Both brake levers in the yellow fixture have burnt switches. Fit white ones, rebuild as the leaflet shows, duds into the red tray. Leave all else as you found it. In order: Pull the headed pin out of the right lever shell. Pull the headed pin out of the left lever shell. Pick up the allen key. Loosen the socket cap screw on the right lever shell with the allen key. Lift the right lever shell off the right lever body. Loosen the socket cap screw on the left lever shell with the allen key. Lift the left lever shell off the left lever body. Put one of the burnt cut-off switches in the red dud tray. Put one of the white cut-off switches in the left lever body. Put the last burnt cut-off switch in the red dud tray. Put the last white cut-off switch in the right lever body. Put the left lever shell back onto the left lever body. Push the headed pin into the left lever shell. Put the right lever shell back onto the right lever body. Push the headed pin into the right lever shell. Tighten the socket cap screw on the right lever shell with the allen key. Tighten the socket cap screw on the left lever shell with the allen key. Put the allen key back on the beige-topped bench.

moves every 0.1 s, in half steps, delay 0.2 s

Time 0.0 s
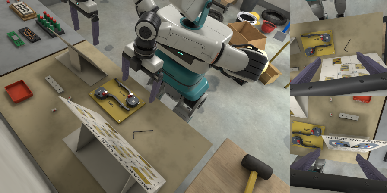C551 R458646446500600500427500569128e481584517 L518646372500600500573500431128e590590355

hold
R500494500 L500494500
R500480500e500482500 L500480500e500482500
R500464500e500464500 L500464500e500464500
R500456500e500456500 L500456500e500456500
R500456500e502458500 L500456500e500458500
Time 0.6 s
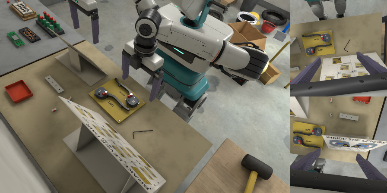C551 R458643446500600500427500569128e481582517 L518642372500600500573500431128e590588355

R500460500e500460500 L500460500e500460500
R500472500e498466500 L500472500e502464498
hold
hold
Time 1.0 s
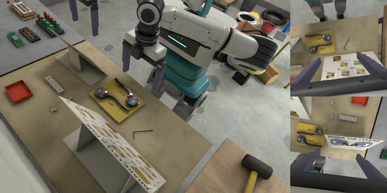C551 R458634446500600500427500569128e481573517 L518633372500600500573500431128e590579355

hold
L500496500
hold
R500498500
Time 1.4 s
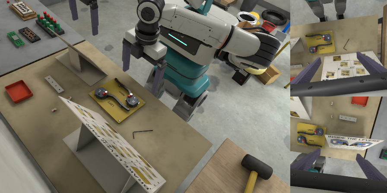C551 R458633446500600500427500569128e481571517 L518633371500600500573500431128e590577355

R498498502
R497498507498502500500
R495496513498506498500
R494496518498510498500
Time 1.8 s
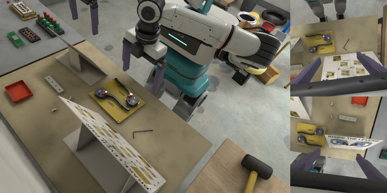C551 R458633446500600500428500569128e481571517 L518632371500600500573500431128e590576355

R491496522496512499500e507506525
R490496529494512499500e509510533
R491496533493514497500e506516540
R492496537493516495500e507520541
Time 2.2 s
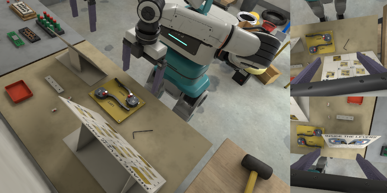C551 R456632450501600496433503574128e482572522 L518632371500600500573500431128e590576355

R492500539490518494500e507526543
R494504538490520494500e508532545
R496506538490518492500e506538546
R499510535490518490500e503544544
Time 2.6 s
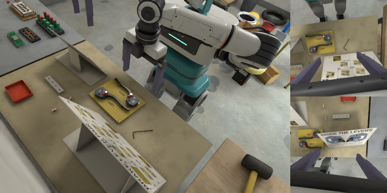C551 R454632459504599489444511582128e483577531 L518632372500600500573500431128e590576355

R502514530487518488500e501550543
R505518525487514486500
R510522518488512484500
R514526509488510484500
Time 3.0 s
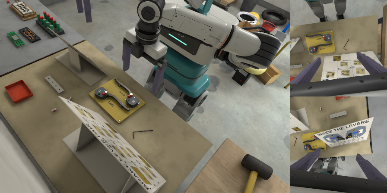C551 R454634466509597478457524587128e484588542 L518632372500600500573500431128e590576355

R518526498488508484500e487564517
R524526489490504484500e479568507
R527526482490500484500e477564499
R531522473490496484500e473562489
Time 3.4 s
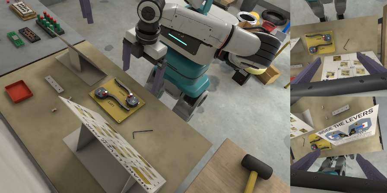C551 R458640467519593468467537587128e482602548 L518632372500600500573500431128e590576355

R536518466493492485500e465564479
R538514459496490489500
R539508455496486493500e460548457
R541506454499484494500e458540450 Le502498500
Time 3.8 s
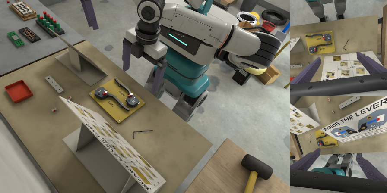C551 R465644460531587463468547583128e476617546 L518632372500600500573500431128e590577355

R543502454501484496500e460526447
R543496454504482499500e461512441 Le500496500
R544496458505480503500e463502441
R541492463506482509500e467494440
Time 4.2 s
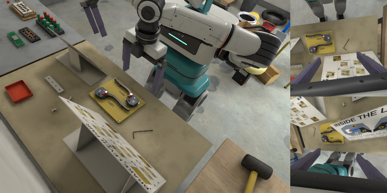C551 R474645450539586467460548579128e467625535 L518632372500600500573500431128e590576355

R540490467506484511500e470486439
R537490472509484512500e477474441 Le500500500
R532492477509484514500e482468445
R528490480510486516500e486462446
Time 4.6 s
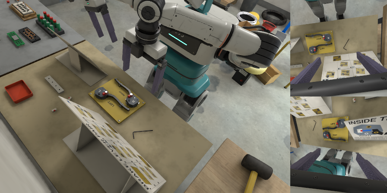C551 R484644441536590478447540575128e460624521 L518632372500600500573500431128e590576355

R525492484510490518500e490462455
R520492490509492521500e495460458
R517492492509492521500e498458464
R513492493508494519500e502458469
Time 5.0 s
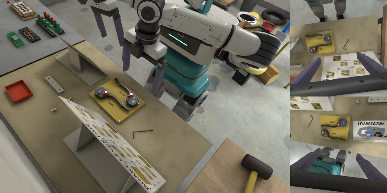C551 R490642437525596489435525572128e456616509 L518632372500600500573500431128e590576355

R509494494508494517500e504462471
R505494497505496515500e506466472
R504494499505498515500
R502494500505498513500e506472482
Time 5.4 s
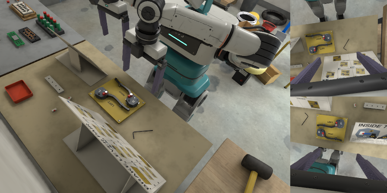C551 R492640436511599496429510569128e457607501 L518632372500600500573500431128e590576355

R502496500504498509500
R502496500501500506500
R500498500501500504500
Re504490499
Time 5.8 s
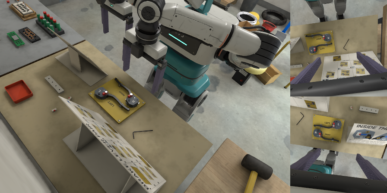C551 R493639436502600500427501569128e458601497 L518632372500600500573500431128e590576355

hold
R500500500500500500500
hold
R500500500500500500494
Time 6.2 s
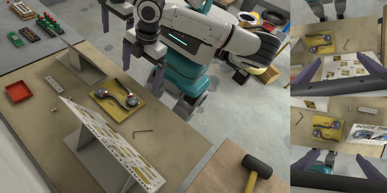C551 R493639436500600500427500569128e458599497 L518632372500600500573500431128e590576355

R503506497498516498500e504490511
R505514495495540497485e507486523
R507520492492564493500e504496528
R510528488491584488474e500508529
R511532485492594483500e500512529
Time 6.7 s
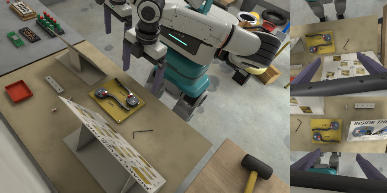C551 R493641435501600497444503583117e459598499 L518632372500600500573500431128e590576355

R511532485492598481490e502512530
R511532485494598481500e500514531
R511534485497598478490e500514529
R509534486498598474500e502516528
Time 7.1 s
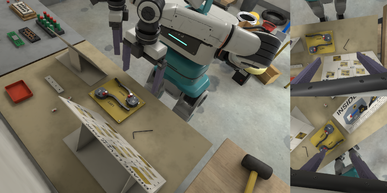C551 R496648432508599488514511598092e459600505 L518632372500600500573500431128e590576355

R509532486498598472490e504516530
R512532487502596469500
R511532485503594467490 L500500500500500500490
R509532486505594466500 L500514508
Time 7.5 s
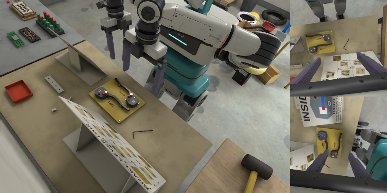C551 R498656429515596478579502561072e460603512 L518632372500600500573500431128e590576355

R512532487507594464490 L498534521500500500473
R511532485508592461500 L495554534
R509532486507592458490e507516525 L493570542500502500472
R509530486509590455500 L494580548
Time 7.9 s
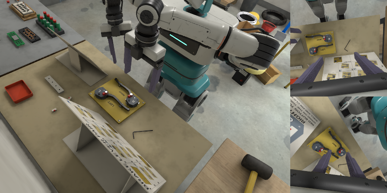C551 R501663426522592468597475493052e460608517 L518637375500600500573500431102e590577354

R512530487513588454490 L495584552500500500482
R512532487514588452500 L495584552
R511532485516586450490 L494584550500502502482e469520507
R509530486517584447500 L495584552e466518511
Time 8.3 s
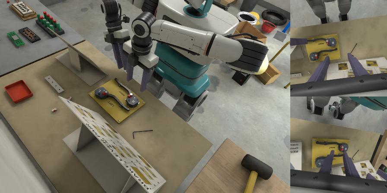C551 R503670422528587459556451434032e461612521 L516656386500600500572499431065e585581354

R510530488519582445490 L495584552502502500484e458524513
R512530487518580443500 L494580548
R512532487520580440495 L494576546500500502493
R512530489522576440500 L496564540
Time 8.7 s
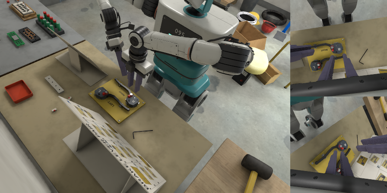C551 R505677419533580450483453413012e462616524 L515674397501600500571500430031e576586356

R512528491522570440495 L497548531
R511526494518556451500 L497528517
R510526498513536466500e500502502 L499510506
R508518500506520482500
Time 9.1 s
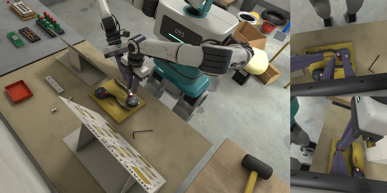C551 R508684417538572442425488435000e462621527 L514687405500600500571500430024e568592360

hold
hold
R500502498 L500502500
R503518493 L500510500
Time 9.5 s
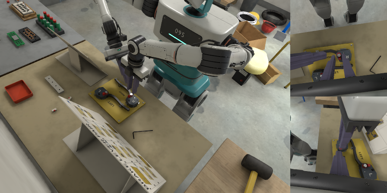C551 R509687417539570440416500445000e462621527 L514688405500600500571500430024e568592360

R508534488 L500520500500502498500
R508536490 L500524500
R505532493502500500500 L502524500
R502528498 L502524500
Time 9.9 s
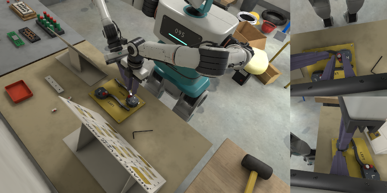C551 R511692415539571441416500445000e461622524 L514691405500600500571500429024e567594360

R502526500 L500522500e495506503
R500524500 L500514500e498500502
R498532502
R498534502
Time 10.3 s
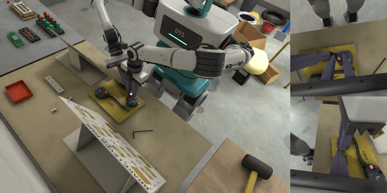C551 R511696414539570440416499445000e459623520 L515696406500600500571499429024e565596361

L498500498500500500477
L498500498
hold
hold
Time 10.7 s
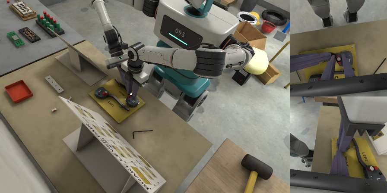C551 R512696413539568438416498445000e459624520 L515696406500600499571500429024e565596361

hold
hold
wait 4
L495500497
hold
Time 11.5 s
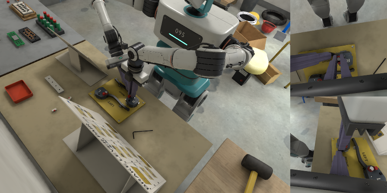C551 R512696413540568438416498445000e460624521 L515696405500600499571500429012e565596361

hold
L493498497
L493494497
L493490497
L495488497
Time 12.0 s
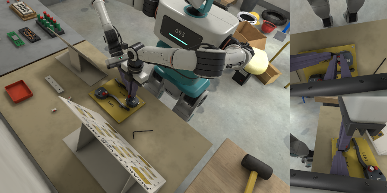C551 R512696413540568438416498445000e460624521 L515696405501600500571499429012e565596361

L493484497
L493482497
L493480497
L495480497
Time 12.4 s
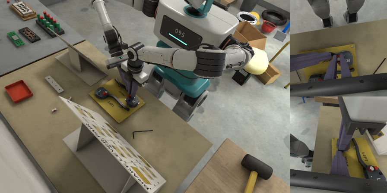C551 R512696413540568438417499445000e460624521 L515695405501600500571500429012e565596361

L495480497
L495486497
L495492497
hold
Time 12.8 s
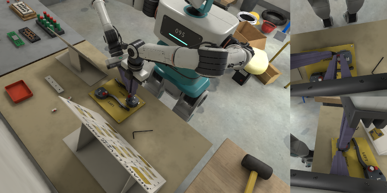C551 R512696413539568438417498445000e460624520 L515692405500600500571500429012e566594360

hold
hold
L498502498500500500512
hold
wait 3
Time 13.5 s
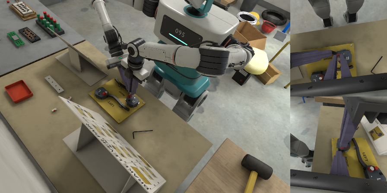C551 R512696413540568438417498445000e460624521 L515691405500600500571500429012e567594360

hold
R491524508 L498494498
R488508511 L498478498
R488486511 L498474500
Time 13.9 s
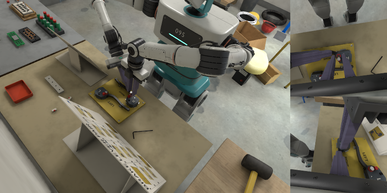C551 R512696414540568438417499445000e460624521 L515691405500600500571500429024e567594360

R494462510
R496452509 L500498500
R495460507
R497474515499494506500 L496502499503506503497
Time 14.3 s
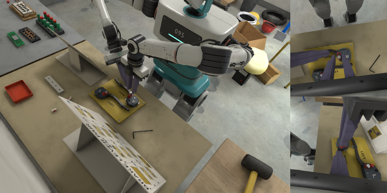C551 R510691416539571441416500445000e461623524 L514687405500600500571500429024e568592360

R495488532500484518500 L489502498504518511500
R494498538500470531510 L481502496507532521500
R492504530501458541507 L474502495506544529497
R490506519502450547509 L470502494505550534492e537510463
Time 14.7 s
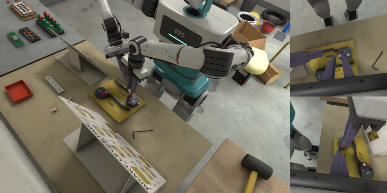C551 R509686421536574444422492438000e464622529 L513687405494600502563506423021e569593359

R484506512504444548500 L468500495502552536500
R475506509508442545512 L468498495498550539497
R468506505509440541500e481464441 L468498493496550540500
R463504498508438539503 L470498492492548541500
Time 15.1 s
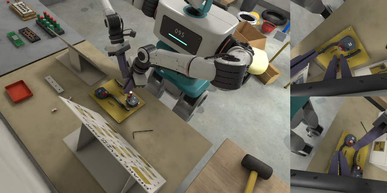C551 R506687425527587459459472413010e461618524 L506687404471595512526520405009e577595350

R455504491510438537500 L470498492489546543500
R452504484513436534504 L470496494487544544491
R451502472515434532500 L472498494486540542500
R453502461518436527500 L478500494489530533500
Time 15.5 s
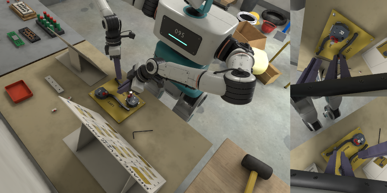C551 R497688424516596477512474404019e457611511 L499686402448583521483515402000e586601343

R457502450517440523500 L487508497491518522500
R463502442514448517504e510478402 L491510498495510513500
R472502436513460512500
R485500448508476509500
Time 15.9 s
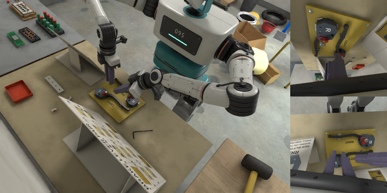C551 R487688415504600494559493420023e456606490 L495687402436572527462501408000e591608339

R495500477503490503500
hold
hold
hold
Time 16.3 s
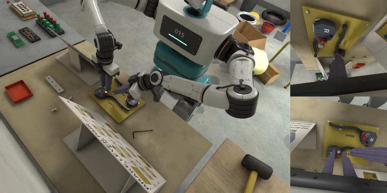C551 R484688406500600501571500430023e459604475 L494687401435571527461500408000e591610338

hold
hold
L502500502
hold
hold
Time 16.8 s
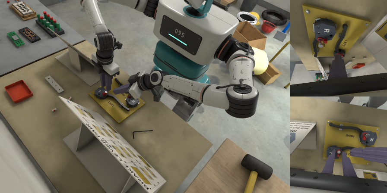C551 R484688406500600500571500430023e459604475 L494687401435571527461500408000e591610338

hold
R500512500 L497518503
R500522500 L491536504
R500526498 L490538502
R502524498 L495530503
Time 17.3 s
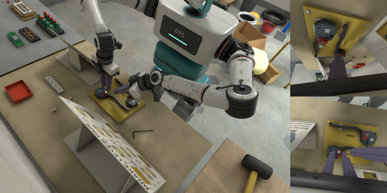C551 R484689406500600500571500430023e458605475 L494689402435571527461500408000e591611338

R502524500 L498526502
R500522500 L500526500
R500514500 L500524500
L502532498
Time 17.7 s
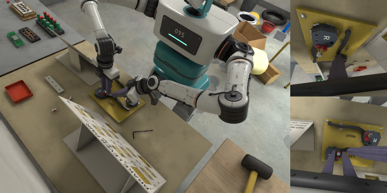C551 R484694406500600500571500430023e458607474 L493696402435571527461500408000e588618338

L502534498
R496502501500500500477
hold
hold
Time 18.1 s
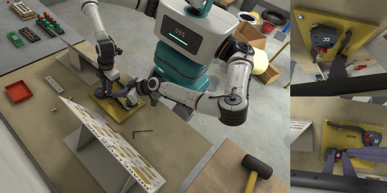C551 R484696406500600500571500430023e458608474 L492696403433569528461499408000e589621338

hold
R498500498
hold
hold
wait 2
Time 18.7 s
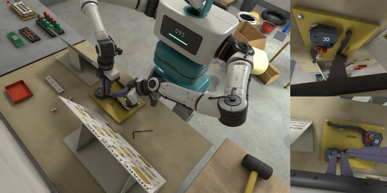C551 R484696406500600500571500430011e458608474 L492696403433568528461499408000e589622337

R497500497
R495500495
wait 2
R495496495
R495494495
R495490495
R495488495
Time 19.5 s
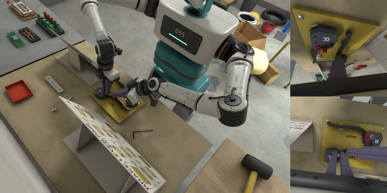C551 R484696406500600501571500430011e458608473 L492696403433568528461499408000e589622337

R495484495
R495482495
R495480495
R495478495
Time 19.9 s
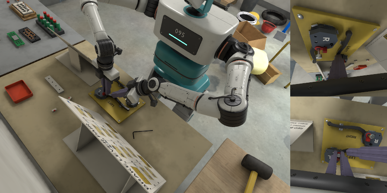C551 R484695406500600501571500430011e458608474 L492696403433568529460499408000e589621337

R495478495
R495472497
hold
hold
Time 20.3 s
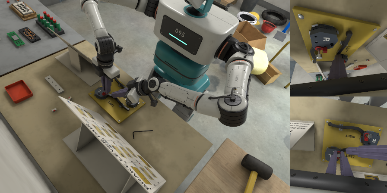C551 R484692406500600501571500430011e458607474 L492696403433568528461499408000e589621337

R497502497
hold
R498494498
hold
hold
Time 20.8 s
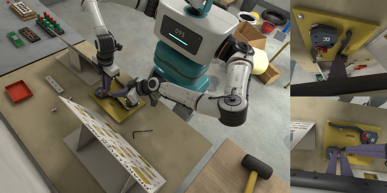C551 R484690406500600500571500430011e458606475 L492696403433568528460499408000e589622337

hold
R498512498502500500512
hold
R498504498
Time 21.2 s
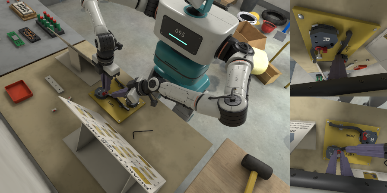C551 R484689406500600500571500430011e458605475 L492696403433568528460499408000e589622337

hold
hold
hold
hold
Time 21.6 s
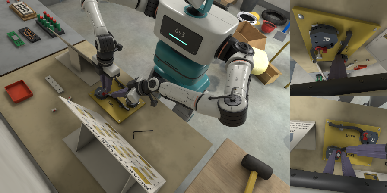C551 R484690406500600501571501430023e458606474 L492696403433568528460499408000e589622337

R498492498498500500500 L507520492
R498480498 L510502492
R500484498 L511480494
R500494500 L509456494
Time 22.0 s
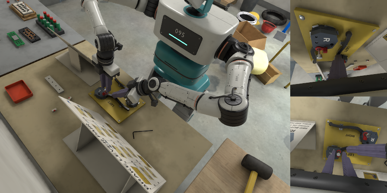C551 R484689406499600500571500430023e458605475 L493696402434569528461500408000e590621337

R500498500 L507452496
L508462498
L512470491509492494500
L519474484522480487510
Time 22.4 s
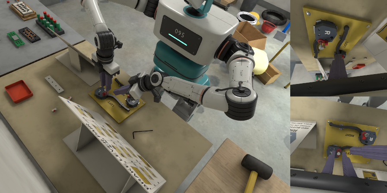C551 R484687406499600500571500430023e459604475 L495688401435571527461500408000e591612338

L533478472538464477507
L549482461552450468508
L556482455559442463500
R502500498 L558482455561438458510
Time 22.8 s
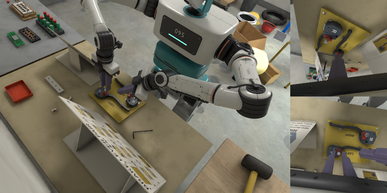C551 R483687406500600500571500430023e459604475 L501682396438573530483525405000e598607336

R514500487500504500500 L558482455558436457500e568500494
R529498473500512500500 L557482453556436455500e565496498
R548498457500518500500 L559482452555436453500e562496501
R562500446500524500500 L559482452553436452505e556500502
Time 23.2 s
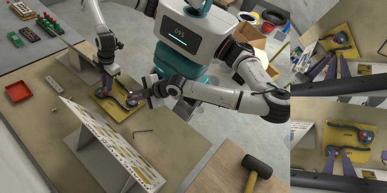C551 R486687404500600500569500428023e459604474 L514678386446576535540560431010e615607334

R570500438500528500500 L559482451550434448500e550498504
R572500435500528500500 L557482453548432449503e542494507
R572502435500526498500 L557482453544432448500e539488510
R572502435498526498500 L559480451542432446503e535486511
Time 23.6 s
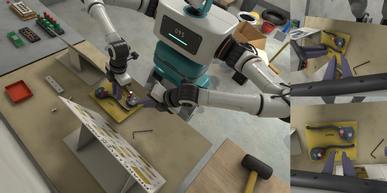C551 R500686391499600500554501416023e465602459 L527673375456579542584553488018e628606334

R572500435498528500500 L559480452541432444500e529486510
R572498435498528500503 L559482452539432445500e525482511
R572500435500528500500 L559482451535432443500e521486510
R572502435500528500500 L557480453532432442505e517502504
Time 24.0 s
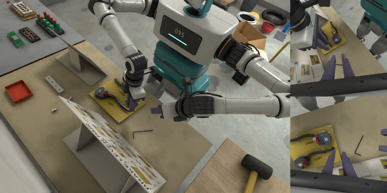C551 R516687377500600500535501406023e477603442 L540669365465581548588510547021e637603336

R564514443498524500500 L559482452530430440500e515506503
R552530454498518498500 L559482451528430439503e511504502
R529540471498510498500 L555480453524434440500e507498503
R508540490498504500500 L552484456520438442500e502504500
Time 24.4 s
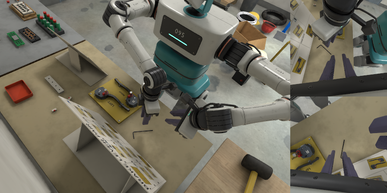C551 R531689364500600501516501401026e492605428 L553664354475582552544462581029e642603338

R500526498 L543486464516448452500
R500510500 L531490475510462463500
L517494486506480478500
hold
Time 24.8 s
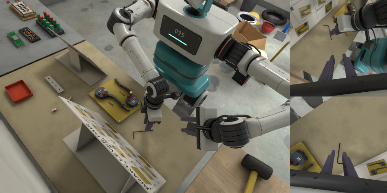C551 R533696361500600500513500401026e497610424 L564660345484582555488443581029e644603338

hold
L500502498498500500500
hold
L500500500
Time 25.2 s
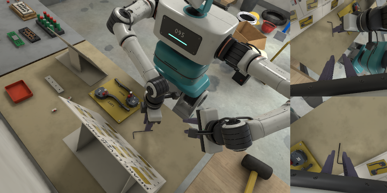C551 R533696361500600500513500401026e496610424 L565660344486582556480442579029e643603338

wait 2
R502500502
hold
R500500500
hold
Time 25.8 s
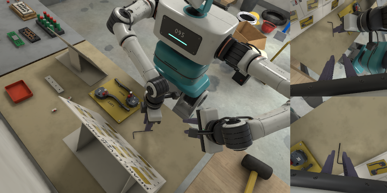C551 R533696361500600500513500401026e496610424 L565660344485582555480443579029e643603338

hold
R502518500500498500500
R503534497
R503536497500498500500
R504528499
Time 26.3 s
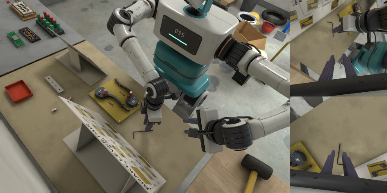C551 R533698361500600500514500401026e497611424 L565660344485582555480443579029e643603338

R502526502
R500522500
R500512498
R500504500
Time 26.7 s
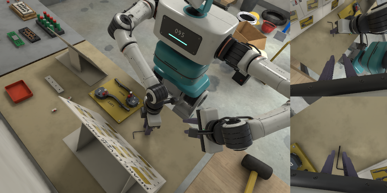C551 R534705361500600500515500401026e497615423 L565660344485582555480443579029e643603338

R500502500500500500474
hold
hold
hold
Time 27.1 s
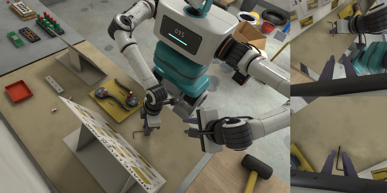C551 R534705361500600500515500401023e498616423 L565660344485582555480443579029e643603338

hold
hold
R500474502
R498446502500498500500
R493424504498494498500
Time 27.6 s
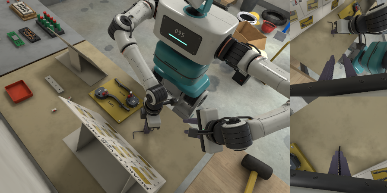C551 R534705361500600500515500401003e498616423 L565660344485582555480443579029e643603338

R486418509493488497500 L497498503
R477432515481466498500 L475490509
R469454519469444498500 L451482519
R462464523463436500500 L428474528
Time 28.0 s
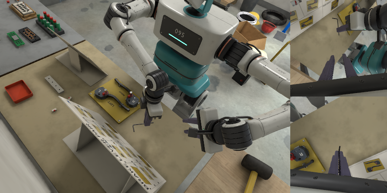C551 R532688362501600495523495403003e493607427 L564659344485582556480443579029e643603338

R458468525462436504500 L415468533e430466497
R458468525461438508500 L409464534e420464501
R459466527458438513500 L407462534e419470505
R459466527457440517500 L406464537e418476507
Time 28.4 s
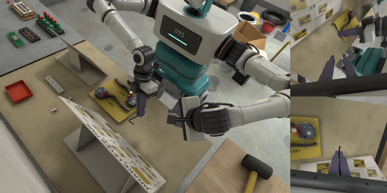C551 R523680368507594468566471430003e475601444 L548653351486582555480443579029e631597337

R459466527458444521500 L406464537e415478512
R459466527456446526500 L408464536e414482519
R459466527455448530500 L408466536e413486523
R459466527456454532500 L414478539e419492524
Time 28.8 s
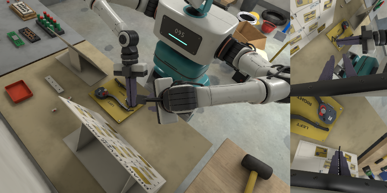C551 R514672374514581443592468478003e461603468 L527645359486582555479443579029e612591339

R463468526458460534500 L425494541e433498523
R470474521465468528500 L454516534e464504512
R479482515476478520500 L481528527e492508500
R489490506488490511500 L497522515e503504497
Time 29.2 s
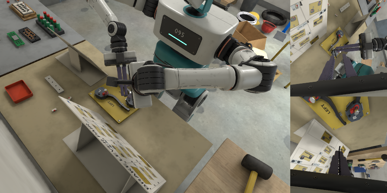C551 R505665380519562424598492518003e456609493 L509642368486582555480443580029e593589345

L501508504
hold
R500500500500500500500
hold
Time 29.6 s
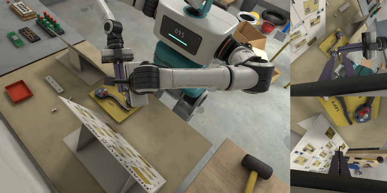C551 R503663381521557421597500525003e456611501 L508645370485582555480443579029e592590345

L500502502
L498516509
L494530518
R500502500 L493534524
L495534524
L494532522
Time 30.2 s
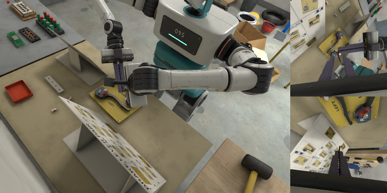C551 R503663381521557421597500525003e456611501 L507649372485582555480443579029e592591344

L494530520
L497518513
hold
hold
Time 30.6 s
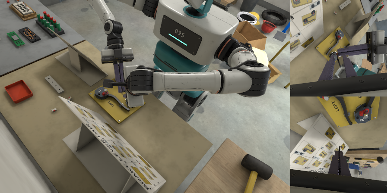C551 R503663381521557421597500525003e456611501 L506656377486582555480443579029e591593344

L500500500500500500471
L500500500
hold
hold
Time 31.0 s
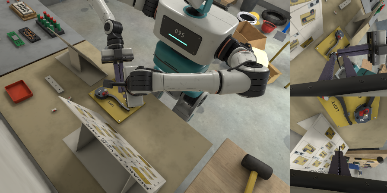C551 R503663381521557421597500525003e456611501 L506657378486582555480443579029e591593344

hold
hold
hold
hold
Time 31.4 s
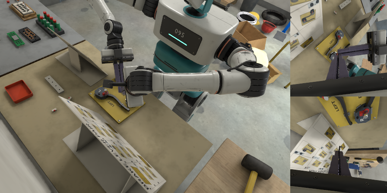C551 R503663381521557421597500525003e456611501 L506657378486582555480443579003e590593344

R500500500500500500523
hold
hold
hold
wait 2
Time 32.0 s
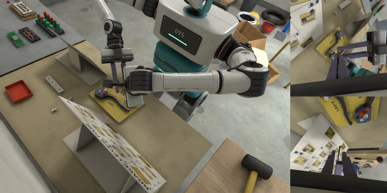C551 R503663381521557421597500525026e456611501 L506657378486582555480443579003e590593344

R497494507
R496486519
R492478530
R488472537
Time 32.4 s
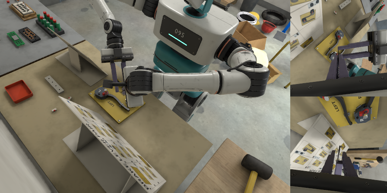C551 R503662382521557421597500526026e456611502 L506657378486582555480443579003e590593344

R492478530e511490541
hold
R500500502
hold
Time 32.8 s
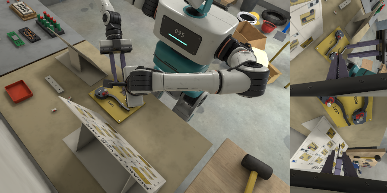C551 R501657389521557421597500525026e458609511 L506657378486582555480443579003e590593344

R500500500
B499500495
B496500481
B491500464
R499498504 B488500450
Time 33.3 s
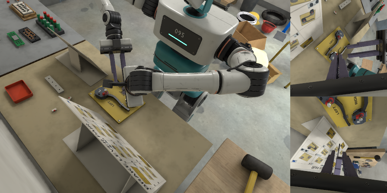C551 R501657389520557421597500525026e458609512 L506657378486582556480443579003e590593344

L499498504 B487501445
B488501449
B491501460
B495500477
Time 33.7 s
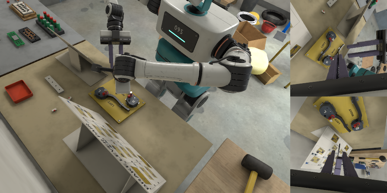C551 R495657405509557419599500511026e470609532 L498656394494582557491443582003e577593348

R500502498
L501502496
hold
hold
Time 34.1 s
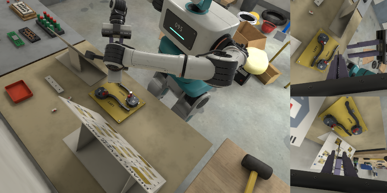C551 R493657415502557418600500503026e479609543 L495656403498582557498443582003e570593351

R500500500
hold
hold
R505508493502488520503 L500490480495520513500
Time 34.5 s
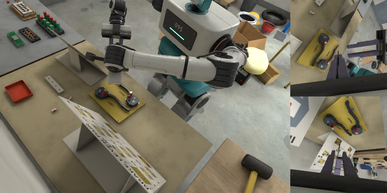C551 R493657414503557418600500503026e478609543 L496657402498582557498443582003e570593350

R511516485503476542509 L499480459490542529500
R516524480507466560500 L504480452486562538500
R517530476509458572515e483476438 L507484456483576543500
R519532473510452576500e485468432 L508488459481582545500
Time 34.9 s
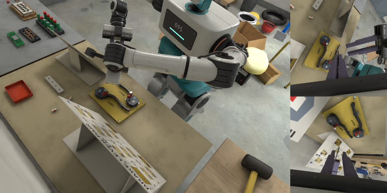C551 R494659412501559419598516513026e477608539 L495654398498584554517447583003e571594349

R521532475512450577506e488466427 L508490463483586543500
R524532477514448577500e495464419 L510494469482588539500
R524530478516448576507e500458416 L511498475481588537500
R524532480518448574500e510452412 L512502481481590535500
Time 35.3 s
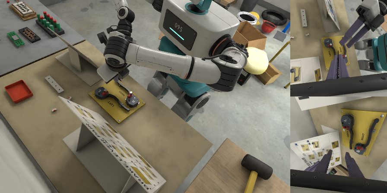C551 R499666407494564423564562546047e473602524 L497651388499590543577473558003e572595348

R527532484520446573506e519450408 L514506487482592532500
R528532490522444573500e531446407 L515512495482594529500
R531532493523444571506e538452408 L516518501481594525500
R534532497525444568500e546454408 L518522508482594520500
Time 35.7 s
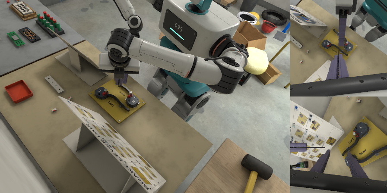C551 R504673402486568428497572569060e475592505 L500652384499595531600503495003e573595347

R535530501527444568505 L517526515483594518500
R536530507528444564500 L521530520483596516500e496504501
R534528507526448556503 L522532524482596512500e494506501
R526522509522460544500 L521536530483592508500e487508505
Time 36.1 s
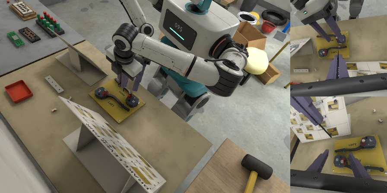C551 R512680401478572434434539564071e486581484 L504657385500599517569512429003e573597346

R520516506517472529500 L520540535485586505500e483508508
R511510504509486514500 L518538537488568503500
L514532538492548502500
L507520525496526501500
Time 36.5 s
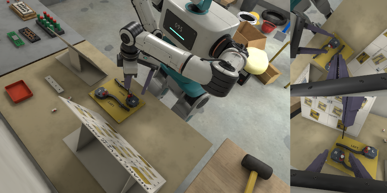C551 R518686403473574438409502541074e501574469 L508665392500600504504504400003e571599347

L504506509500508500500
hold
L500500498
R500504500 L498502500500502500500
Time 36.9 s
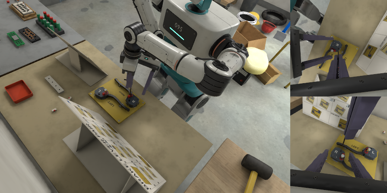C551 R518686403473574439408500540074e502573469 L511669397500600500481500402003e568600349

R496520491 L498514500500512500500
R492536481 L500524500500520500500
R491540477e475548477 L500526500500516500500
R491534479e466550487 L500520500
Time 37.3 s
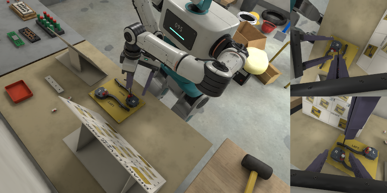C551 R518688402473574439408500540074e501575467 L510671397500600500477500403003e568601348

R490528484 L500510500
R492522483
R497512488
R500504498500498500500
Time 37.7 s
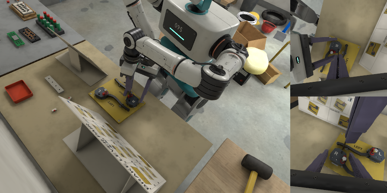C551 R516696398473575439409500540074e496585463 L510675397500600500470500405003e567603348

hold
hold
hold
R500498500500500500460
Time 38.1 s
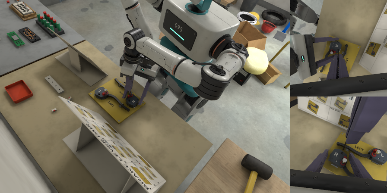C551 R515697396474574439408500539074e495587462 L510675397500600500470500404003e567603348

R500498500500500500460
R500500500500500500460
hold
R500500500500500500460
R500500500500500500490
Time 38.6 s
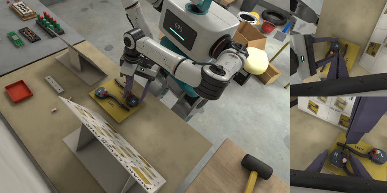C551 R515697396474574439408500539066e495587462 L510675397500600500470500404003e567603348

R500500500500500500490
R500500500500500500490
hold
hold
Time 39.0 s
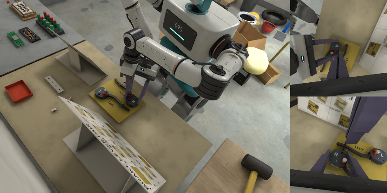C551 R515697396473574439408500539060e495587462 L510675397500600500470500404003e567603348

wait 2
L498514500500494500500
L498526498500490500500
L498526500
L500518500
L500514500
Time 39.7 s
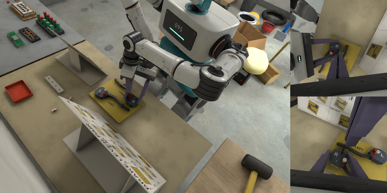C551 R515697396473574439408500539060e495587462 L510679397500600500475500403003e567605348

L500512500
L500508500
hold
hold
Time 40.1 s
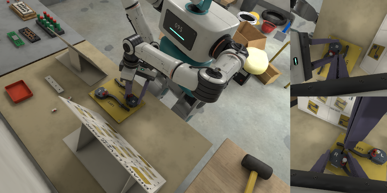C551 R515697396473574439408500539060e495587462 L510681397500600500475500403003e566606348

L500504498500482500500
L499504496500462500500e500490502
L499504496500450500500
L499504496500438500500
L501504494500414500500
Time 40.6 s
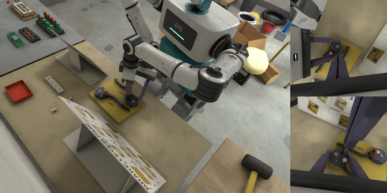C551 R515697396473574439408500539060e495587462 L510681397500600500488500401003e567605348

L503504493500394500500
L505504493500388502500e508482500
L505504495500388502500
L505504497500388500500
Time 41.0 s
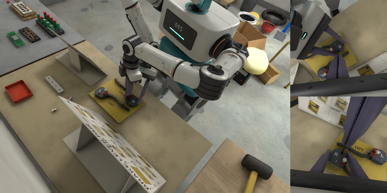C551 R515697396474574438408500539060e495587462 L510681395501600500548500412003e567604348

L506504499500388500500e505480505
L508504500500388500500
L508504500500388502500
L507504503500388502500e506476507
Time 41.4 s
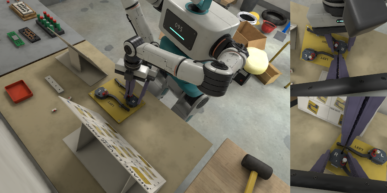C551 R515697396473574439408500539060e495587462 L512681395500600500598500479003e569599348

L505504505502388500500
L503504505502388500500
L504504507500388502500
L502504508500388502500e499472516
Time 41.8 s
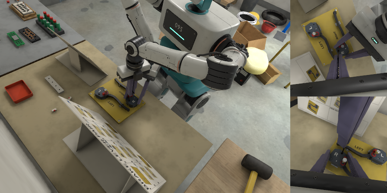C551 R515697396473574439408500539060e495587462 L513681395500600500580500560003e570594350

L500504508500388502500e498468521
L498504509500388500500e496472521
L497504507500388502500e496474521
L495504507500388502500
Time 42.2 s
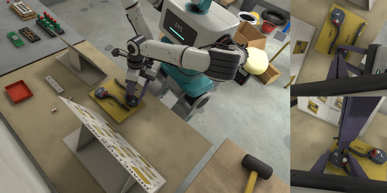C551 R515697396473574439408500540060e495587462 L514681396500600500507500600003e570588353

L493504506500388502500
L493504506500388500500e495470532
L493504504500388500500e493468536
L492504502498390500500
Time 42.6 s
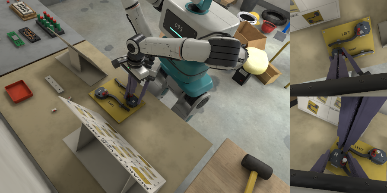C551 R515697396473574439408500540060e495587462 L514681398500600500430500571003e569583358

L492504500498390500500
L491504498500388500500
L493504497500398502500
L498502498
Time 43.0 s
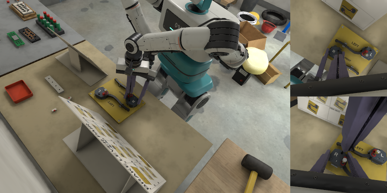C551 R515697396473574439408500540060e495587462 L512681399501600500400501494003e568576366

L500500500498500500500
L500492500500514500500
L500484500500510500500
L500486500500524500500
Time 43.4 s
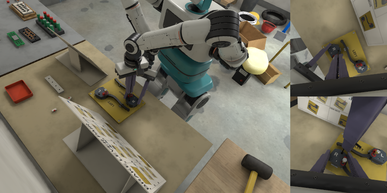C551 R515697396473574439408500539060e495587462 L511681398500600500411500455003e568573370

L502494502500548500500
L506496501500576500500
L508496500500600500500
L508496498500608500500
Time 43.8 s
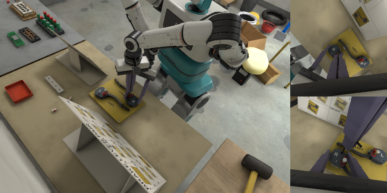C551 R515697396474574439408500539060e495587462 L511679398500600500403500475003e569574367

L506496499500610500500
L505496497500612500500
L505496495500612500500e505524474
L505496493500610500500
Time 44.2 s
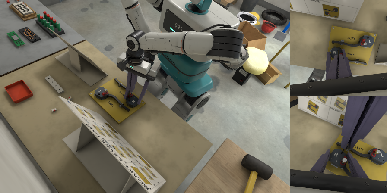C551 R515697396473574439408500539060e495587462 L513678398500600500415500553003e570580360

L503496493500610500500
L501496494500612500500
L500496492500612500500e503524483
L498496492500612500500e501522487
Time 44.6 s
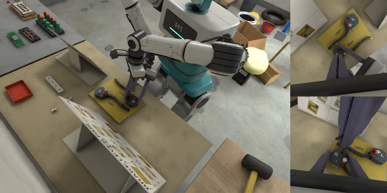C551 R515697396473574439408500539060e495587462 L514677397500600500485500599003e571586354

L494494493500612500500e499524488
L495496495500610500500e497524488
L495496497500610500500
L493496497500612500500
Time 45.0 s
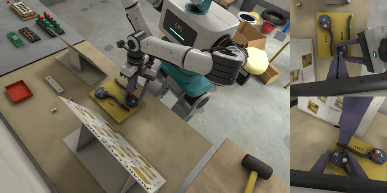C551 R515697396473574439408500539060e495587462 L513676395500600500566500575003e572592350

L491496498500612500500e493518495
L492496500500612500500e493514497
L494494501498612500500e492516500
L495496503498612500500
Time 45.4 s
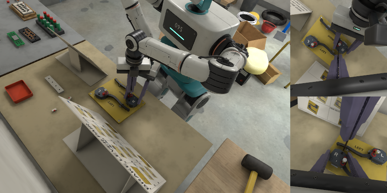C551 R515697396474574439408500539060e495587462 L512675394500600500600500500003e571597348

L495496505500612500500
L495496505500612498500e492514500
L495496507500608500500
L498496509500596500500
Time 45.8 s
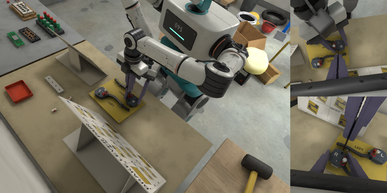C551 R515697396473574439408500539060e495587462 L511674395500600500564500424003e569601348

L499498504498578500500
L498506502500546500500
L500514502
L500510500
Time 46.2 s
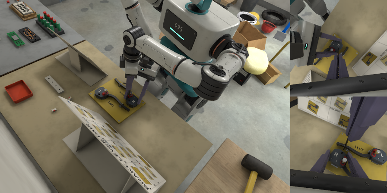C551 R515697396473574439408500539060e495587462 L510673396500600500497500400003e567604348

hold
hold
L502512500500504502500
L502522500500508502500e505504495
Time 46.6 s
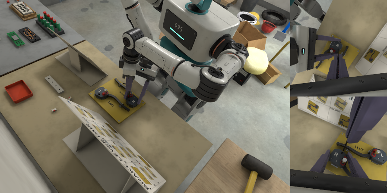C551 R515697396473574439408500539060e495587462 L510675397500600500490500400003e567605348

L502524500
L500518500
L500516500
L500512500
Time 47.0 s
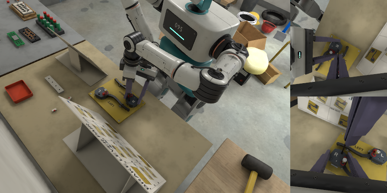C551 R515697396473574439408500539060e495587462 L510678397499600500487500401003e567606347

hold
L500504500
hold
hold
L500504498500466500500
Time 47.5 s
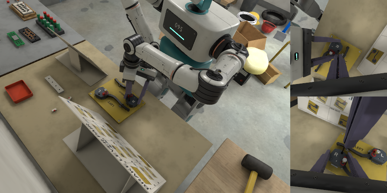C551 R515697396473574439408500539060e495587462 L510681397499600500487500401003e567608347

L499504496500432500500
L501504494500410500500
L503504493500396500500e506484501
L503504495500390500500
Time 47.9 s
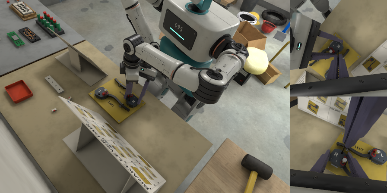C551 R515697396473574439408500539060e495587462 L510681396500600500521500402003e567607347

L505504495500388500500
L505504497500388500500
L506504499500388500500e506482501
L506504501500388500500
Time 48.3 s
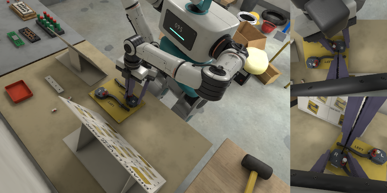C551 R515697396473574439408500539060e495587462 L511681395500600499587500450003e568604347

L506504501500388500500
L507504503500388502500
L507504505500390502500e504478507
L505504505500390500500
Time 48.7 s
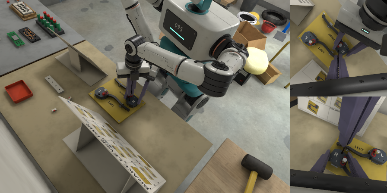C551 R515697396473574439408500539060e495587462 L513681395501600499595500533003e569600348

L503504505500388500500
L502504508500388500500
L502504508500388500500e499474515
L500504508500388502500
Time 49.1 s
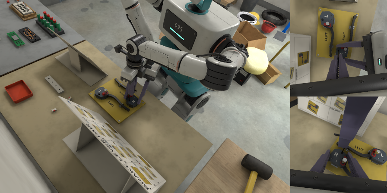C551 R515697396473574439408500539060e495587462 L514680396501600499538500593003e570596350

L497504507500388502500
L495504507500390500500
L495504505500390500500e496472521
L495504505500388502500
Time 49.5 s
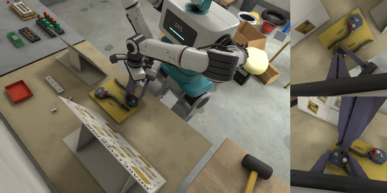C551 R515697396473574439408500539060e495587462 L514680397501600500455500589003e569590353

L493504504500388502500
L492504502500388500500
L492504500500388500500
L492504500500388500500
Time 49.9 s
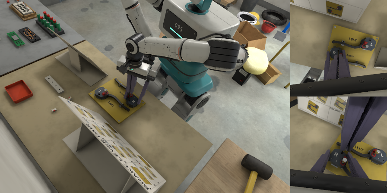C551 R515697396473574439408500540060e495587462 L513680398500600501403500525003e569584357

L493504497500398500500
L496502499500450500500
L500500500498502500500
L500492500498514500500
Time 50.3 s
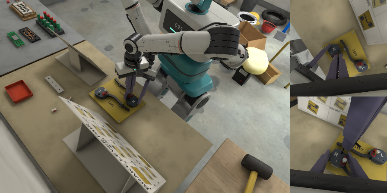C551 R515697396473574439408500539060e495587462 L511680398500600501412501452003e568579362

L500484500500510502500
L502486500500524500500
L504494501500546500500
L505498503500576500500e501516484
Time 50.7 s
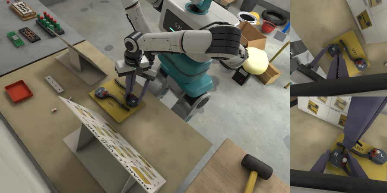C551 R515697396473574439408500539060e495587462 L511678398499600501408500461003e569578362

L506496501500600500500
L506494499500610500500
L505496497500610500500
L505496497500610500500
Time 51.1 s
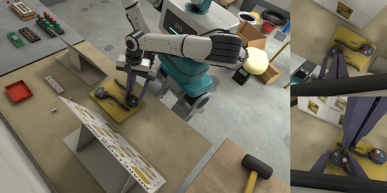C551 R515697396474574439408500539060e495587462 L512677398500600501403500524003e570582358

L505496497500612500500e503522483
L505496495500612500500
L503496493500610500500
L501496494500610500500
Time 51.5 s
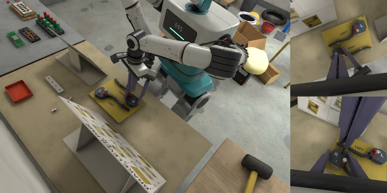C551 R515697396473574439408500539060e495587462 L514676397501600500455500589003e570588353

L498496492500612500500e500520490
L498496492500612500500e500516492
L497496495500612500500e500518490
L495496497500612500500
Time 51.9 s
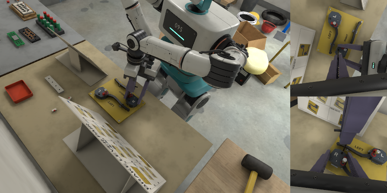C551 R515697396473574439408500539060e495587462 L514675396500600500538500592003e571593350

L495496495500612500500
L493496497500612500500
L493496497500610500500
L494496499498610500500e494508501
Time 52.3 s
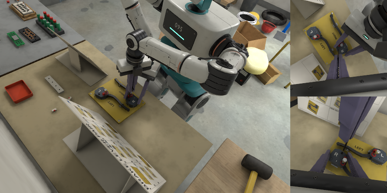C551 R515697396473574439408500539060e495587462 L513674395500600500595500531003e570598348

L492496502498612500500
L493494504500612500500
L495496505500612498500
L497496505500612500500
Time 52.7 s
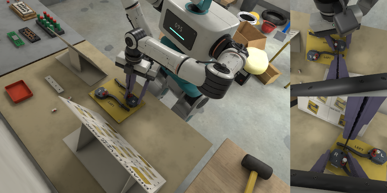C551 R515697396473574439408500539060e495587462 L511673395499600499586500448003e569601347

L497496507500610500500e494510501
L499496504500596500500
L499498504500578500500
L498506502500546500500
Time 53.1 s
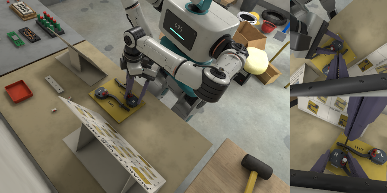C551 R515697396473574439408500539060e495587462 L510672396500600500518500402003e568605347

L500512502
L500510500
L500504500
hold
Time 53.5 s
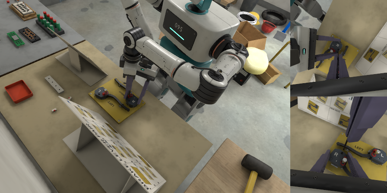C551 R515697396473574439408500539060e495587462 L510674397500600500490500400003e567607347

hold
L500512500500498500500
L502526500500496500500
L502526500500496502500
L500520500
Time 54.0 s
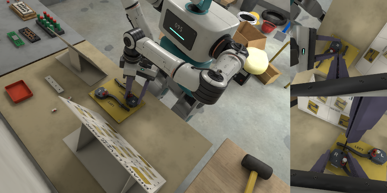C551 R515697396473574439408500539060e495587462 L510675397500600500491500400003e567608347

L500514500
L500512500
L500508500
hold
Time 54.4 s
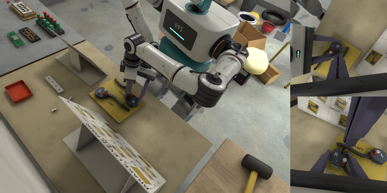C551 R515697396473574439408500539060e495587462 L510680397499600500493500400003e567610346

hold
L500504498500468500500
L501504496500432500500e502486502
L501504494500410500500
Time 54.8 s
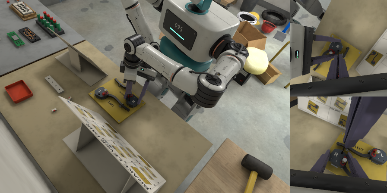C551 R515697396473574439408500539060e495587462 L510680397499600500496500400003e567610346

L503504493500396500500
L505504495500390500500
L505504495500390500500
L505504497500390500500e504484501
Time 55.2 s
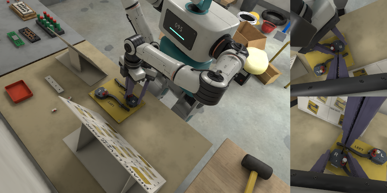C551 R515697396473574439408500539060e495587462 L511680395499600500563500422003e568608346

L506504499500390500500
L506504501500390500500
L506504501500390500500
L507504503502390500500e505482503
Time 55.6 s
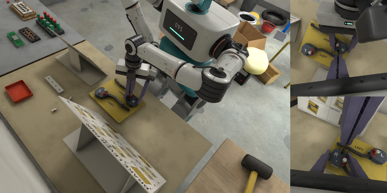C551 R515697396473574439408500539060e495587462 L512680395500600499600500495003e569605347

L507504505500390500500
L505504505500390500500
L504504507500390500500
L502504508500390500500
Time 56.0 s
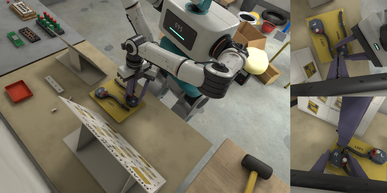C551 R515697396473574439408500539060e495587462 L513680395501600499571500571003e569601347

L502504508500390502500e500478510
L499504506500390502500e501474512
L497504507500390500500
L495504507500390500500
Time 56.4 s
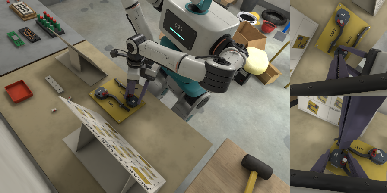C551 R515697396473574439408500539060e495587462 L514680397501600500494500600003e569597349

L495504505500390500500
L495504503500390502500
L495504503500390502500e499474516
L492504502500390500500
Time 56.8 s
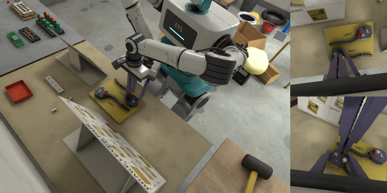C551 R515697396473574439408500539060e495587462 L513680398501600501422501562003e569593352

L492504500500390500500
L494504499500390500500
L493502497500398500500
L498502498500450500500
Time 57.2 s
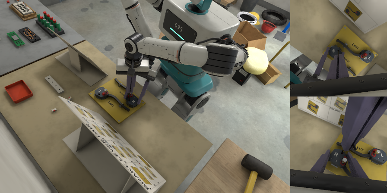C551 R515697396473574439408500539060e495587462 L512680398500600501401500483003e568587355

L500500500500502500500
L500492500500514500500
L500484500500510500500
L502486502500524500500
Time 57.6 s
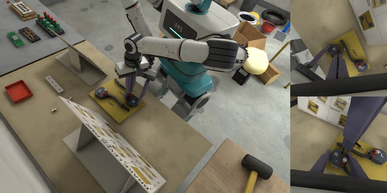C551 R515697396473574439408500539060e495587462 L511680398500600501410501457003e568585357

L502494502500546500500
L504498501500576500500
L506496501500600500500e501516485
L506494499500610500500
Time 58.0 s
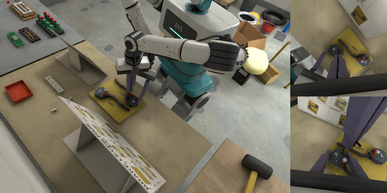C551 R515697396474574439408500539060e495587462 L512678398500600501402501483003e569586356

L508496498500612500500
L507496496500612500500
L505496495500610502500
L503496495500610500500
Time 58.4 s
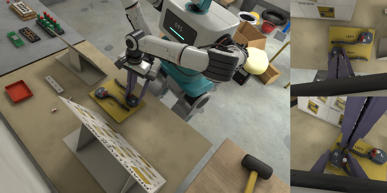C551 R515697396474574439408500539060e495587462 L513677398501600501422501562003e569590353

L501496494500612500500e502516491
L500496492500612500500
L500496492500612500500
L499496494500612500500
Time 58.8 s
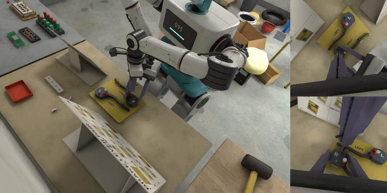C551 R515697396473574439408500539060e495587462 L514676397501600500496500600003e570595350

L497494495500610500500
L495496495500610500500e499512496
L495496495500612500500
L493496497500612500500
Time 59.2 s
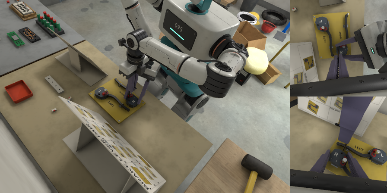C551 R515697396474574439408500539060e495587462 L513674395500600499573500568003e570600347

L494496499500612500500
L494496501500612500500
L494494501500612500500e494508501
L494496501498612500500
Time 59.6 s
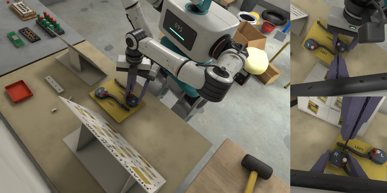C551 R515697396474574439408500539060e495587462 L512674395500600499599500489003e570603346

L495496503498612500500
L495496505500612500500
L495496507500608500500
L497496507500596500500e495504503
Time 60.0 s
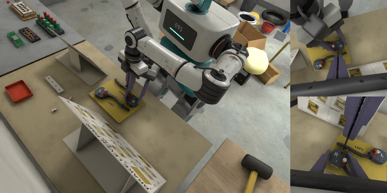C551 R515697396473574439408500539060e495587462 L511673395499600500556500417003e568606346

L499498504500578500500
L500506502500544500500
L500514500500514500500
L500510500
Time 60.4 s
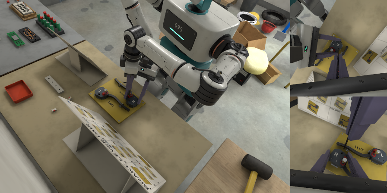C551 R515697396473574439408500539060e495587462 L510672397499600501493501400003e567608347

hold
L500500500500500500500
hold
L500502500
L500514500500496500500
L500524500500494500500
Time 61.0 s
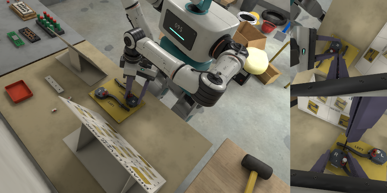C551 R515697396473574439408500539060e495587462 L510674397499600501490501400003e567609346

L500524500500496500500
L500520498
L500516500
L500512500
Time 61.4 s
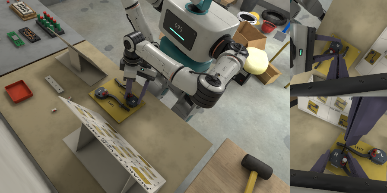C551 R515697396473574439408500539060e495587462 L510678397499600501493500400003e567611346

L500508500
hold
hold
L500502498500466500500
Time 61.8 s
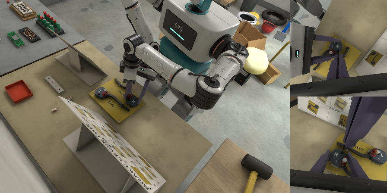C551 R515697396473574439408500539060e495587462 L510680397499600500493500400003e567613346

L501502496500432500500
L501502494500410500500
L503502493500396500500e506484499
L505502495500390500500
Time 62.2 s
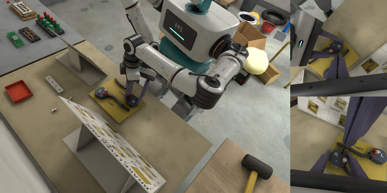C551 R515697396473574439408500539060e495587462 L510680396499600500527500404003e567612346

L505502495500390500500
L505502497500392500500
L506502499500392500500
L506502501500392500500
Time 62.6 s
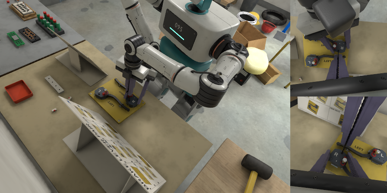C551 R515697396473574439408500539060e495587462 L511680395500600500590500456003e568609346

L506502501500390500500e504484501
L507502503500390500500
L507502505500392500500
L505502505500392500500
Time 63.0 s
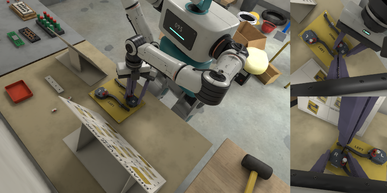C551 R515697396473574439408500539060e495587462 L513680395500600499593500537003e569607346

L504502507500392500500e499482506
L502502508500390500500e500476508
L502502508500390502500
L500502508500392502500
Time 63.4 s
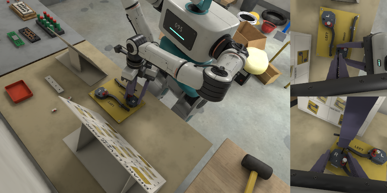C551 R515697396473574439408500539060e495587462 L514680396501600499535500594003e569604347

L497502507500392500500
L495502507500392500500
L495502505500392500500
L493502504500392500500e498478511
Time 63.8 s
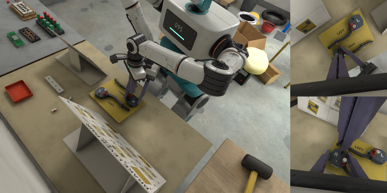C551 R515697396473574439408500539060e495587462 L514680397501600500453500588003e569600348

L493502504500390500500e497476513
L492502502500390502500e499478513
L492502500500392502500
L492502500500392500500
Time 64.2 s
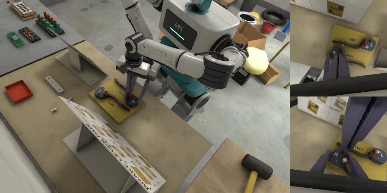C551 R515697396473574439408500539060e495587462 L512680398501600501403501524003e568595351

L493502497500402500500
hold
L500500500500502500500
L500492500498516500500
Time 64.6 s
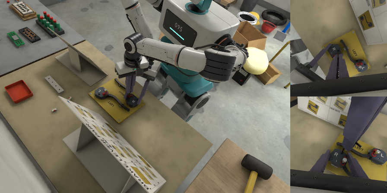C551 R515697396473574439408500539060e495587462 L511680398500600501412500452003e568591353

L500484500500510500500
L502486502500524500500
L502492502500548500500
L504496501500578500500
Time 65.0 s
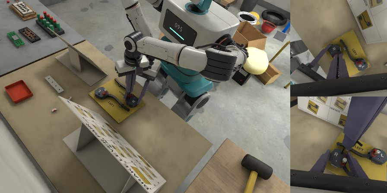C551 R515697396473574439408500539060e495587462 L511678398500600501408500460003e568591353

L506496501500600500500
L506496499500610500500
L508496498500612500500e502514491
L507496496500610500500
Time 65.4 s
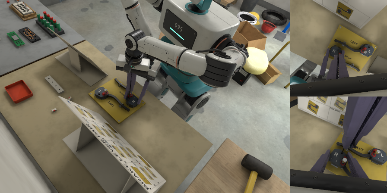C551 R515697396473574439408500539060e495587462 L512677398500600501403500524003e569594351

L505496495500610500500
L503496493500612500500
L503496493500612500500
L501496494500612500500
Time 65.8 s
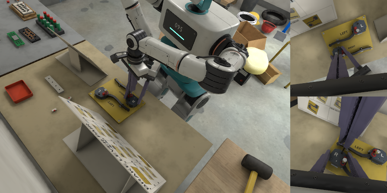C551 R515697396473574439408500539060e495587462 L514676397501600500455500589003e569598349

L500496492500612500500e503512493
L498494492500610500500e501510496
L497496495500610500500e501516494
L495496495500612500500
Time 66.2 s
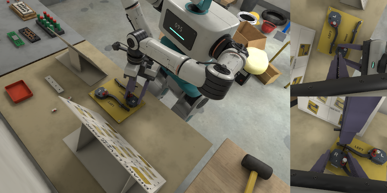C551 R515697396474574439408500539060e495587462 L514675396501600499538500592003e570602347

L495496495500612500500
L493496497500612500500e498510498
L493496497500612500500
L492494502500612500500
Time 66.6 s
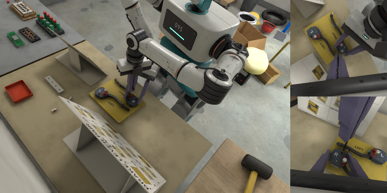C551 R515697396473574439408500539060e495587462 L513674395500600499595500531003e570605346

L492496502500612500500
L495496503498612500500
L495496505498612500500e493506504
L495494505500612498500
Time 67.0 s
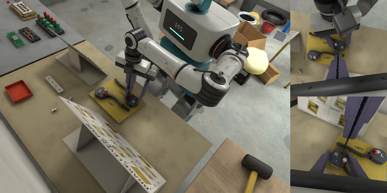C551 R515697396473574439408500539060e495587462 L511673395499600500585501448003e569608346

L497496505500608498500
L499498506500596500500
L499498504500578500500
L498506502500546500500
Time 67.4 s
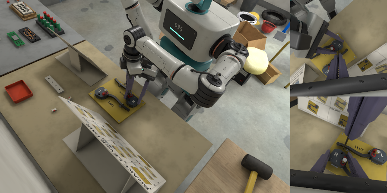C551 R515697396473574439408500539060e495587462 L510672396500600500519500402003e567610346

L500512502
L500510502
hold
L500500500
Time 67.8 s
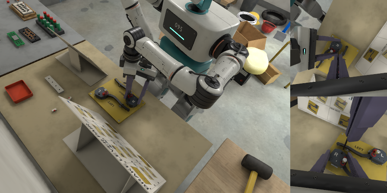C551 R515697396473574439408500539060e495587462 L510673397500600500490500400003e566612347

hold
L500502500
L500514500500498502500
L502524498500494502500
L502524498
L500520500
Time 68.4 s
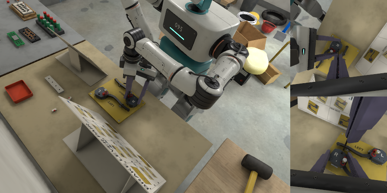C551 R515697396473574439408500539060e495587462 L510675397499600500491500400003e566613346

L500516500
L500512500e502496500
L500508500e502494500
hold
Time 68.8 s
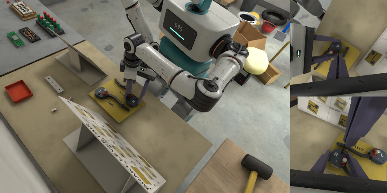C551 R515697396473574439408500539060e495587462 L510679397499600500493500400003e567616346

hold
hold
L500502498500466500500
L501502496500432500500
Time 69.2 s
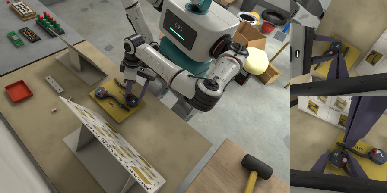C551 R515697396473574439408500539060e495587462 L510680397499600500493500400003e567615346

L503502493500408500500
L503502493500394500500
L505502495500390500500
L505502495500388500500
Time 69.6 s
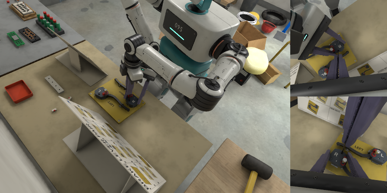C551 R515697396473574439408500539060e495587462 L511680396499600500546500411003e567614345

L505502497500388500500
L506502499500388500500e502484502
L506504501500386500500
L506504501500386500500
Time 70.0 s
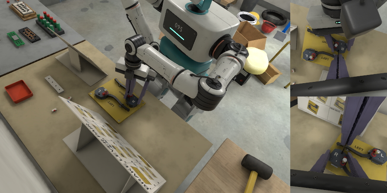C551 R515697396473574439408500539060e495587462 L512680395500600499597500477003e568613345

L507502503500388500500
L505502505500388500500
L505504505500388500500
L503504505500388500500e499486504
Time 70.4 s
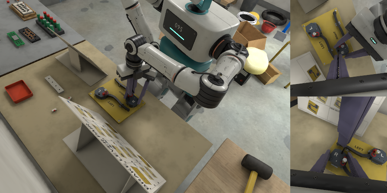C551 R515697396473574439408500539060e495587462 L513680395501600499581500559003e568610345

L502502508500386500500
L500502508500386500500
L499504506500388500500
L497504507500388500500e499482506
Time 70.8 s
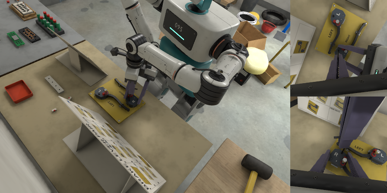C551 R515697396473574439408500539060e495587462 L514680396502600500507500600003e568607346

L495502505500388500500
L495502505500388500500
L495504503498388500500
L493504504498388500500
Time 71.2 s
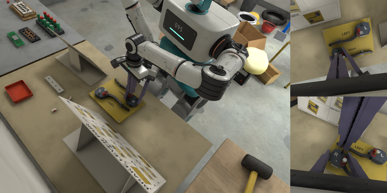C551 R515697396473574439408500539060e495587462 L513680398502600501429500570003e568604347

L492502502500388500500
L494502499500396500500
L496502499500436502500
L498502500500478500500
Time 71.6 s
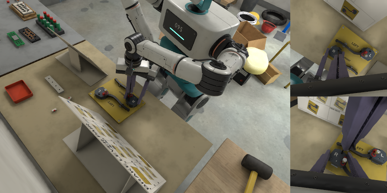C551 R515697396473574439408500539060e495587462 L512680398501600501400501492003e568600349

L500502500
hold
L500504500
L500506500
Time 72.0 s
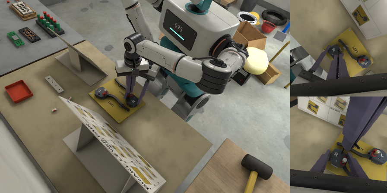C551 R515697396473574439408500539060e495587462 L511680398500600501404501473003e568599349

L500510500
L500514500
L500516500
R500496500
R500490500
R500486500
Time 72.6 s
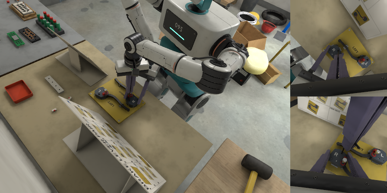C551 R515697396473574439408500539060e495587462 L511680398500600501404501473003e567599350

R502482500
R502480498 L502516500500502502500
hold
hold
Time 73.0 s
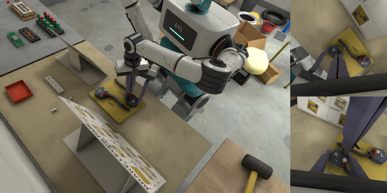C551 R515697396474575439408500540060e496586463 L511680398501600501404501473003e567599350

R500488498
L500514498
L502494498
R500488498 L502468498
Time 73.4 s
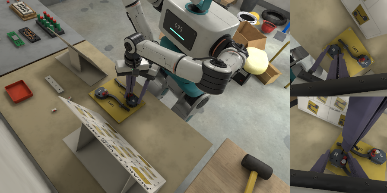C551 R515696397474575440408500540060e496585463 L511680398500600502404501473003e568599349

R500484502 L500440502e511468506
R501482504 L500422500
R501480504 L500432500
R502478502 L500452500
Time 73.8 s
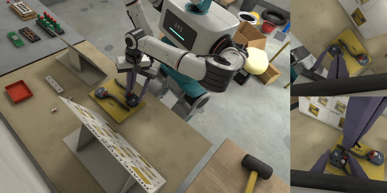C551 R515693396473574438408500539060e496583464 L512673398500600501404500473003e569596350

R502486500 L500476500
L500492500
hold
hold
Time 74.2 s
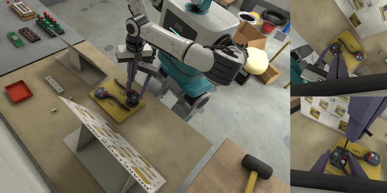C551 R516689396474574439408500539060e498579467 L512662398500600501404500474003e571591351

R475500516498500500500 L492502502500526500500
R449500531494500501500e438526554 L484504501500556500500
R432500543493500504500e407550590 L476506503500578500500
R421502552493500504500e405564619 L472506504498594502500
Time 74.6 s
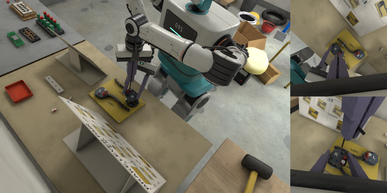C551 R512689398473573438408500539060e496579469 L511662398500600502401500488003e570591351

R423512551493500504500e417578626 L472504504498602502500
R434524547495500505500e435588616 L474504504498604502500
R461538529497500503500e460582570 L472506504500604502500
R488544511e476576530 L472506502500604502500
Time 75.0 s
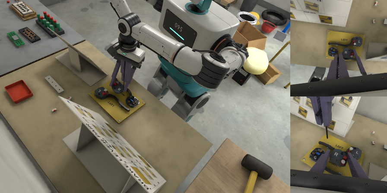C551 R495690409472569434408500539060e476593493 L505663399500600501418500557003e565597353

R503536503e481582525 L472506502500606502500
R503524503e486586538 L472506504498606502500
R501512504e494554528 L470506504498606502500
R500504502e500518508 L472506504498604502500
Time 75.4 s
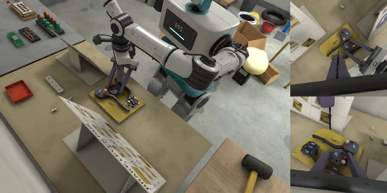C551 R493699412471569433408499539060e469611504 L498664400500600501485499599003e560602355

R500502500500500500500e499504504 L472504502500604502500
L472506504500606502500
L470506504498606502500
L472506504498606502500
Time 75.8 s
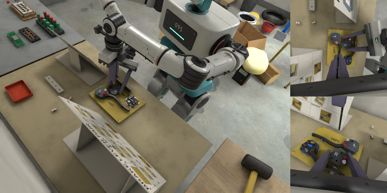C551 R493700413471568433408499539060e468618508 L492665401500600501561499579003e555606359

L472506502498606500500
L470504504498606500500
L470504504498604502500
L472506504498604502500
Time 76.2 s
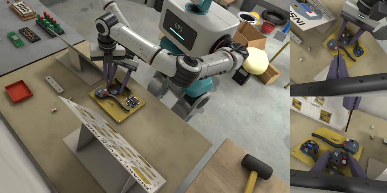C551 R493700413471568433408499539060e468619508 L486667401500600501600500510003e551609363

L472506502498606502500
L472506502498606500500
L472506504498602500500
L474504504498594502500
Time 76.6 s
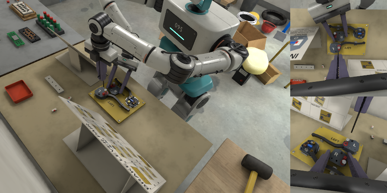C551 R493700413471568433408499539060e468619508 L479668402499600501575501434003e547611368

L480504502498576502500
L486502501498554500500
L492502502498528500500
hold
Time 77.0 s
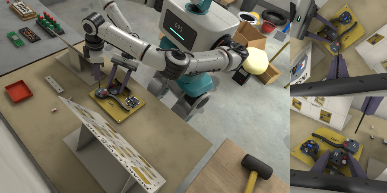C551 R493700413471568433408499539060e468619508 L474669403499600500521501402003e544612374

L500500500500502502500
hold
hold
R500502500500500500514
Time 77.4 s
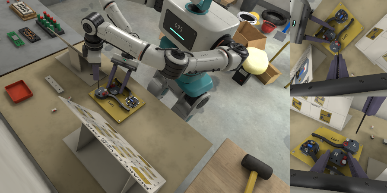C551 R493700413471568433408499539060e468618508 L474669403498600500512500401003e544612374

hold
hold
hold
R502496500
R503480503e501496512
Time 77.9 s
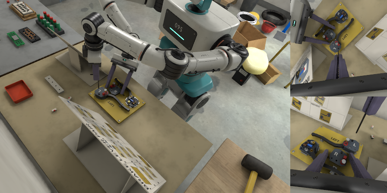C551 R493700413471568433408499539074e468619508 L474669403498600500513500401003e544612374

R504462507e501492524
R504452511e502480528
R504448511
R499456504502506498500
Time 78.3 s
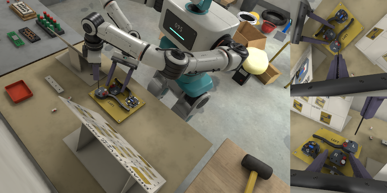C551 R493696414471568433408499539074e469618511 L474669403498600500513500401003e544612374

R491470498503514497500
R483486489505530495500
R474496485507544492500
R470502486507552492500
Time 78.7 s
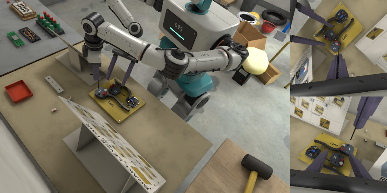C551 R493686415468569435410500544074e469611512 L474669403498600500513500401003e544612374

R470500486505556495500e516486404
R473500487504552499500e521482409
R475500487502546502500
R479500490500538500500
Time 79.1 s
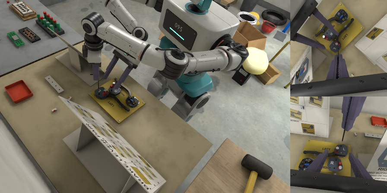C551 R487686412451574454433501574074e471609493 L474669403498600500513500401003e544612374

R487502495500526500500
R493502497500512502500
hold
R500500500500500500500
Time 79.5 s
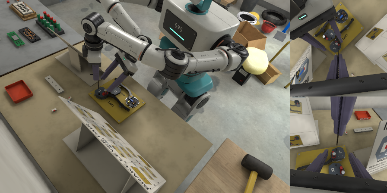C551 R482686410440575471457500590074e475609481 L474669403498600500513500401003e544612374

hold
R498502500 L500500500500504498500
R489520496 L500506500500524498500
R482538492 L499512504500546500500
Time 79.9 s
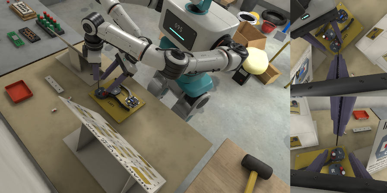C551 R482686409439574472459500591074e475610480 L474669403498600500512500401003e544612374

R479538490 L499514504500554500500
R479534490 L500512502500552500500
R482528492 L500516502500532500500
R484522493 L500516502
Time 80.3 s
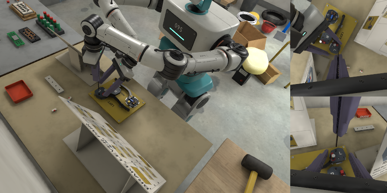C551 R478693408439574473459500591074e474613479 L474671404499600500479500402003e543613375

R489512496 L500510500
R496504499500500500460
R500500500500500500460 L500500500
R502500500500500500460
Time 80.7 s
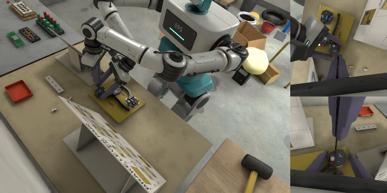C551 R475697407439574472459500591074e474616479 L474674404499600501470500405003e543615374

hold
R500500500500500500460
R500500500500500500490
R500500500500500500490
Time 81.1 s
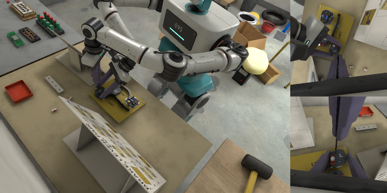C551 R475697406439574472459500591060e474616479 L474674404499600501470500405003e543615374

R500500502500500500490
hold
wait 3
L498510500500496498500
L498520500500490498500
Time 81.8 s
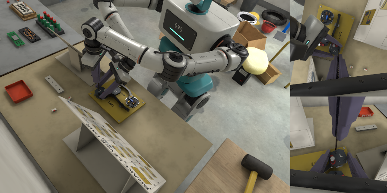C551 R475697406439574472459500591060e474616479 L474674404499600501470500405003e543615374

L498524500
L500520500
L500516500
L500512500
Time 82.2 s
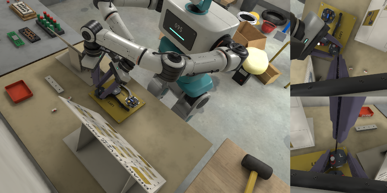C551 R475697406439574472459500591060e474616479 L473677404500600500474500403003e543617375

hold
hold
L500504498500482500500
L500504498500464500500
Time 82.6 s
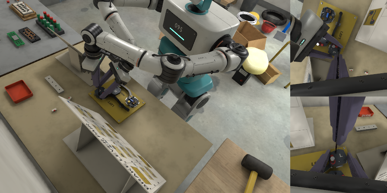C551 R475697406439574472459500591060e474616479 L473680404500600501474500403003e543618375

L499504496500450500500
L499504496500438500500
L501504496500416500500
L501504494500396500500
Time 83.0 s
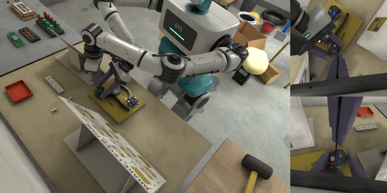C551 R475697406439574472458500591060e474616479 L473680403500600501497501400003e543618375

L503504493500388500500
L505504495500388500500
L505504495500390500500
L507504496500390500500
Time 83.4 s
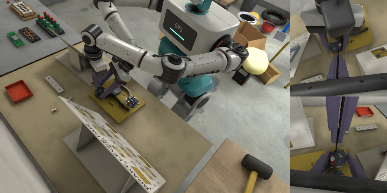C551 R475697406439574472458500591060e474616479 L474680402500600500564500423003e543618374

L508504498500390500500
L508504500500390500500
L507504503500390500500
L507504503500390500500
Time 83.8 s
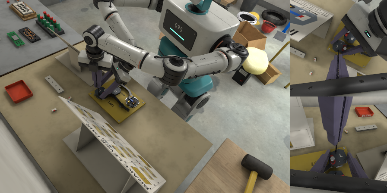C551 R475697406439574472458500591060e474616479 L475680401500600500600500497003e544617372

L505504505500390500500
L505504505500390500500
L503504505500392500500e500492500
L502504508500392500500
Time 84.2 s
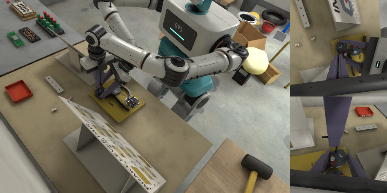C551 R475697406439574472458500591060e474616479 L477679402499600500569500572003e545617370

L500504508500390500500
L500504508500390500500
L497504507500390500500
L495504507500390500500
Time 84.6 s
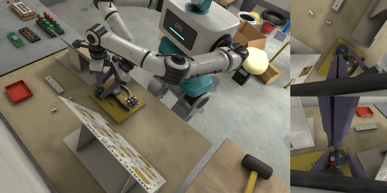C551 R475697406439574472458500591060e474616479 L477679404500600500493500600003e545615371

L495504505500390500500
L493504504500390500500
L492504502500390500500
L492504502500390500500
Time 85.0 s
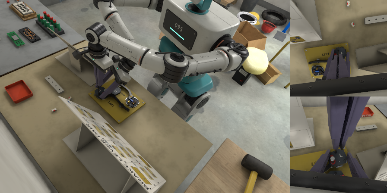C551 R475697406439574472459500591060e474616479 L477679405500600500421500562003e544614373

L492504500500390500500
L493504497500390500500
L493504497500390500500
L495504495500400500500
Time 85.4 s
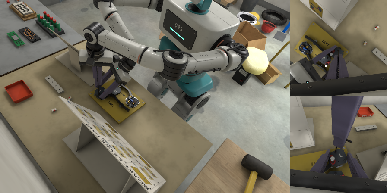C551 R475697406439574472459500591060e474616479 L475679405500600500402500483003e543614375

L498502498498450500500
L500500500498502500500
L500492500500514500500
L500484500500508500500
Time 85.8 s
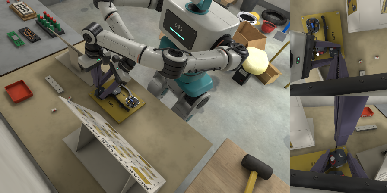C551 R475697406439574472459500591060e474616479 L474679405500600500431500427003e543613375

L500484500500524500500
L503492503500548500500
R500500500 L505496503500576500500
L507496503500600500500
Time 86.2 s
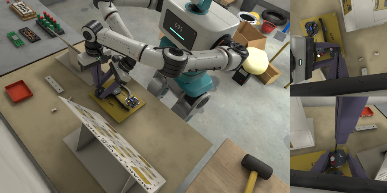C551 R475697406439574472459500591060e474616479 L474677405500600500422500438003e543612376

L509496502500610500500
L508496500500610500500
L508496498500610500500
L507496496500612500500
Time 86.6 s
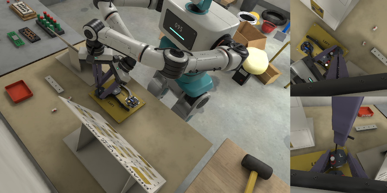C551 R475697406439574472459500591060e474616479 L475676405500600500400500503003e544612374

L505496495500612500500
L503496495500612500500
L503496493500612500500
L502494491500612500500
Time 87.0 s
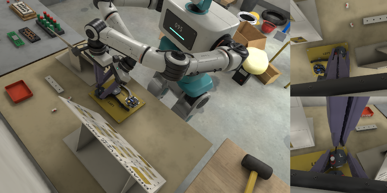C551 R475697406439574472459500591060e474616479 L477675405500600500437500578003e544613372

L500494492500610500500
L499496494500610500500
L497496495500612500500
L497496495500612500500
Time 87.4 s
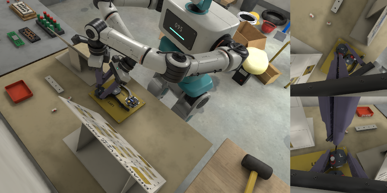C551 R475697406439574472459500591060e474616479 L477674403500600500518500598003e545613371

L495496495500612500500
L493496495500612500500
L493496497500612500500
L492496500500612500500
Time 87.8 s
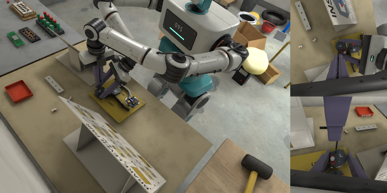C551 R475697406439574472459500591060e474616479 L476673402500600500586500550003e545613372

L492494502500612500500
L493494504500612500500
L495496503500612500500
L495496505498608500500
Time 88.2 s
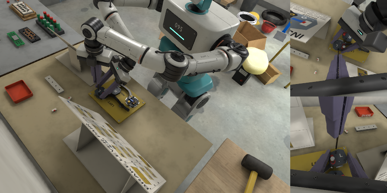C551 R475697406439574472459500591060e474616479 L475672402500600501594500467003e544614373

L497496505498596500500
L497498505500578500500
L499506504500546500500
L500512502
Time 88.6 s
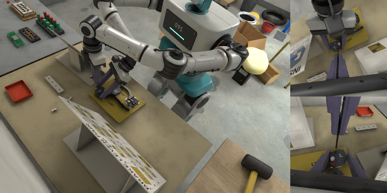C551 R475697406439574472459500591060e474616479 L474671402500600500541500409003e543613376

L500510500500502500500
hold
hold
hold
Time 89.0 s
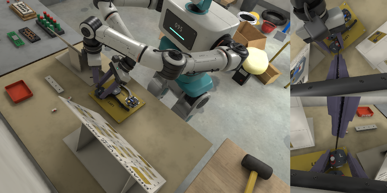C551 R475697406439574472459500591060e474616479 L473673403500600500521500402003e543614376

L500512500500504500500
L500524500500510500500
L498526500
L498520500
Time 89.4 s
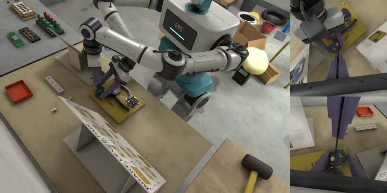C551 R475697406439574472459500591060e474616479 L473675403500600500519500402003e543615376

L500516500
L500512500
L500508500
hold
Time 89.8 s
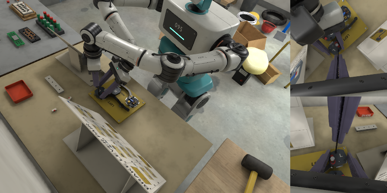C551 R475697406439574472459500591060e474616479 L473679403500600500517500401003e542617375

hold
L502502498500468500500
L501502496500432500500
L503502493500408500500
L505502493500396500500
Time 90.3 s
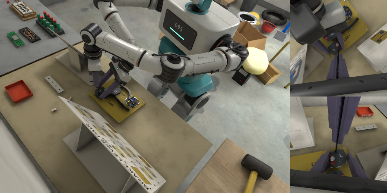C551 R475697406439574472459500591060e474616479 L473679403500600500527500404003e543618375

L507502494500390500500
L507502496500388500500
L508502498500388500500
L508502498500388500500
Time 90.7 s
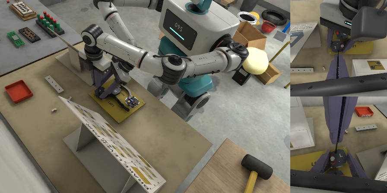C551 R475697406439574472459500591060e474616479 L474679402500600500586500449003e544618373

L508502500500388500500
L507502503500388500500
L507502505500388500500
L505502505500388500500
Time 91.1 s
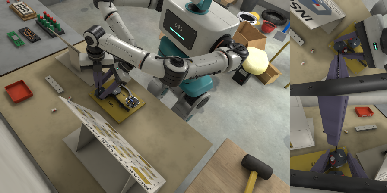C551 R475697406439574472459500591060e474616479 L476679402499600500595500531003e545617371

L503502505500388500500
L504502507500388500500
L502502508500390500500
L500502508500390500500
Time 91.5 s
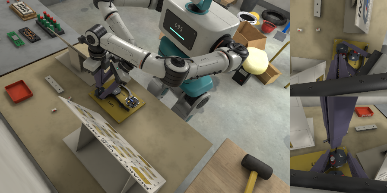C551 R475697406439574472459500591060e474616479 L477679403500600500539500592003e545617370

L497502507500388500500
L495502507500388500500
L495502505500388500500
L493502506500388500500
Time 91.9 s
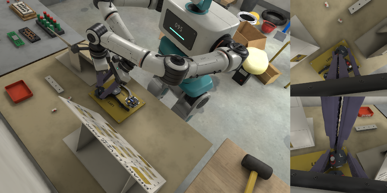C551 R475697406439574472459500591060e474616479 L477679404500600500456500590003e545616371

L493502504500388500500
L492502502500388500500
L492502500500388500500
L491502498500388500500
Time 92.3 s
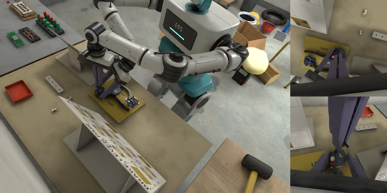C551 R475697406439574472459500591060e474616479 L476679405500600500403500526003e543615374

L493502497500388500500
L495502495500398500500
L498502498500450500500
L500500500498502500500
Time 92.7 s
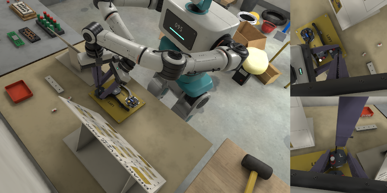C551 R475697406439574472459500591060e474616479 L474679405500600500417500444003e543615375

L500492502498514500500
L500484500500510500500
L500486500500524500500
L502494502500548500500
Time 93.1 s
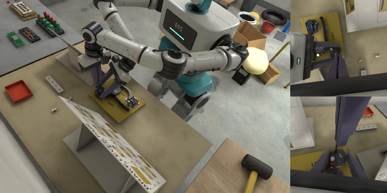C551 R475697406439574472459500591060e474616479 L474679405500600499428500431003e543614376

L505496503500578500500
L507496503500600500500
L509494502500610500500
L508494500500612500500
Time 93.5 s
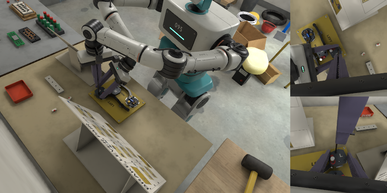C551 R475697406439574472459500591060e474616479 L474677405500600499408500462003e543613375

L508496498500610500500
L507496496500610500500
L507496494500612500500
L505496495500612500500
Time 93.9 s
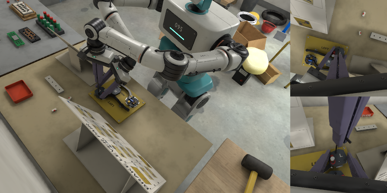C551 R475697406439574472459500591060e474616479 L476675405500600500410500544003e544613373

L503496493500612500500
L502496491500612500500
L500496492500612500500
L499494494500612500500
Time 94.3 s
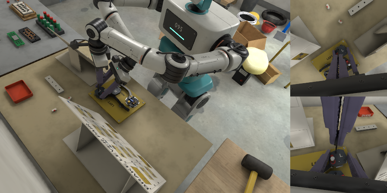C551 R475697406439574472459500591060e474616479 L477674404499600500475500597003e545614371

L497494495500610500500
L494496493500610500500
L495496495500612500500
L493496497498612500500
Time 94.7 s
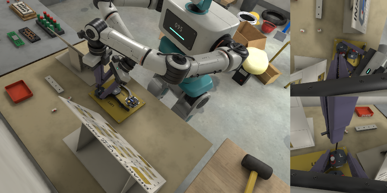C551 R475697406439574472459500591060e474616479 L477673402499600500557500582003e545614371

L491496498498612500500
L491494498500612500500
L492494500500612500500
L493494504500612500500
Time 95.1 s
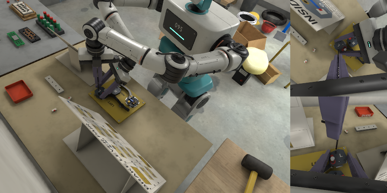C551 R475697406439574472459500591060e474616479 L475673401500600500600500510003e544614372

L493496506500612500500
L495496505500610500500
L497496505498596500500
L497498507498578500500
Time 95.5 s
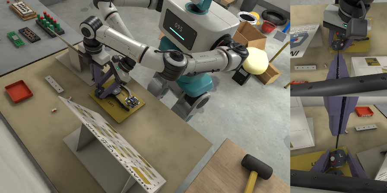C551 R475697406439574472459500591060e474616479 L474671402500600501572500430003e543614375

L499506504500546500500
L500512500
L500510498
L500504500500500500500
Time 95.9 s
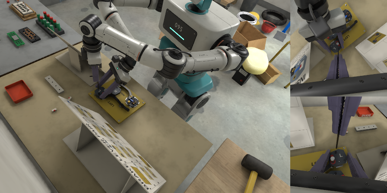C551 R475697406439574472459500591060e474616479 L473671403500600500522500403003e542614376

hold
hold
L502512500
L502526500500502498500
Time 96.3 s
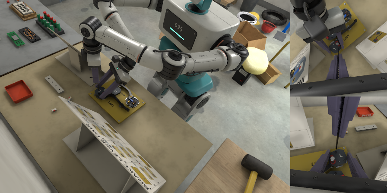C551 R475697406439574472459500591060e474616479 L473673403500600500521500402003e542615376

L502526500
L500520502
L500514500
L500512500
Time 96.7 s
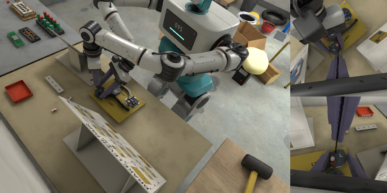C551 R475697406439574472459500591060e474616479 L474677403501600500520500402003e542617376

L500508500
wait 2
L500494500
L500480500
L500464500
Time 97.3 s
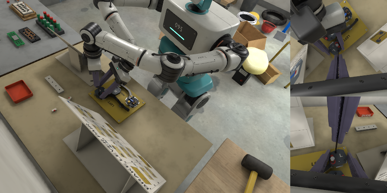C551 R475697406439574472459500591060e474616479 L473678403501600500521500402003e542618376

L500460500
L500480500
L500502500
L500508500
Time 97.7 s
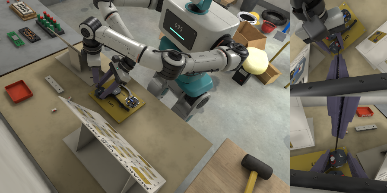C551 R475697406439574472459500591060e474616479 L474672403501600500521500402003e542614376

hold
hold
L500514500500494502500
L498526498500490502500
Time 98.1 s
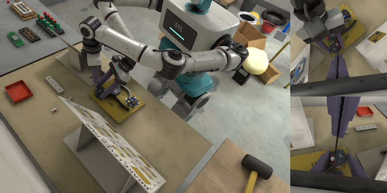C551 R475697406439574472459500591060e474616479 L473673403501600500521500402003e542615376

L500526498
L500520500500498500500
L500516500
L500512500
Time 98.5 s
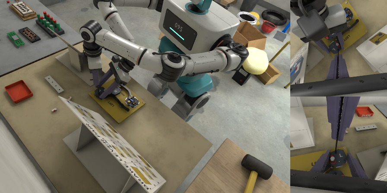C551 R475697406439574472459500591060e474616479 L473677403501600500525500403003e543617375

L500508500
hold
hold
L502502498500466500500
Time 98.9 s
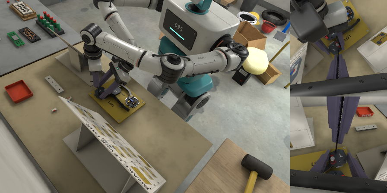C551 R475697406439574472459500591060e474616479 L473679403500600500525500403003e543618375

L503502495500432500500
L503502495500410500500
L505502495500398500500
L505502495500392500500
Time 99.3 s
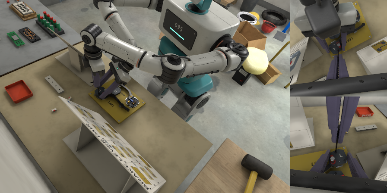C551 R475697406439574472459500591060e474616479 L474679402500600501549500413003e543618374

L507502496500390500500
L508502498500390500500
L508502500500390500500
L506502501500390500500
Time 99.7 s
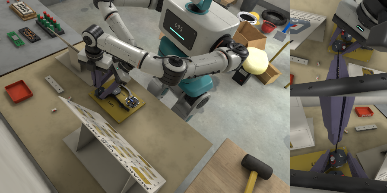C551 R475697406439574472459500591060e474616479 L475679401500600501597500475003e544618372

L507502503500390500500
L505502505500390500500
L505502505500390500500
L503502505500390500500
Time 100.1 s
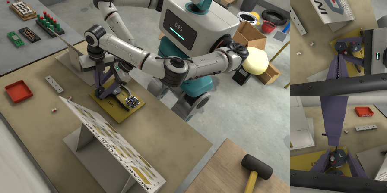C551 R475697406439574472459500591060e474616479 L476679402499600500583500556003e545617370

L502502508500392500500
L500502508500392500500
L499502506500390500500
L497502507500390500500
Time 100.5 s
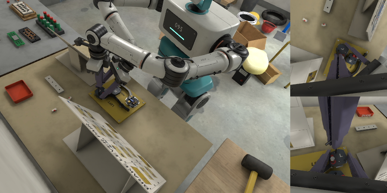C551 R475697406439574472459500591060e474616479 L477679403499600500514500599003e545617370

L495502507500390500500
L495502505500390500500
L493502504500390500500
L492502502500390500500
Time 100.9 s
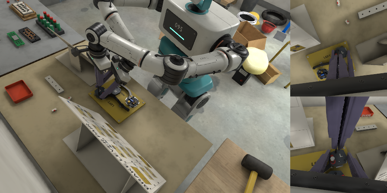C551 R475697406439574472459500591060e474616479 L477679405500600500436500577003e544616372

L492502502500390500500
L492502500500390500500
L493502497500390500500
L493502497500390500500
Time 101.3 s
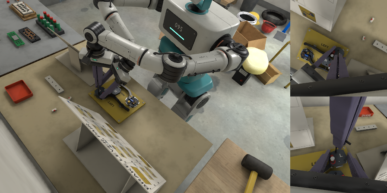C551 R475697406439574472459500591060e474616479 L475679405500600500400500503003e543616374

L495502495500402500500
L498502498
L500500500498502500500
L500492502498514500500
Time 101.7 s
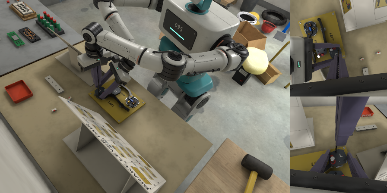C551 R475697406439574472459500591060e474616479 L474679405500600500429500430003e543615375

L500484500500510500500
L500486500500524500500
L503492503500548500500
L505496503500578498500
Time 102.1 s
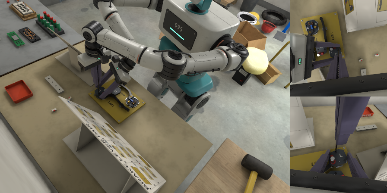C551 R475697406439574472459500591060e474616479 L474677405500600500427500432003e543614375

L506496501500600500500
L509496502500608500500
L508496500500610500500
L508496498500612500500
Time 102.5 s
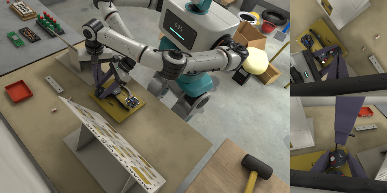C551 R475697406439574472459500591060e474616479 L475676405500600500402500482003e543614375

L507496496500612500500
L505494495500612500500
L505494495500612500500
L503496493500610500500
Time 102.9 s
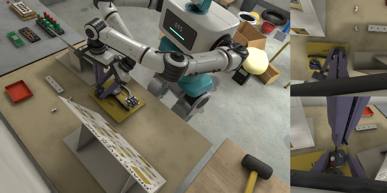C551 R475697406439574472459500591060e474616479 L477675405500600499422500562003e544614373

L502496491500610500500
L500496492500612500500
L498496492500612500500
L496496493500612500500
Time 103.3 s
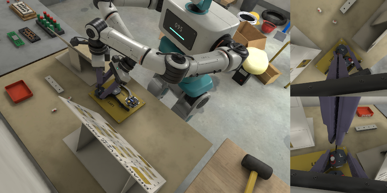C551 R475697406439574472459500591060e474616479 L477674403500600500496500600003e545614371

L495494495500612500500
L493494495500612500500
L493496497500612500500
L493496497500612500500
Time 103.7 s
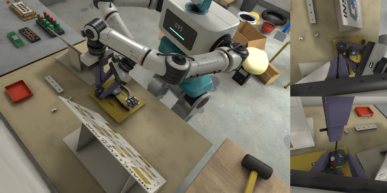C551 R475697406439574472459500591060e474616479 L477673402500600500574500568003e545614371

L494496499500612500500
L492494502500612500500
L493494504498612500500
L493494506498612500500
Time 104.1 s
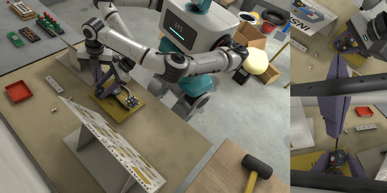C551 R475697406439574472459500591060e474616479 L475672401500600501599500488003e544614373

L495496505500608500500
L497496505500596500500
L497498505500578500500
L498506502500546500500
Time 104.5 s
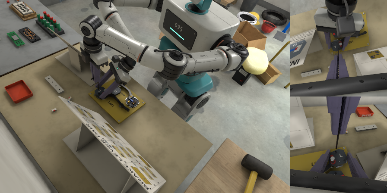C551 R475697406439574472459500591060e474616479 L474671402500600500556500417003e543614375

L500514500
hold
L500504500
hold
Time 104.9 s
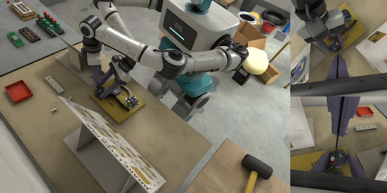C551 R475697406439574472459500591060e474616479 L473672403500600500522500402003e542615376

L500500500
L500500500
L500510500
L502520502500502498500
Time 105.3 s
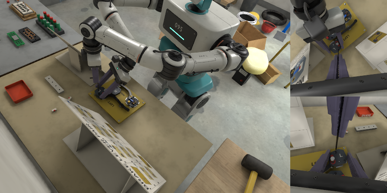C551 R475697406439574472459500591060e474616479 L473673403500600500522500402003e542615376

L502520500
L500518500
L500516500
L500512500
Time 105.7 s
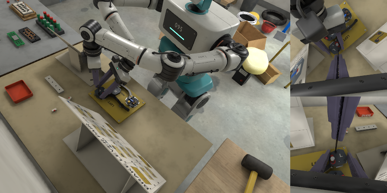C551 R475697406439574472459500591060e474616479 L473676403501600500521500402003e542617376

L500508500
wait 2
L500498500
L500488500
L500492500
L500504502
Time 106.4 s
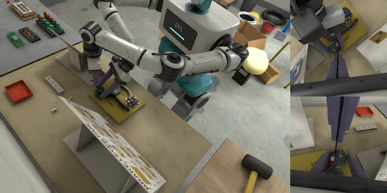C551 R475697406439574472459500591060e474616479 L474677403501600500521500402003e542617376

L500512502
L498512500
hold
hold
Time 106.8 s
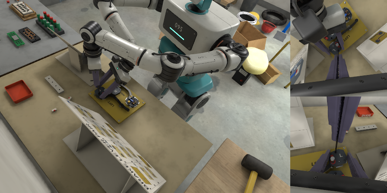C551 R475697406439574472459500591060e474616479 L474677403501600500521500402003e542617376

L500494500
L500480498
L500464498
L500460500
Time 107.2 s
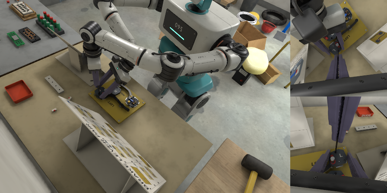C551 R475697406439574472459500591060e474616479 L474677403501600500521500402003e542617376

L500480502
L500504500
hold
hold
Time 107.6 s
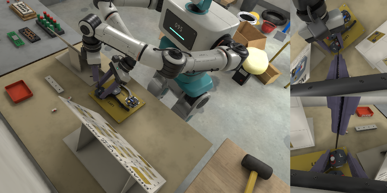C551 R475697406439574472459500591060e474616479 L473670403501600500521500402003e542614377

L500500500
hold
L500502500500498500500
L500514498500490502500
L500524498500484502500
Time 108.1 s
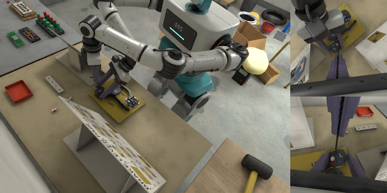C551 R475697406439574472459500591060e474616479 L473672403501600500521500402003e542614376

L500524500500488502500
L500520502
L500516500
L500512500
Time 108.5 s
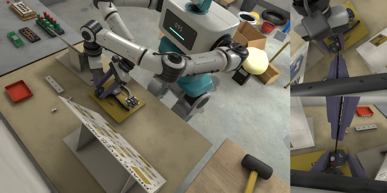C551 R475697406439574472459500591060e474616479 L473676403500600500530500404003e543616375

hold
hold
hold
L500502498500468500500
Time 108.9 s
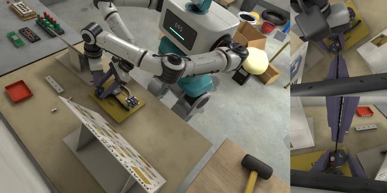C551 R475697406439574472459500591060e474616479 L473678403500600501529501404003e543618374

L501502496500432500500
L503502495500410500500
L505502495500398500500
L505502495500392500500
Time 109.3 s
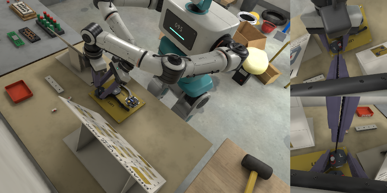C551 R475697406439574472459500591060e474616479 L474678402500600500560500420003e543618374

L505502497500390500500
L508502498500392500500
L508502500500392500500
L506502501500390500500
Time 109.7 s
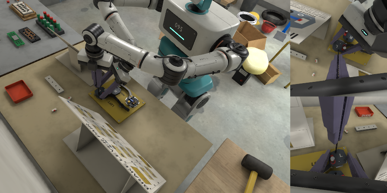C551 R475697406439574472459500591060e474616479 L475678402500600500599500489003e544617372

L507502503500390500500
L505502503500392500500
L505502505500392500500
L503502505500390500500
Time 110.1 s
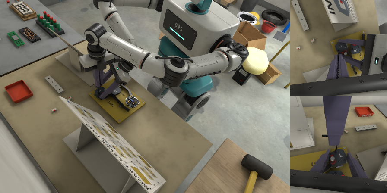C551 R475697406439574472459500591060e474616479 L477678402499600500575501566003e545617371

L501502506500390500500e495504505
L499502506500392500500
L499502506500392500500
L497502507500392500500
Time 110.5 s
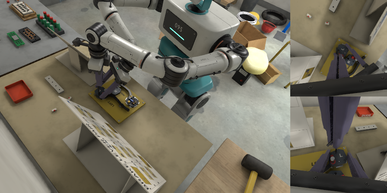C551 R475697406439574472459500591060e474616479 L477678403500600500501500600003e545617371

L495502507500392500500
L495502505500392500500
L493502504500390500500
L492502502500390500500
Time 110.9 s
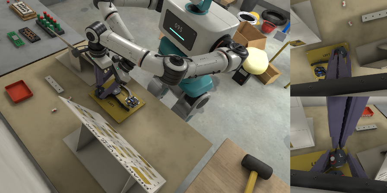C551 R475697406439574472459500591060e474616479 L477678405500600500427500569003e544617372

L492502502500392500500
L492502500500392500500
L491502498500392500500
L493502497500392500500
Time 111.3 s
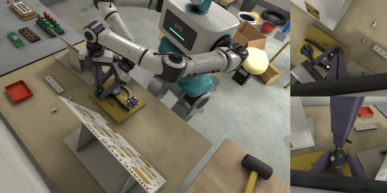C551 R475697406439574472459500591060e474616479 L475678405500600500400500492003e543616374

L495502497500402500500
hold
L500500500500502500500
L500492500500514500500
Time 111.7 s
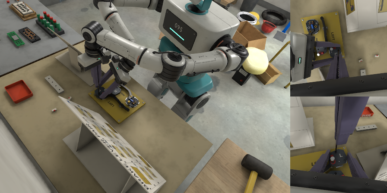C551 R475697406439574472459500591060e474616479 L474678405500600500432500427003e543616375

L500484500500510500500
L500484502500526500500
L503492503498548500500
L505496503498576500500
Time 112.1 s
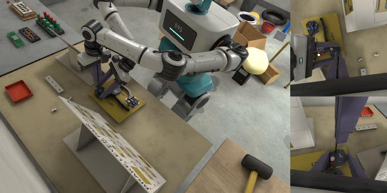C551 R475697406439574472459500591060e474616479 L474676405500600501425501434003e543615375

L507496503500600500500
L508496500500610500500
L508496498500612500500
L507496496500610500500
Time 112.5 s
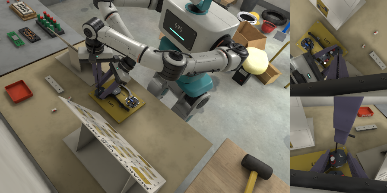C551 R475697406439574472459500591060e474616479 L475675405500600500400500492003e543614375

L505496497500610500500
L505496497500612500500
L505494495500612500500
L503494493500612500500
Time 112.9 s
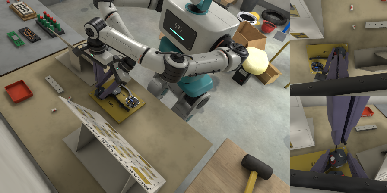C551 R475697406439574472459500591060e474616479 L477674405500600500429500570003e544615373

L500496492500612500500
L500496492500612500500
L498496492500610500500
L497494495500610500500
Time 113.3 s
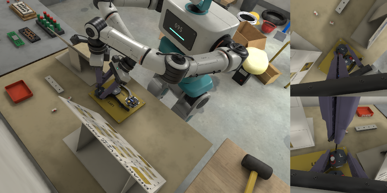C551 R475697406439574472459500591060e474616479 L477673403500600500508500600003e545615372

L497494495500612500500
L495496495500612500500
L493496495500612500500
L494496499500612500500
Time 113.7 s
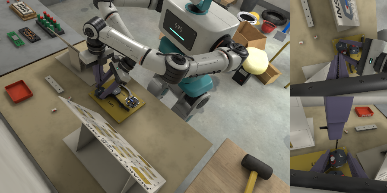C551 R475697406439574472459500591060e474616479 L476672402500600500580500559003e545615371

L492496500500612500500
L492494502500612500500
L493494504500612502500
L495496503498612502500
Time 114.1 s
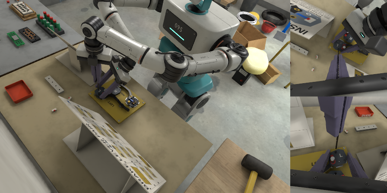C551 R475697406439574472459500591060e474616479 L475671401500600501597500477003e544614373

L495496505498610500500
L495496505500596500500
L497498505500578500500
L501506504500546500500
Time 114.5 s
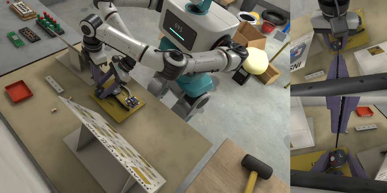C551 R475697406439574472459500591060e474616479 L473670402500600500548500412003e543614375

L500512502
L500510500
hold
L500500500500500500500
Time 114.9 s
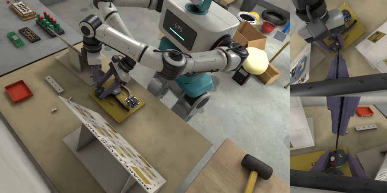C551 R475697406439574472459500591060e474616479 L473671403500600501522501402003e543615376

hold
L500502500
L500514500500504500500
L500526500500506500500
L500524500
L500520500
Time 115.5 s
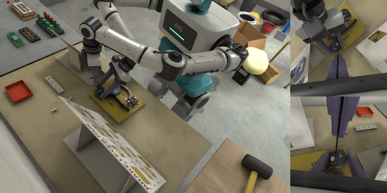C551 R475697406439574472459500591060e474616479 L473674403500600501520501402003e543616376

L500516500
L500512500
L500506500
hold
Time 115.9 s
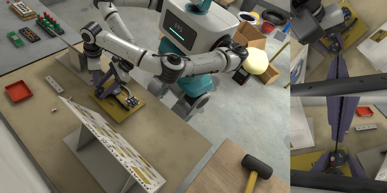C551 R475697406439574472459500591060e474616479 L473678403500600501519501402003e543618375

hold
L502502498500468500500
L501502496500432500500
L503502495500410500500
L505502495500396500500
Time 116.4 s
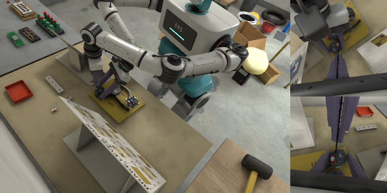C551 R475697406439574472459500591060e474616479 L473678403500600501536501407003e543618375

L505502495500392500500
L505502497500390500500
L508502498500390500500
L508502500500390500500
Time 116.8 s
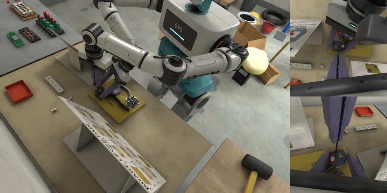C551 R475697406439574472459500591060e474616479 L474678402500600501591501459003e544618373

L506502501500390500500
L507502503500390500500
L507502503500390500500e501506496
L505502505500390500500
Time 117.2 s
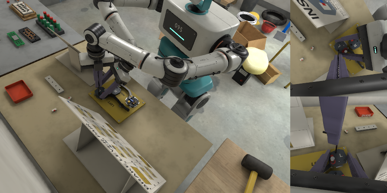C551 R475697406439574472459500591060e474616479 L476678402499600500591501541003e545618371

L503502505500390500500
L502502508500390500500
L502502508500390500500
L500502508500392500500
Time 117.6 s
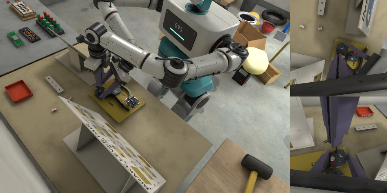C551 R475697406439574472459500591060e474616479 L477678403500600500530500595003e545618371

L497502507500392500500
L495502507500390500500
L495502505500390500500
L495502505500392502500
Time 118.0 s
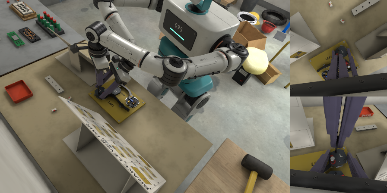C551 R475697406439574472459500591060e474616479 L477678404500600499449501586003e544618372

L495502503500392502500
L492502502500390500500
L492502500500390500500
L494502499500400500500
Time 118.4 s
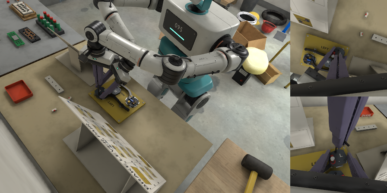C551 R475697406439574472459500591060e474616479 L476678405500600500402500520003e543618373

L496502499500438500500
L498502500500478500500
hold
hold
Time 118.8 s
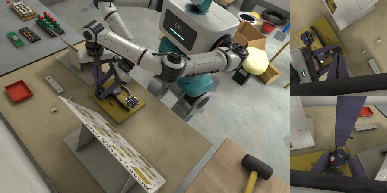C551 R475697406439574472459500591060e474616479 L474678405500600500408500461003e543617375

hold
L500506500
L500510500
L500514500
L500516500
R500494500
R500490500
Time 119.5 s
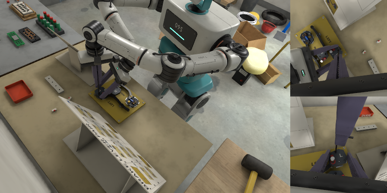C551 R475697406439574472459500591060e474616479 L474678405500600500408500461003e543617375

R500484500
R500480500
hold
hold
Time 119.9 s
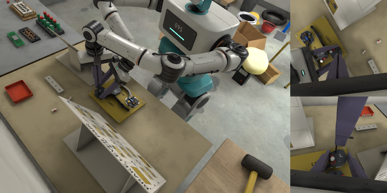C551 R475697406440575473459500591060e474616479 L474678405500600500408500461003e543617375

R500480500498500502500 L500514500
L500512500
L500516502
L502522502
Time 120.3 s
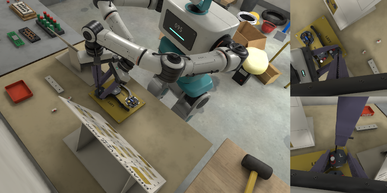C551 R475697406440575473458500591060e474616480 L474678405501600500408500461003e542617375

R500478502
R500480500 L500522498
hold
hold
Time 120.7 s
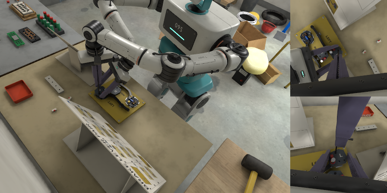C551 R475696407440575473458500591060e474615480 L474678405500600500408500461003e543617375

hold
L500498498
R500480498 L500470498
R502478500 L500440500
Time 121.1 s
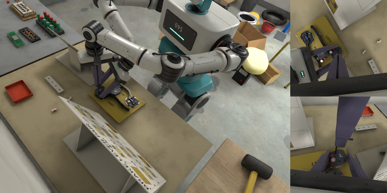C551 R475696407440575473458499591060e474615480 L474678405501600500408500461003e542617375

R502482502 L500422500
R500480500 L502430500
R500480500 L502450500
R500488500 L500474502
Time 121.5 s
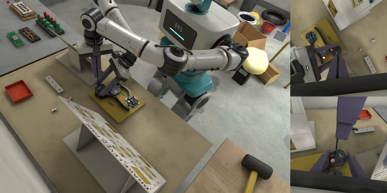C551 R475691406439574472458500591060e474613481 L474664405500600500408500461003e543611377

hold
hold
hold
R512500479498500502500 L515484484
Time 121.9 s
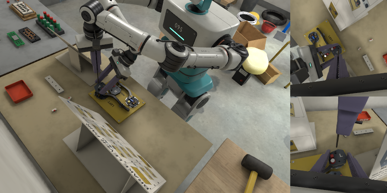C551 R475689406439574472458500591060e474611481 L475660405500600500408500461003e543608379

R525500454497500505500 L532466467
R537498433496500509500 L549452451e537470443
R540500422494500510500 L560446444e552452438
R538514428493500508500 L563440441e560442444
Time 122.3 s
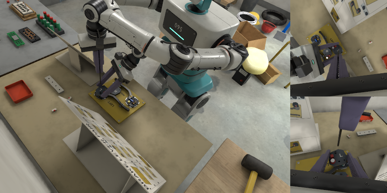C551 R479689400437572471459500591060e476612476 L479655400500600499408500461003e545606374

R529530445495500507500 L565440441e566436453
R516538470 L567442441e568444457
R506538490 L569446440500502498500e571454460
R500532500 L573456439500514498500e573464460
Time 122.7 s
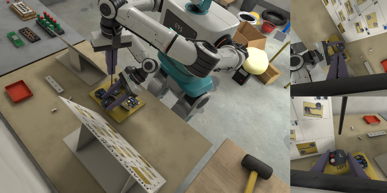C551 R486693385433567470459500591060e485617459 L493642387499600500408499461003e559594361

R498524502 L579466438500526498500e577478457
L583476439502534498500e583486458
R502504500 L587486440500540498500e585494459
R500500500 L587490440500544498500e590496464
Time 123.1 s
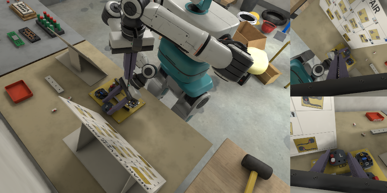C551 R486700385433567469459501591060e487622457 L510633373500600500403499474003e576586351

L587492440500544498500e589502468
L587492440500544498500e589504475
L587492440500544498500e588510481
L588492442500542498500e587512487
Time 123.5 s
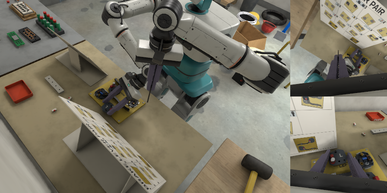C551 R486700385433567469459501591060e487622457 L530630360500600500400500508003e596585342

L588494442500542498500e586514492
L584492443500542498500e581516497
L578492446500540498500e572514501
L563494458500532498500e553516501
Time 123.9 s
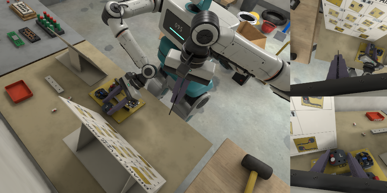C551 R486700385433567469459501591060e487622457 L549629347500600500408500540003e617588339

L543496470498522498500e535518499
L523498485498512498500e516512499
Le504504499
hold
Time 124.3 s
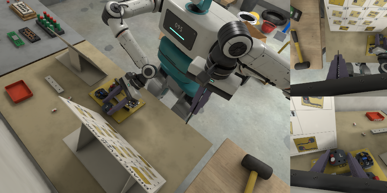C551 R486700385433567469459501591060e487622457 L562628339500600499419500559003e629592338

hold
R500500500500500500514
hold
hold
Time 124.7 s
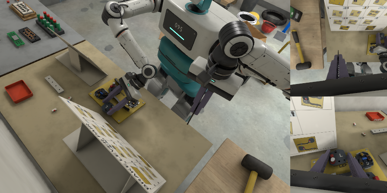C551 R486700385433567469459501591060e487622457 L562628339500600499420501559003e630593338

hold
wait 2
R502498500
R509484504
R518468508
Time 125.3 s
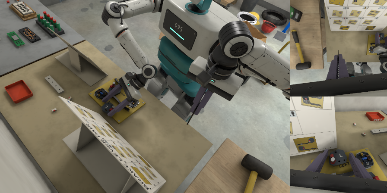C551 R486700385433567469459501591074e487622457 L562628339500600499419501559003e629593338

R525456511
R527450513
R523456511 L500500498
R516468509
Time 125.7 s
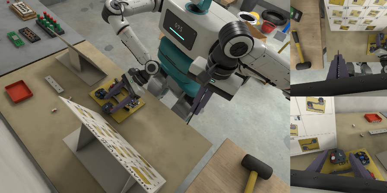C551 R490693387433567469459501591074e487618458 L562628339500600499419501559003e629593338

R509484504
hold
hold
hold
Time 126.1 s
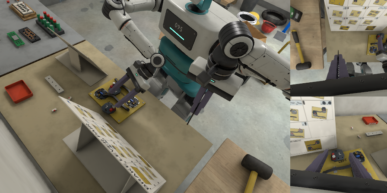C551 R494686389433567469459501591074e487614458 L562628338500600499419501559003e629593338

B502500504
B508500517
B515500534
L502502498 B522501549
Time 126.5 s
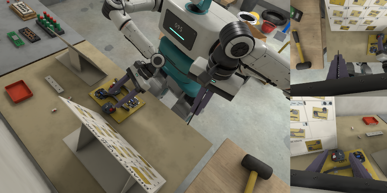C551 R494686387433567468458501591074e487614457 L563628338500600499419501558003e630593338

R502502498 B526502558
B527502562
R502500500500498500500 B526501560
L500500500500498500500 B523501553
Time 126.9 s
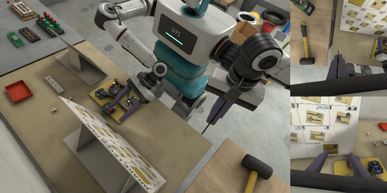C551 R499686367439567458444501583074e482614437 L575628329500600499411501545003e640593340

R498498500500500500500 B518501540
B510500524
hold
R499500504 L497498505500502500500
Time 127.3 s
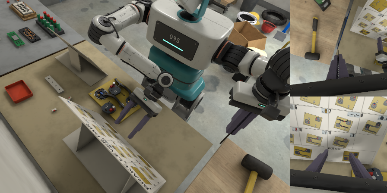C551 R507686348446568450432501574074e480614414 L588628322500600500405500530003e652593343

R498500502
L500500498
hold
hold
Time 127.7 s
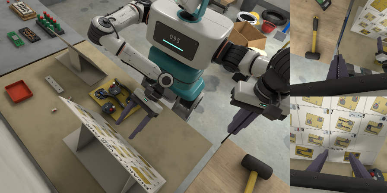C551 R508686349446567449432501573074e480614412 L588628323500600500405500531003e653593344

hold
hold
R494502511491516486497
R487502523481532469500
R479502533475546458500
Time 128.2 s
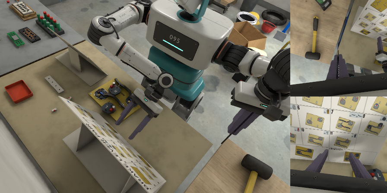C551 R507686349446568450433503574074e480614412 L588628322500600500405500531003e653593344

R474504540471558451500
R473504545470566447500
R473504547470570447489
R473504547473572451500
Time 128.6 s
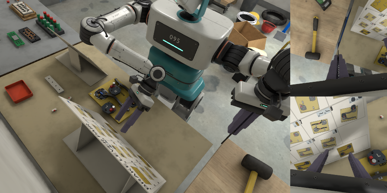C551 R503687357452575455473537589071e470620419 L588628322500600500405500531003e653593344

R475504544475574452495
R473504545476576454500
R473504547478578456497e462518551
R473504547480580455500e468510550
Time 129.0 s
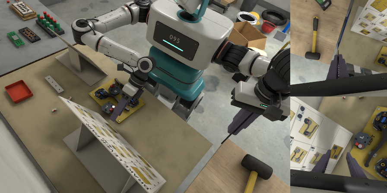C551 R497687367460584463540552575055e460629429 L588628322500600500405500531003e653593344

R473502545481580459496e472522551
R473504547483582461500e474508551
R473502547486584462496e476500550
R475500546489584466500e476510552
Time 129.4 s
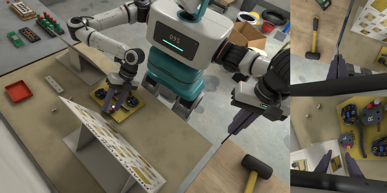C551 R491688378469591471588538526048e452634441 L588628322500600500405500531003e653593344

R475504546491586467495e480514551
R473504547493588469500e484516550
R473502547496588470497
R473500547498588472500
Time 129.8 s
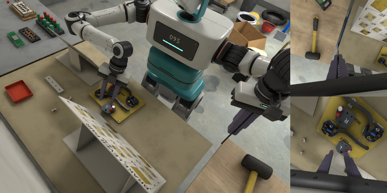C551 R485689388479596480591512461039e447635453 L588628322500600500405500531003e653593344

R475502546499588476496
R475502546501590477500
R473500545504590479496
R475500544506586482500
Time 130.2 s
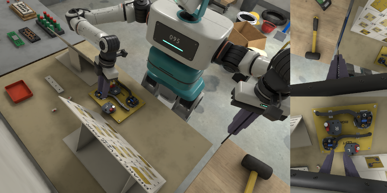C551 R479689399489599489547495412032e445639464 L588628322500600500405500531003e653593344

R478502542507578486500
R482500532508562490500
R486500521507546492500
R492500512503524497500
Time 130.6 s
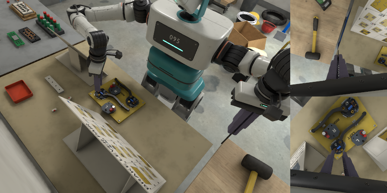C551 R474689408498600497485497401028e444639475 L588628322500600500405500531003e653593344

R497500505502506500497
R500500500500500500497
R502500498500500500497
R500500500
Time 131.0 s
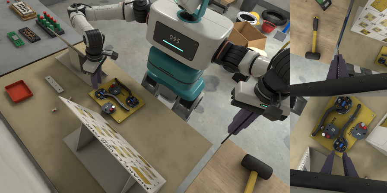C551 R473689410500600500469500405028e444639477 L588628322500600500405500531003e652593344

hold
hold
hold
R500520500
R500538500500498500500
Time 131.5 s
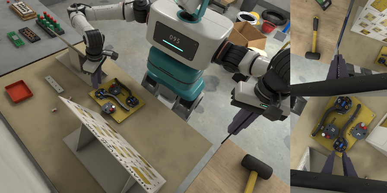C551 R473689410500600500469500405025e444639477 L588628322500600500405500531003e652593344

R498538500
R500530502
R500524500
R500522500
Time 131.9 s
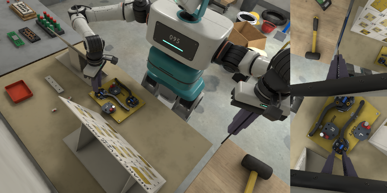C551 R472696410500600500470500405025e444642478 L588628322500600500405500531003e652593344

hold
R500504500
hold
R500500500500500500497
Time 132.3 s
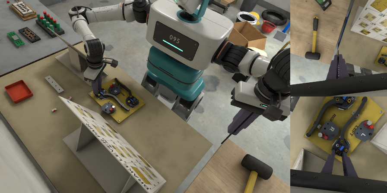C551 R473700410500600500470500405025e444643479 L588628322500600500405500531003e652593344

hold
hold
R500500500500500500497
hold
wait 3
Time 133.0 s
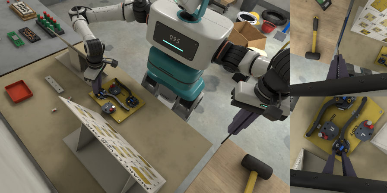C551 R473700410500600500470500405022e444643479 L588628322500600500405500531003e652593344

R500490500
R500480500
R502478500e496484499
R500474500
R500460500
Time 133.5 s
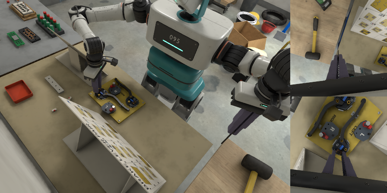C551 R473697410500600500470500405022e444643479 L588628322500600500405500531003e652593344

R493448497
R468450482498498502500e494472493
R438462466497494505500e494466493
R415480459497492507500e496472491
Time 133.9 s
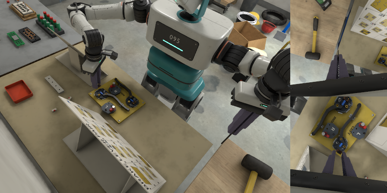C551 R471687410500600500470500404022e443638478 L588628322500600500405500531003e653593344

R405494457496492509500e499486486
R398498465496492509500
R394500474496490509500
R392500484496490509500
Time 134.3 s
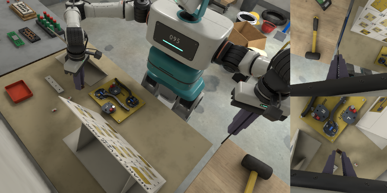C551 R452683401495600497476496403022e443633475 L588628322500600500405500531003e653593344

R390500495494492511500
R390500503494492511500
R391502505496492511500
R390502503496492511500
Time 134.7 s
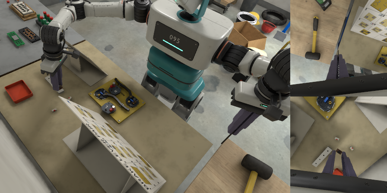C551 R428683398489599494483492402022e442632475 L588628322500600500405500531003e653593344

R390500503496490511500
R391500505496490511500
R393502505496492511500
R401510505496492511500
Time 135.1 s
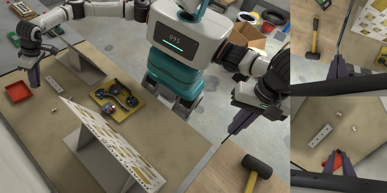C551 R404683399483598491491489401022e442631475 L588628322500600500405500531003e653593344

R415522504498494509500
R449536501499496506500
R482542500
R496528501
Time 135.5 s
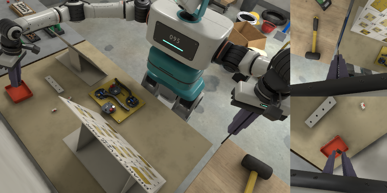C551 R384687400479597488497487401022e443630469 L588628322500600500405500531003e653593344

hold
R500502500
hold
hold
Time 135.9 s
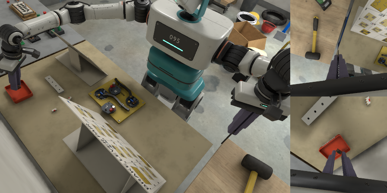C551 R383691400478597488498487401022e443632469 L588628322500600500405500531003e653593344

hold
R500516498
R500530498
R500532498
R500528500
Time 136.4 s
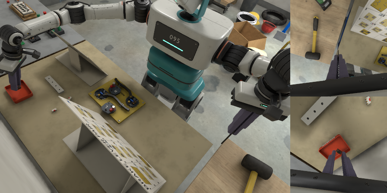C551 R383693400477597488497487401022e443633469 L588628322500600500405500531003e653593344

R500528500
R500524500
R500514500
hold
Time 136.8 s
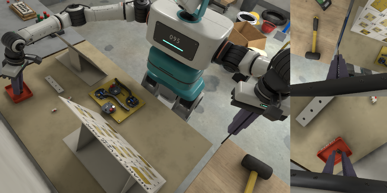C551 R383700400477597488497487401022e444636468 L588628322500600500405500531003e653593344

R500500500
hold
R500500500500500500506
hold
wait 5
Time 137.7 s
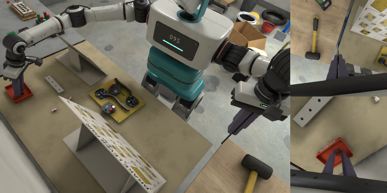C551 R383702400477597488498487401022e444637468 L588628322500600500405500531003e653593344

hold
R500498500
R500488500
R500476500
R500466502
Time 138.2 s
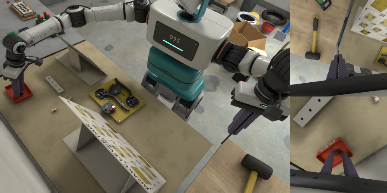C551 R383701400477597488498487401028e444637468 L588628322500600500405500531003e653593344

R502462500
R507458496500498500500
R521460491503492497500
R551474479509478494500
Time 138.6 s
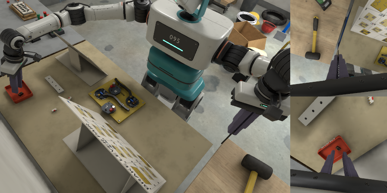C551 R383694400477597488498487401028e443634469 L588628322500600500405500531003e653593344

R580492464512464491497
R592500460514458491500
R596502459516458488500
R597502459514458487500
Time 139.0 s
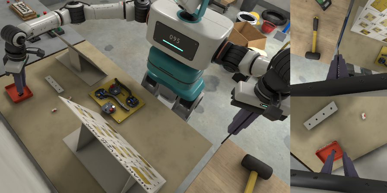C551 R394689395483598490513492401028e443632467 L588628322500600500405500531003e653593344

R596502459512458487500
R592502462510458488500
R583504466508462488500
R553520478506476490500
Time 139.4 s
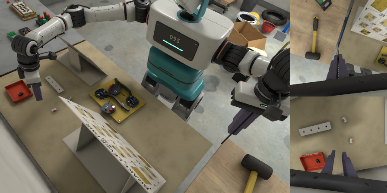C551 R415689386493600496544500410025e445632459 L588628322500600500405500531003e652593344

R523534491
R505524497500498498500
R500506500
hold
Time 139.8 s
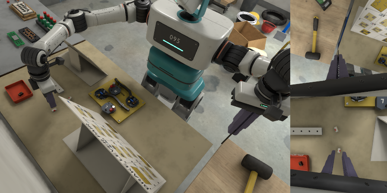C551 R428693381500600500561500420025e447634453 L588628322500600500405500531003e653593344

hold
R500518498
R500534498
R500536498
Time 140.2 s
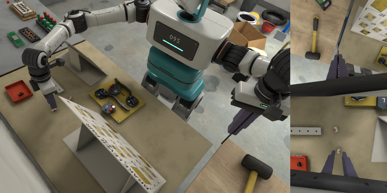C551 R428694381500600500561500421025e447634453 L588628322500600500405500531003e653593344

R500526498
R500522500
R500520500
R498512500
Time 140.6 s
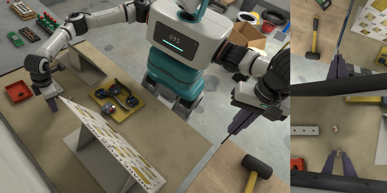C551 R428701381500600500561500421025e447637453 L588628322500600500405500531003e653593344

hold
hold
R500500500500500500497
hold
hold
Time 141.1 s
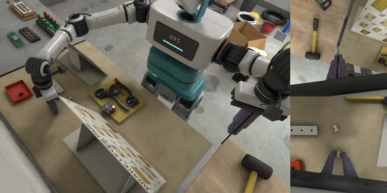C551 R428704381500600500561500421025e447638453 L588628322500600500405500531003e653593344

R500500500500500500497
hold
R500500500500500500497
hold
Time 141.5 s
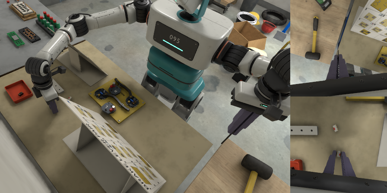C551 R428704381500600500561500421019e447638453 L588628322500600500405500531003e653593344

R500498500500500500497
hold
R500500500500500500497
hold
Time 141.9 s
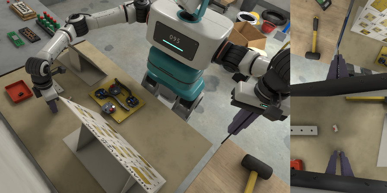C551 R428703381500600500561500421013e447638453 L588628322500600500405500531003e653593344

R500500500500500500497
hold
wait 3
R500486500
R500470500
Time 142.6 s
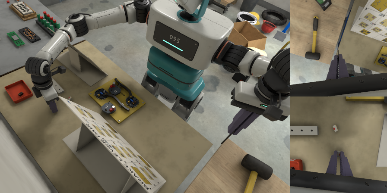C551 R428703381500600500561500421010e447638453 L588628322500600500405500531003e653593344

R500454500
R504446501
R525444511502496500500
R550448524502494502500
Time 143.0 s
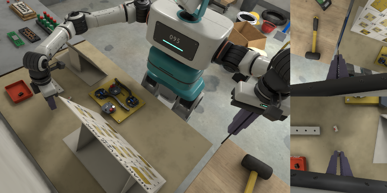C551 R428696381500600500561500421010e447636453 L588628322500600500405500531003e653593344

R571468536502494502500
R587488543502492502500
R591498544504490501500e492498537
R591498544504490501500e494496528
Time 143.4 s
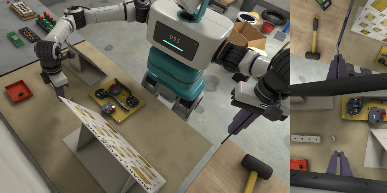C551 R440687387498600501564502424010e445633459 L588628322500600500405500531003e653593344

R592498548504490499500e496502521
R591502550504492499500e496490519
R580508557504496499500e495488526
R568512559e496498529
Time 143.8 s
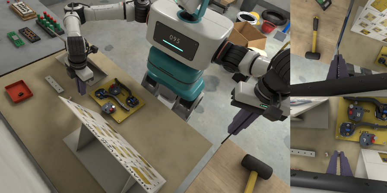C551 R460686397496600502570504429010e444633466 L588628322500600500405500531003e652593344

R552514550
R535512538
R519506521
R506502507
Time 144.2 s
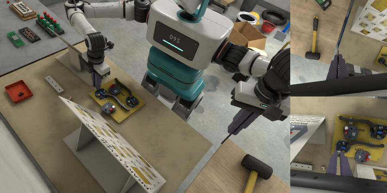C551 R474688408496600503571505430010e443631472 L588628322500600500405500531003e653593344

hold
hold
R500520500
R500538500
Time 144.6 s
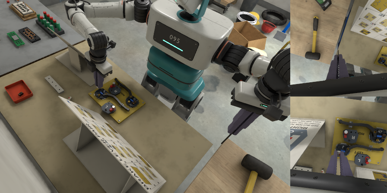C551 R475689410496600504571505430010e443632473 L588628322500600500405500531003e653593344

R500534502
R500522500
R500518500
R500516500
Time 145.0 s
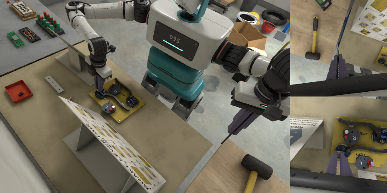C551 R475695410497600504571505430010e443634474 L588628322500600500405500531003e653593344

R500510500
hold
hold
R500500500500500500506
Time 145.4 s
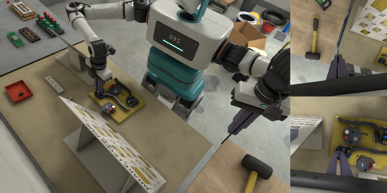C551 R475698410497600504571505430010e443636474 L588628322500600500405500531003e653593344

hold
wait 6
R500498500
R500494500503500503500
R498488500506500507500
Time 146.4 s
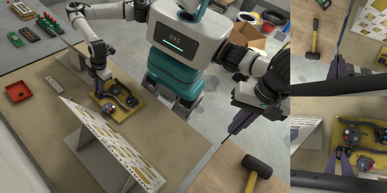C551 R475698410497600504571505430016e443636474 L588628322500600500405500531003e653593344

R495490505508500509500
R491496508508500509500
R488500511508500509500
R488502511508500507500
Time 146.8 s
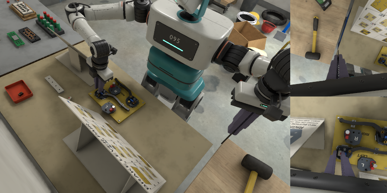C551 R474696411492599508570512430016e443635471 L588628322500600500405500531003e653593344

R495504505
R498508502
R500510502
R500508500
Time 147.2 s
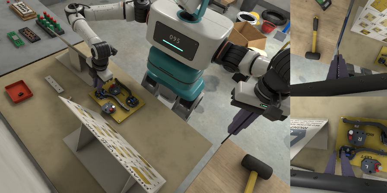C551 R472697412488599512570517431016e443635469 L588628322500600500405500531003e653593344

R500506500
hold
hold
R500488500
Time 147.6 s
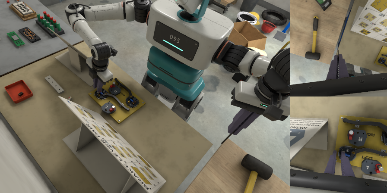C551 R472698412488599512570517431016e443635469 L588628323500600500405500531003e653593344

R502470500500498500500e497474497
R509458496500494500500e497458488
R523460491501486496503e499462484
R551476479500466492500e503478467
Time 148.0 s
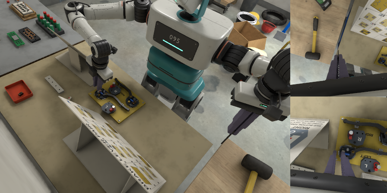C551 R473693412488599512571517431016e443633469 L588628322500600500405500531003e653593344

R577494469500448490505e510494443
R591500466499440488500
R592500464499438488500
R594500463497438488500
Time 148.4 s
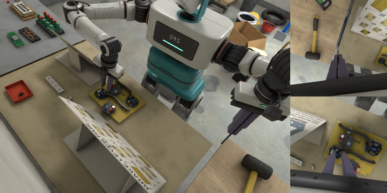C551 R486689407491599509589512456021e444628461 L588628322500600500405500531003e653593344

R594500463496438489504
R589500465496442489500
R581500468496446491500
R564500476494458493500
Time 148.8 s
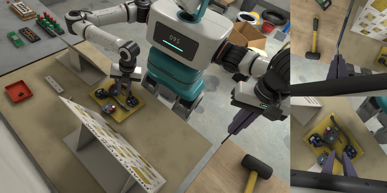C551 R507689399496600504600504503025e450629445 L588628322500600500405500531003e652593344

R545500482495470495500
R523500491497484497500
hold
hold
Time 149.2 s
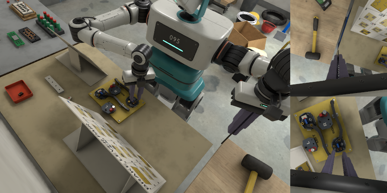C551 R519689394499600500595500531025e456630434 L588628322500600500405500531003e652593344

hold
R500520500
R498538500500498500500
R498538500
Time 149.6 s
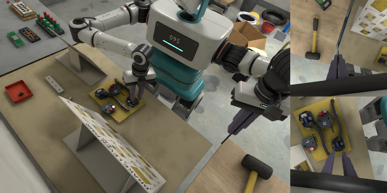C551 R519689394500600500595500532025e456630434 L588628322500600500405500531003e652593344

R500530500
R500526500
R500520500
R500512500
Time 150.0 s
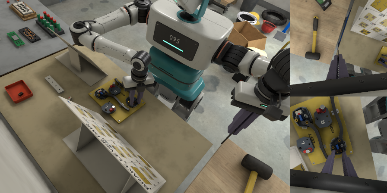C551 R519697394500600500594500533025e456635434 L588628322500600500405500531003e652593344

hold
hold
R500500500500500500497
hold
hold
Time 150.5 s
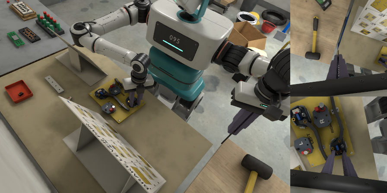C551 R519700394500600500594500533025e456636435 L588628322500600500405500531003e652593344

R500500500500500500497
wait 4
R500490500
R500480500
R500478500
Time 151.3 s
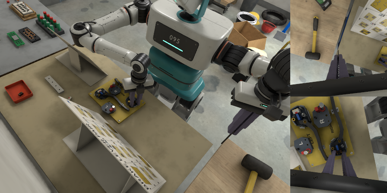C551 R519700394500600500594500533022e456636435 L588628322500600500405500531003e652593344

R500476500
R496462499
R484452501500502500500
R450466505500508502500
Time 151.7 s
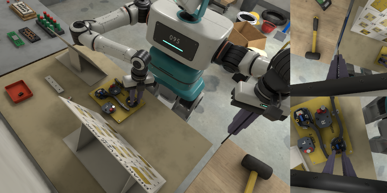C551 R519695394500600500595500533022e456634435 L588628322500600500405500531003e652593344

R413486506499514504500
R397498508497516505500
R395500508497516505500
R395500506497518505500
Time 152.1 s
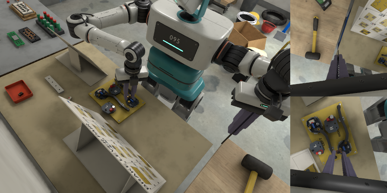C551 R508688395499600499596502527022e451630442 L588628322500600500405500531003e652593344

R393500507497518505500e478490570
R393500507497516505500e482490569
R395500508497516507500e487496562
R395500508495516507500e491494555
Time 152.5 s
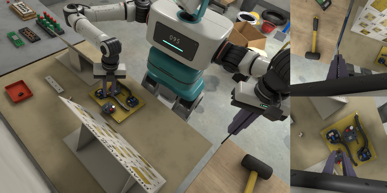C551 R485688396495600497599505514022e444629459 L588628322500600500405500531003e652593344

R395500506495516505500
R393498507495518505500
R393500507497518505500
R395500506497516505500
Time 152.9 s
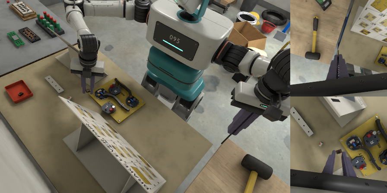C551 R461688398492600495600509502022e442628472 L588628322500600500405500531003e653593344

R395500506495516505500
R395500508495516505500
R395500506495516505500
R393500507493516506500
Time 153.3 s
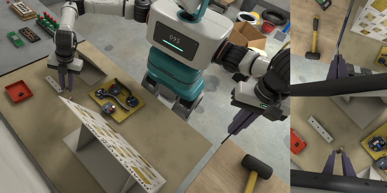C551 R437687400488599493599511488022e442628479 L588628322500600500405500531003e653593344

R395500506493516506500
R395498506495516505500
R395498504495516505500
R395498506493518506500
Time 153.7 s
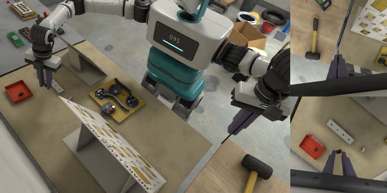C551 R413688402484598491596513475022e442628480 L588628322500600500405500531003e653593344

R397500506493516506500
R399500505493514506500
R408502501493514506500
R438514499497510505500
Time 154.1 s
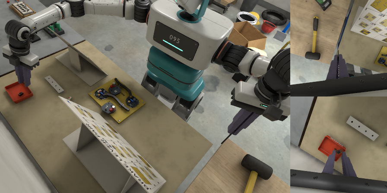C551 R390688403481598489592514463022e442628474 L588628322500600500405500531003e653593344

R469526498498504502500
R489520498498502502500
hold
hold
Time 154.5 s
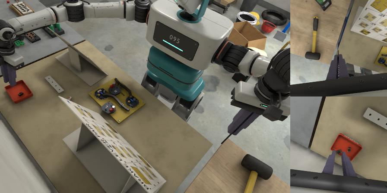C551 R376691404479597488589514456022e443628466 L588628322500600500405500531003e653593344

hold
hold
R511508512
R521518522
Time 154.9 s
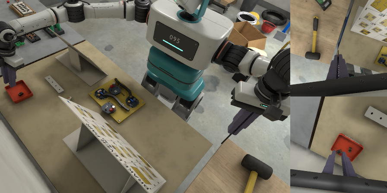C551 R375692404478597488588515455022e443629466 L588628322500600500405500531003e653593344

R520522524
R516522517
R510522508
R505524503
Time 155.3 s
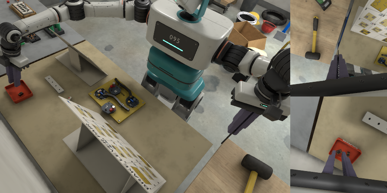C551 R379695408477597488588515455022e442631474 L588628323500600500405500531003e652593344

R500524502
R500522500
R500514500
hold
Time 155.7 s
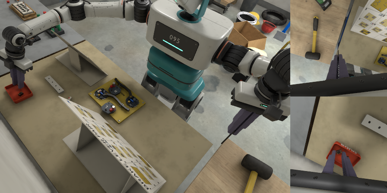C551 R380700409477597488588515455022e443633476 L588628322500600500405500531003e652593344

hold
R500498500500500500506
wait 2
R500500500
hold
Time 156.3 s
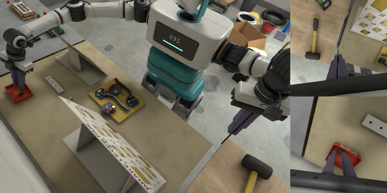C551 R380702409478597488588515455022e443633476 L588628322500600500405500531003e653593344

hold
R500498500
R500488500
R500476500
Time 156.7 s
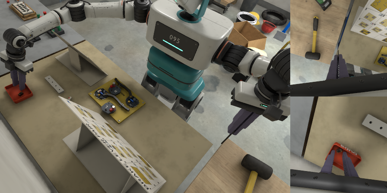C551 R380702409478597488588515455028e443633476 L588628322500600500405500531003e653593344

R500466500e498480502
R502462500
R510458498
R523460495502498498500
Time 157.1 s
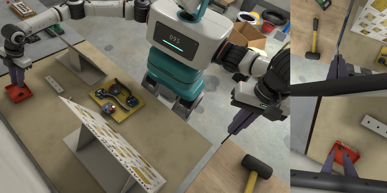C551 R380696409477597488588515455028e442631476 L588628322500600500405500531003e652593344

R557474490505498493500
R589492485506498490500
R601502484508496488500
R605504484508496488497
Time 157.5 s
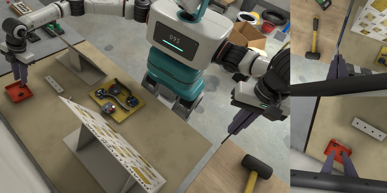C551 R389689407481598489589513456028e442628478 L588628322500600500405500531003e652593344

R607502483508496488500
R607502483507496486500
R607502483507496486500
R607502483507496486500
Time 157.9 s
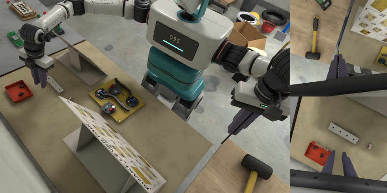C551 R413689403488599494591508460025e442628479 L588628322500600500405500531003e652593344

R603502482505496487500
R593506484506496489500
R559520489505498493500
R526532496
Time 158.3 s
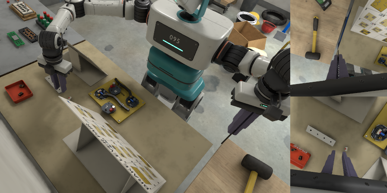C551 R435689400497600498593502463025e442629476 L588628322500600500405500531003e652593344

R508524500e500504502
R502508500500500498500e500498500
Re500494498
hold
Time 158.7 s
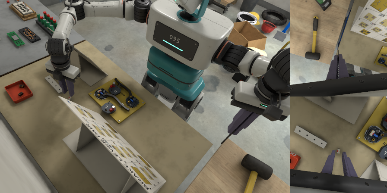C551 R441694399499600500593501463025e442631474 L588628322500600500405500531003e653593344

hold
R498518500
R498534498
R500534498
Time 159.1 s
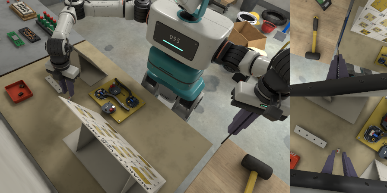C551 R441694399500600500593500463025e442630474 L588628322500600500405500531003e653593344

R500526500
R500522500
R500520500
R500512500
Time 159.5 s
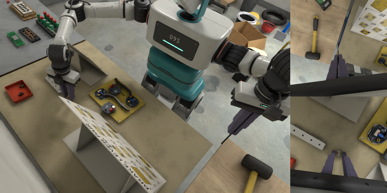C551 R441701398500600500593500463025e443632474 L588628322500600500405500531003e653593344

hold
hold
R500500500500500500497
hold
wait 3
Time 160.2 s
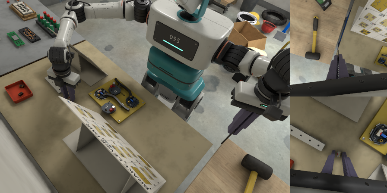C551 R441704399500600500593500463025e443634474 L588628322500600500405500531003e653593344

R500500500500500500497
hold
R500500500500500500497
hold
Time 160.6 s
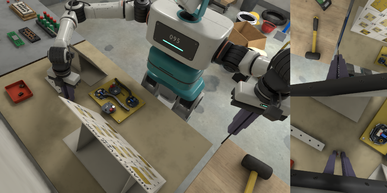C551 R441704399500600500593500463019e443634474 L588628322500600500405500531003e653593344

R500500500500500500497
hold
R500500500500500500497
hold
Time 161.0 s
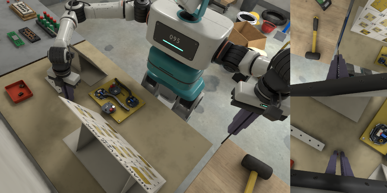C551 R441704399500600500593500463013e443634474 L588628322500600500405500531003e653593344

R500500500500500500497
hold
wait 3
R500486500
R500468498
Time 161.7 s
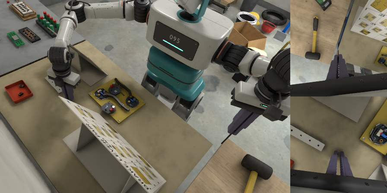C551 R441704399500600500593500463010e443634474 L588628322500600500405500531003e653593344

R500452498
R506444501
R533444499
R562452495500502500500
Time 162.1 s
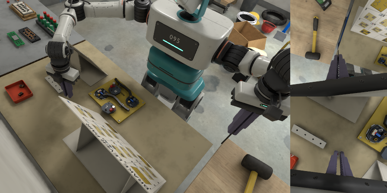C551 R441695398500600500593500463010e443631474 L588628322500600500405500531003e653593344

R586470492
R600490491502502500500
R604500488
R605502486500502498500
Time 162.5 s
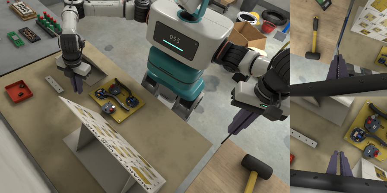C551 R456687397500600500593500462010e442628471 L588628322500600500405500531003e653593344

R604502480500504498500
R602500470
R600500460e525494417
R596502453500502498500e531492416
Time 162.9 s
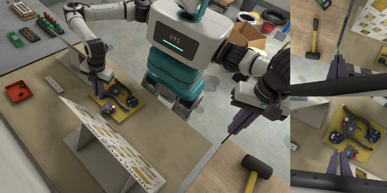C551 R480687393500600500592500460010e444630461 L588628323500600500405500531003e653593344

R591500448500504498500e542502411
R588500444e547504414
R590502442
R588502442500502500500
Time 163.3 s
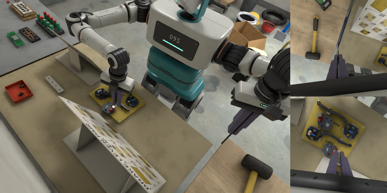C551 R501687382500600500591500458010e451629441 L588628322500600500405500531003e653593344

R586500445
R581500448498502498500
R563500458498502498500
R543500470
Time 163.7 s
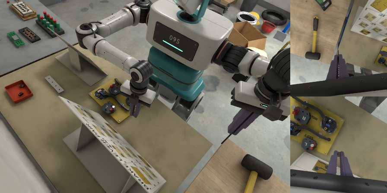C551 R520687369500600501590501457010e465629423 L588628322500600500405500531003e652593344

R521500485
hold
R500500500
hold
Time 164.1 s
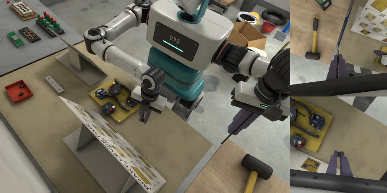C551 R528687364500600501590500456010e474628415 L588628322500600500405500531003e652593344

B499500499
B495500490
R500500500 B488500474
L498498502 B480501457
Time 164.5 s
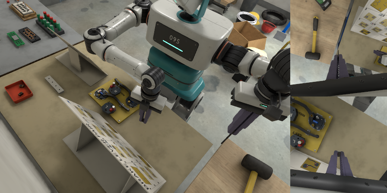C551 R528688364500600500590500456010e474628416 L588628323500600500405500531003e652593344

R498500502 B474501445
L498498502 B472502439
R500500502500502500500 L498500500 B472502439
R500500500 B474501445
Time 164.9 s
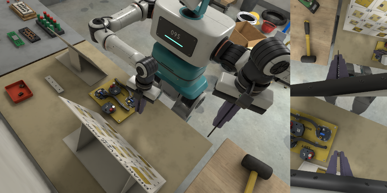C551 R523688379500600500583500444010e476628434 L576628329500600500410500544003e644593341

B480501457
L502500500 B488501472
B496500489
R501502496 L501502496
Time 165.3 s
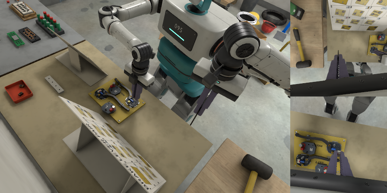C551 R519687396500600500573499431010e482628459 L564627339500600499418501558003e632593339

hold
hold
hold
hold
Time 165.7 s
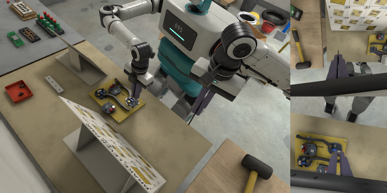C551 R519688396501600500572500431010e483628462 L563628338500600500419500558003e631593339

R498522500
R498542500
R498538500
R498526500
R500520500
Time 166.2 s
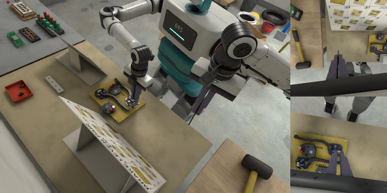C551 R519692396501600500572500431010e483631462 L563628338500600500419500558003e631593339

R500516500
R498510500
hold
hold
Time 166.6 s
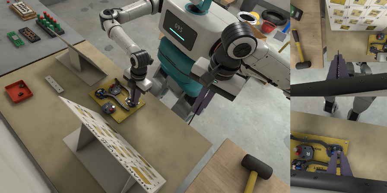C551 R519697396501600500572500431010e483633462 L563628338500600500419500558003e631593339

hold
R500500500500500500506
hold
hold
hold
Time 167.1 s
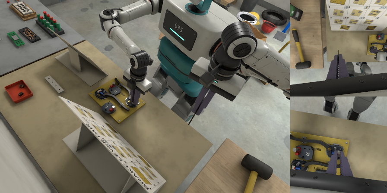C551 R518698396500600500572500431011e483633463 L563628338500600500419500558003e631593339

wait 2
R500496500
R500492500
R503490497
R507494492
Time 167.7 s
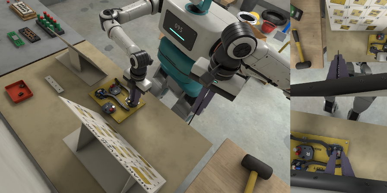C551 R518697396501600500572500431016e483633463 L563628338500600500419500558003e631593339

R508498490
R509502492
R507504494
R503508497
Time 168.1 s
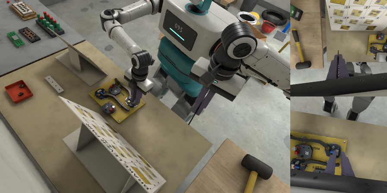C551 R520696395501600500572500431016e484633461 L563628338500600500419500558003e631593339

R500510498
R500510500
hold
R500502500
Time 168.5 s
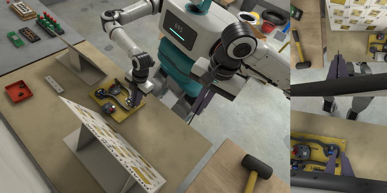C551 R520698394500600500572500431016e485633460 L563628338500600500419500558003e631593339

R500502500
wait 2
R500484500
R498466500500500500504
R491462498500502500500
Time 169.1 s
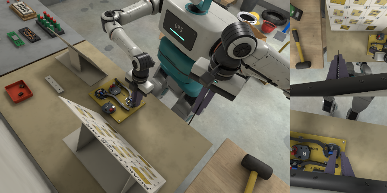C551 R521698394500600500572500431016e485634460 L563628338500600500419500558003e631593339

R480468494500506500520
R454482487500516500500
R429494483500524500535
R418498481500526500500
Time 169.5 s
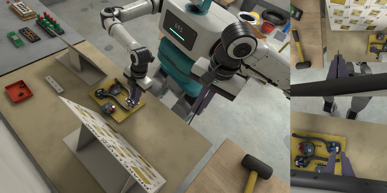C551 R517690393500600500569500428029e484630460 L563628338500600500419500558003e631593339

R418500479500526500514
R422500480500526502500
R431500482498524502507
R446500487498518502500
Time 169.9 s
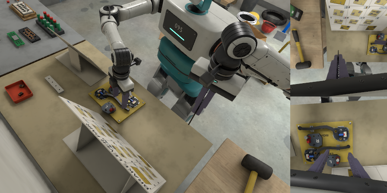C551 R499690389501600500553500415066e483629462 L563628338500600500419500558003e631593339

R459498490500512500500
R478498494500506500500
R495500497498502502500
hold
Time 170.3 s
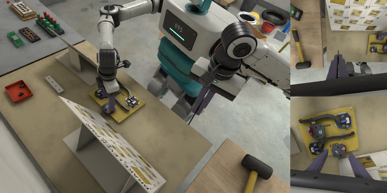C551 R488690386501600501542500409073e483628461 L563628338500600500419500558003e631593339

hold
R498516500500502500500
R496534501
R498538500
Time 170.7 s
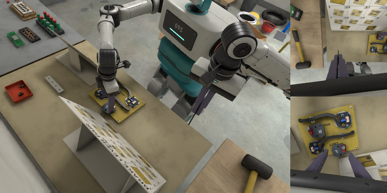C551 R488690386500600500542500409073e483628461 L563628338500600500419500558003e631593339

R500536500
R500534500
R500530500
R500518500
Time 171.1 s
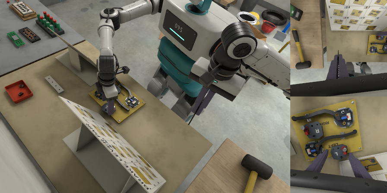C551 R488699386500600500541500409073e484631461 L563628338500600500419500558003e631593339

hold
hold
hold
R500500500500500500460
R500500500500500500460
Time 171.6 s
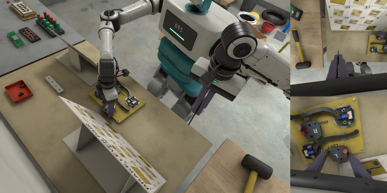C551 R488702386500600500541500409073e484634461 L563628338500600500419500558003e631593339

R500500500500500500460
hold
R500500500500500500460
R500500500500500500490
R500500500500500500490
R500500500500500500490
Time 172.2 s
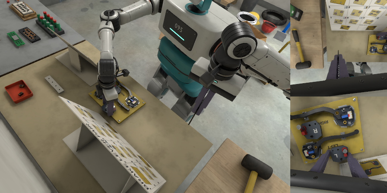C551 R488702386500600500541500409060e484634461 L563628338500600500419500558003e631593339

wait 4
R500472500
R497448505
R484448532
R470462562
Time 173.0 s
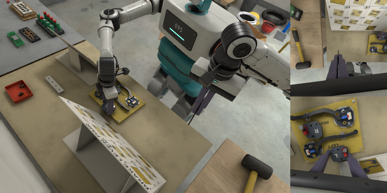C551 R488698386500600500541500409060e483632461 L563628338500600500419500558003e631593339

R460480578
R460496580
R470506562
R482510539
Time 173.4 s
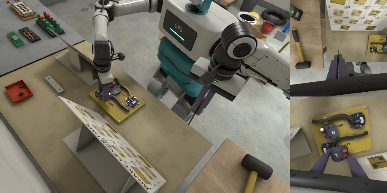C551 R481691400499600499541499409060e476629473 L563628339500600500419500558003e631593339

R490508519
hold
R500500500
hold
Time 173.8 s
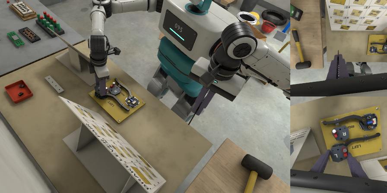C551 R477693408500600500541500409060e472630483 L563628338500600500419500558003e631593339

hold
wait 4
R500506498
R500512500
R500516500
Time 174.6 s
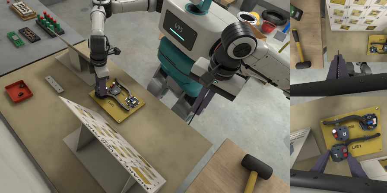C551 R477693407500600500541500409060e472630482 L563628338500600500419500558003e631593339

R500516500
R500516500
R500516500
R500514500
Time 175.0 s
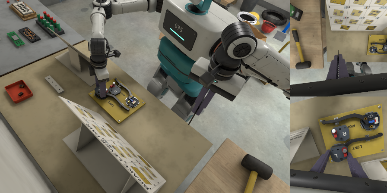C551 R477696407500600500541500409060e472631482 L563628338500600500419500558003e631593339

R500514500
R498514500
R498516500
R498520500
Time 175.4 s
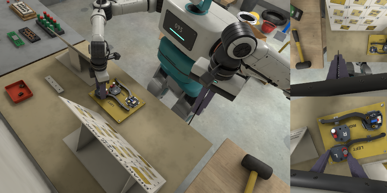C551 R477699407500600500541500409060e472633482 L563628338500600500419500558003e631593339

R500526500
hold
hold
R500530500
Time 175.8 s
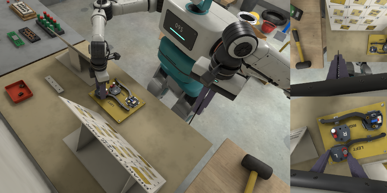C551 R477699407500600500541500409060e473633482 L564628339500600500419500558003e631593339

R500532500
hold
hold
R500524500
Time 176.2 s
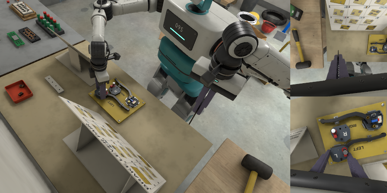C551 R477699407500600500541500409060e473633482 L564628339500600500419500558003e631593339

R500516500
R500508500
R500502500500500500512
R500500500
hold
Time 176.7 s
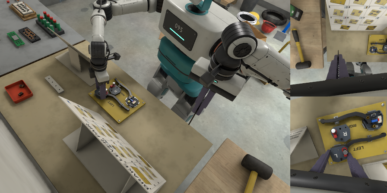C551 R477699407500600500541500409060e472633482 L563628338500600500419500558003e631593339

hold
hold
hold
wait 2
R500496500
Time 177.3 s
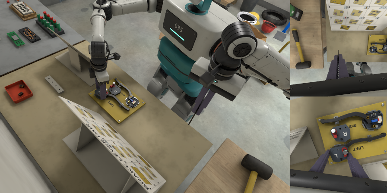C551 R477699407500600500541500409072e472633483 L563628338500600500419500558003e631593339

R500472500
R502448500500496500500
R514440499500480500500
R528446498502464500500
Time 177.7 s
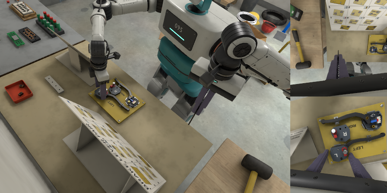C551 R477697407500600500541500409072e472632483 L563628338500600500419500558003e631593339

R534468497502456500500
R532490497500456500500
R520500498500472500500
hold
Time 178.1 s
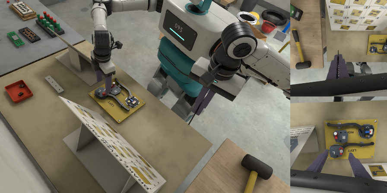C551 R482686407500600500562500421072e473627481 L563628338500600500419500558003e631593339

hold
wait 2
R500502500500500500482
R500504500500500500460
R500508500500500500460
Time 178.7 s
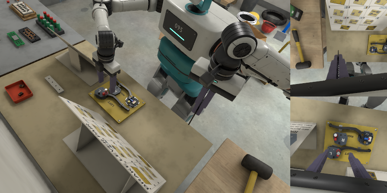C551 R484686407500600500571500429072e473626480 L563628338500600500419500558003e631593339

R498508500500500500460
R498506500500500500468
R500504500
hold
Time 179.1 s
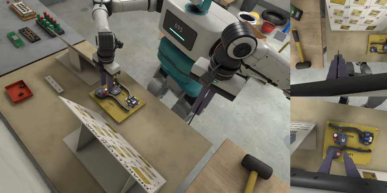C551 R484687407500600500571500429032e473627480 L563628338500600500419500558003e631593339

hold
R500500500500500500485
hold
R500502500
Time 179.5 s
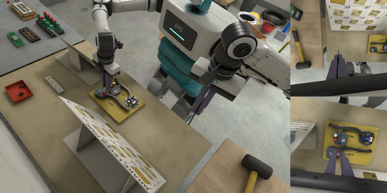C551 R484688407500600500571500429015e473627480 L563628338500600500419500558003e631593339

R500510500
R500518500
R500522500
R500522500
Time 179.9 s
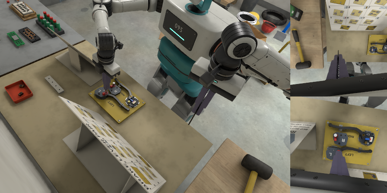C551 R484689407500600500571500429000e473628480 L563628338500600500419500558003e631593339

R500526500
R500526500
R500530500
R500536500
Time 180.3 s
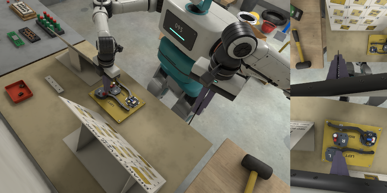C551 R484692406500600500571500429000e473630480 L563628339500600500419500558003e631593339

R500528500
hold
hold
R500508500
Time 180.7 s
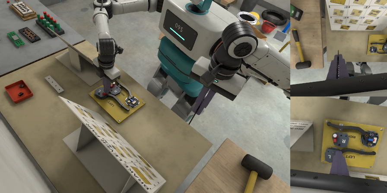C551 R484694406499600500571500429000e473631481 L564628339500600500419500558003e631593339

R500492500
R500476500
R502466502498498500515
R508478507498492500500
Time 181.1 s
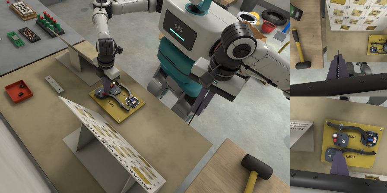C551 R484693406500600501571500429000e473631480 L563628338500600500419500558003e631594339

R513494514500484498540
R520502518502476498500
R525502523502470500540
R526502525500470500540
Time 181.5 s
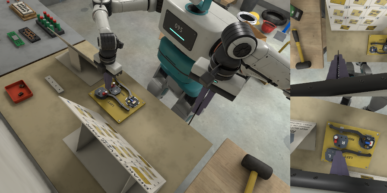C551 R487689408500600500577499436006e472628482 L563628338500600500419500558003e631593339

R525502521500472500536
R520502516500478500500
R513502514500484500500
R508502507
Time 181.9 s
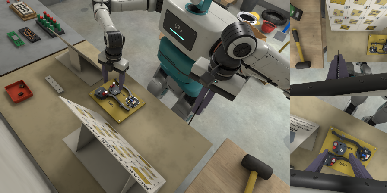C551 R492690413500600500589500455074e471629485 L563628338500600500419500558003e631593339

hold
hold
hold
R498516498502498500500
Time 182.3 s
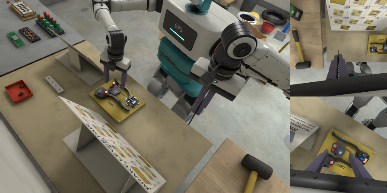C551 R494690415500600500591500459074e471629486 L563628338500600500419500558003e631593339

R497534497502496500500
R500538498500496500500
R500536500
R500534500
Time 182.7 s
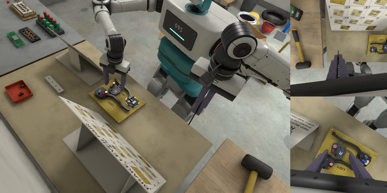C551 R493695414500600501592500461074e471631486 L563628338500600500419500558003e631593339

R500530500
R500518500
hold
hold
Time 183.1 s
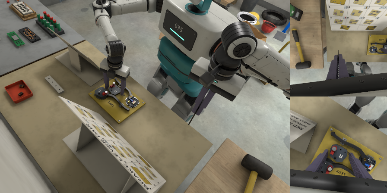C551 R493702414500600500592500461074e472635486 L563628338500600500419500558003e631593339

R500500500500500500460
R500500500500500500460
R500500500500500500460
hold
R500500500500500500460
R500500500500500500490
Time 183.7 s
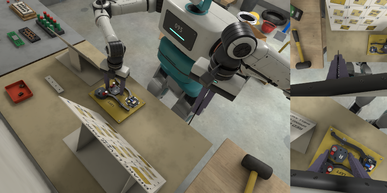C551 R493702414500600500592500461061e472635486 L563628338500600500419500558003e631593339

R500500500500500500490
R500500500500500500490
hold
hold
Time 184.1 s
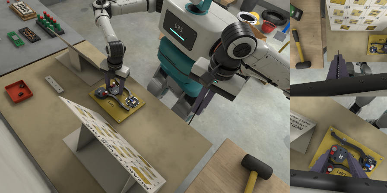C551 R493702414500600500592500461060e472635486 L563628338500600500419500558003e631593339

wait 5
R500478500
R503456497
R519450486
R539456471
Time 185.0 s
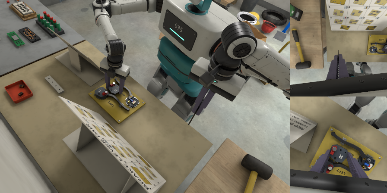C551 R493699414500600500592500461060e471634486 L563628338500600500419500558003e631593339

R557474459
R570492452
R568498453
R560500456
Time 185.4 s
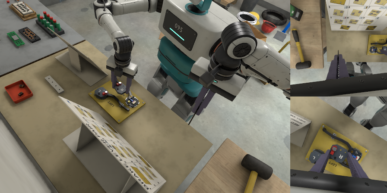C551 R503691407500600501592500461060e474630478 L563628338500600500419500558003e631593339

R544506468
R528512480
R512508491
hold
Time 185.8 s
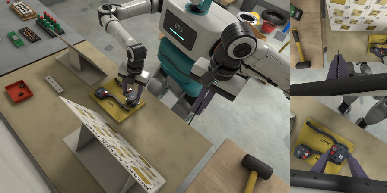C551 R515692399500600501592500461060e480630466 L563628338500600500419500558003e631593339

R500500500
hold
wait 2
R500506500
R500512500
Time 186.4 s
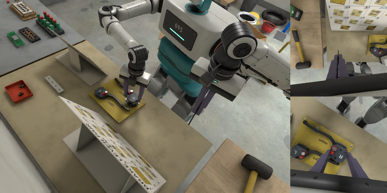C551 R516693398500600500592500461060e481630464 L563628338500600500419500558003e631593339

R500516500
R500516500
R500514502
R498514502
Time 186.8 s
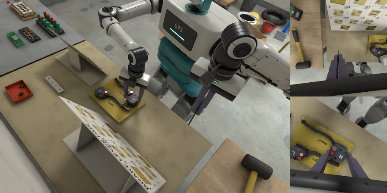C551 R516695398500600500592500461060e481632464 L563628338500600500419500558003e631593339

R500516500
R500516498
R500514498
R500514500
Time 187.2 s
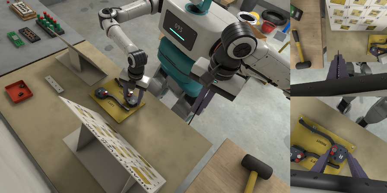C551 R516699398500600500592500461060e481633465 L563628338500600500419500558003e631593339

R500520500
R500526500
R500528500
hold
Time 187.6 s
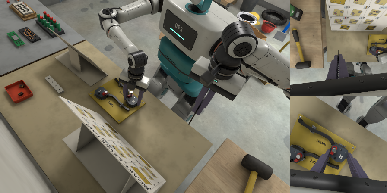C551 R516699398500600500592500461060e481634465 L563628339500600500419500558003e631593339

hold
R500514500
R500502500500500500512
R500500500
hold
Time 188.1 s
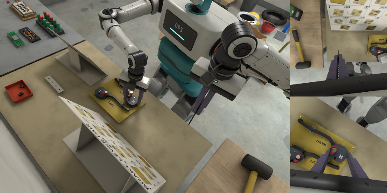C551 R516699398500600501592500461060e481634465 L563628339500600500419500558003e631593339

hold
R500496500
R500482500
R500462500
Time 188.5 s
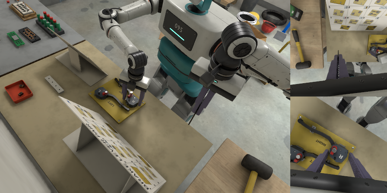C551 R516699398500600501592500461072e481634465 L563628338500600500419500558003e631593339

R498446502
R498440509500506500500
R498458521500528500500
R498482531500548500500
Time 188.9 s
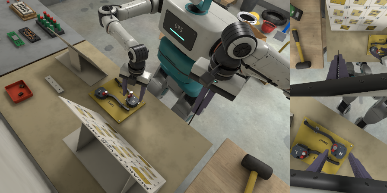C551 R516690398500600500592500461072e481630465 L563628338500600500419500558003e631593339

R497494531500546500500
R497498525500536500500
R499502513502520500500
hold
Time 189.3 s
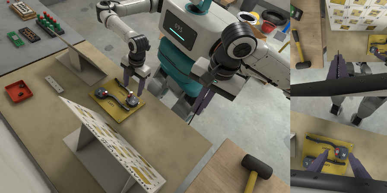C551 R515686405500600499576500435072e478627469 L563628338500600500419500558003e631593339

hold
hold
R500502500500500500482
R500504500500500500460
R500506500500498500460
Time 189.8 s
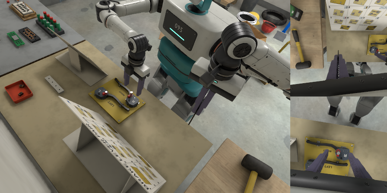C551 R515686406500600500572500430072e478628470 L563628338500600500419500558003e631593339

R500508500500498500460
R500506500500500500460
R500504500500500500466
hold
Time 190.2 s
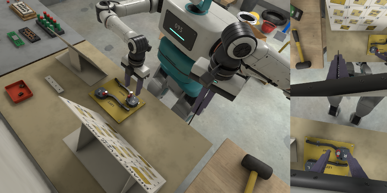C551 R515687405500600500572500431049e478628470 L563628338500600500419500558003e631593339

hold
R500500500500500500485
hold
R500502500
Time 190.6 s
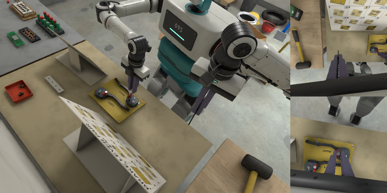C551 R515688405500600500572500431015e478628470 L563628338500600500419500558003e631593339

R500510500
R500518502
R500522500
R500522500
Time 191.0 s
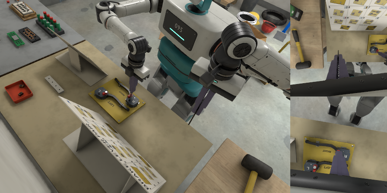C551 R515689406500600500572500431000e478629470 L563628338500600500419500558003e631593339

R500524500
R500526500
R500530500
R500534500
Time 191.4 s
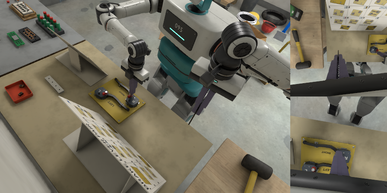C551 R515692406500600500572500431000e478631470 L563628339500600500419500558003e631593339

R500526500
hold
hold
R500508500
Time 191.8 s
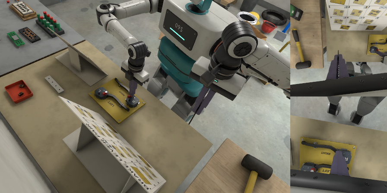C551 R515694406499600500572500431000e478632470 L564628339500600500419500558003e631593339

R500492500
R500476500500500498500
R500466500498498500510
R500472502497482503507
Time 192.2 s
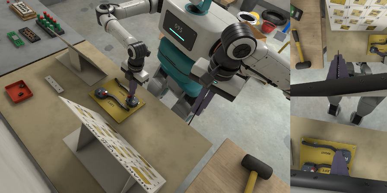C551 R515693405500600500572500431000e478632470 L563628338500600500419500558003e631594339

R502482500493462504511 L498502502
R502492498489440506500 L485512516500494500500
R502498498488420511508 L471522535500488500500
R501500496487410515500 L458532550500482500500
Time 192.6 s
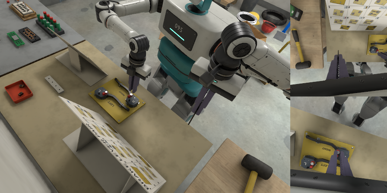C551 R515688406498600496585499448008e477629471 L563628339500600500418500558003e631593339

R501500496488408519508 L448538560500478500500
R502498498489408523500 L443542566500476500500
R502498498491410524508 L441544568502474502500e453474508
R503500497492412528500 L441544570502474502500
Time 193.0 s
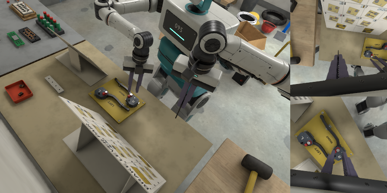C551 R516688405492598483599510513026e475627475 L553636351501600499411501545003e624591339

R503500497493412532507 L441542568500474502500
R502498498495412534500 L441542568500476502500
R502498498497414535508 L441544568500476502500
R503498497498414539500 L439544568500474502500
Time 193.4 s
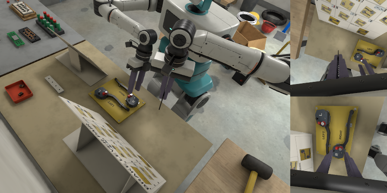C551 R516687404486594469563532571041e473625478 L540645366501600499403501526003e612585341

R502498498497416544507 L441542568500474502500e425482531
R502498500498418547500 L441542568502476502500e424484535
R504496499500420549508 L441542568502476502500
R503496497503422551500 L443542566500476502500
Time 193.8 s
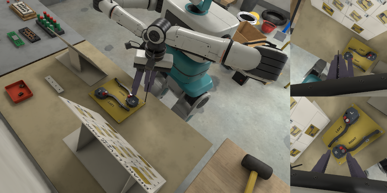C551 R517687404481588457495543590056e473620481 L527655382501600499400501507003e595581347

R503498497504424554507 L447538558500478502500
R504496499504428554500e512456491 L457530546500482502500
R503496497505436552503 L470520533500488502500
R502498498505452542500 L485510517500494502500
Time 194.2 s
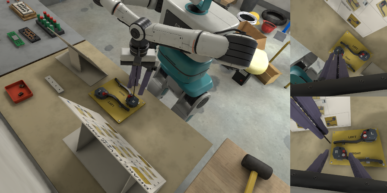C551 R518686403476580445430525567071e473613481 L515664395501600500401501490003e578580356

R502500500504466530500
R500502500501482516500
hold
hold
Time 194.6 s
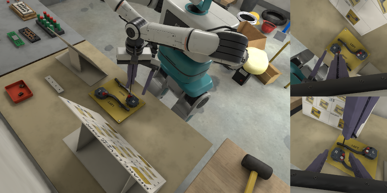C551 R518686403474574438408500539074e476605479 L512666399500600500401500485003e573580359

hold
R496520491 L500514498500484500500
R492538481 L498526498500472500500
R491540479 L498526500500480500500
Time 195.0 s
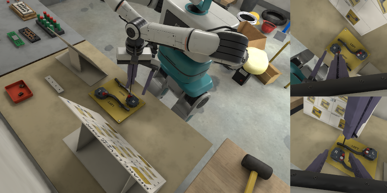C551 R518686403474574438408499539074e476605479 L512666399500600500401500484003e573580359

R491534479 L500518500500494500500
R492528481 L500510500
R492522483 L500504500
R496514491
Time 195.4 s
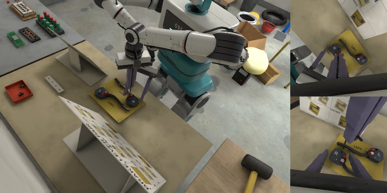C551 R516695398473574438408499539074e476612475 L512671398500600500404500472003e571581359

hold
hold
R498498500500502500460
R498500500500502500460
R500500500500500500460
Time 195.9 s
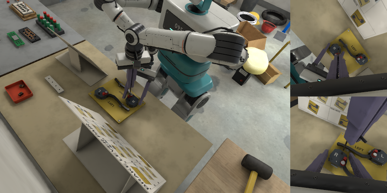C551 R515697396474574438408500539074e476614474 L512672399500600500404500472003e571581359

hold
hold
R500500500500500500490
R500500500500500500490
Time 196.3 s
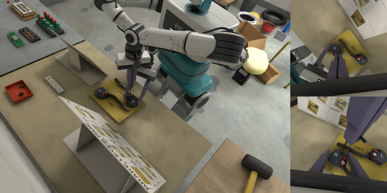C551 R515697396473574438408500539061e476614474 L512672398500600500404500472003e571581359

R500500500500500500490
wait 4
L500514500500502500500
L500526502498504500500
L500524502
L498518502
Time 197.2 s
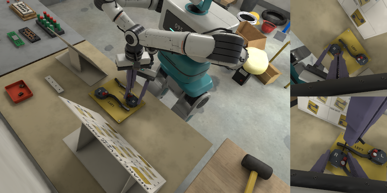C551 R515697396473574438408500539060e476614474 L512674398500600499404500473003e571582359

L500516500
L500514500
hold
hold
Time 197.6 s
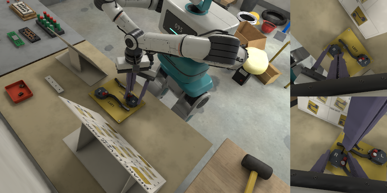C551 R515697396473574438408500539060e476614474 L512678399500600499403500474003e569583360

L502502500500534500500
L504502499500568500500
L506502499502592500500
L508502498500608500500
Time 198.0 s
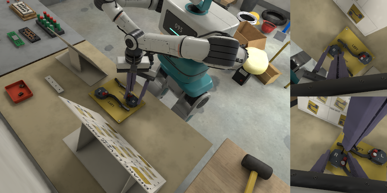C551 R515697396473574438408500539060e476614474 L512678399500600498400500492003e569584359

L507502496500614500500e506522480
L507502494500614500500e506522480
L505502493500614500500e508526478
L502502491500616500500
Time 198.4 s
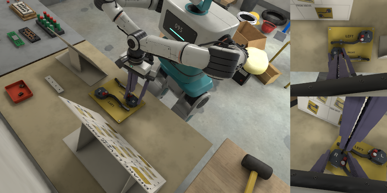C551 R515697396473574438408500539060e476614474 L514678398499600499425500566003e570589354

L500502492500616500500
L500502490500614500500
L498502490500614500500e503522487
L496502491500616500500e502520489
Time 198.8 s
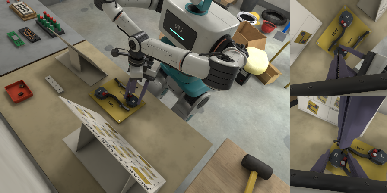C551 R515697396473574438408500539060e476614474 L514678397499600499504501600003e571595350

L494502493500616500500e500522490
L493502495500614500500e498522492
L491502496500614500500
L491502498500614500500
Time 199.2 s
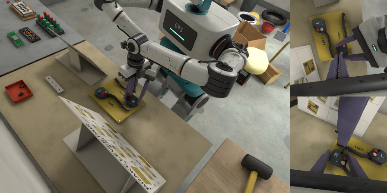C551 R515697396473574438408500539060e476614474 L513678395499600500580500561003e572600348

L492502500500614500500
L492502502500616500500e492518500
L493502504502616500500e492512502
L493502506502614500500e492512502
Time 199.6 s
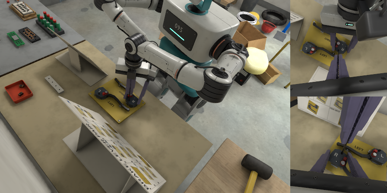C551 R515697396473574438408500539060e476614474 L512678395500600501598500478003e570605347

L493502508500614500500e490516502
L495502507500614500500e489516504
L497502507500614500500
L500502508500614500500
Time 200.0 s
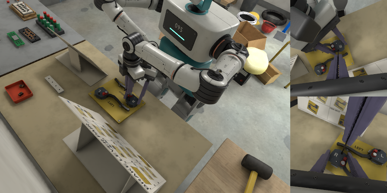C551 R515697396473574438408500539060e476614474 L510678396501600500545500410003e568608348

L502502508500614500500
L502502508500604500500e496508501
L501502504500552500500
L500500500500498500500
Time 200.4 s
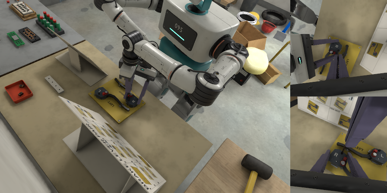C551 R515697396473574438408500539060e476614474 L510678398501600499460500408003e566611348

L500492498502486500500
L500484498502490500500
L500486498500474500500
L499494496500452500500
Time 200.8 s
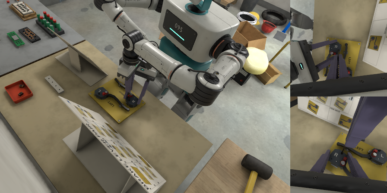C551 R515697396473574438408500539060e476614474 L510677398501600500454500411003e566611348

L499496494500424500500
L498496492500400500500e506482501
L500494492500390500500e508478500
L503494493500388500500e510482498
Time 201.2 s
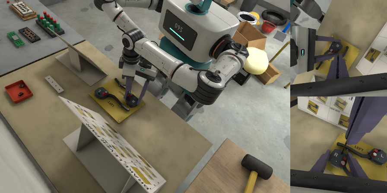C551 R515697396473574438408500539060e476614474 L510675397501600500498500400003e567609348

L505496495500388500500
L507496494502390500500
L507494494500390500500
L507494496500388500500e512476499
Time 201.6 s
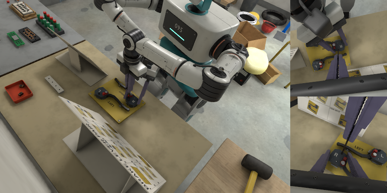C551 R515697396473574438408500539060e476614474 L511674395501600501575500434003e569605348

L508496500500388500500e511474502
L509496502500388500500e511478502
L507496503500388500500e507478505
L507494503500388500500
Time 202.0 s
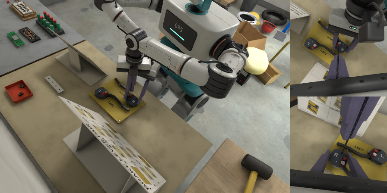C551 R515697396473574438408500539060e476614474 L512673395500600501599500513003e571601348

L507494505500388500500
L506496507500390500500e504472511
L502496508500390500500e503468514
L500494508500388500500e501470516
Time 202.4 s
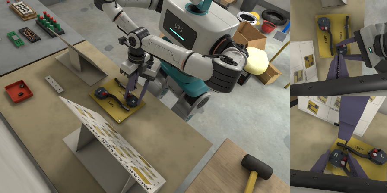C551 R515697396473574438408500539060e476614474 L514672396499600500554500584003e573596349

L500496508500388500500e502470518
L498496509500388502500
L497494507500388500500
L497494505500388500500
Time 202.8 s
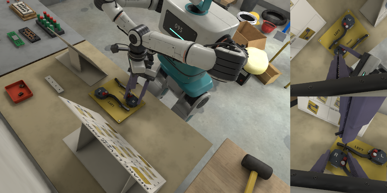C551 R515697396473574438408500539060e476614474 L514671397499600500471500596003e573589352

L493496506500388500500
L493496506500392500500
L493496504500404500500e498470527
L494498499500422500500e499474525
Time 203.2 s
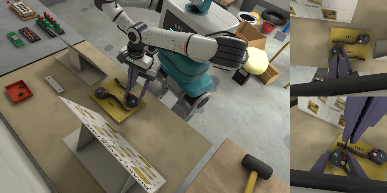C551 R515697396473574438408500539060e476614474 L513670399500600499409500541003e573583357

L496506499500456500500
L500512500500486500500
L502510500
L502504500500500500500
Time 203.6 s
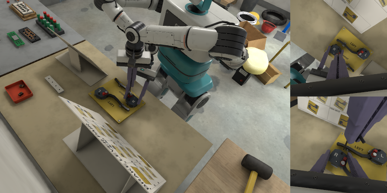C551 R515697396473574438408500539060e476614474 L512671399500600499400500494003e572578362

L500500500
hold
L500502500
L500514500500498500500
L500524500500494500500
L498524500
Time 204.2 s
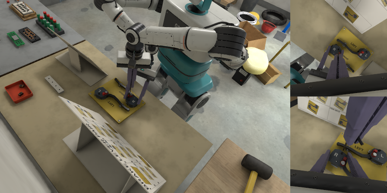C551 R515697396473574438408500539060e476614474 L512672399500600499400500494003e572579362

L500520500
L500516502
L500512502
hold
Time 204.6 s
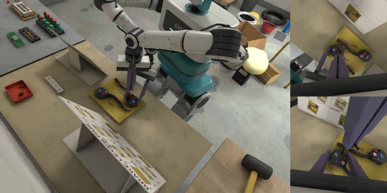C551 R515697396473574438408500539060e476614474 L512677399500600499400500491003e570580362

L500502500
L500502500
hold
L500502500500506500500
L502502500500534500500
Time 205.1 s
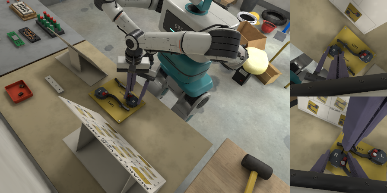C551 R515697396473574438408500539060e476614474 L512678399500600499400500491003e569581362

L504502499500564500500
L506502499500588500500
L507502496500604500500
L507502494500610500500
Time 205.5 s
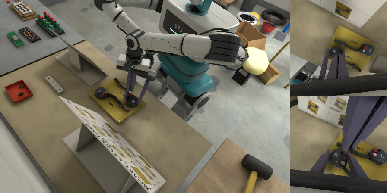C551 R515697396473574438408500539060e476614474 L513678399500600498403500525003e570582360

L505502493502612500500
L503502493500610500500e507526476
L502502491500610500500
L500502492500610500500
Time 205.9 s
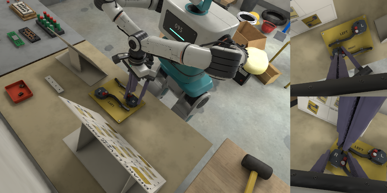C551 R515697396473574438408500539060e476614474 L514678398499600499454500589003e571589354

L498502492500610500500e504524483
L496502493500610500500e503522487
L494502493500610500500e501524487
L492502493502610500500e499526488
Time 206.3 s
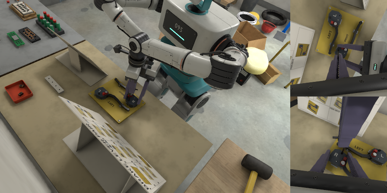C551 R515697396473574438408500539060e476614474 L514678396499600500537501593003e572594350

L493502495502610500500e496526491
L491502498500610502500
L492502500500610502500
L490502500500610500500
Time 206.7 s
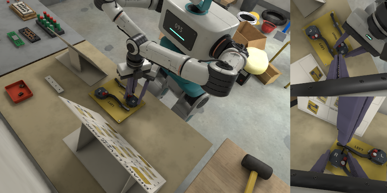C551 R515697396473574438408500539060e476614474 L513678395500600501594500534003e572599348

L490502502500610500500e490516502
L493502504500610500500e492512502
L493502506500610500500e490514502
L493502508500610500500e488518503
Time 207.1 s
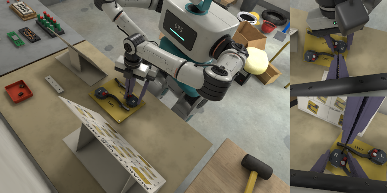C551 R515697396473574438408500539060e476614474 L511678395501600501588500452003e570604348

L495502507500610500500e490516502
L498502509502610500500
L500502508502610500500
L502502508500610500500e493510504
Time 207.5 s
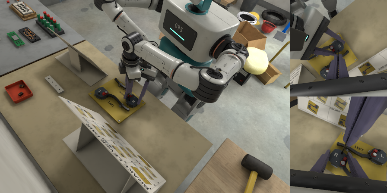C551 R515697396473574438408500539060e476614474 L510678396501600500521500402003e567607348

L502502508500600500500e495506503
L501502504500550500500
L500500500500498500500
L500492500500486500500
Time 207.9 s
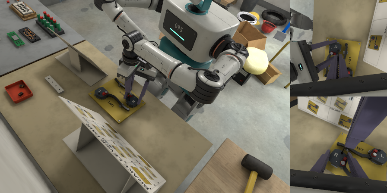C551 R515697396473574438408500539060e476614474 L510678398502600499449500414003e566610349

L500484500500490500500
L500484498500474500500
L499492496500452500500
L499498494500424500500
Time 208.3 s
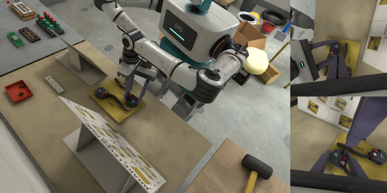C551 R515697396473574438408500539060e476614474 L510676398501600499457500410003e566609349

L498496492500400500500e508484498
L500494492500390500500e512480497
L502494491500388500500e513484495
L505496493502388500500e513484495
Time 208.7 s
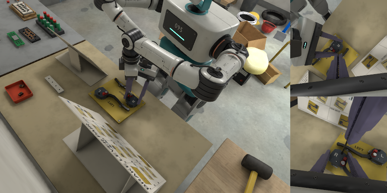C551 R515697396473574438408500539060e476614474 L510675396501600500520500402003e567606349

L505496495502388500500
L507496496500390500500
L507494496500390500500
L508496498500388500500e513474501
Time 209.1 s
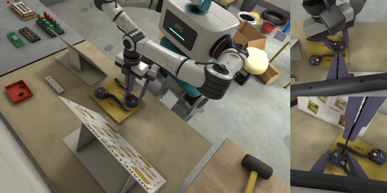C551 R515697396473574438408500539060e476614474 L511674395501600502587500451003e570603348

L508496500500388500500e511470506
L509496502500388500500e510472506
L507494505500388500500e510474506
L506494507500388500500
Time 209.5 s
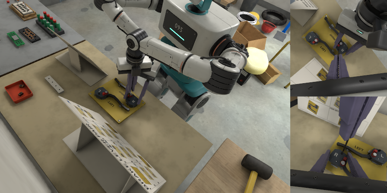C551 R515697396473574438408500539060e476614474 L513673395499600501594500535003e572597348

L506496507500388500500
L503496505500390500500e503468516
L502496508500390500500
L500494510500388500500
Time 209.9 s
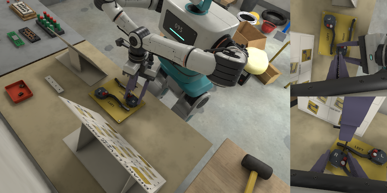C551 R515697396473574438408500539060e476614474 L514672396498600500535500594003e574592350

L500494508500388500500
L497496507500388500500e498464529
L493496508500388500500
L493494506500388500500
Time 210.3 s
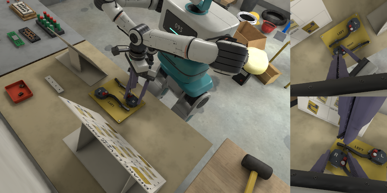C551 R515697396473574438408500539060e476614474 L514671398499600499451500587003e573585355

L493494504500392500500
L492496502500404500500
L494498501500422500500
L498506498500456500500
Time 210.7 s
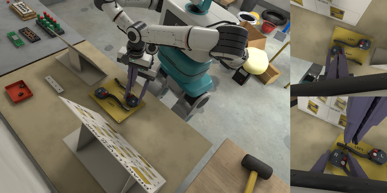C551 R515697396473574438408500539060e476614474 L513670399500600499403500522003e573578362

L500512500500486500500
L500510500
L500504500
hold
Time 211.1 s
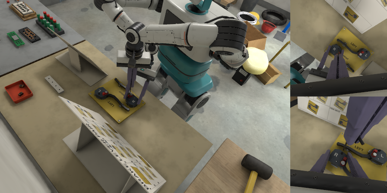C551 R515697396473574438408500539060e476614474 L512672399500600499400500494003e572575365

hold
L500514500500496500500
L500526500500492500500
L500526500
L500520498e495502505
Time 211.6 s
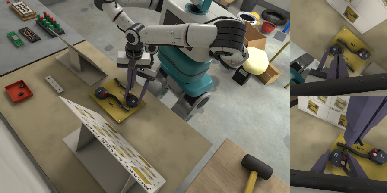C551 R515697396473574438408500539060e476614474 L512673399500600499400500493003e571576365

L500514500
L500510500
L500508500
hold
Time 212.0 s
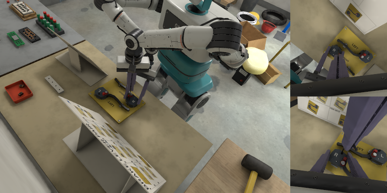C551 R515697396473574438408500539060e476614474 L512678399500600499400500491003e570577365

hold
L502502500500532500500
L504502499500568500500
L506502499500592500500
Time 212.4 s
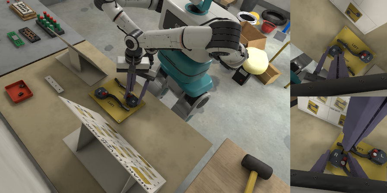C551 R515697396473574438408500539060e476614474 L512678399500600498400500494003e569577366

L507502496502606500500
L505502495502610500500
L505502495500610500500
L505502493500610500500e507526474
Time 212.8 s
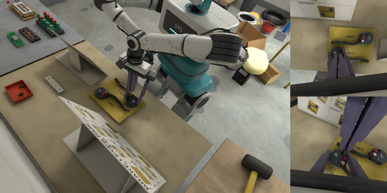C551 R515697396473574438408500539060e476614474 L513678398500600499421500562003e570582360

L502502491500612500500
L500502492500612500500
L498502492500610500500e504528481
L496502493502610500500e503526483
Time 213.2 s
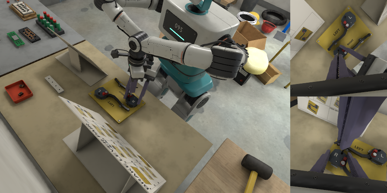C551 R515697396473574438408500539060e476614474 L514678397499600499495501600003e572588354

L496502493502610500500e503526483
L495502495500610500500e499526486
L493502495500612502500
L491502498500612500500
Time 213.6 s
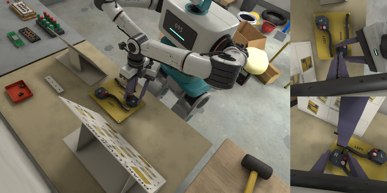C551 R515697396473574438408500539060e476614474 L514678395499600501571500570003e572594350

L491502498500610500500e493522495
L492502500502610500500e493518497
L492502502502610500500e493520497
L493502504500610500500e490520500
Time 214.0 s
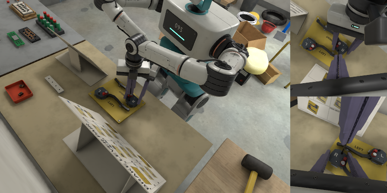C551 R515697396473574438408500539060e476614474 L512678395500600501600500492003e571600348

L493502506500612500500e492518500
L495502507500612500500e488518503
L495502507500610500500
L498502509500610500500
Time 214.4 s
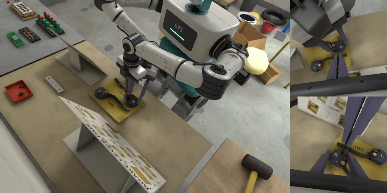C551 R515697396473574438408500539060e476614474 L510678395501600501560500420003e569604348

L500502508502610500500e494512501
L502502508502610500500e496508501
L502502508500600500500
L501502504500550500500
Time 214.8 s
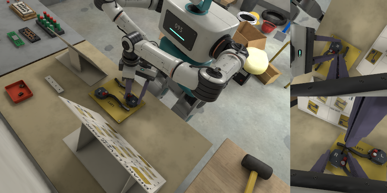C551 R515697396473574438408500539060e476614474 L510679397501600500479500402003e567607349

L500500500500498500500
L500492498500486500500
L500484500500490500500
L500484498500474500500
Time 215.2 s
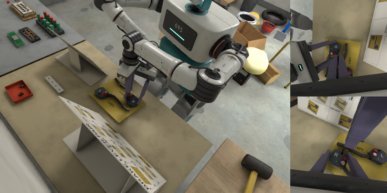C551 R515697396473574438408500539060e476614474 L510678398501600499453500412003e566608349

L499492496500452500500
L499496494500424500500
L498496492500400500500e508486498
L500496492502390500500e512480497
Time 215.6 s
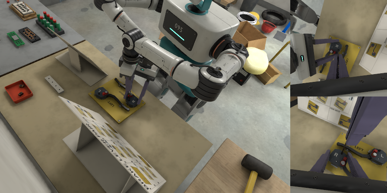C551 R515697396473574438408500539060e476614474 L510676397501600500479500402003e567606349

L503496493502388500500e512480497
L505496495500388500500
L505494495500390500500
L507496496500390500500
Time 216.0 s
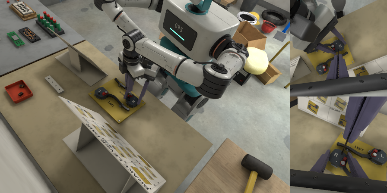C551 R515697396473574438408500539060e476614474 L510675395501600501559500419003e569603349

L508496498500388500500e513474503
L508496498500388500500e513470505
L508494500500388500500e511472506
L509494502500388500500e510474506
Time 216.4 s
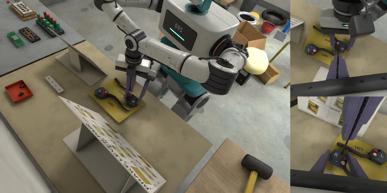C551 R515697396473574438408500539060e476614474 L512674395500600501600500492003e571598349

L507494505500390500500e508472509
L505496505500390500500
L504496507500388500500
L502496508500388500500e502468520
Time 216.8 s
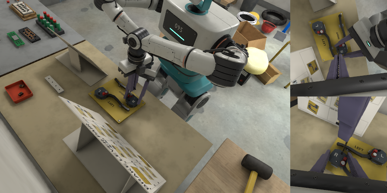C551 R515697396473574438408500539060e476614474 L514673395499600500571500570003e573592350

L502496508500388500500e503464524
L500494508500388500500e501466524
L497494507500388500500e499468525
L497494505500388500500
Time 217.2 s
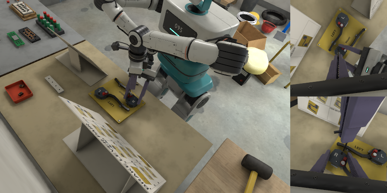C551 R515697396473574438408500539060e476614474 L514672397499600499492500600003e574585355

L495496507500390500500
L493496506500390500500
L493496504500390500500e498466539
L494496501500402500500
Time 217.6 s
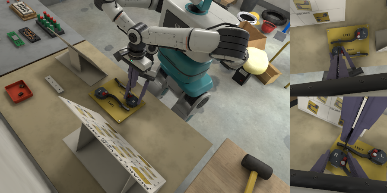C551 R515697396473574438408500539060e476614474 L513671399500600499419500559003e573578361

L494496501500422500500
L498506500500456500500
L500514500
L500510500
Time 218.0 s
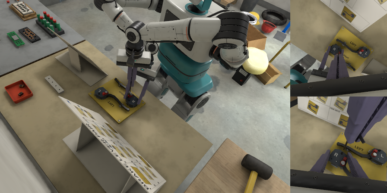C551 R515697396473574438408500539060e476614474 L512670399500600499400500496003e573572368

L500504500500500500500
L500500500
hold
L500502500
L500514500498496500500
L500524500498492500500
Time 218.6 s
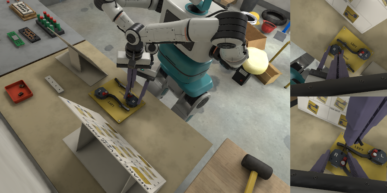C551 R515697396473574438408500539060e476614474 L512672399500600499400500494003e572572369

L500524502
L500520500
L500516500
L500512500
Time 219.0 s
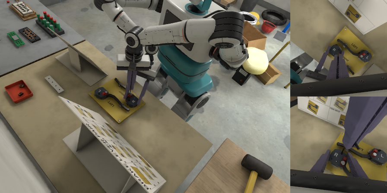C551 R515697396473574438408500539060e476614474 L512676399500600498400500490003e570573369

L500508500
hold
hold
L502502500500532500500
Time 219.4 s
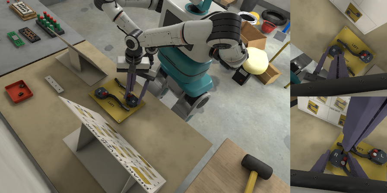C551 R515697396473574438408500539060e476614474 L512679399500600498400500490003e569574369

L506502499500568500500
L508502498500592500500
L507502496500604500500
L507502494500610498500
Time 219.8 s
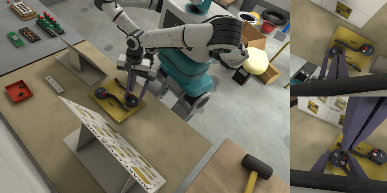C551 R515697396473574438408500539060e476614474 L513679399499600498403500524003e570576367

L505502493500612498500
L505502493502612500500e507530468
L502502491502610500500
L500502492500610500500
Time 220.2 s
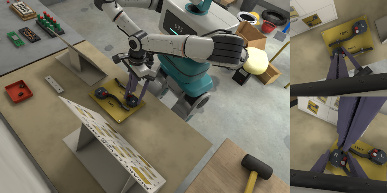C551 R515697396473574438408500539060e476614474 L514679398499600498454501589003e571582359

L498502492500612500500
L496502493500612500500e504530479
L496502493502610502500e503526483
L494502493502610500500
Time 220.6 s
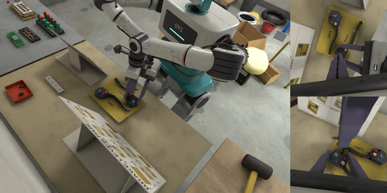C551 R515697396473574438408500539060e476614474 L514679396498600500536501593003e572589353

L493502495500612500500
L491502498500610500500
L491502498500610500500e492524493
L492502500502610500500e493520495
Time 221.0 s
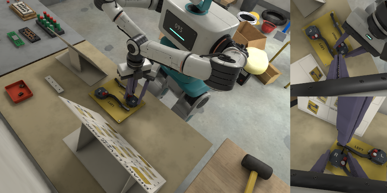C551 R515697396473574438408500539060e476614474 L513679395499600501594500534003e572595349

L492502502502610500500e491520498
L493502504500610500500e488520501
L493502506500610500500e488520501
L493502508500610500500e488518503
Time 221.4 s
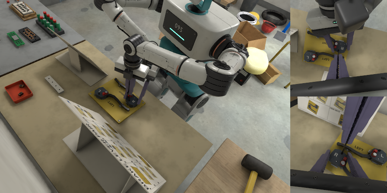C551 R515697396473574438408500539060e476614474 L511679395501600502588500452003e570600349

L496502509500610500500e488518503
L498502509500610500500e490516502
L500502508502610500500e492514502
L502502508502610500500e494512501
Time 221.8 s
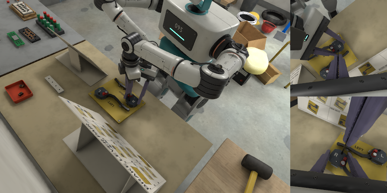C551 R515697396473574438408500539060e476614474 L510679396502600500522500402003e567604349

L502502508500600500500
L501502504500550500500
L500500500500498500500
L500492500500486500500
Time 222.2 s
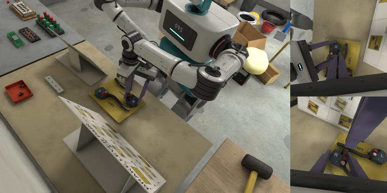C551 R515697396473574438408500539060e476614474 L510679398502600499449500414003e566607350

L500484500500490500500
L500484498500476500500
L499492496500452500500
L499496494500422500500
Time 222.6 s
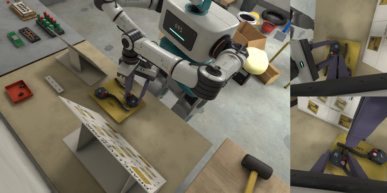C551 R515697396473574438408500539060e476614474 L510677398502600499457500410003e566606350

L498496492500400500500e508486498
L500496492500392500500e512480497
L505496493502388500500e514478497
L505496493500388500500
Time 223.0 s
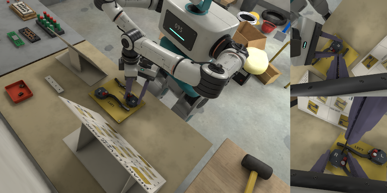C551 R515697396473574438408500539060e476614474 L510676396502600500520500402003e567604350

L505494493500390500500
L507494496500390500500
L510496498500388500500e516474501
L508496498500388500500e515470505
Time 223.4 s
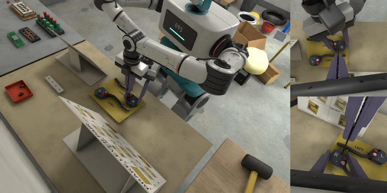C551 R515697396473574438408500539060e476614474 L511674395501600502587500451003e570599349

L508494500500388500500e513472505
L509494502500388500500e512472508
L507496505500388500500e510470510
L506496507500388500500
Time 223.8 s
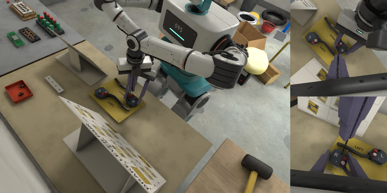C551 R515697396473574438408500539060e476614474 L513673395499600502594500535003e573593350

L506496507500388500500
L504496507500390500500e503464522
L502494508500390500500e502460528
L500494508500388500500
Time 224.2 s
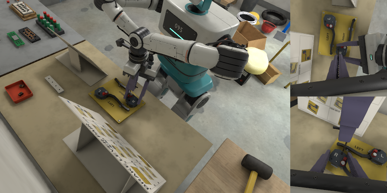C551 R515697396473574438408500539060e476614474 L514673396498600500535500594003e574587353

L498496509500388500500
L495496507500388500500
L495494505500388500500e496464540
L493494506500388500500
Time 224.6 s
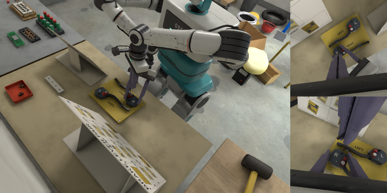C551 R515697396473574438408500539060e476614474 L514672398499600499451500587003e574579359

L493494504500392500500
L494496501500404500500
L494498501498422500500
L496506501498456500500
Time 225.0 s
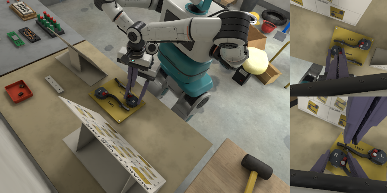C551 R515697396473574438408500539060e476614474 L513670399500600498402500522003e573572368

L498514500500486500500
hold
hold
hold
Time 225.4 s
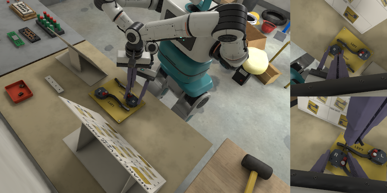C551 R515697396473574438408500539060e476614474 L512672399500600498400500494003e572570372

L500514500502498500500
L500526498502496500500
L500526498502496500500
L500520500
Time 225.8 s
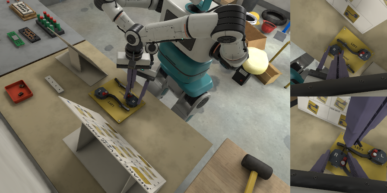C551 R515697396473574438408500539060e476614474 L512674399501600499400501493003e572570372

L500516500
L500512500
L500508500
hold
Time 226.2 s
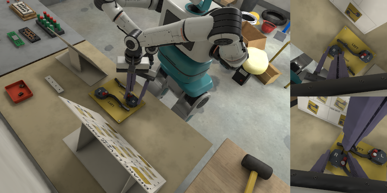C551 R515697396473574438408500539060e476614474 L512678399501600499400501491003e570572372

hold
L502502500500534500500
L504502499500568500500
L506502499500590500500
L507502496500602500500
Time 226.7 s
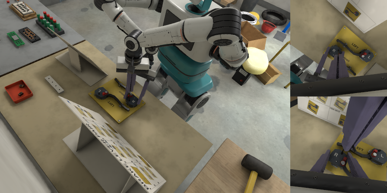C551 R515697396473574438408500539060e476614474 L512679399501600499400501502003e569573371

L507502494502608500500e508526463
L505502495502610500500
L505502493500610500500
L503502493500608500500
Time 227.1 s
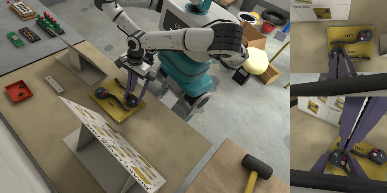C551 R515697396473574438408500539060e476614474 L514679398500600499428501569003e571578363

L500502492502608500500
L498502492502610500500e505530474
L498502492500610500500e504526479
L497502495500608502500e502528479
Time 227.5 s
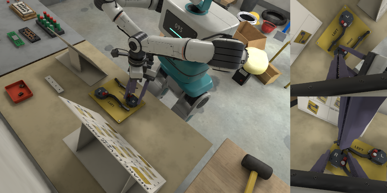C551 R515697396473574438408500539060e476614474 L514679397499600499503501600003e572585356

L495502495500608500500
L493502495500610500500
L493502495502610500500
L493502497502608500500e496526491
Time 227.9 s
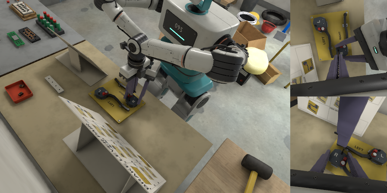C551 R515697396473574438408500539060e476614474 L514679395499600500576501565003e572591352

L492502500500608500500
L492502502500606500500
L492502502502596500500e493520495
L495502503502586500500e494512499
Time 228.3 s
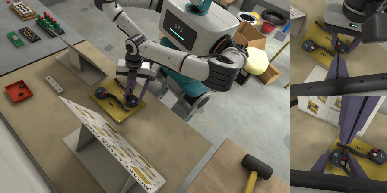C551 R515697396473574438408500539060e476614474 L512679395500600501599500487003e571597350

L497502505500574502500
L497502505500562502500
L498502502500552500500
L498502502500546500500
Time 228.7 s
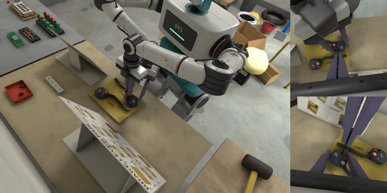C551 R515697396473574439408500540060e476614474 L511679395500600501570501429003e569600349

L498502502500538500500
L500502502500530498500
L500502500500522498500
L502502500
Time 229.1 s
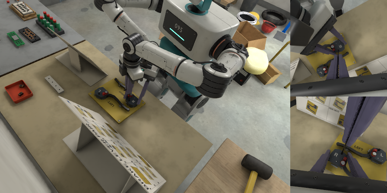C551 R515697396472574439409500541060e477614473 L510679396500600502544501410004e569603349

hold
hold
L502502500498484498500
L503502497498462498500
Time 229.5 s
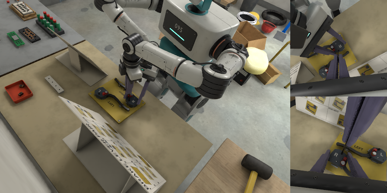C551 R515697396472574439409500542060e477614473 L510679396500600502538502408005e569603349

L503500497500460498500e503486503
L502498498500464500500
L500490500500478500500
L500478500
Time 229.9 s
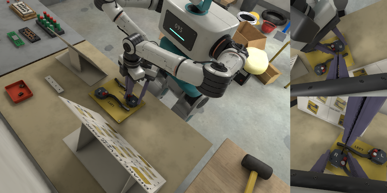C551 R515697396473574438408500539060e476614474 L511679396501600501557501418004e569601349

L500466500
R500500500500500500514 L500460498
L500474500
L500492500
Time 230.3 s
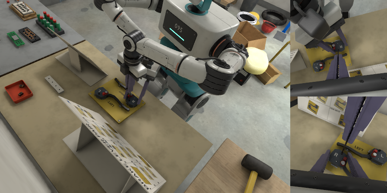C551 R515697396473574438408500539060e476614474 L511674395500600501565501424003e570599349

hold
R500496502
R504482511
R509466525
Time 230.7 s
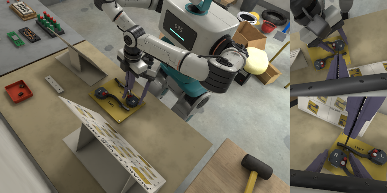C551 R515697396474574438408500539074e476614474 L511671395501600501565501424003e570598350

R515456532
R515454532 L498498500500496500500
R509472521 L494492501500482500500
R504492507 L491484504500466500500
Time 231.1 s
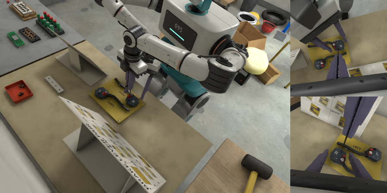C551 R517690401474574438408500539074e476609477 L511671395501600501565501424003e570598350

L482488504500440500500
L477494505500416498500e485478524
L473498508498406498500
L471498508498404500500
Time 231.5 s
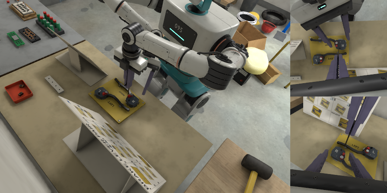C551 R518687404474574438408500539074e476607478 L508669396500600501584500445003e569596351

L473498508500402500500
L473496508500402500500
L473498508498402500500e484476532
L471498508498402500500
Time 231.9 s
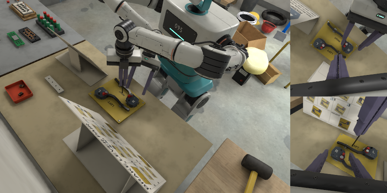C551 R518687404473574438408500539074e476607478 L502668398501600501599499516003e565592358

L471496508498402502500
R496498501500502500500 L473498506498400500500
R482494502502510500500 L473498506498400500500
R464492504503520497500 L471498508498402500500
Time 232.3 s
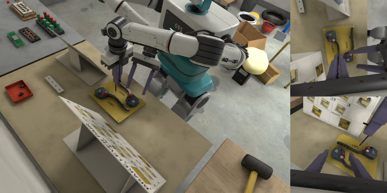C551 R518687404473574438408500539074e476607478 L496668399501600500560499580003e561587365

R442496508503534497500 L471498508498402502500e484486538
R423500512503546497500 L473498508498402502500e486486538
R413500515502550500500 L473496508500402502500e484490538
R409500515500552502500 L473498508500402500500
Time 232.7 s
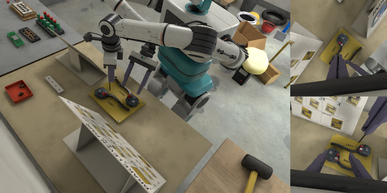C551 R510686405465576445415500553074e476605480 L490667401501600500488501599003e557585373

R415500514498550502500 L473498506498402500500
R425498512498544502500 L473498506498402500500e479510527
R443500510499534504500 L471498508498402500500e479520519
R462502506499524504500 L473498508498402502500e476524513
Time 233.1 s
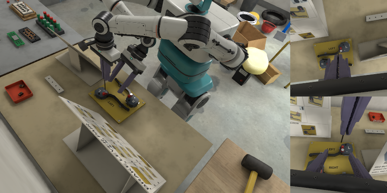C551 R491686408447576462442500582074e475607480 L484667403501600500423501563003e553584381

R480500504498512502500 L475498507498406502500e480524512
L477498507500414500500e481524514
L481500506500432500500e484522512
L486500503500452502500
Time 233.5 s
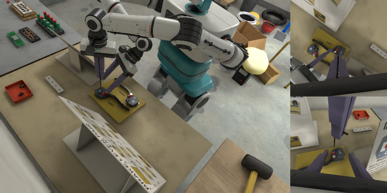C551 R482686409439575473459500591074e475608479 L478666404501600499400501494003e549589385

L492500502498474500500
L498498500500492500500
hold
L500500500500500500500
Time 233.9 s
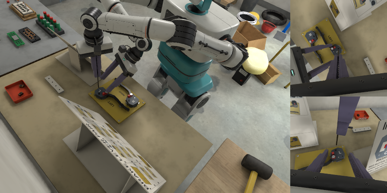C551 R482686410439574473459500591074e475608479 L474666405501600499410500457003e546592387

L500500500
hold
R498504498 L500500500500498500500
R490520494 L500506498500486500500
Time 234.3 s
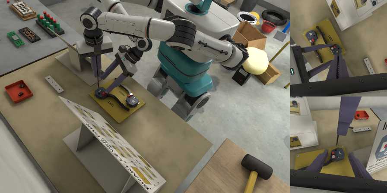C551 R482686410439574472459500591074e475608479 L474666405501600499410501456003e546592387

R482538492 L498514498500474500500
R478540492 L498518500500470500500
R480534492 L498516500500470500500
R481528490 L498516500500482500500
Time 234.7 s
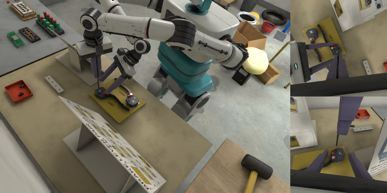C551 R480690408439574473459500591074e475610479 L474667405501600499415501447003e546592387

R484522491 L500516498
R489512496 L500510498
hold
R500500500
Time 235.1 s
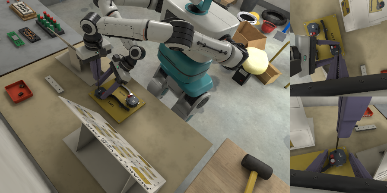C551 R475697407439574473459500591074e474614478 L474671405501600499424501436003e545594388

R500500500500500500460
R500500500500500500460
R500500500500500500460
R500500500500500500460
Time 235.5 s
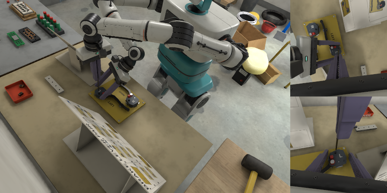C551 R475697406439574473459500591074e474614479 L474671405501600499424501436003e545594387

R500500500500500500490
R500500500500500500490
R500500500500500500490
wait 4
L502512500500510500500
L502522502500518500500
L500522502500514500500e497516488
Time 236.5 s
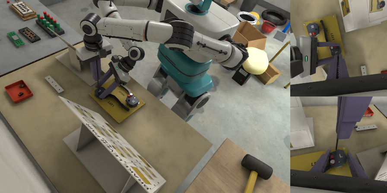C551 R475697406439574473459500591060e474614478 L474671405501600499423500436003e545594387

L500518500e497518486
L500516500
L500514502
hold
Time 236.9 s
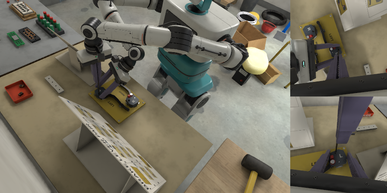C551 R475697406439574472459500591060e474614478 L474676405501600499418500443003e545597385

hold
L502502502500532500500
L504502501500568500500
L506502501500592500500
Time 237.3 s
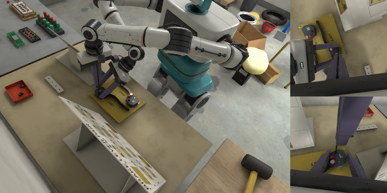C551 R475697406439574473459500591060e474614478 L474677405501600499418500443003e545598385

L506502501500608500500
L508504498500614500500
L507504496500614500500
L507502494500614500500
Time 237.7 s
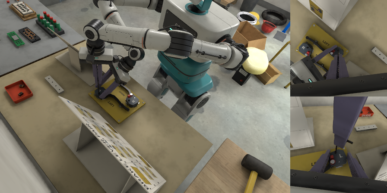C551 R475697406439574473459500591060e474614478 L475677406500600498400500506003e545598382

L505502493500616500500
L503502493500616500500
L502502491500614500500
L500502492500614500500
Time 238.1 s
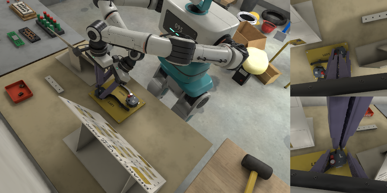C551 R475697406439574473459500591060e474614478 L477677405499600499442500581003e547601377

L498502492500614500500
L496502493500614500500e499510496
L494502493500614500500
L493502495500616500500
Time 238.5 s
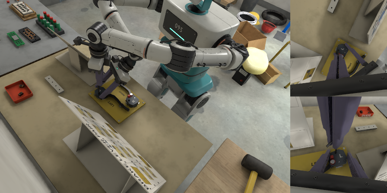C551 R475697406439574473459500591060e474614478 L477677403499600500526500597003e547604373

L493502495500616502500
L491502498500614502500
L492502500500614500500
L492502502500614500500
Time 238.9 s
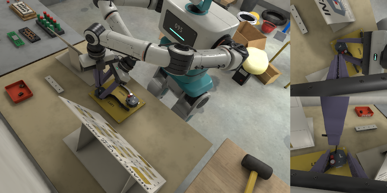C551 R475697406439574473459500591060e474614478 L476677402500600501591500541003e546607373

L493502504500616500500
L493502506500616500500
L493502506500614500500
L495502507500614500500
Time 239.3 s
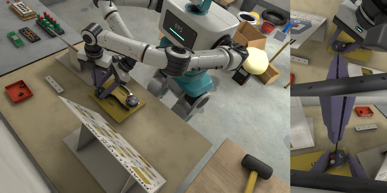C551 R475697406439574473459500591060e474614478 L474677402501600501589500455003e545610375

L497502507500612500500
L499502506500600500500
L499502506500586500500
L501502506500570500500
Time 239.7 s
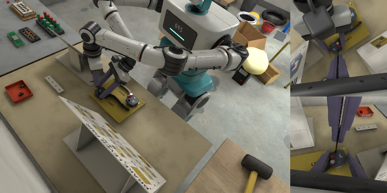C551 R475697406439574473459500591060e474614478 L473678403501600500523500403003e543612378

L500502502500528500500e500512498
L500498500500490500500
L500490498502484500500
L500484500500488500500
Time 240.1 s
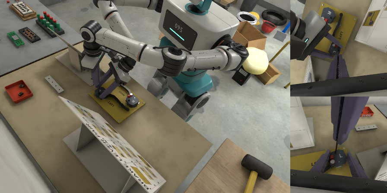C551 R475697406439574472459500591060e474614478 L473678404501600499476500403003e543614378

L500488498500472500500
L499494496500448500500
L501496494500420500500
L503496493500400500500
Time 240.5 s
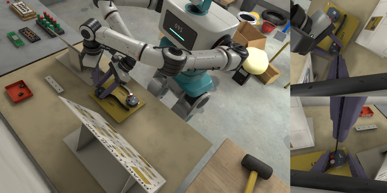C551 R475697406439574472459500591060e474614479 L473675404501600500492500400003e543613378

L503496493500392500500
L503494495500388500500
L505494497502388500500
L507496496502388500500
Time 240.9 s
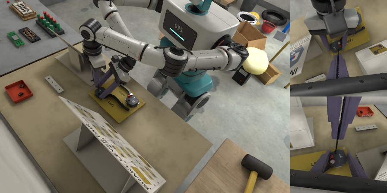C551 R475697406439574472459500591060e474614479 L474674402501600501559500419003e544612377

L507496496500388500500
L508494498500388500500
L509496502500388500500
L507496505500390500500
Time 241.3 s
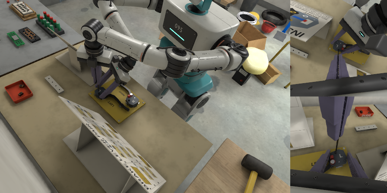C551 R475697406439574473459500591060e474614479 L475673402500600501600500493003e545610374

L505494505500390500500
L505494505500388500500
L503496505500388500500
L502496508500388500500
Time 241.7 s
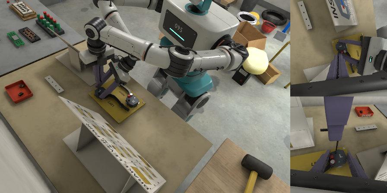C551 R475697406439574472459500591060e474614479 L477672402499600501571500571003e547608373

L502496508500388500500
L500496508500388500500
L498496509500388500500
L495494507500388500500
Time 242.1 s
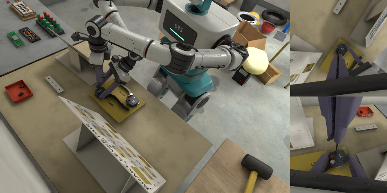C551 R475697406439574472459500591060e474614479 L477671404499600500492500600003e547605373

L495494505500388500500
L493496504500388500500
L493496504500390500500
L492494502500392500500
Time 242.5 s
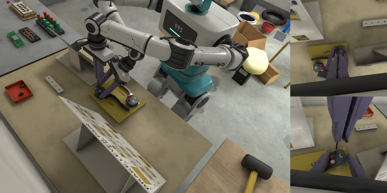C551 R475697406439574472459500591060e474614479 L476670405499600499419500559003e546603377

L494496499500404500500
L496500499500426500500
L498506498500460500500
L500512500500488500500
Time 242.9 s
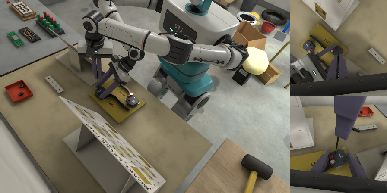C551 R475697406439574472459500591060e474614478 L475669406501600499402500482003e545602380

L500510500500498500500
hold
hold
L500502500
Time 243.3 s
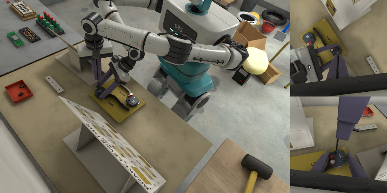C551 R475697406439574473459500591060e474614478 L475671406501600499407500464003e545602380

L500514500500498500500
L500526500498494500500
L500524500
L500518502
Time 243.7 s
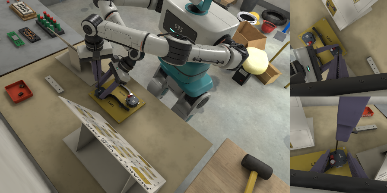C551 R475697406439574472459500591060e474614479 L475673406501600499407500463003e544603380

L500516500
L500514500
hold
hold
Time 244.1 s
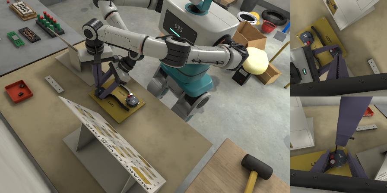C551 R475697406439574472459500591060e474614479 L475677406501600498408500462003e544605380

L502504500500534500500
L504504501500568500500
L506504501500590500500
L508504498500604498500
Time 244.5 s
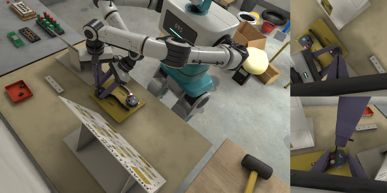C551 R475697406439574472459500591060e474614478 L475678406500600498402500479003e544605379

L507504496500610498500
L507504494500612500500
L507504494500612500500
L505502493500612500500
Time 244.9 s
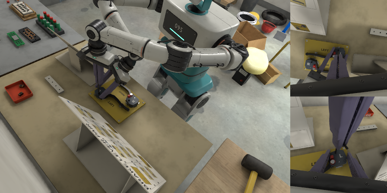C551 R475697406439574472459500591060e474615479 L476678405499600498416500554003e545606376

L502502491500612498500
L500504492500612500500
L500504492500610500500
L498502492500610500500
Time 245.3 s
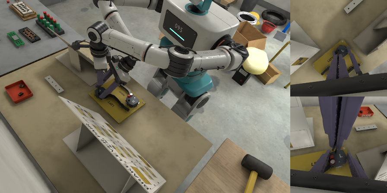C551 R475697406439574473459500591060e474615479 L477678404498600500486500599003e546608373

L496502493500610500500
L494504493500612500500
L493504495500612500500
L493502497500610500500
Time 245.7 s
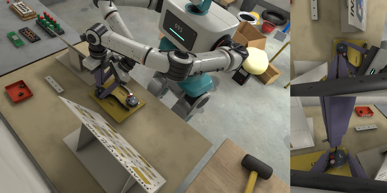C551 R475697406439574473459500591060e474615478 L477678402499600501565500576003e547611371

L491502498500610502500
L492504500500610500500
L492502502500610500500
L493502504500610500500
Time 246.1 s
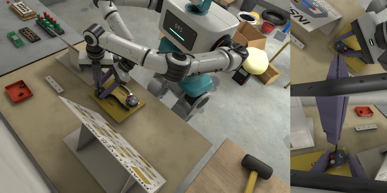C551 R475697406439574473459500591060e474615478 L475678401500600502600500501003e546613372

L493504506500610500500
L493504508500610500500
L495504507500610500500
L497502507500608500500
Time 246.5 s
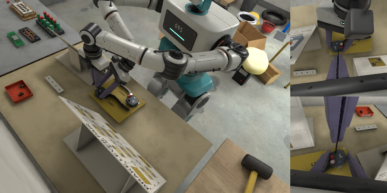C551 R475697406439574473459500591060e474614478 L474678402501600501567500426003e544615376

L499502506500592500500
L499504506500572500500
L501504506500564500500
L501502504500538500500e496518501
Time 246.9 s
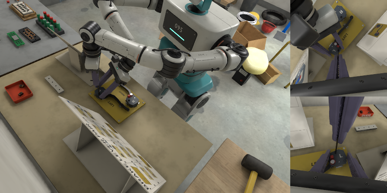C551 R475697406439574473459500591060e474615478 L473678404502600500498500400003e543615378

L500502500502500500500
L500496498502484500500
L500486500
L500482500500482500500
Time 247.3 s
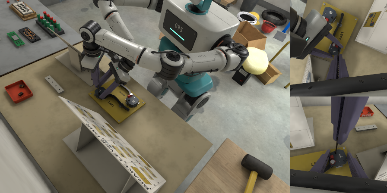C551 R475697406439574473459500591060e474614478 L473678404502600500480500402003e542618378

L499490496500460500500
L501496494500434500500
L500496492500408500500
L503496493500392500500
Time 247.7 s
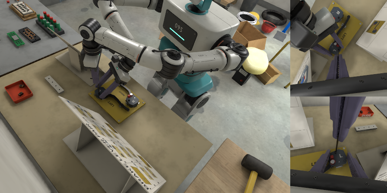C551 R475697406439574472459500591060e474614478 L473675404502600500503500400003e542616378

L505496493500388500500
L505496495500390500500
L507494496502390500500
L508494498502388500500
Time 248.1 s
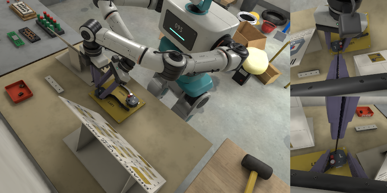C551 R475697406439574472459500591060e474614478 L474674402501600501575500434003e543616376

L508496498500388500500
L508496500500388500500
L507496503500388500500
L507496503500388500500
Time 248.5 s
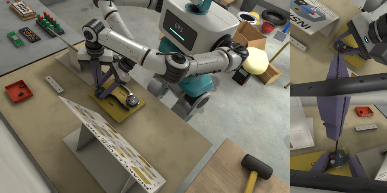C551 R475697406439574472459500591060e474614478 L476673401499600502599500514003e545615373

L507496505500388500500
L506496507502388500500
L504494509502388500500
L502494508500388500500
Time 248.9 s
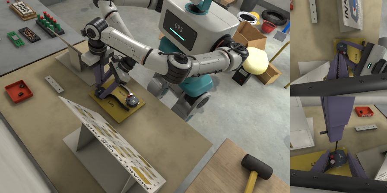C551 R475697406439574472459500591060e474614478 L477672402498600501554500584003e546614371

L500496508500390500500
L498496509500390500500
L495496507500388500500
L495496505500388500500
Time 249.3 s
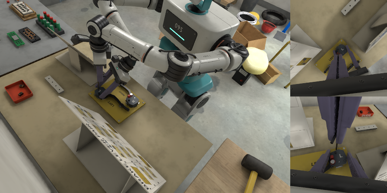C551 R475697406439574472459500591060e474614478 L477671404498600500471500596003e546612372

L495494505500388500500
L493494504500388500500
L492496502500388500500
L492496502500398500500
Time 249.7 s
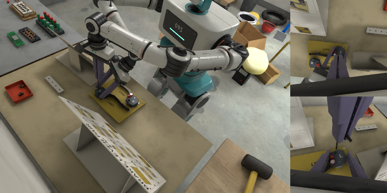C551 R475697406439574473459500591060e474614478 L476670406499600498408500540003e545610375

L494496499500412500500
L496502499500442500500
L498512500500476500500
L500512500
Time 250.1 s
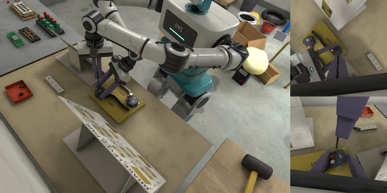C551 R475697406439574472459500591060e474614478 L475669406500600498405500469003e544609378

hold
L500502500
hold
hold
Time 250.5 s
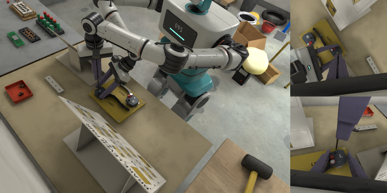C551 R475697406439574472459500591060e474614478 L475671406501600498407500464003e543610378

L500508500500496500500
L500522500500492500500
L500526500500492500500
L500522500
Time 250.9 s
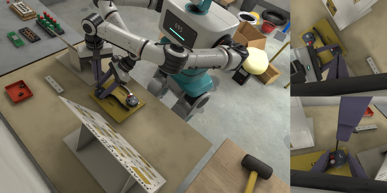C551 R475697406439574472459500591060e474614478 L475673406501600498407500462003e543610378

L500516500
L500514500
L500510500
hold
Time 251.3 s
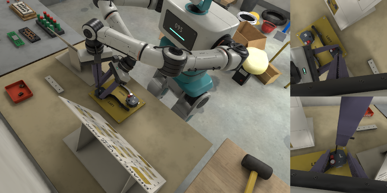C551 R475697406439574472459500591060e474614478 L474677406501600498408500460003e543613378

hold
L502504502500534500500
L504504501500568500500
L506504501500590500500
L508504498500606500500
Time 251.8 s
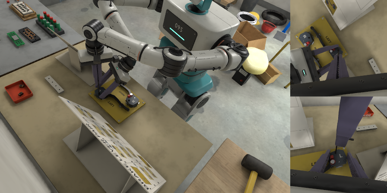C551 R475697406439574472459500591060e474614478 L475678406500600498405500470003e543613377

L507504496500612498500
L505504497500612498500
L505504495500610500500
L505504493502612500500
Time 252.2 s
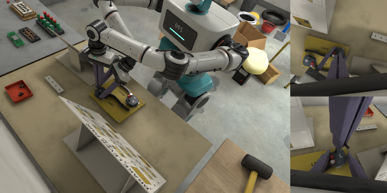C551 R475697406439574473459500591060e474614478 L476678406499600498410500544003e544614374

L502504491500612500500
L502504491500612500500
L500504492500612500500
L498504492500612500500
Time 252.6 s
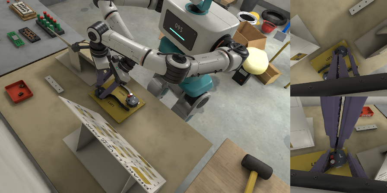C551 R475697406439574473459500591060e474614478 L477678404498600499474500596003e546615371

L496504493500612500500
L494504493500612500500
L493504495500612500500
L491504498500612500500
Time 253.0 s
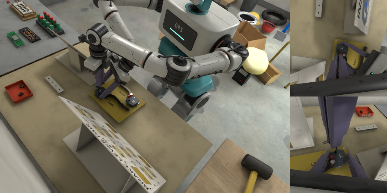C551 R475697406439574473459500591060e474614478 L477678402498600501555500583003e546616370

L492504500500612500500
L492504500500612502500
L492504502500612502500
L493504504500612500500
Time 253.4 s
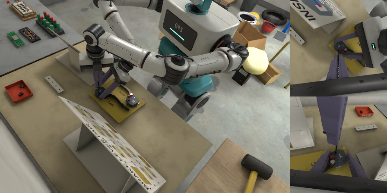C551 R475697406439574473459500591060e474614478 L476678402500600502599500513003e545617372

L493504506500612500500
L493504508500612500500
L496504509500612500500
L498504509500612500500
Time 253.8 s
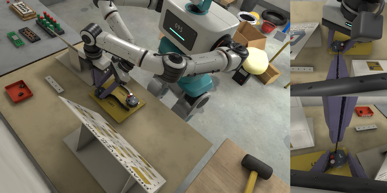C551 R475697406439574473459500591060e474614478 L474678402501600502575500434003e544617375

L500504508500612500500
L500504508500602500500
L501502504500552500500
L500500500502500500500
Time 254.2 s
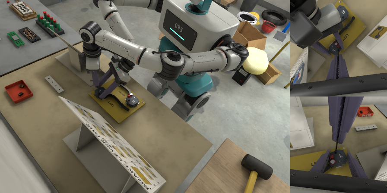C551 R475697406439574473459500591060e474614478 L473678404502600500499500400003e542617378

L500492500502486500500
L500484500500490500500
L500486500500476500500
L499494496500452500500
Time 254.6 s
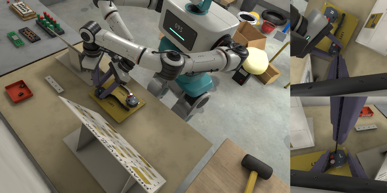C551 R475697406439574473459500591060e474614478 L473677404502600500483500402003e542617378

L501496494500424500500
L502496491500400500500
L503496493500390500500
L505496495502390500500
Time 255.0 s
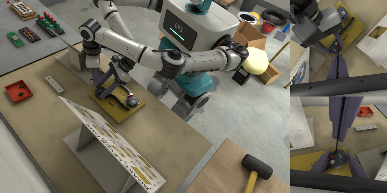C551 R475697406439574472459500591060e474614478 L473675403501600500519500402003e543616378

L505494495502390500500
L505494495500388500500
L508496498500388498500
L508496500500388500500
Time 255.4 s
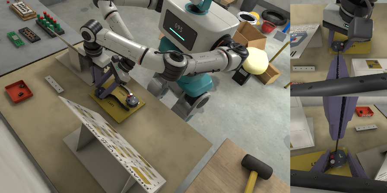C551 R475697406439574472459500591060e474614478 L474674402501600502586501449003e544615375

L508496500500388500500
L509496502502388500500
L507494505502388500500
L505494505500388500500
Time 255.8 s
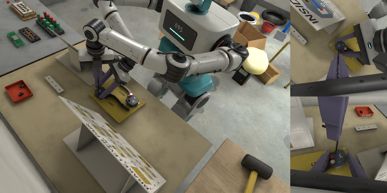C551 R475697406439574472459500591060e474614478 L476673402499600501594500533003e546614372

L504496507500388500500
L502496508500390500500
L502496508500388500500
L500496508500388500500
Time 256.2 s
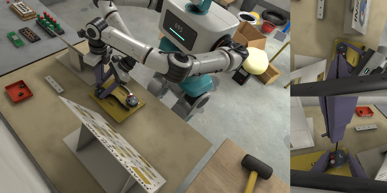C551 R475697406439574472459500591060e474614478 L477672403498600501536500593003e546612371

L498494509500388500500
L495494507500388500500
L495496505500388500500
L495496505500388500500
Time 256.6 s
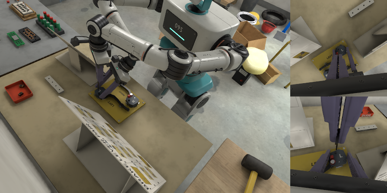C551 R475697406439574472459500591060e474614478 L477671405498600499453500588003e546610373

L493496504500388500500
L492496502500392500500
L494496499500404500500
L494498499500422500500
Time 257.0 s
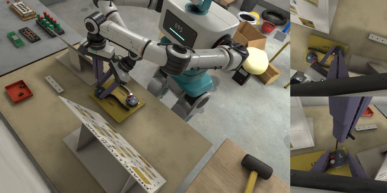C551 R475697406439574472459500591060e474614478 L476670406499600498402500521003e544609376

L496506501500456500500
L500512500500486500500
L500510498
L500504498
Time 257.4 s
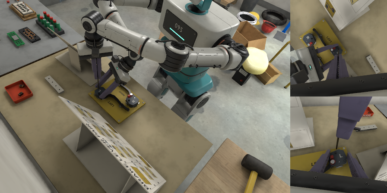C551 R475697406439574472459500591060e474614478 L475670406501600498406500465003e543608379

L500500500500500500500
hold
hold
hold
L500514500500498500500
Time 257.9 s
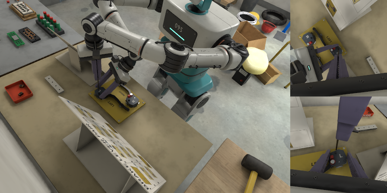C551 R475697406439574472459500591060e474614478 L475671406501600498407500464003e543609378

L500526500
L500526500
L500520500
L500516500
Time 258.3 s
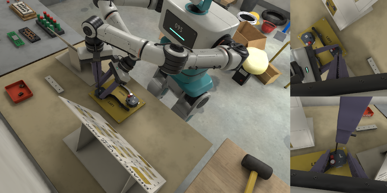C551 R475697406439574472459500591060e474614478 L475675406501600498407500463003e543610378

L500512500
hold
hold
L502504502500532500500
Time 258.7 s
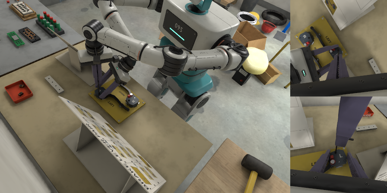C551 R475697406439574472459500591060e474614478 L475678406501600498407500463003e543612378

L504504501500568500500
L506502501500592500500
L508502498500604500500
L507502496500608500500
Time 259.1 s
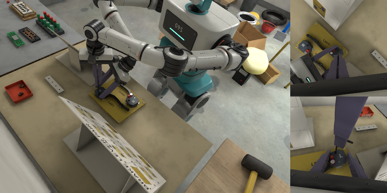C551 R475697406439574472459500591060e474614478 L475678406500600498400500496003e544612377

L507504496500610500500
L505502495500610498500
L503502493500610498500
L502502491500610500500
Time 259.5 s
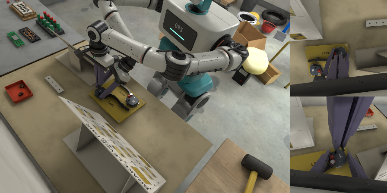C551 R475697406439574473459500591060e474614478 L477678405498600498431500572003e545613373

L502504491500610500500
L498504492500608500500
L496504493500608500500
L496504493500610500500
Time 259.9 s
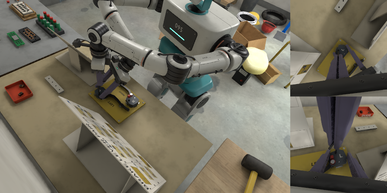C551 R475697406439574473459500591060e474614478 L477678403498600500508500600003e546614371

L494502493500610500500
L493504495500610500500
L493504497500610502500
L492504500500610502500
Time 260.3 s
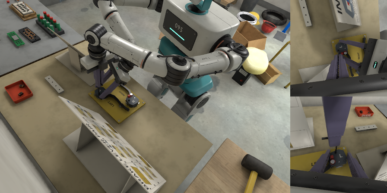C551 R475697406439574473459500591060e474614478 L477678402499600502580500560003e546616371

L492502500500610500500
L490502502500610500500
L493504504500610500500
L493504506500610500500
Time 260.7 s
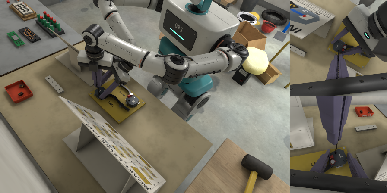C551 R475697406439574473459500591060e474614478 L475678402500600502598500479003e545617373

L493502508500610500500
L495504507500610500500
L498504509500610500500
L500504508500608500500
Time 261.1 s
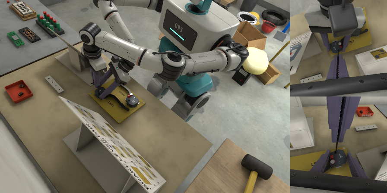C551 R475697406439574473459500591060e474614478 L473678403502600501549500413003e543617377

L500502508500598500500
Le498510502
L500500500500498500500
L500492500502486500500
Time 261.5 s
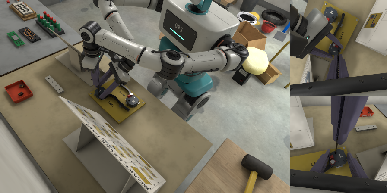C551 R475697406439574472459500591060e474614478 L473678404502600499477500403003e542617378

L500484500502490500500
L500486498500474500500
L499492496500450500500
L501496494500422500500
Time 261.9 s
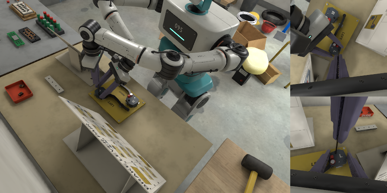C551 R475697406439574472459500591060e474614478 L473676404502600500486500401003e542617379

L503496493500400500500
L503496493500392500500
L505496493500390500500
L505496495500388500500
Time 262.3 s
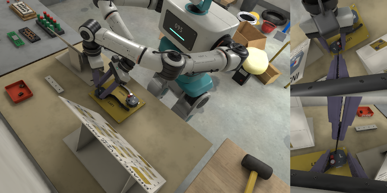C551 R475697406439574472459500591060e474614478 L474675403502600501549500413003e543617377

L507496496500388500500
L508494498502388500500
L508494500502388500500
L508496500500390500500
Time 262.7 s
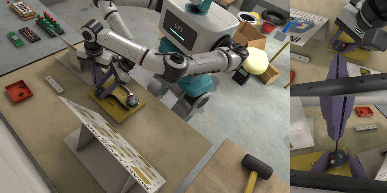C551 R475697406439574472459500591060e474614478 L475674402500600502598500480003e544616374

L507496503500390500500
L505494505500388500500
L505494505500388500500
L504496507500388500500
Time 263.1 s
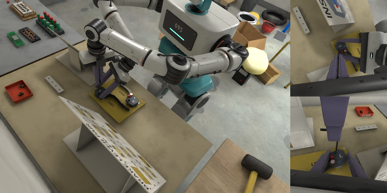C551 R475697406439574472459500591060e474614478 L477673402498600502579500561003e546615371

L504496507500388500500
L502496508500388500500
L500496508500388500500
L497496507500388500500
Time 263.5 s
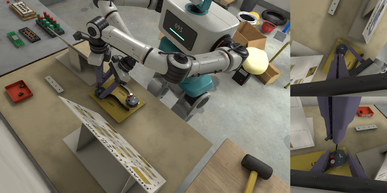C551 R475697406439574472459500591060e474614478 L477672404498600500505500600003e546614371

L497494507500388500500
L495494507500388500500
L493496506500388500500
L492496502500388500500
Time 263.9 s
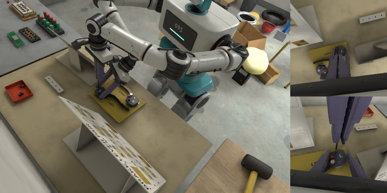C551 R475697406439574473459500591060e474614478 L477671405499600498427500569003e545612373

L492496502500392500500
L494496499500404500500
L494498499500422500500
L496506501500456500500
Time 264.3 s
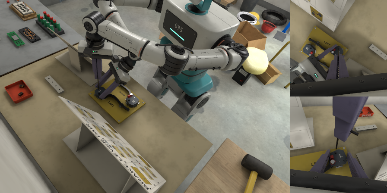C551 R475697406439574472459500591060e474614478 L475670406501600498400500492003e544611377

L500512500500486500500
L502510498
L500504498
L500500500500500500500
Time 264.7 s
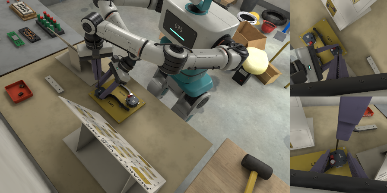C551 R475697406439574472459500591060e474614478 L475671406501600498407500464003e543611379

hold
L500502500
L500514500500498500500
L500526500500496500500
L500526500
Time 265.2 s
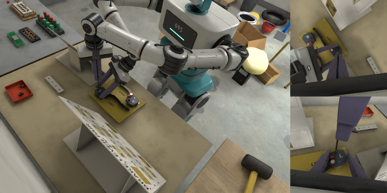C551 R475697406439574472459500591060e474614478 L475672406501600498407500464003e543611378

L500520500
L498514500
L500512502
hold
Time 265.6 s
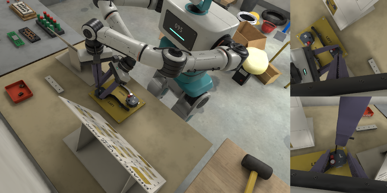C551 R475697406439574472459500591060e474614478 L475677406501600498407500463003e543614378

hold
hold
L502504502500534500500
L504504501500568500500
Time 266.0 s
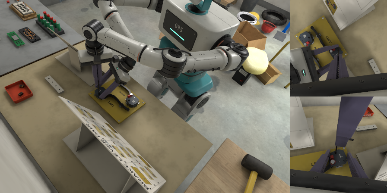C551 R475697406439574472459500591060e474614478 L475678406501600498407500462003e543614377

L506504501500588500500
L506504499500602500500
L505504497502608500500
L505504497502608500500
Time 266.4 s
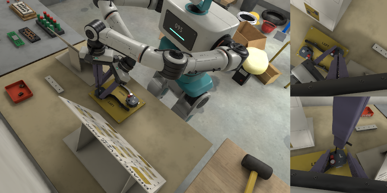C551 R475697406439574472459500591060e474614478 L476678406499600497401500515003e544614376

L505504495500608500500
L505504495500608500500
L503504493500608500500
L501504494500608500500
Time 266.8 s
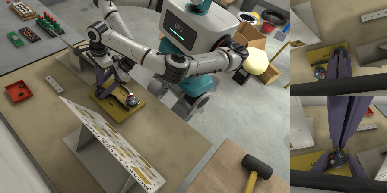C551 R475697406439574472459500591060e474614478 L477678405498600499444500583003e545615373

L500504492500608500500
L498504492500608500500
L496504493500608500500
L495504495500606500500
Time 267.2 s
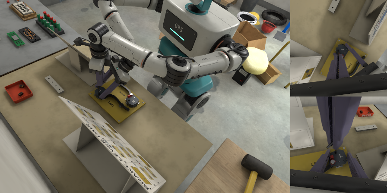C551 R475697406439574473459500591060e474614478 L477678403498600500523500597003e546616370

L493504495500606500500
L493504497500608500500
L491504498500608502500
L492504500500606500500
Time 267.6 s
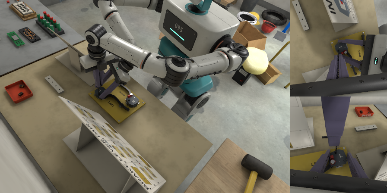C551 R475697406439574473459500591060e474614478 L476678402499600502586500550003e546617371

L492504502500598500500
L494504501500586500500
L495504503500574500500
L497504503500564500500
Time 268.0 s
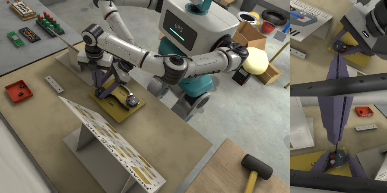C551 R475697406439574473459500591060e474614478 L475678402501600502597500476003e544617373

L497504503500554500500
L498504502500546500500
L498504502500540500500
L498504502500532500500
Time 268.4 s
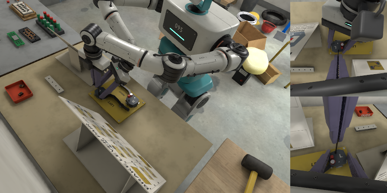C551 R475697406439574473460500591060e474615478 L474678402501600502578500437003e544618375

L500504502500522498500
hold
L502504502500510498500
hold
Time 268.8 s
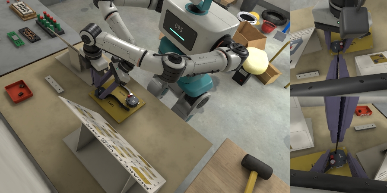C551 R475697406439575474461500592060e474615478 L473678402501600502568501426005e543618376

L502504502500504498500
L504502499500484498500
L504502499500466498500
L504502499500462498500
L502498500500466500500
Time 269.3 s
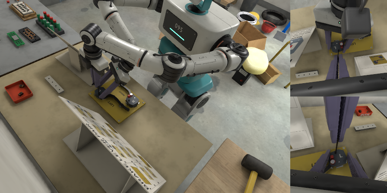C551 R475697406439575474461500592060e474615478 L474678402501600502572501431004e543618375

L502490500500478500500
L500478500
L500466500
R500500500500500500514 L500462500
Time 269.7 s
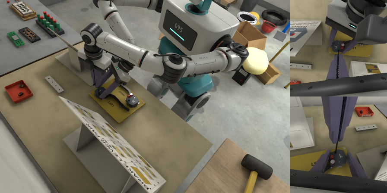C551 R475697406439574472458500591060e474614479 L474677402501600502587500450003e544617375

L500474500
hold
hold
hold
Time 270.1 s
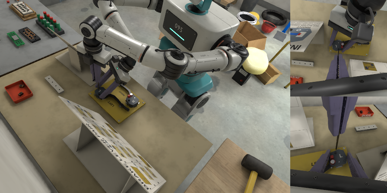C551 R475697406439574472458500591060e474614478 L474670402501600502587500451003e544614376

hold
R502498502
R511482506
R523464511
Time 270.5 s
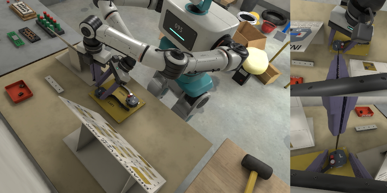C551 R475697406439574472458500591074e474614478 L474670402501600502587500451003e544614376

R532454516
R534452517498502498497 L500498500500498500500
R523456522489508494500 L504488499504488499500
R512462528479514486500 L510478500508472500500
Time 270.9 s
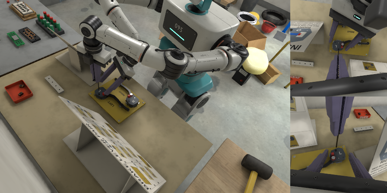C551 R481689409439574472458500591074e475610479 L474670402501600502587500451003e544614376

R509466533462526473492e476500579 L518478500514450497500
R511466532446536460487e474514606 L526480498519430494500
R512464528441540453500 L530482498523420491500
R511464524444542449494 L530482496524418489500
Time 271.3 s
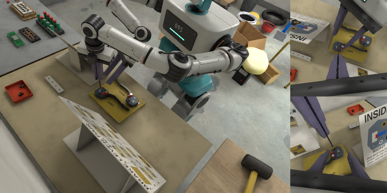C551 R484680416446576463475527593058e472608490 L477666402500600510598502478003e546613372

R511464522447540444500 L530482498525420484500
R510462518451540441493 L530482498524420478500
R509460514454540438500e520522604 L530482498523420475500
R510462510457538435493 L530480498525422474500
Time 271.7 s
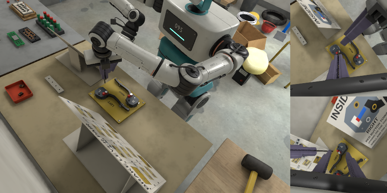C551 R486672421463575445523565573045e469615517 L484662401498596527591490539003e553615360

R511460506461536433500 L530480496526424470500
R511460504464536430494 L530480496525426466500
R512460499470534427500 L528482498525430464500
R516460497473532424494 L526482496523436466500
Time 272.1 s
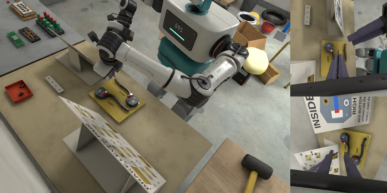C551 R489663423481569430573558537032e474620539 L491658400497590544549463579003e561617351

R517466492478530427500 L522486495518450471500
R517476484482524434500 L516490499512466479500
R512498463489514459500e490502480 L506496501506484489500
R508516449
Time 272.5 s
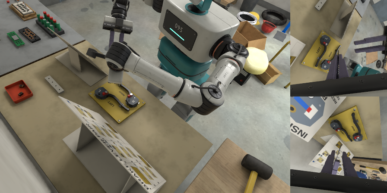C551 R492655422500560420599511508026e480623549 L496654399495583556502444583003e569618345

R505514464
R502506489 L500500500500500500500
hold
L500500500
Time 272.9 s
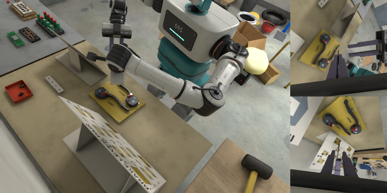C551 R494657414504558418600500504026e476624543 L496654399496582557496443582003e570619344

hold
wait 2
L500500498
hold
hold
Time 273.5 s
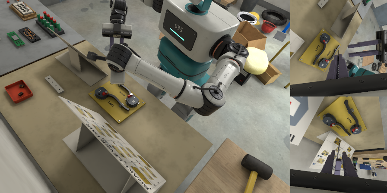C551 R494657414503557418600500504026e476624543 L496654400496582557496443582003e570619344

hold
R499512486
R500524473
R500526471
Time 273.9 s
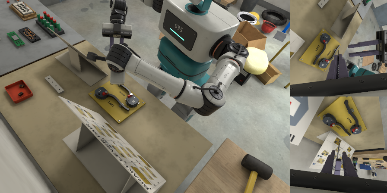C551 R494657414503557418600500504026e476624543 L496654399496582557496443582003e570619344

R500522473
R501520477
R502516481
R499508488
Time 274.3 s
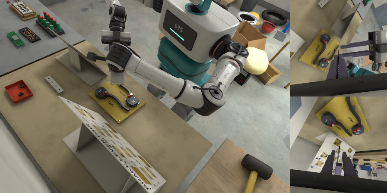C551 R494662408504558418600500504026e473627536 L496654399496582557496443582003e570619344

R499502496
hold
hold
hold
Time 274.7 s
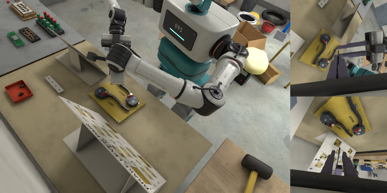C551 R494664406503558418600500504026e472628533 L496654399496582557496443582003e570619344

R500498500500500500474
hold
R500500500
hold
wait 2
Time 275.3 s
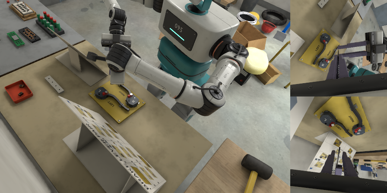C551 R494664406503557418600500504018e472628533 L496654399496582557496443582003e570619344

hold
R500500500500500500500
hold
hold
L500500500500500500527
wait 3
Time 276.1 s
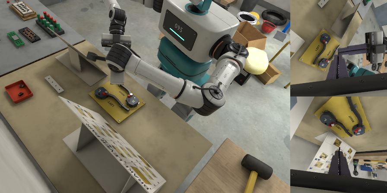C551 R494664406504557418600500505003e472628533 L496654399496582557496443582003e570619344

hold
hold
L501490494
L502470481
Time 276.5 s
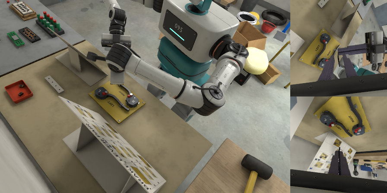C551 R494664406503558418600500504003e472628533 L496654399496582557496443582030e570619344

L503454469
L504448462
R501504496505504493500 L515460464
R505510487514514481500 L533482470
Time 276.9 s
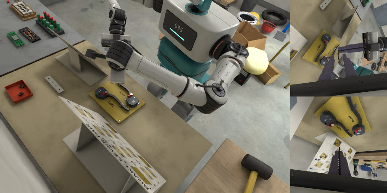C551 R494664406504557418600500504003e472628533 L497647394495582557496443582030e570616344

R511518477524526470500 L553498470
R516524470531536463500 L570504464
R518526468536544459500e484478397 L581504460
R517524466538550459500e491472393 L585502457
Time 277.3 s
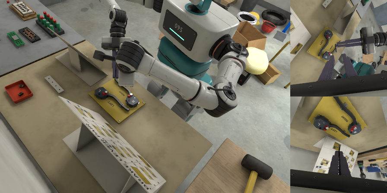C551 R496667402504567426598483489003e470627525 L506643387495582557496443582030e577614341

R517526466537552463500e501476391 L587502457
R520526467536554468500 L587504457
R518524468536558470500 L587504457
R518524468537560474500 L587504457
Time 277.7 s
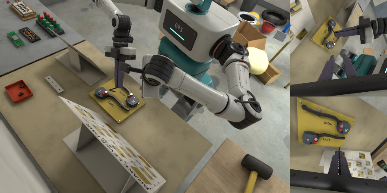C551 R500673394502585447577465447003e468622502 L525644377495582557496443582030e595617333

R520524467536560478500 L583504458
R520522467535562484500 L579502460
R518522470534562489500 L569502467
R516520470531560493500 L550502475
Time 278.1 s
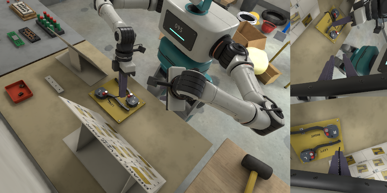C551 R504678387502596473537474411003e474619478 L544644368495582557496443582030e613620331

R513516475526552496500 L530502485
R508512482520540500500 L513500493
R506506489512524499500
hold
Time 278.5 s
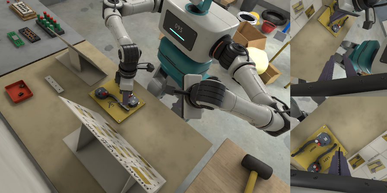C551 R508682381500600496494496400003e486618458 L553645363495582557496443582030e624621331

R500502498500502500500
hold
R500500500
B500500505
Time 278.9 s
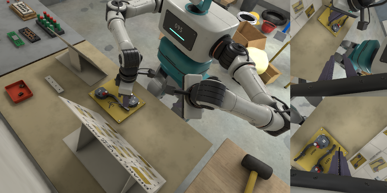C551 R508683380500600500487500401003e491618453 L553645363496582557496443582030e624621331

B500500518
B500500535
R503500497 B500500550
L504500499 B500500559
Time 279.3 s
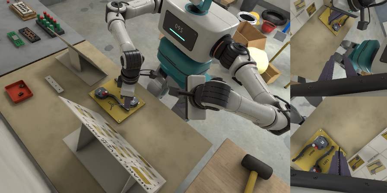C551 R511683377500600500491500400003e491618451 L557645362494582557493443582030e627621332

B500500560
B500500554
B500500542
L498500500 B500500525
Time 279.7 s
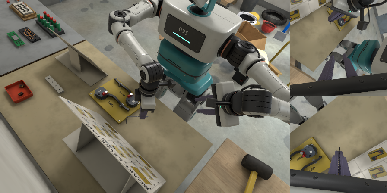C551 R529683364500600500508500400003e495618434 L576645357483582555479443579030e650621340

R498500500
R496500501 L496500501
hold
hold
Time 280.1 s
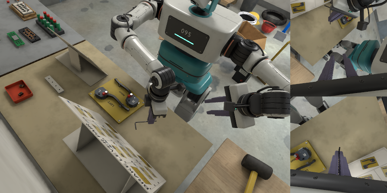C551 R535683360500600500515500401003e498618426 L583645357480582553474443578030e660621346

hold
R500526500
R500552500
R500568500
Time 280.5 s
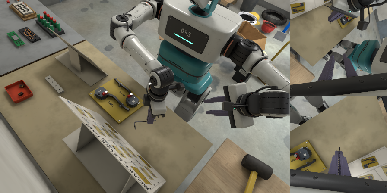C551 R535683361500600500515500401003e498618426 L583645357480582554474443578030e659621346

R500574500
R500562500
R500542498
R500530498
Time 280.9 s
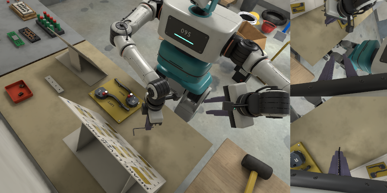C551 R535699361500600500515500401003e497625426 L583645357480582554474443578030e659621346

R500526500
R500514502
R500504500
hold
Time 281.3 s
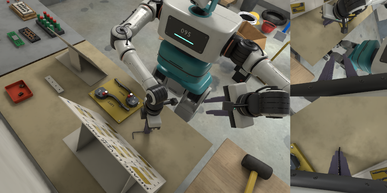C551 R534705361500600500515500401003e498629426 L583645357480582554474443578030e659621346

hold
hold
hold
R500502502
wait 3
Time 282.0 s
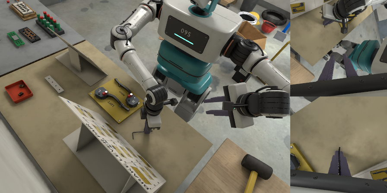C551 R534705361500600500515500401003e498629426 L583645357480582554474443578030e659621346

R500502500500500500523
hold
hold
hold
hold
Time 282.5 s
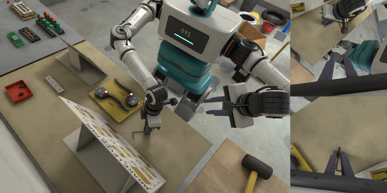C551 R535705361500600500515499401025e498629426 L583645357480582554474443578030e659621346

hold
R500494502
R500482502
R500470498
R500464498
R503460503500500500507
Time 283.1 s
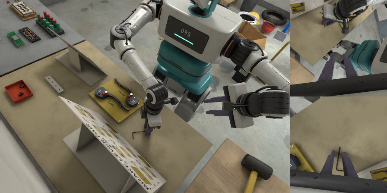C551 R535704361500600500515500401026e497629426 L583645357480582554474443578030e659621346

R506456507
R508444510500500502518
R512428516
R514420517502500500516
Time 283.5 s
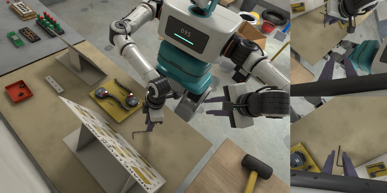C551 R535695362500600499515499401026e497624426 L583645357480582554474443578030e659621346

R514422517
R511434514500500500505
R508450510500500500500
R506470507
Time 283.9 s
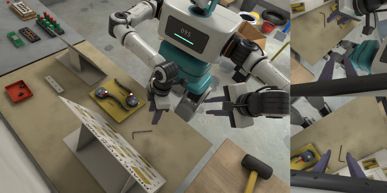C551 R538678365500600500515500401055e496615427 L583645357480582554474443578030e659621346

R502488502
hold
hold
hold
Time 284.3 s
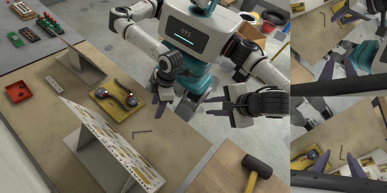C551 R539671367500600500515500401060e496611428 L583645357480582554474443578030e659621346

hold
hold
hold
hold
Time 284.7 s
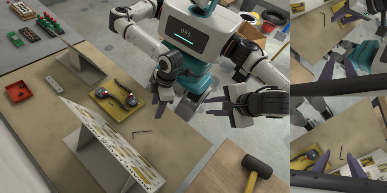C551 R539671367500600500515500401060e497611428 L583645357480582554474443578030e659621346

hold
hold
hold
hold
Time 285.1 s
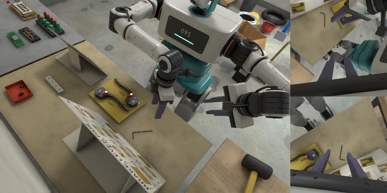C551 R539671367500600500515500401060e497611428 L583645357480582554474443578030e659621346

done
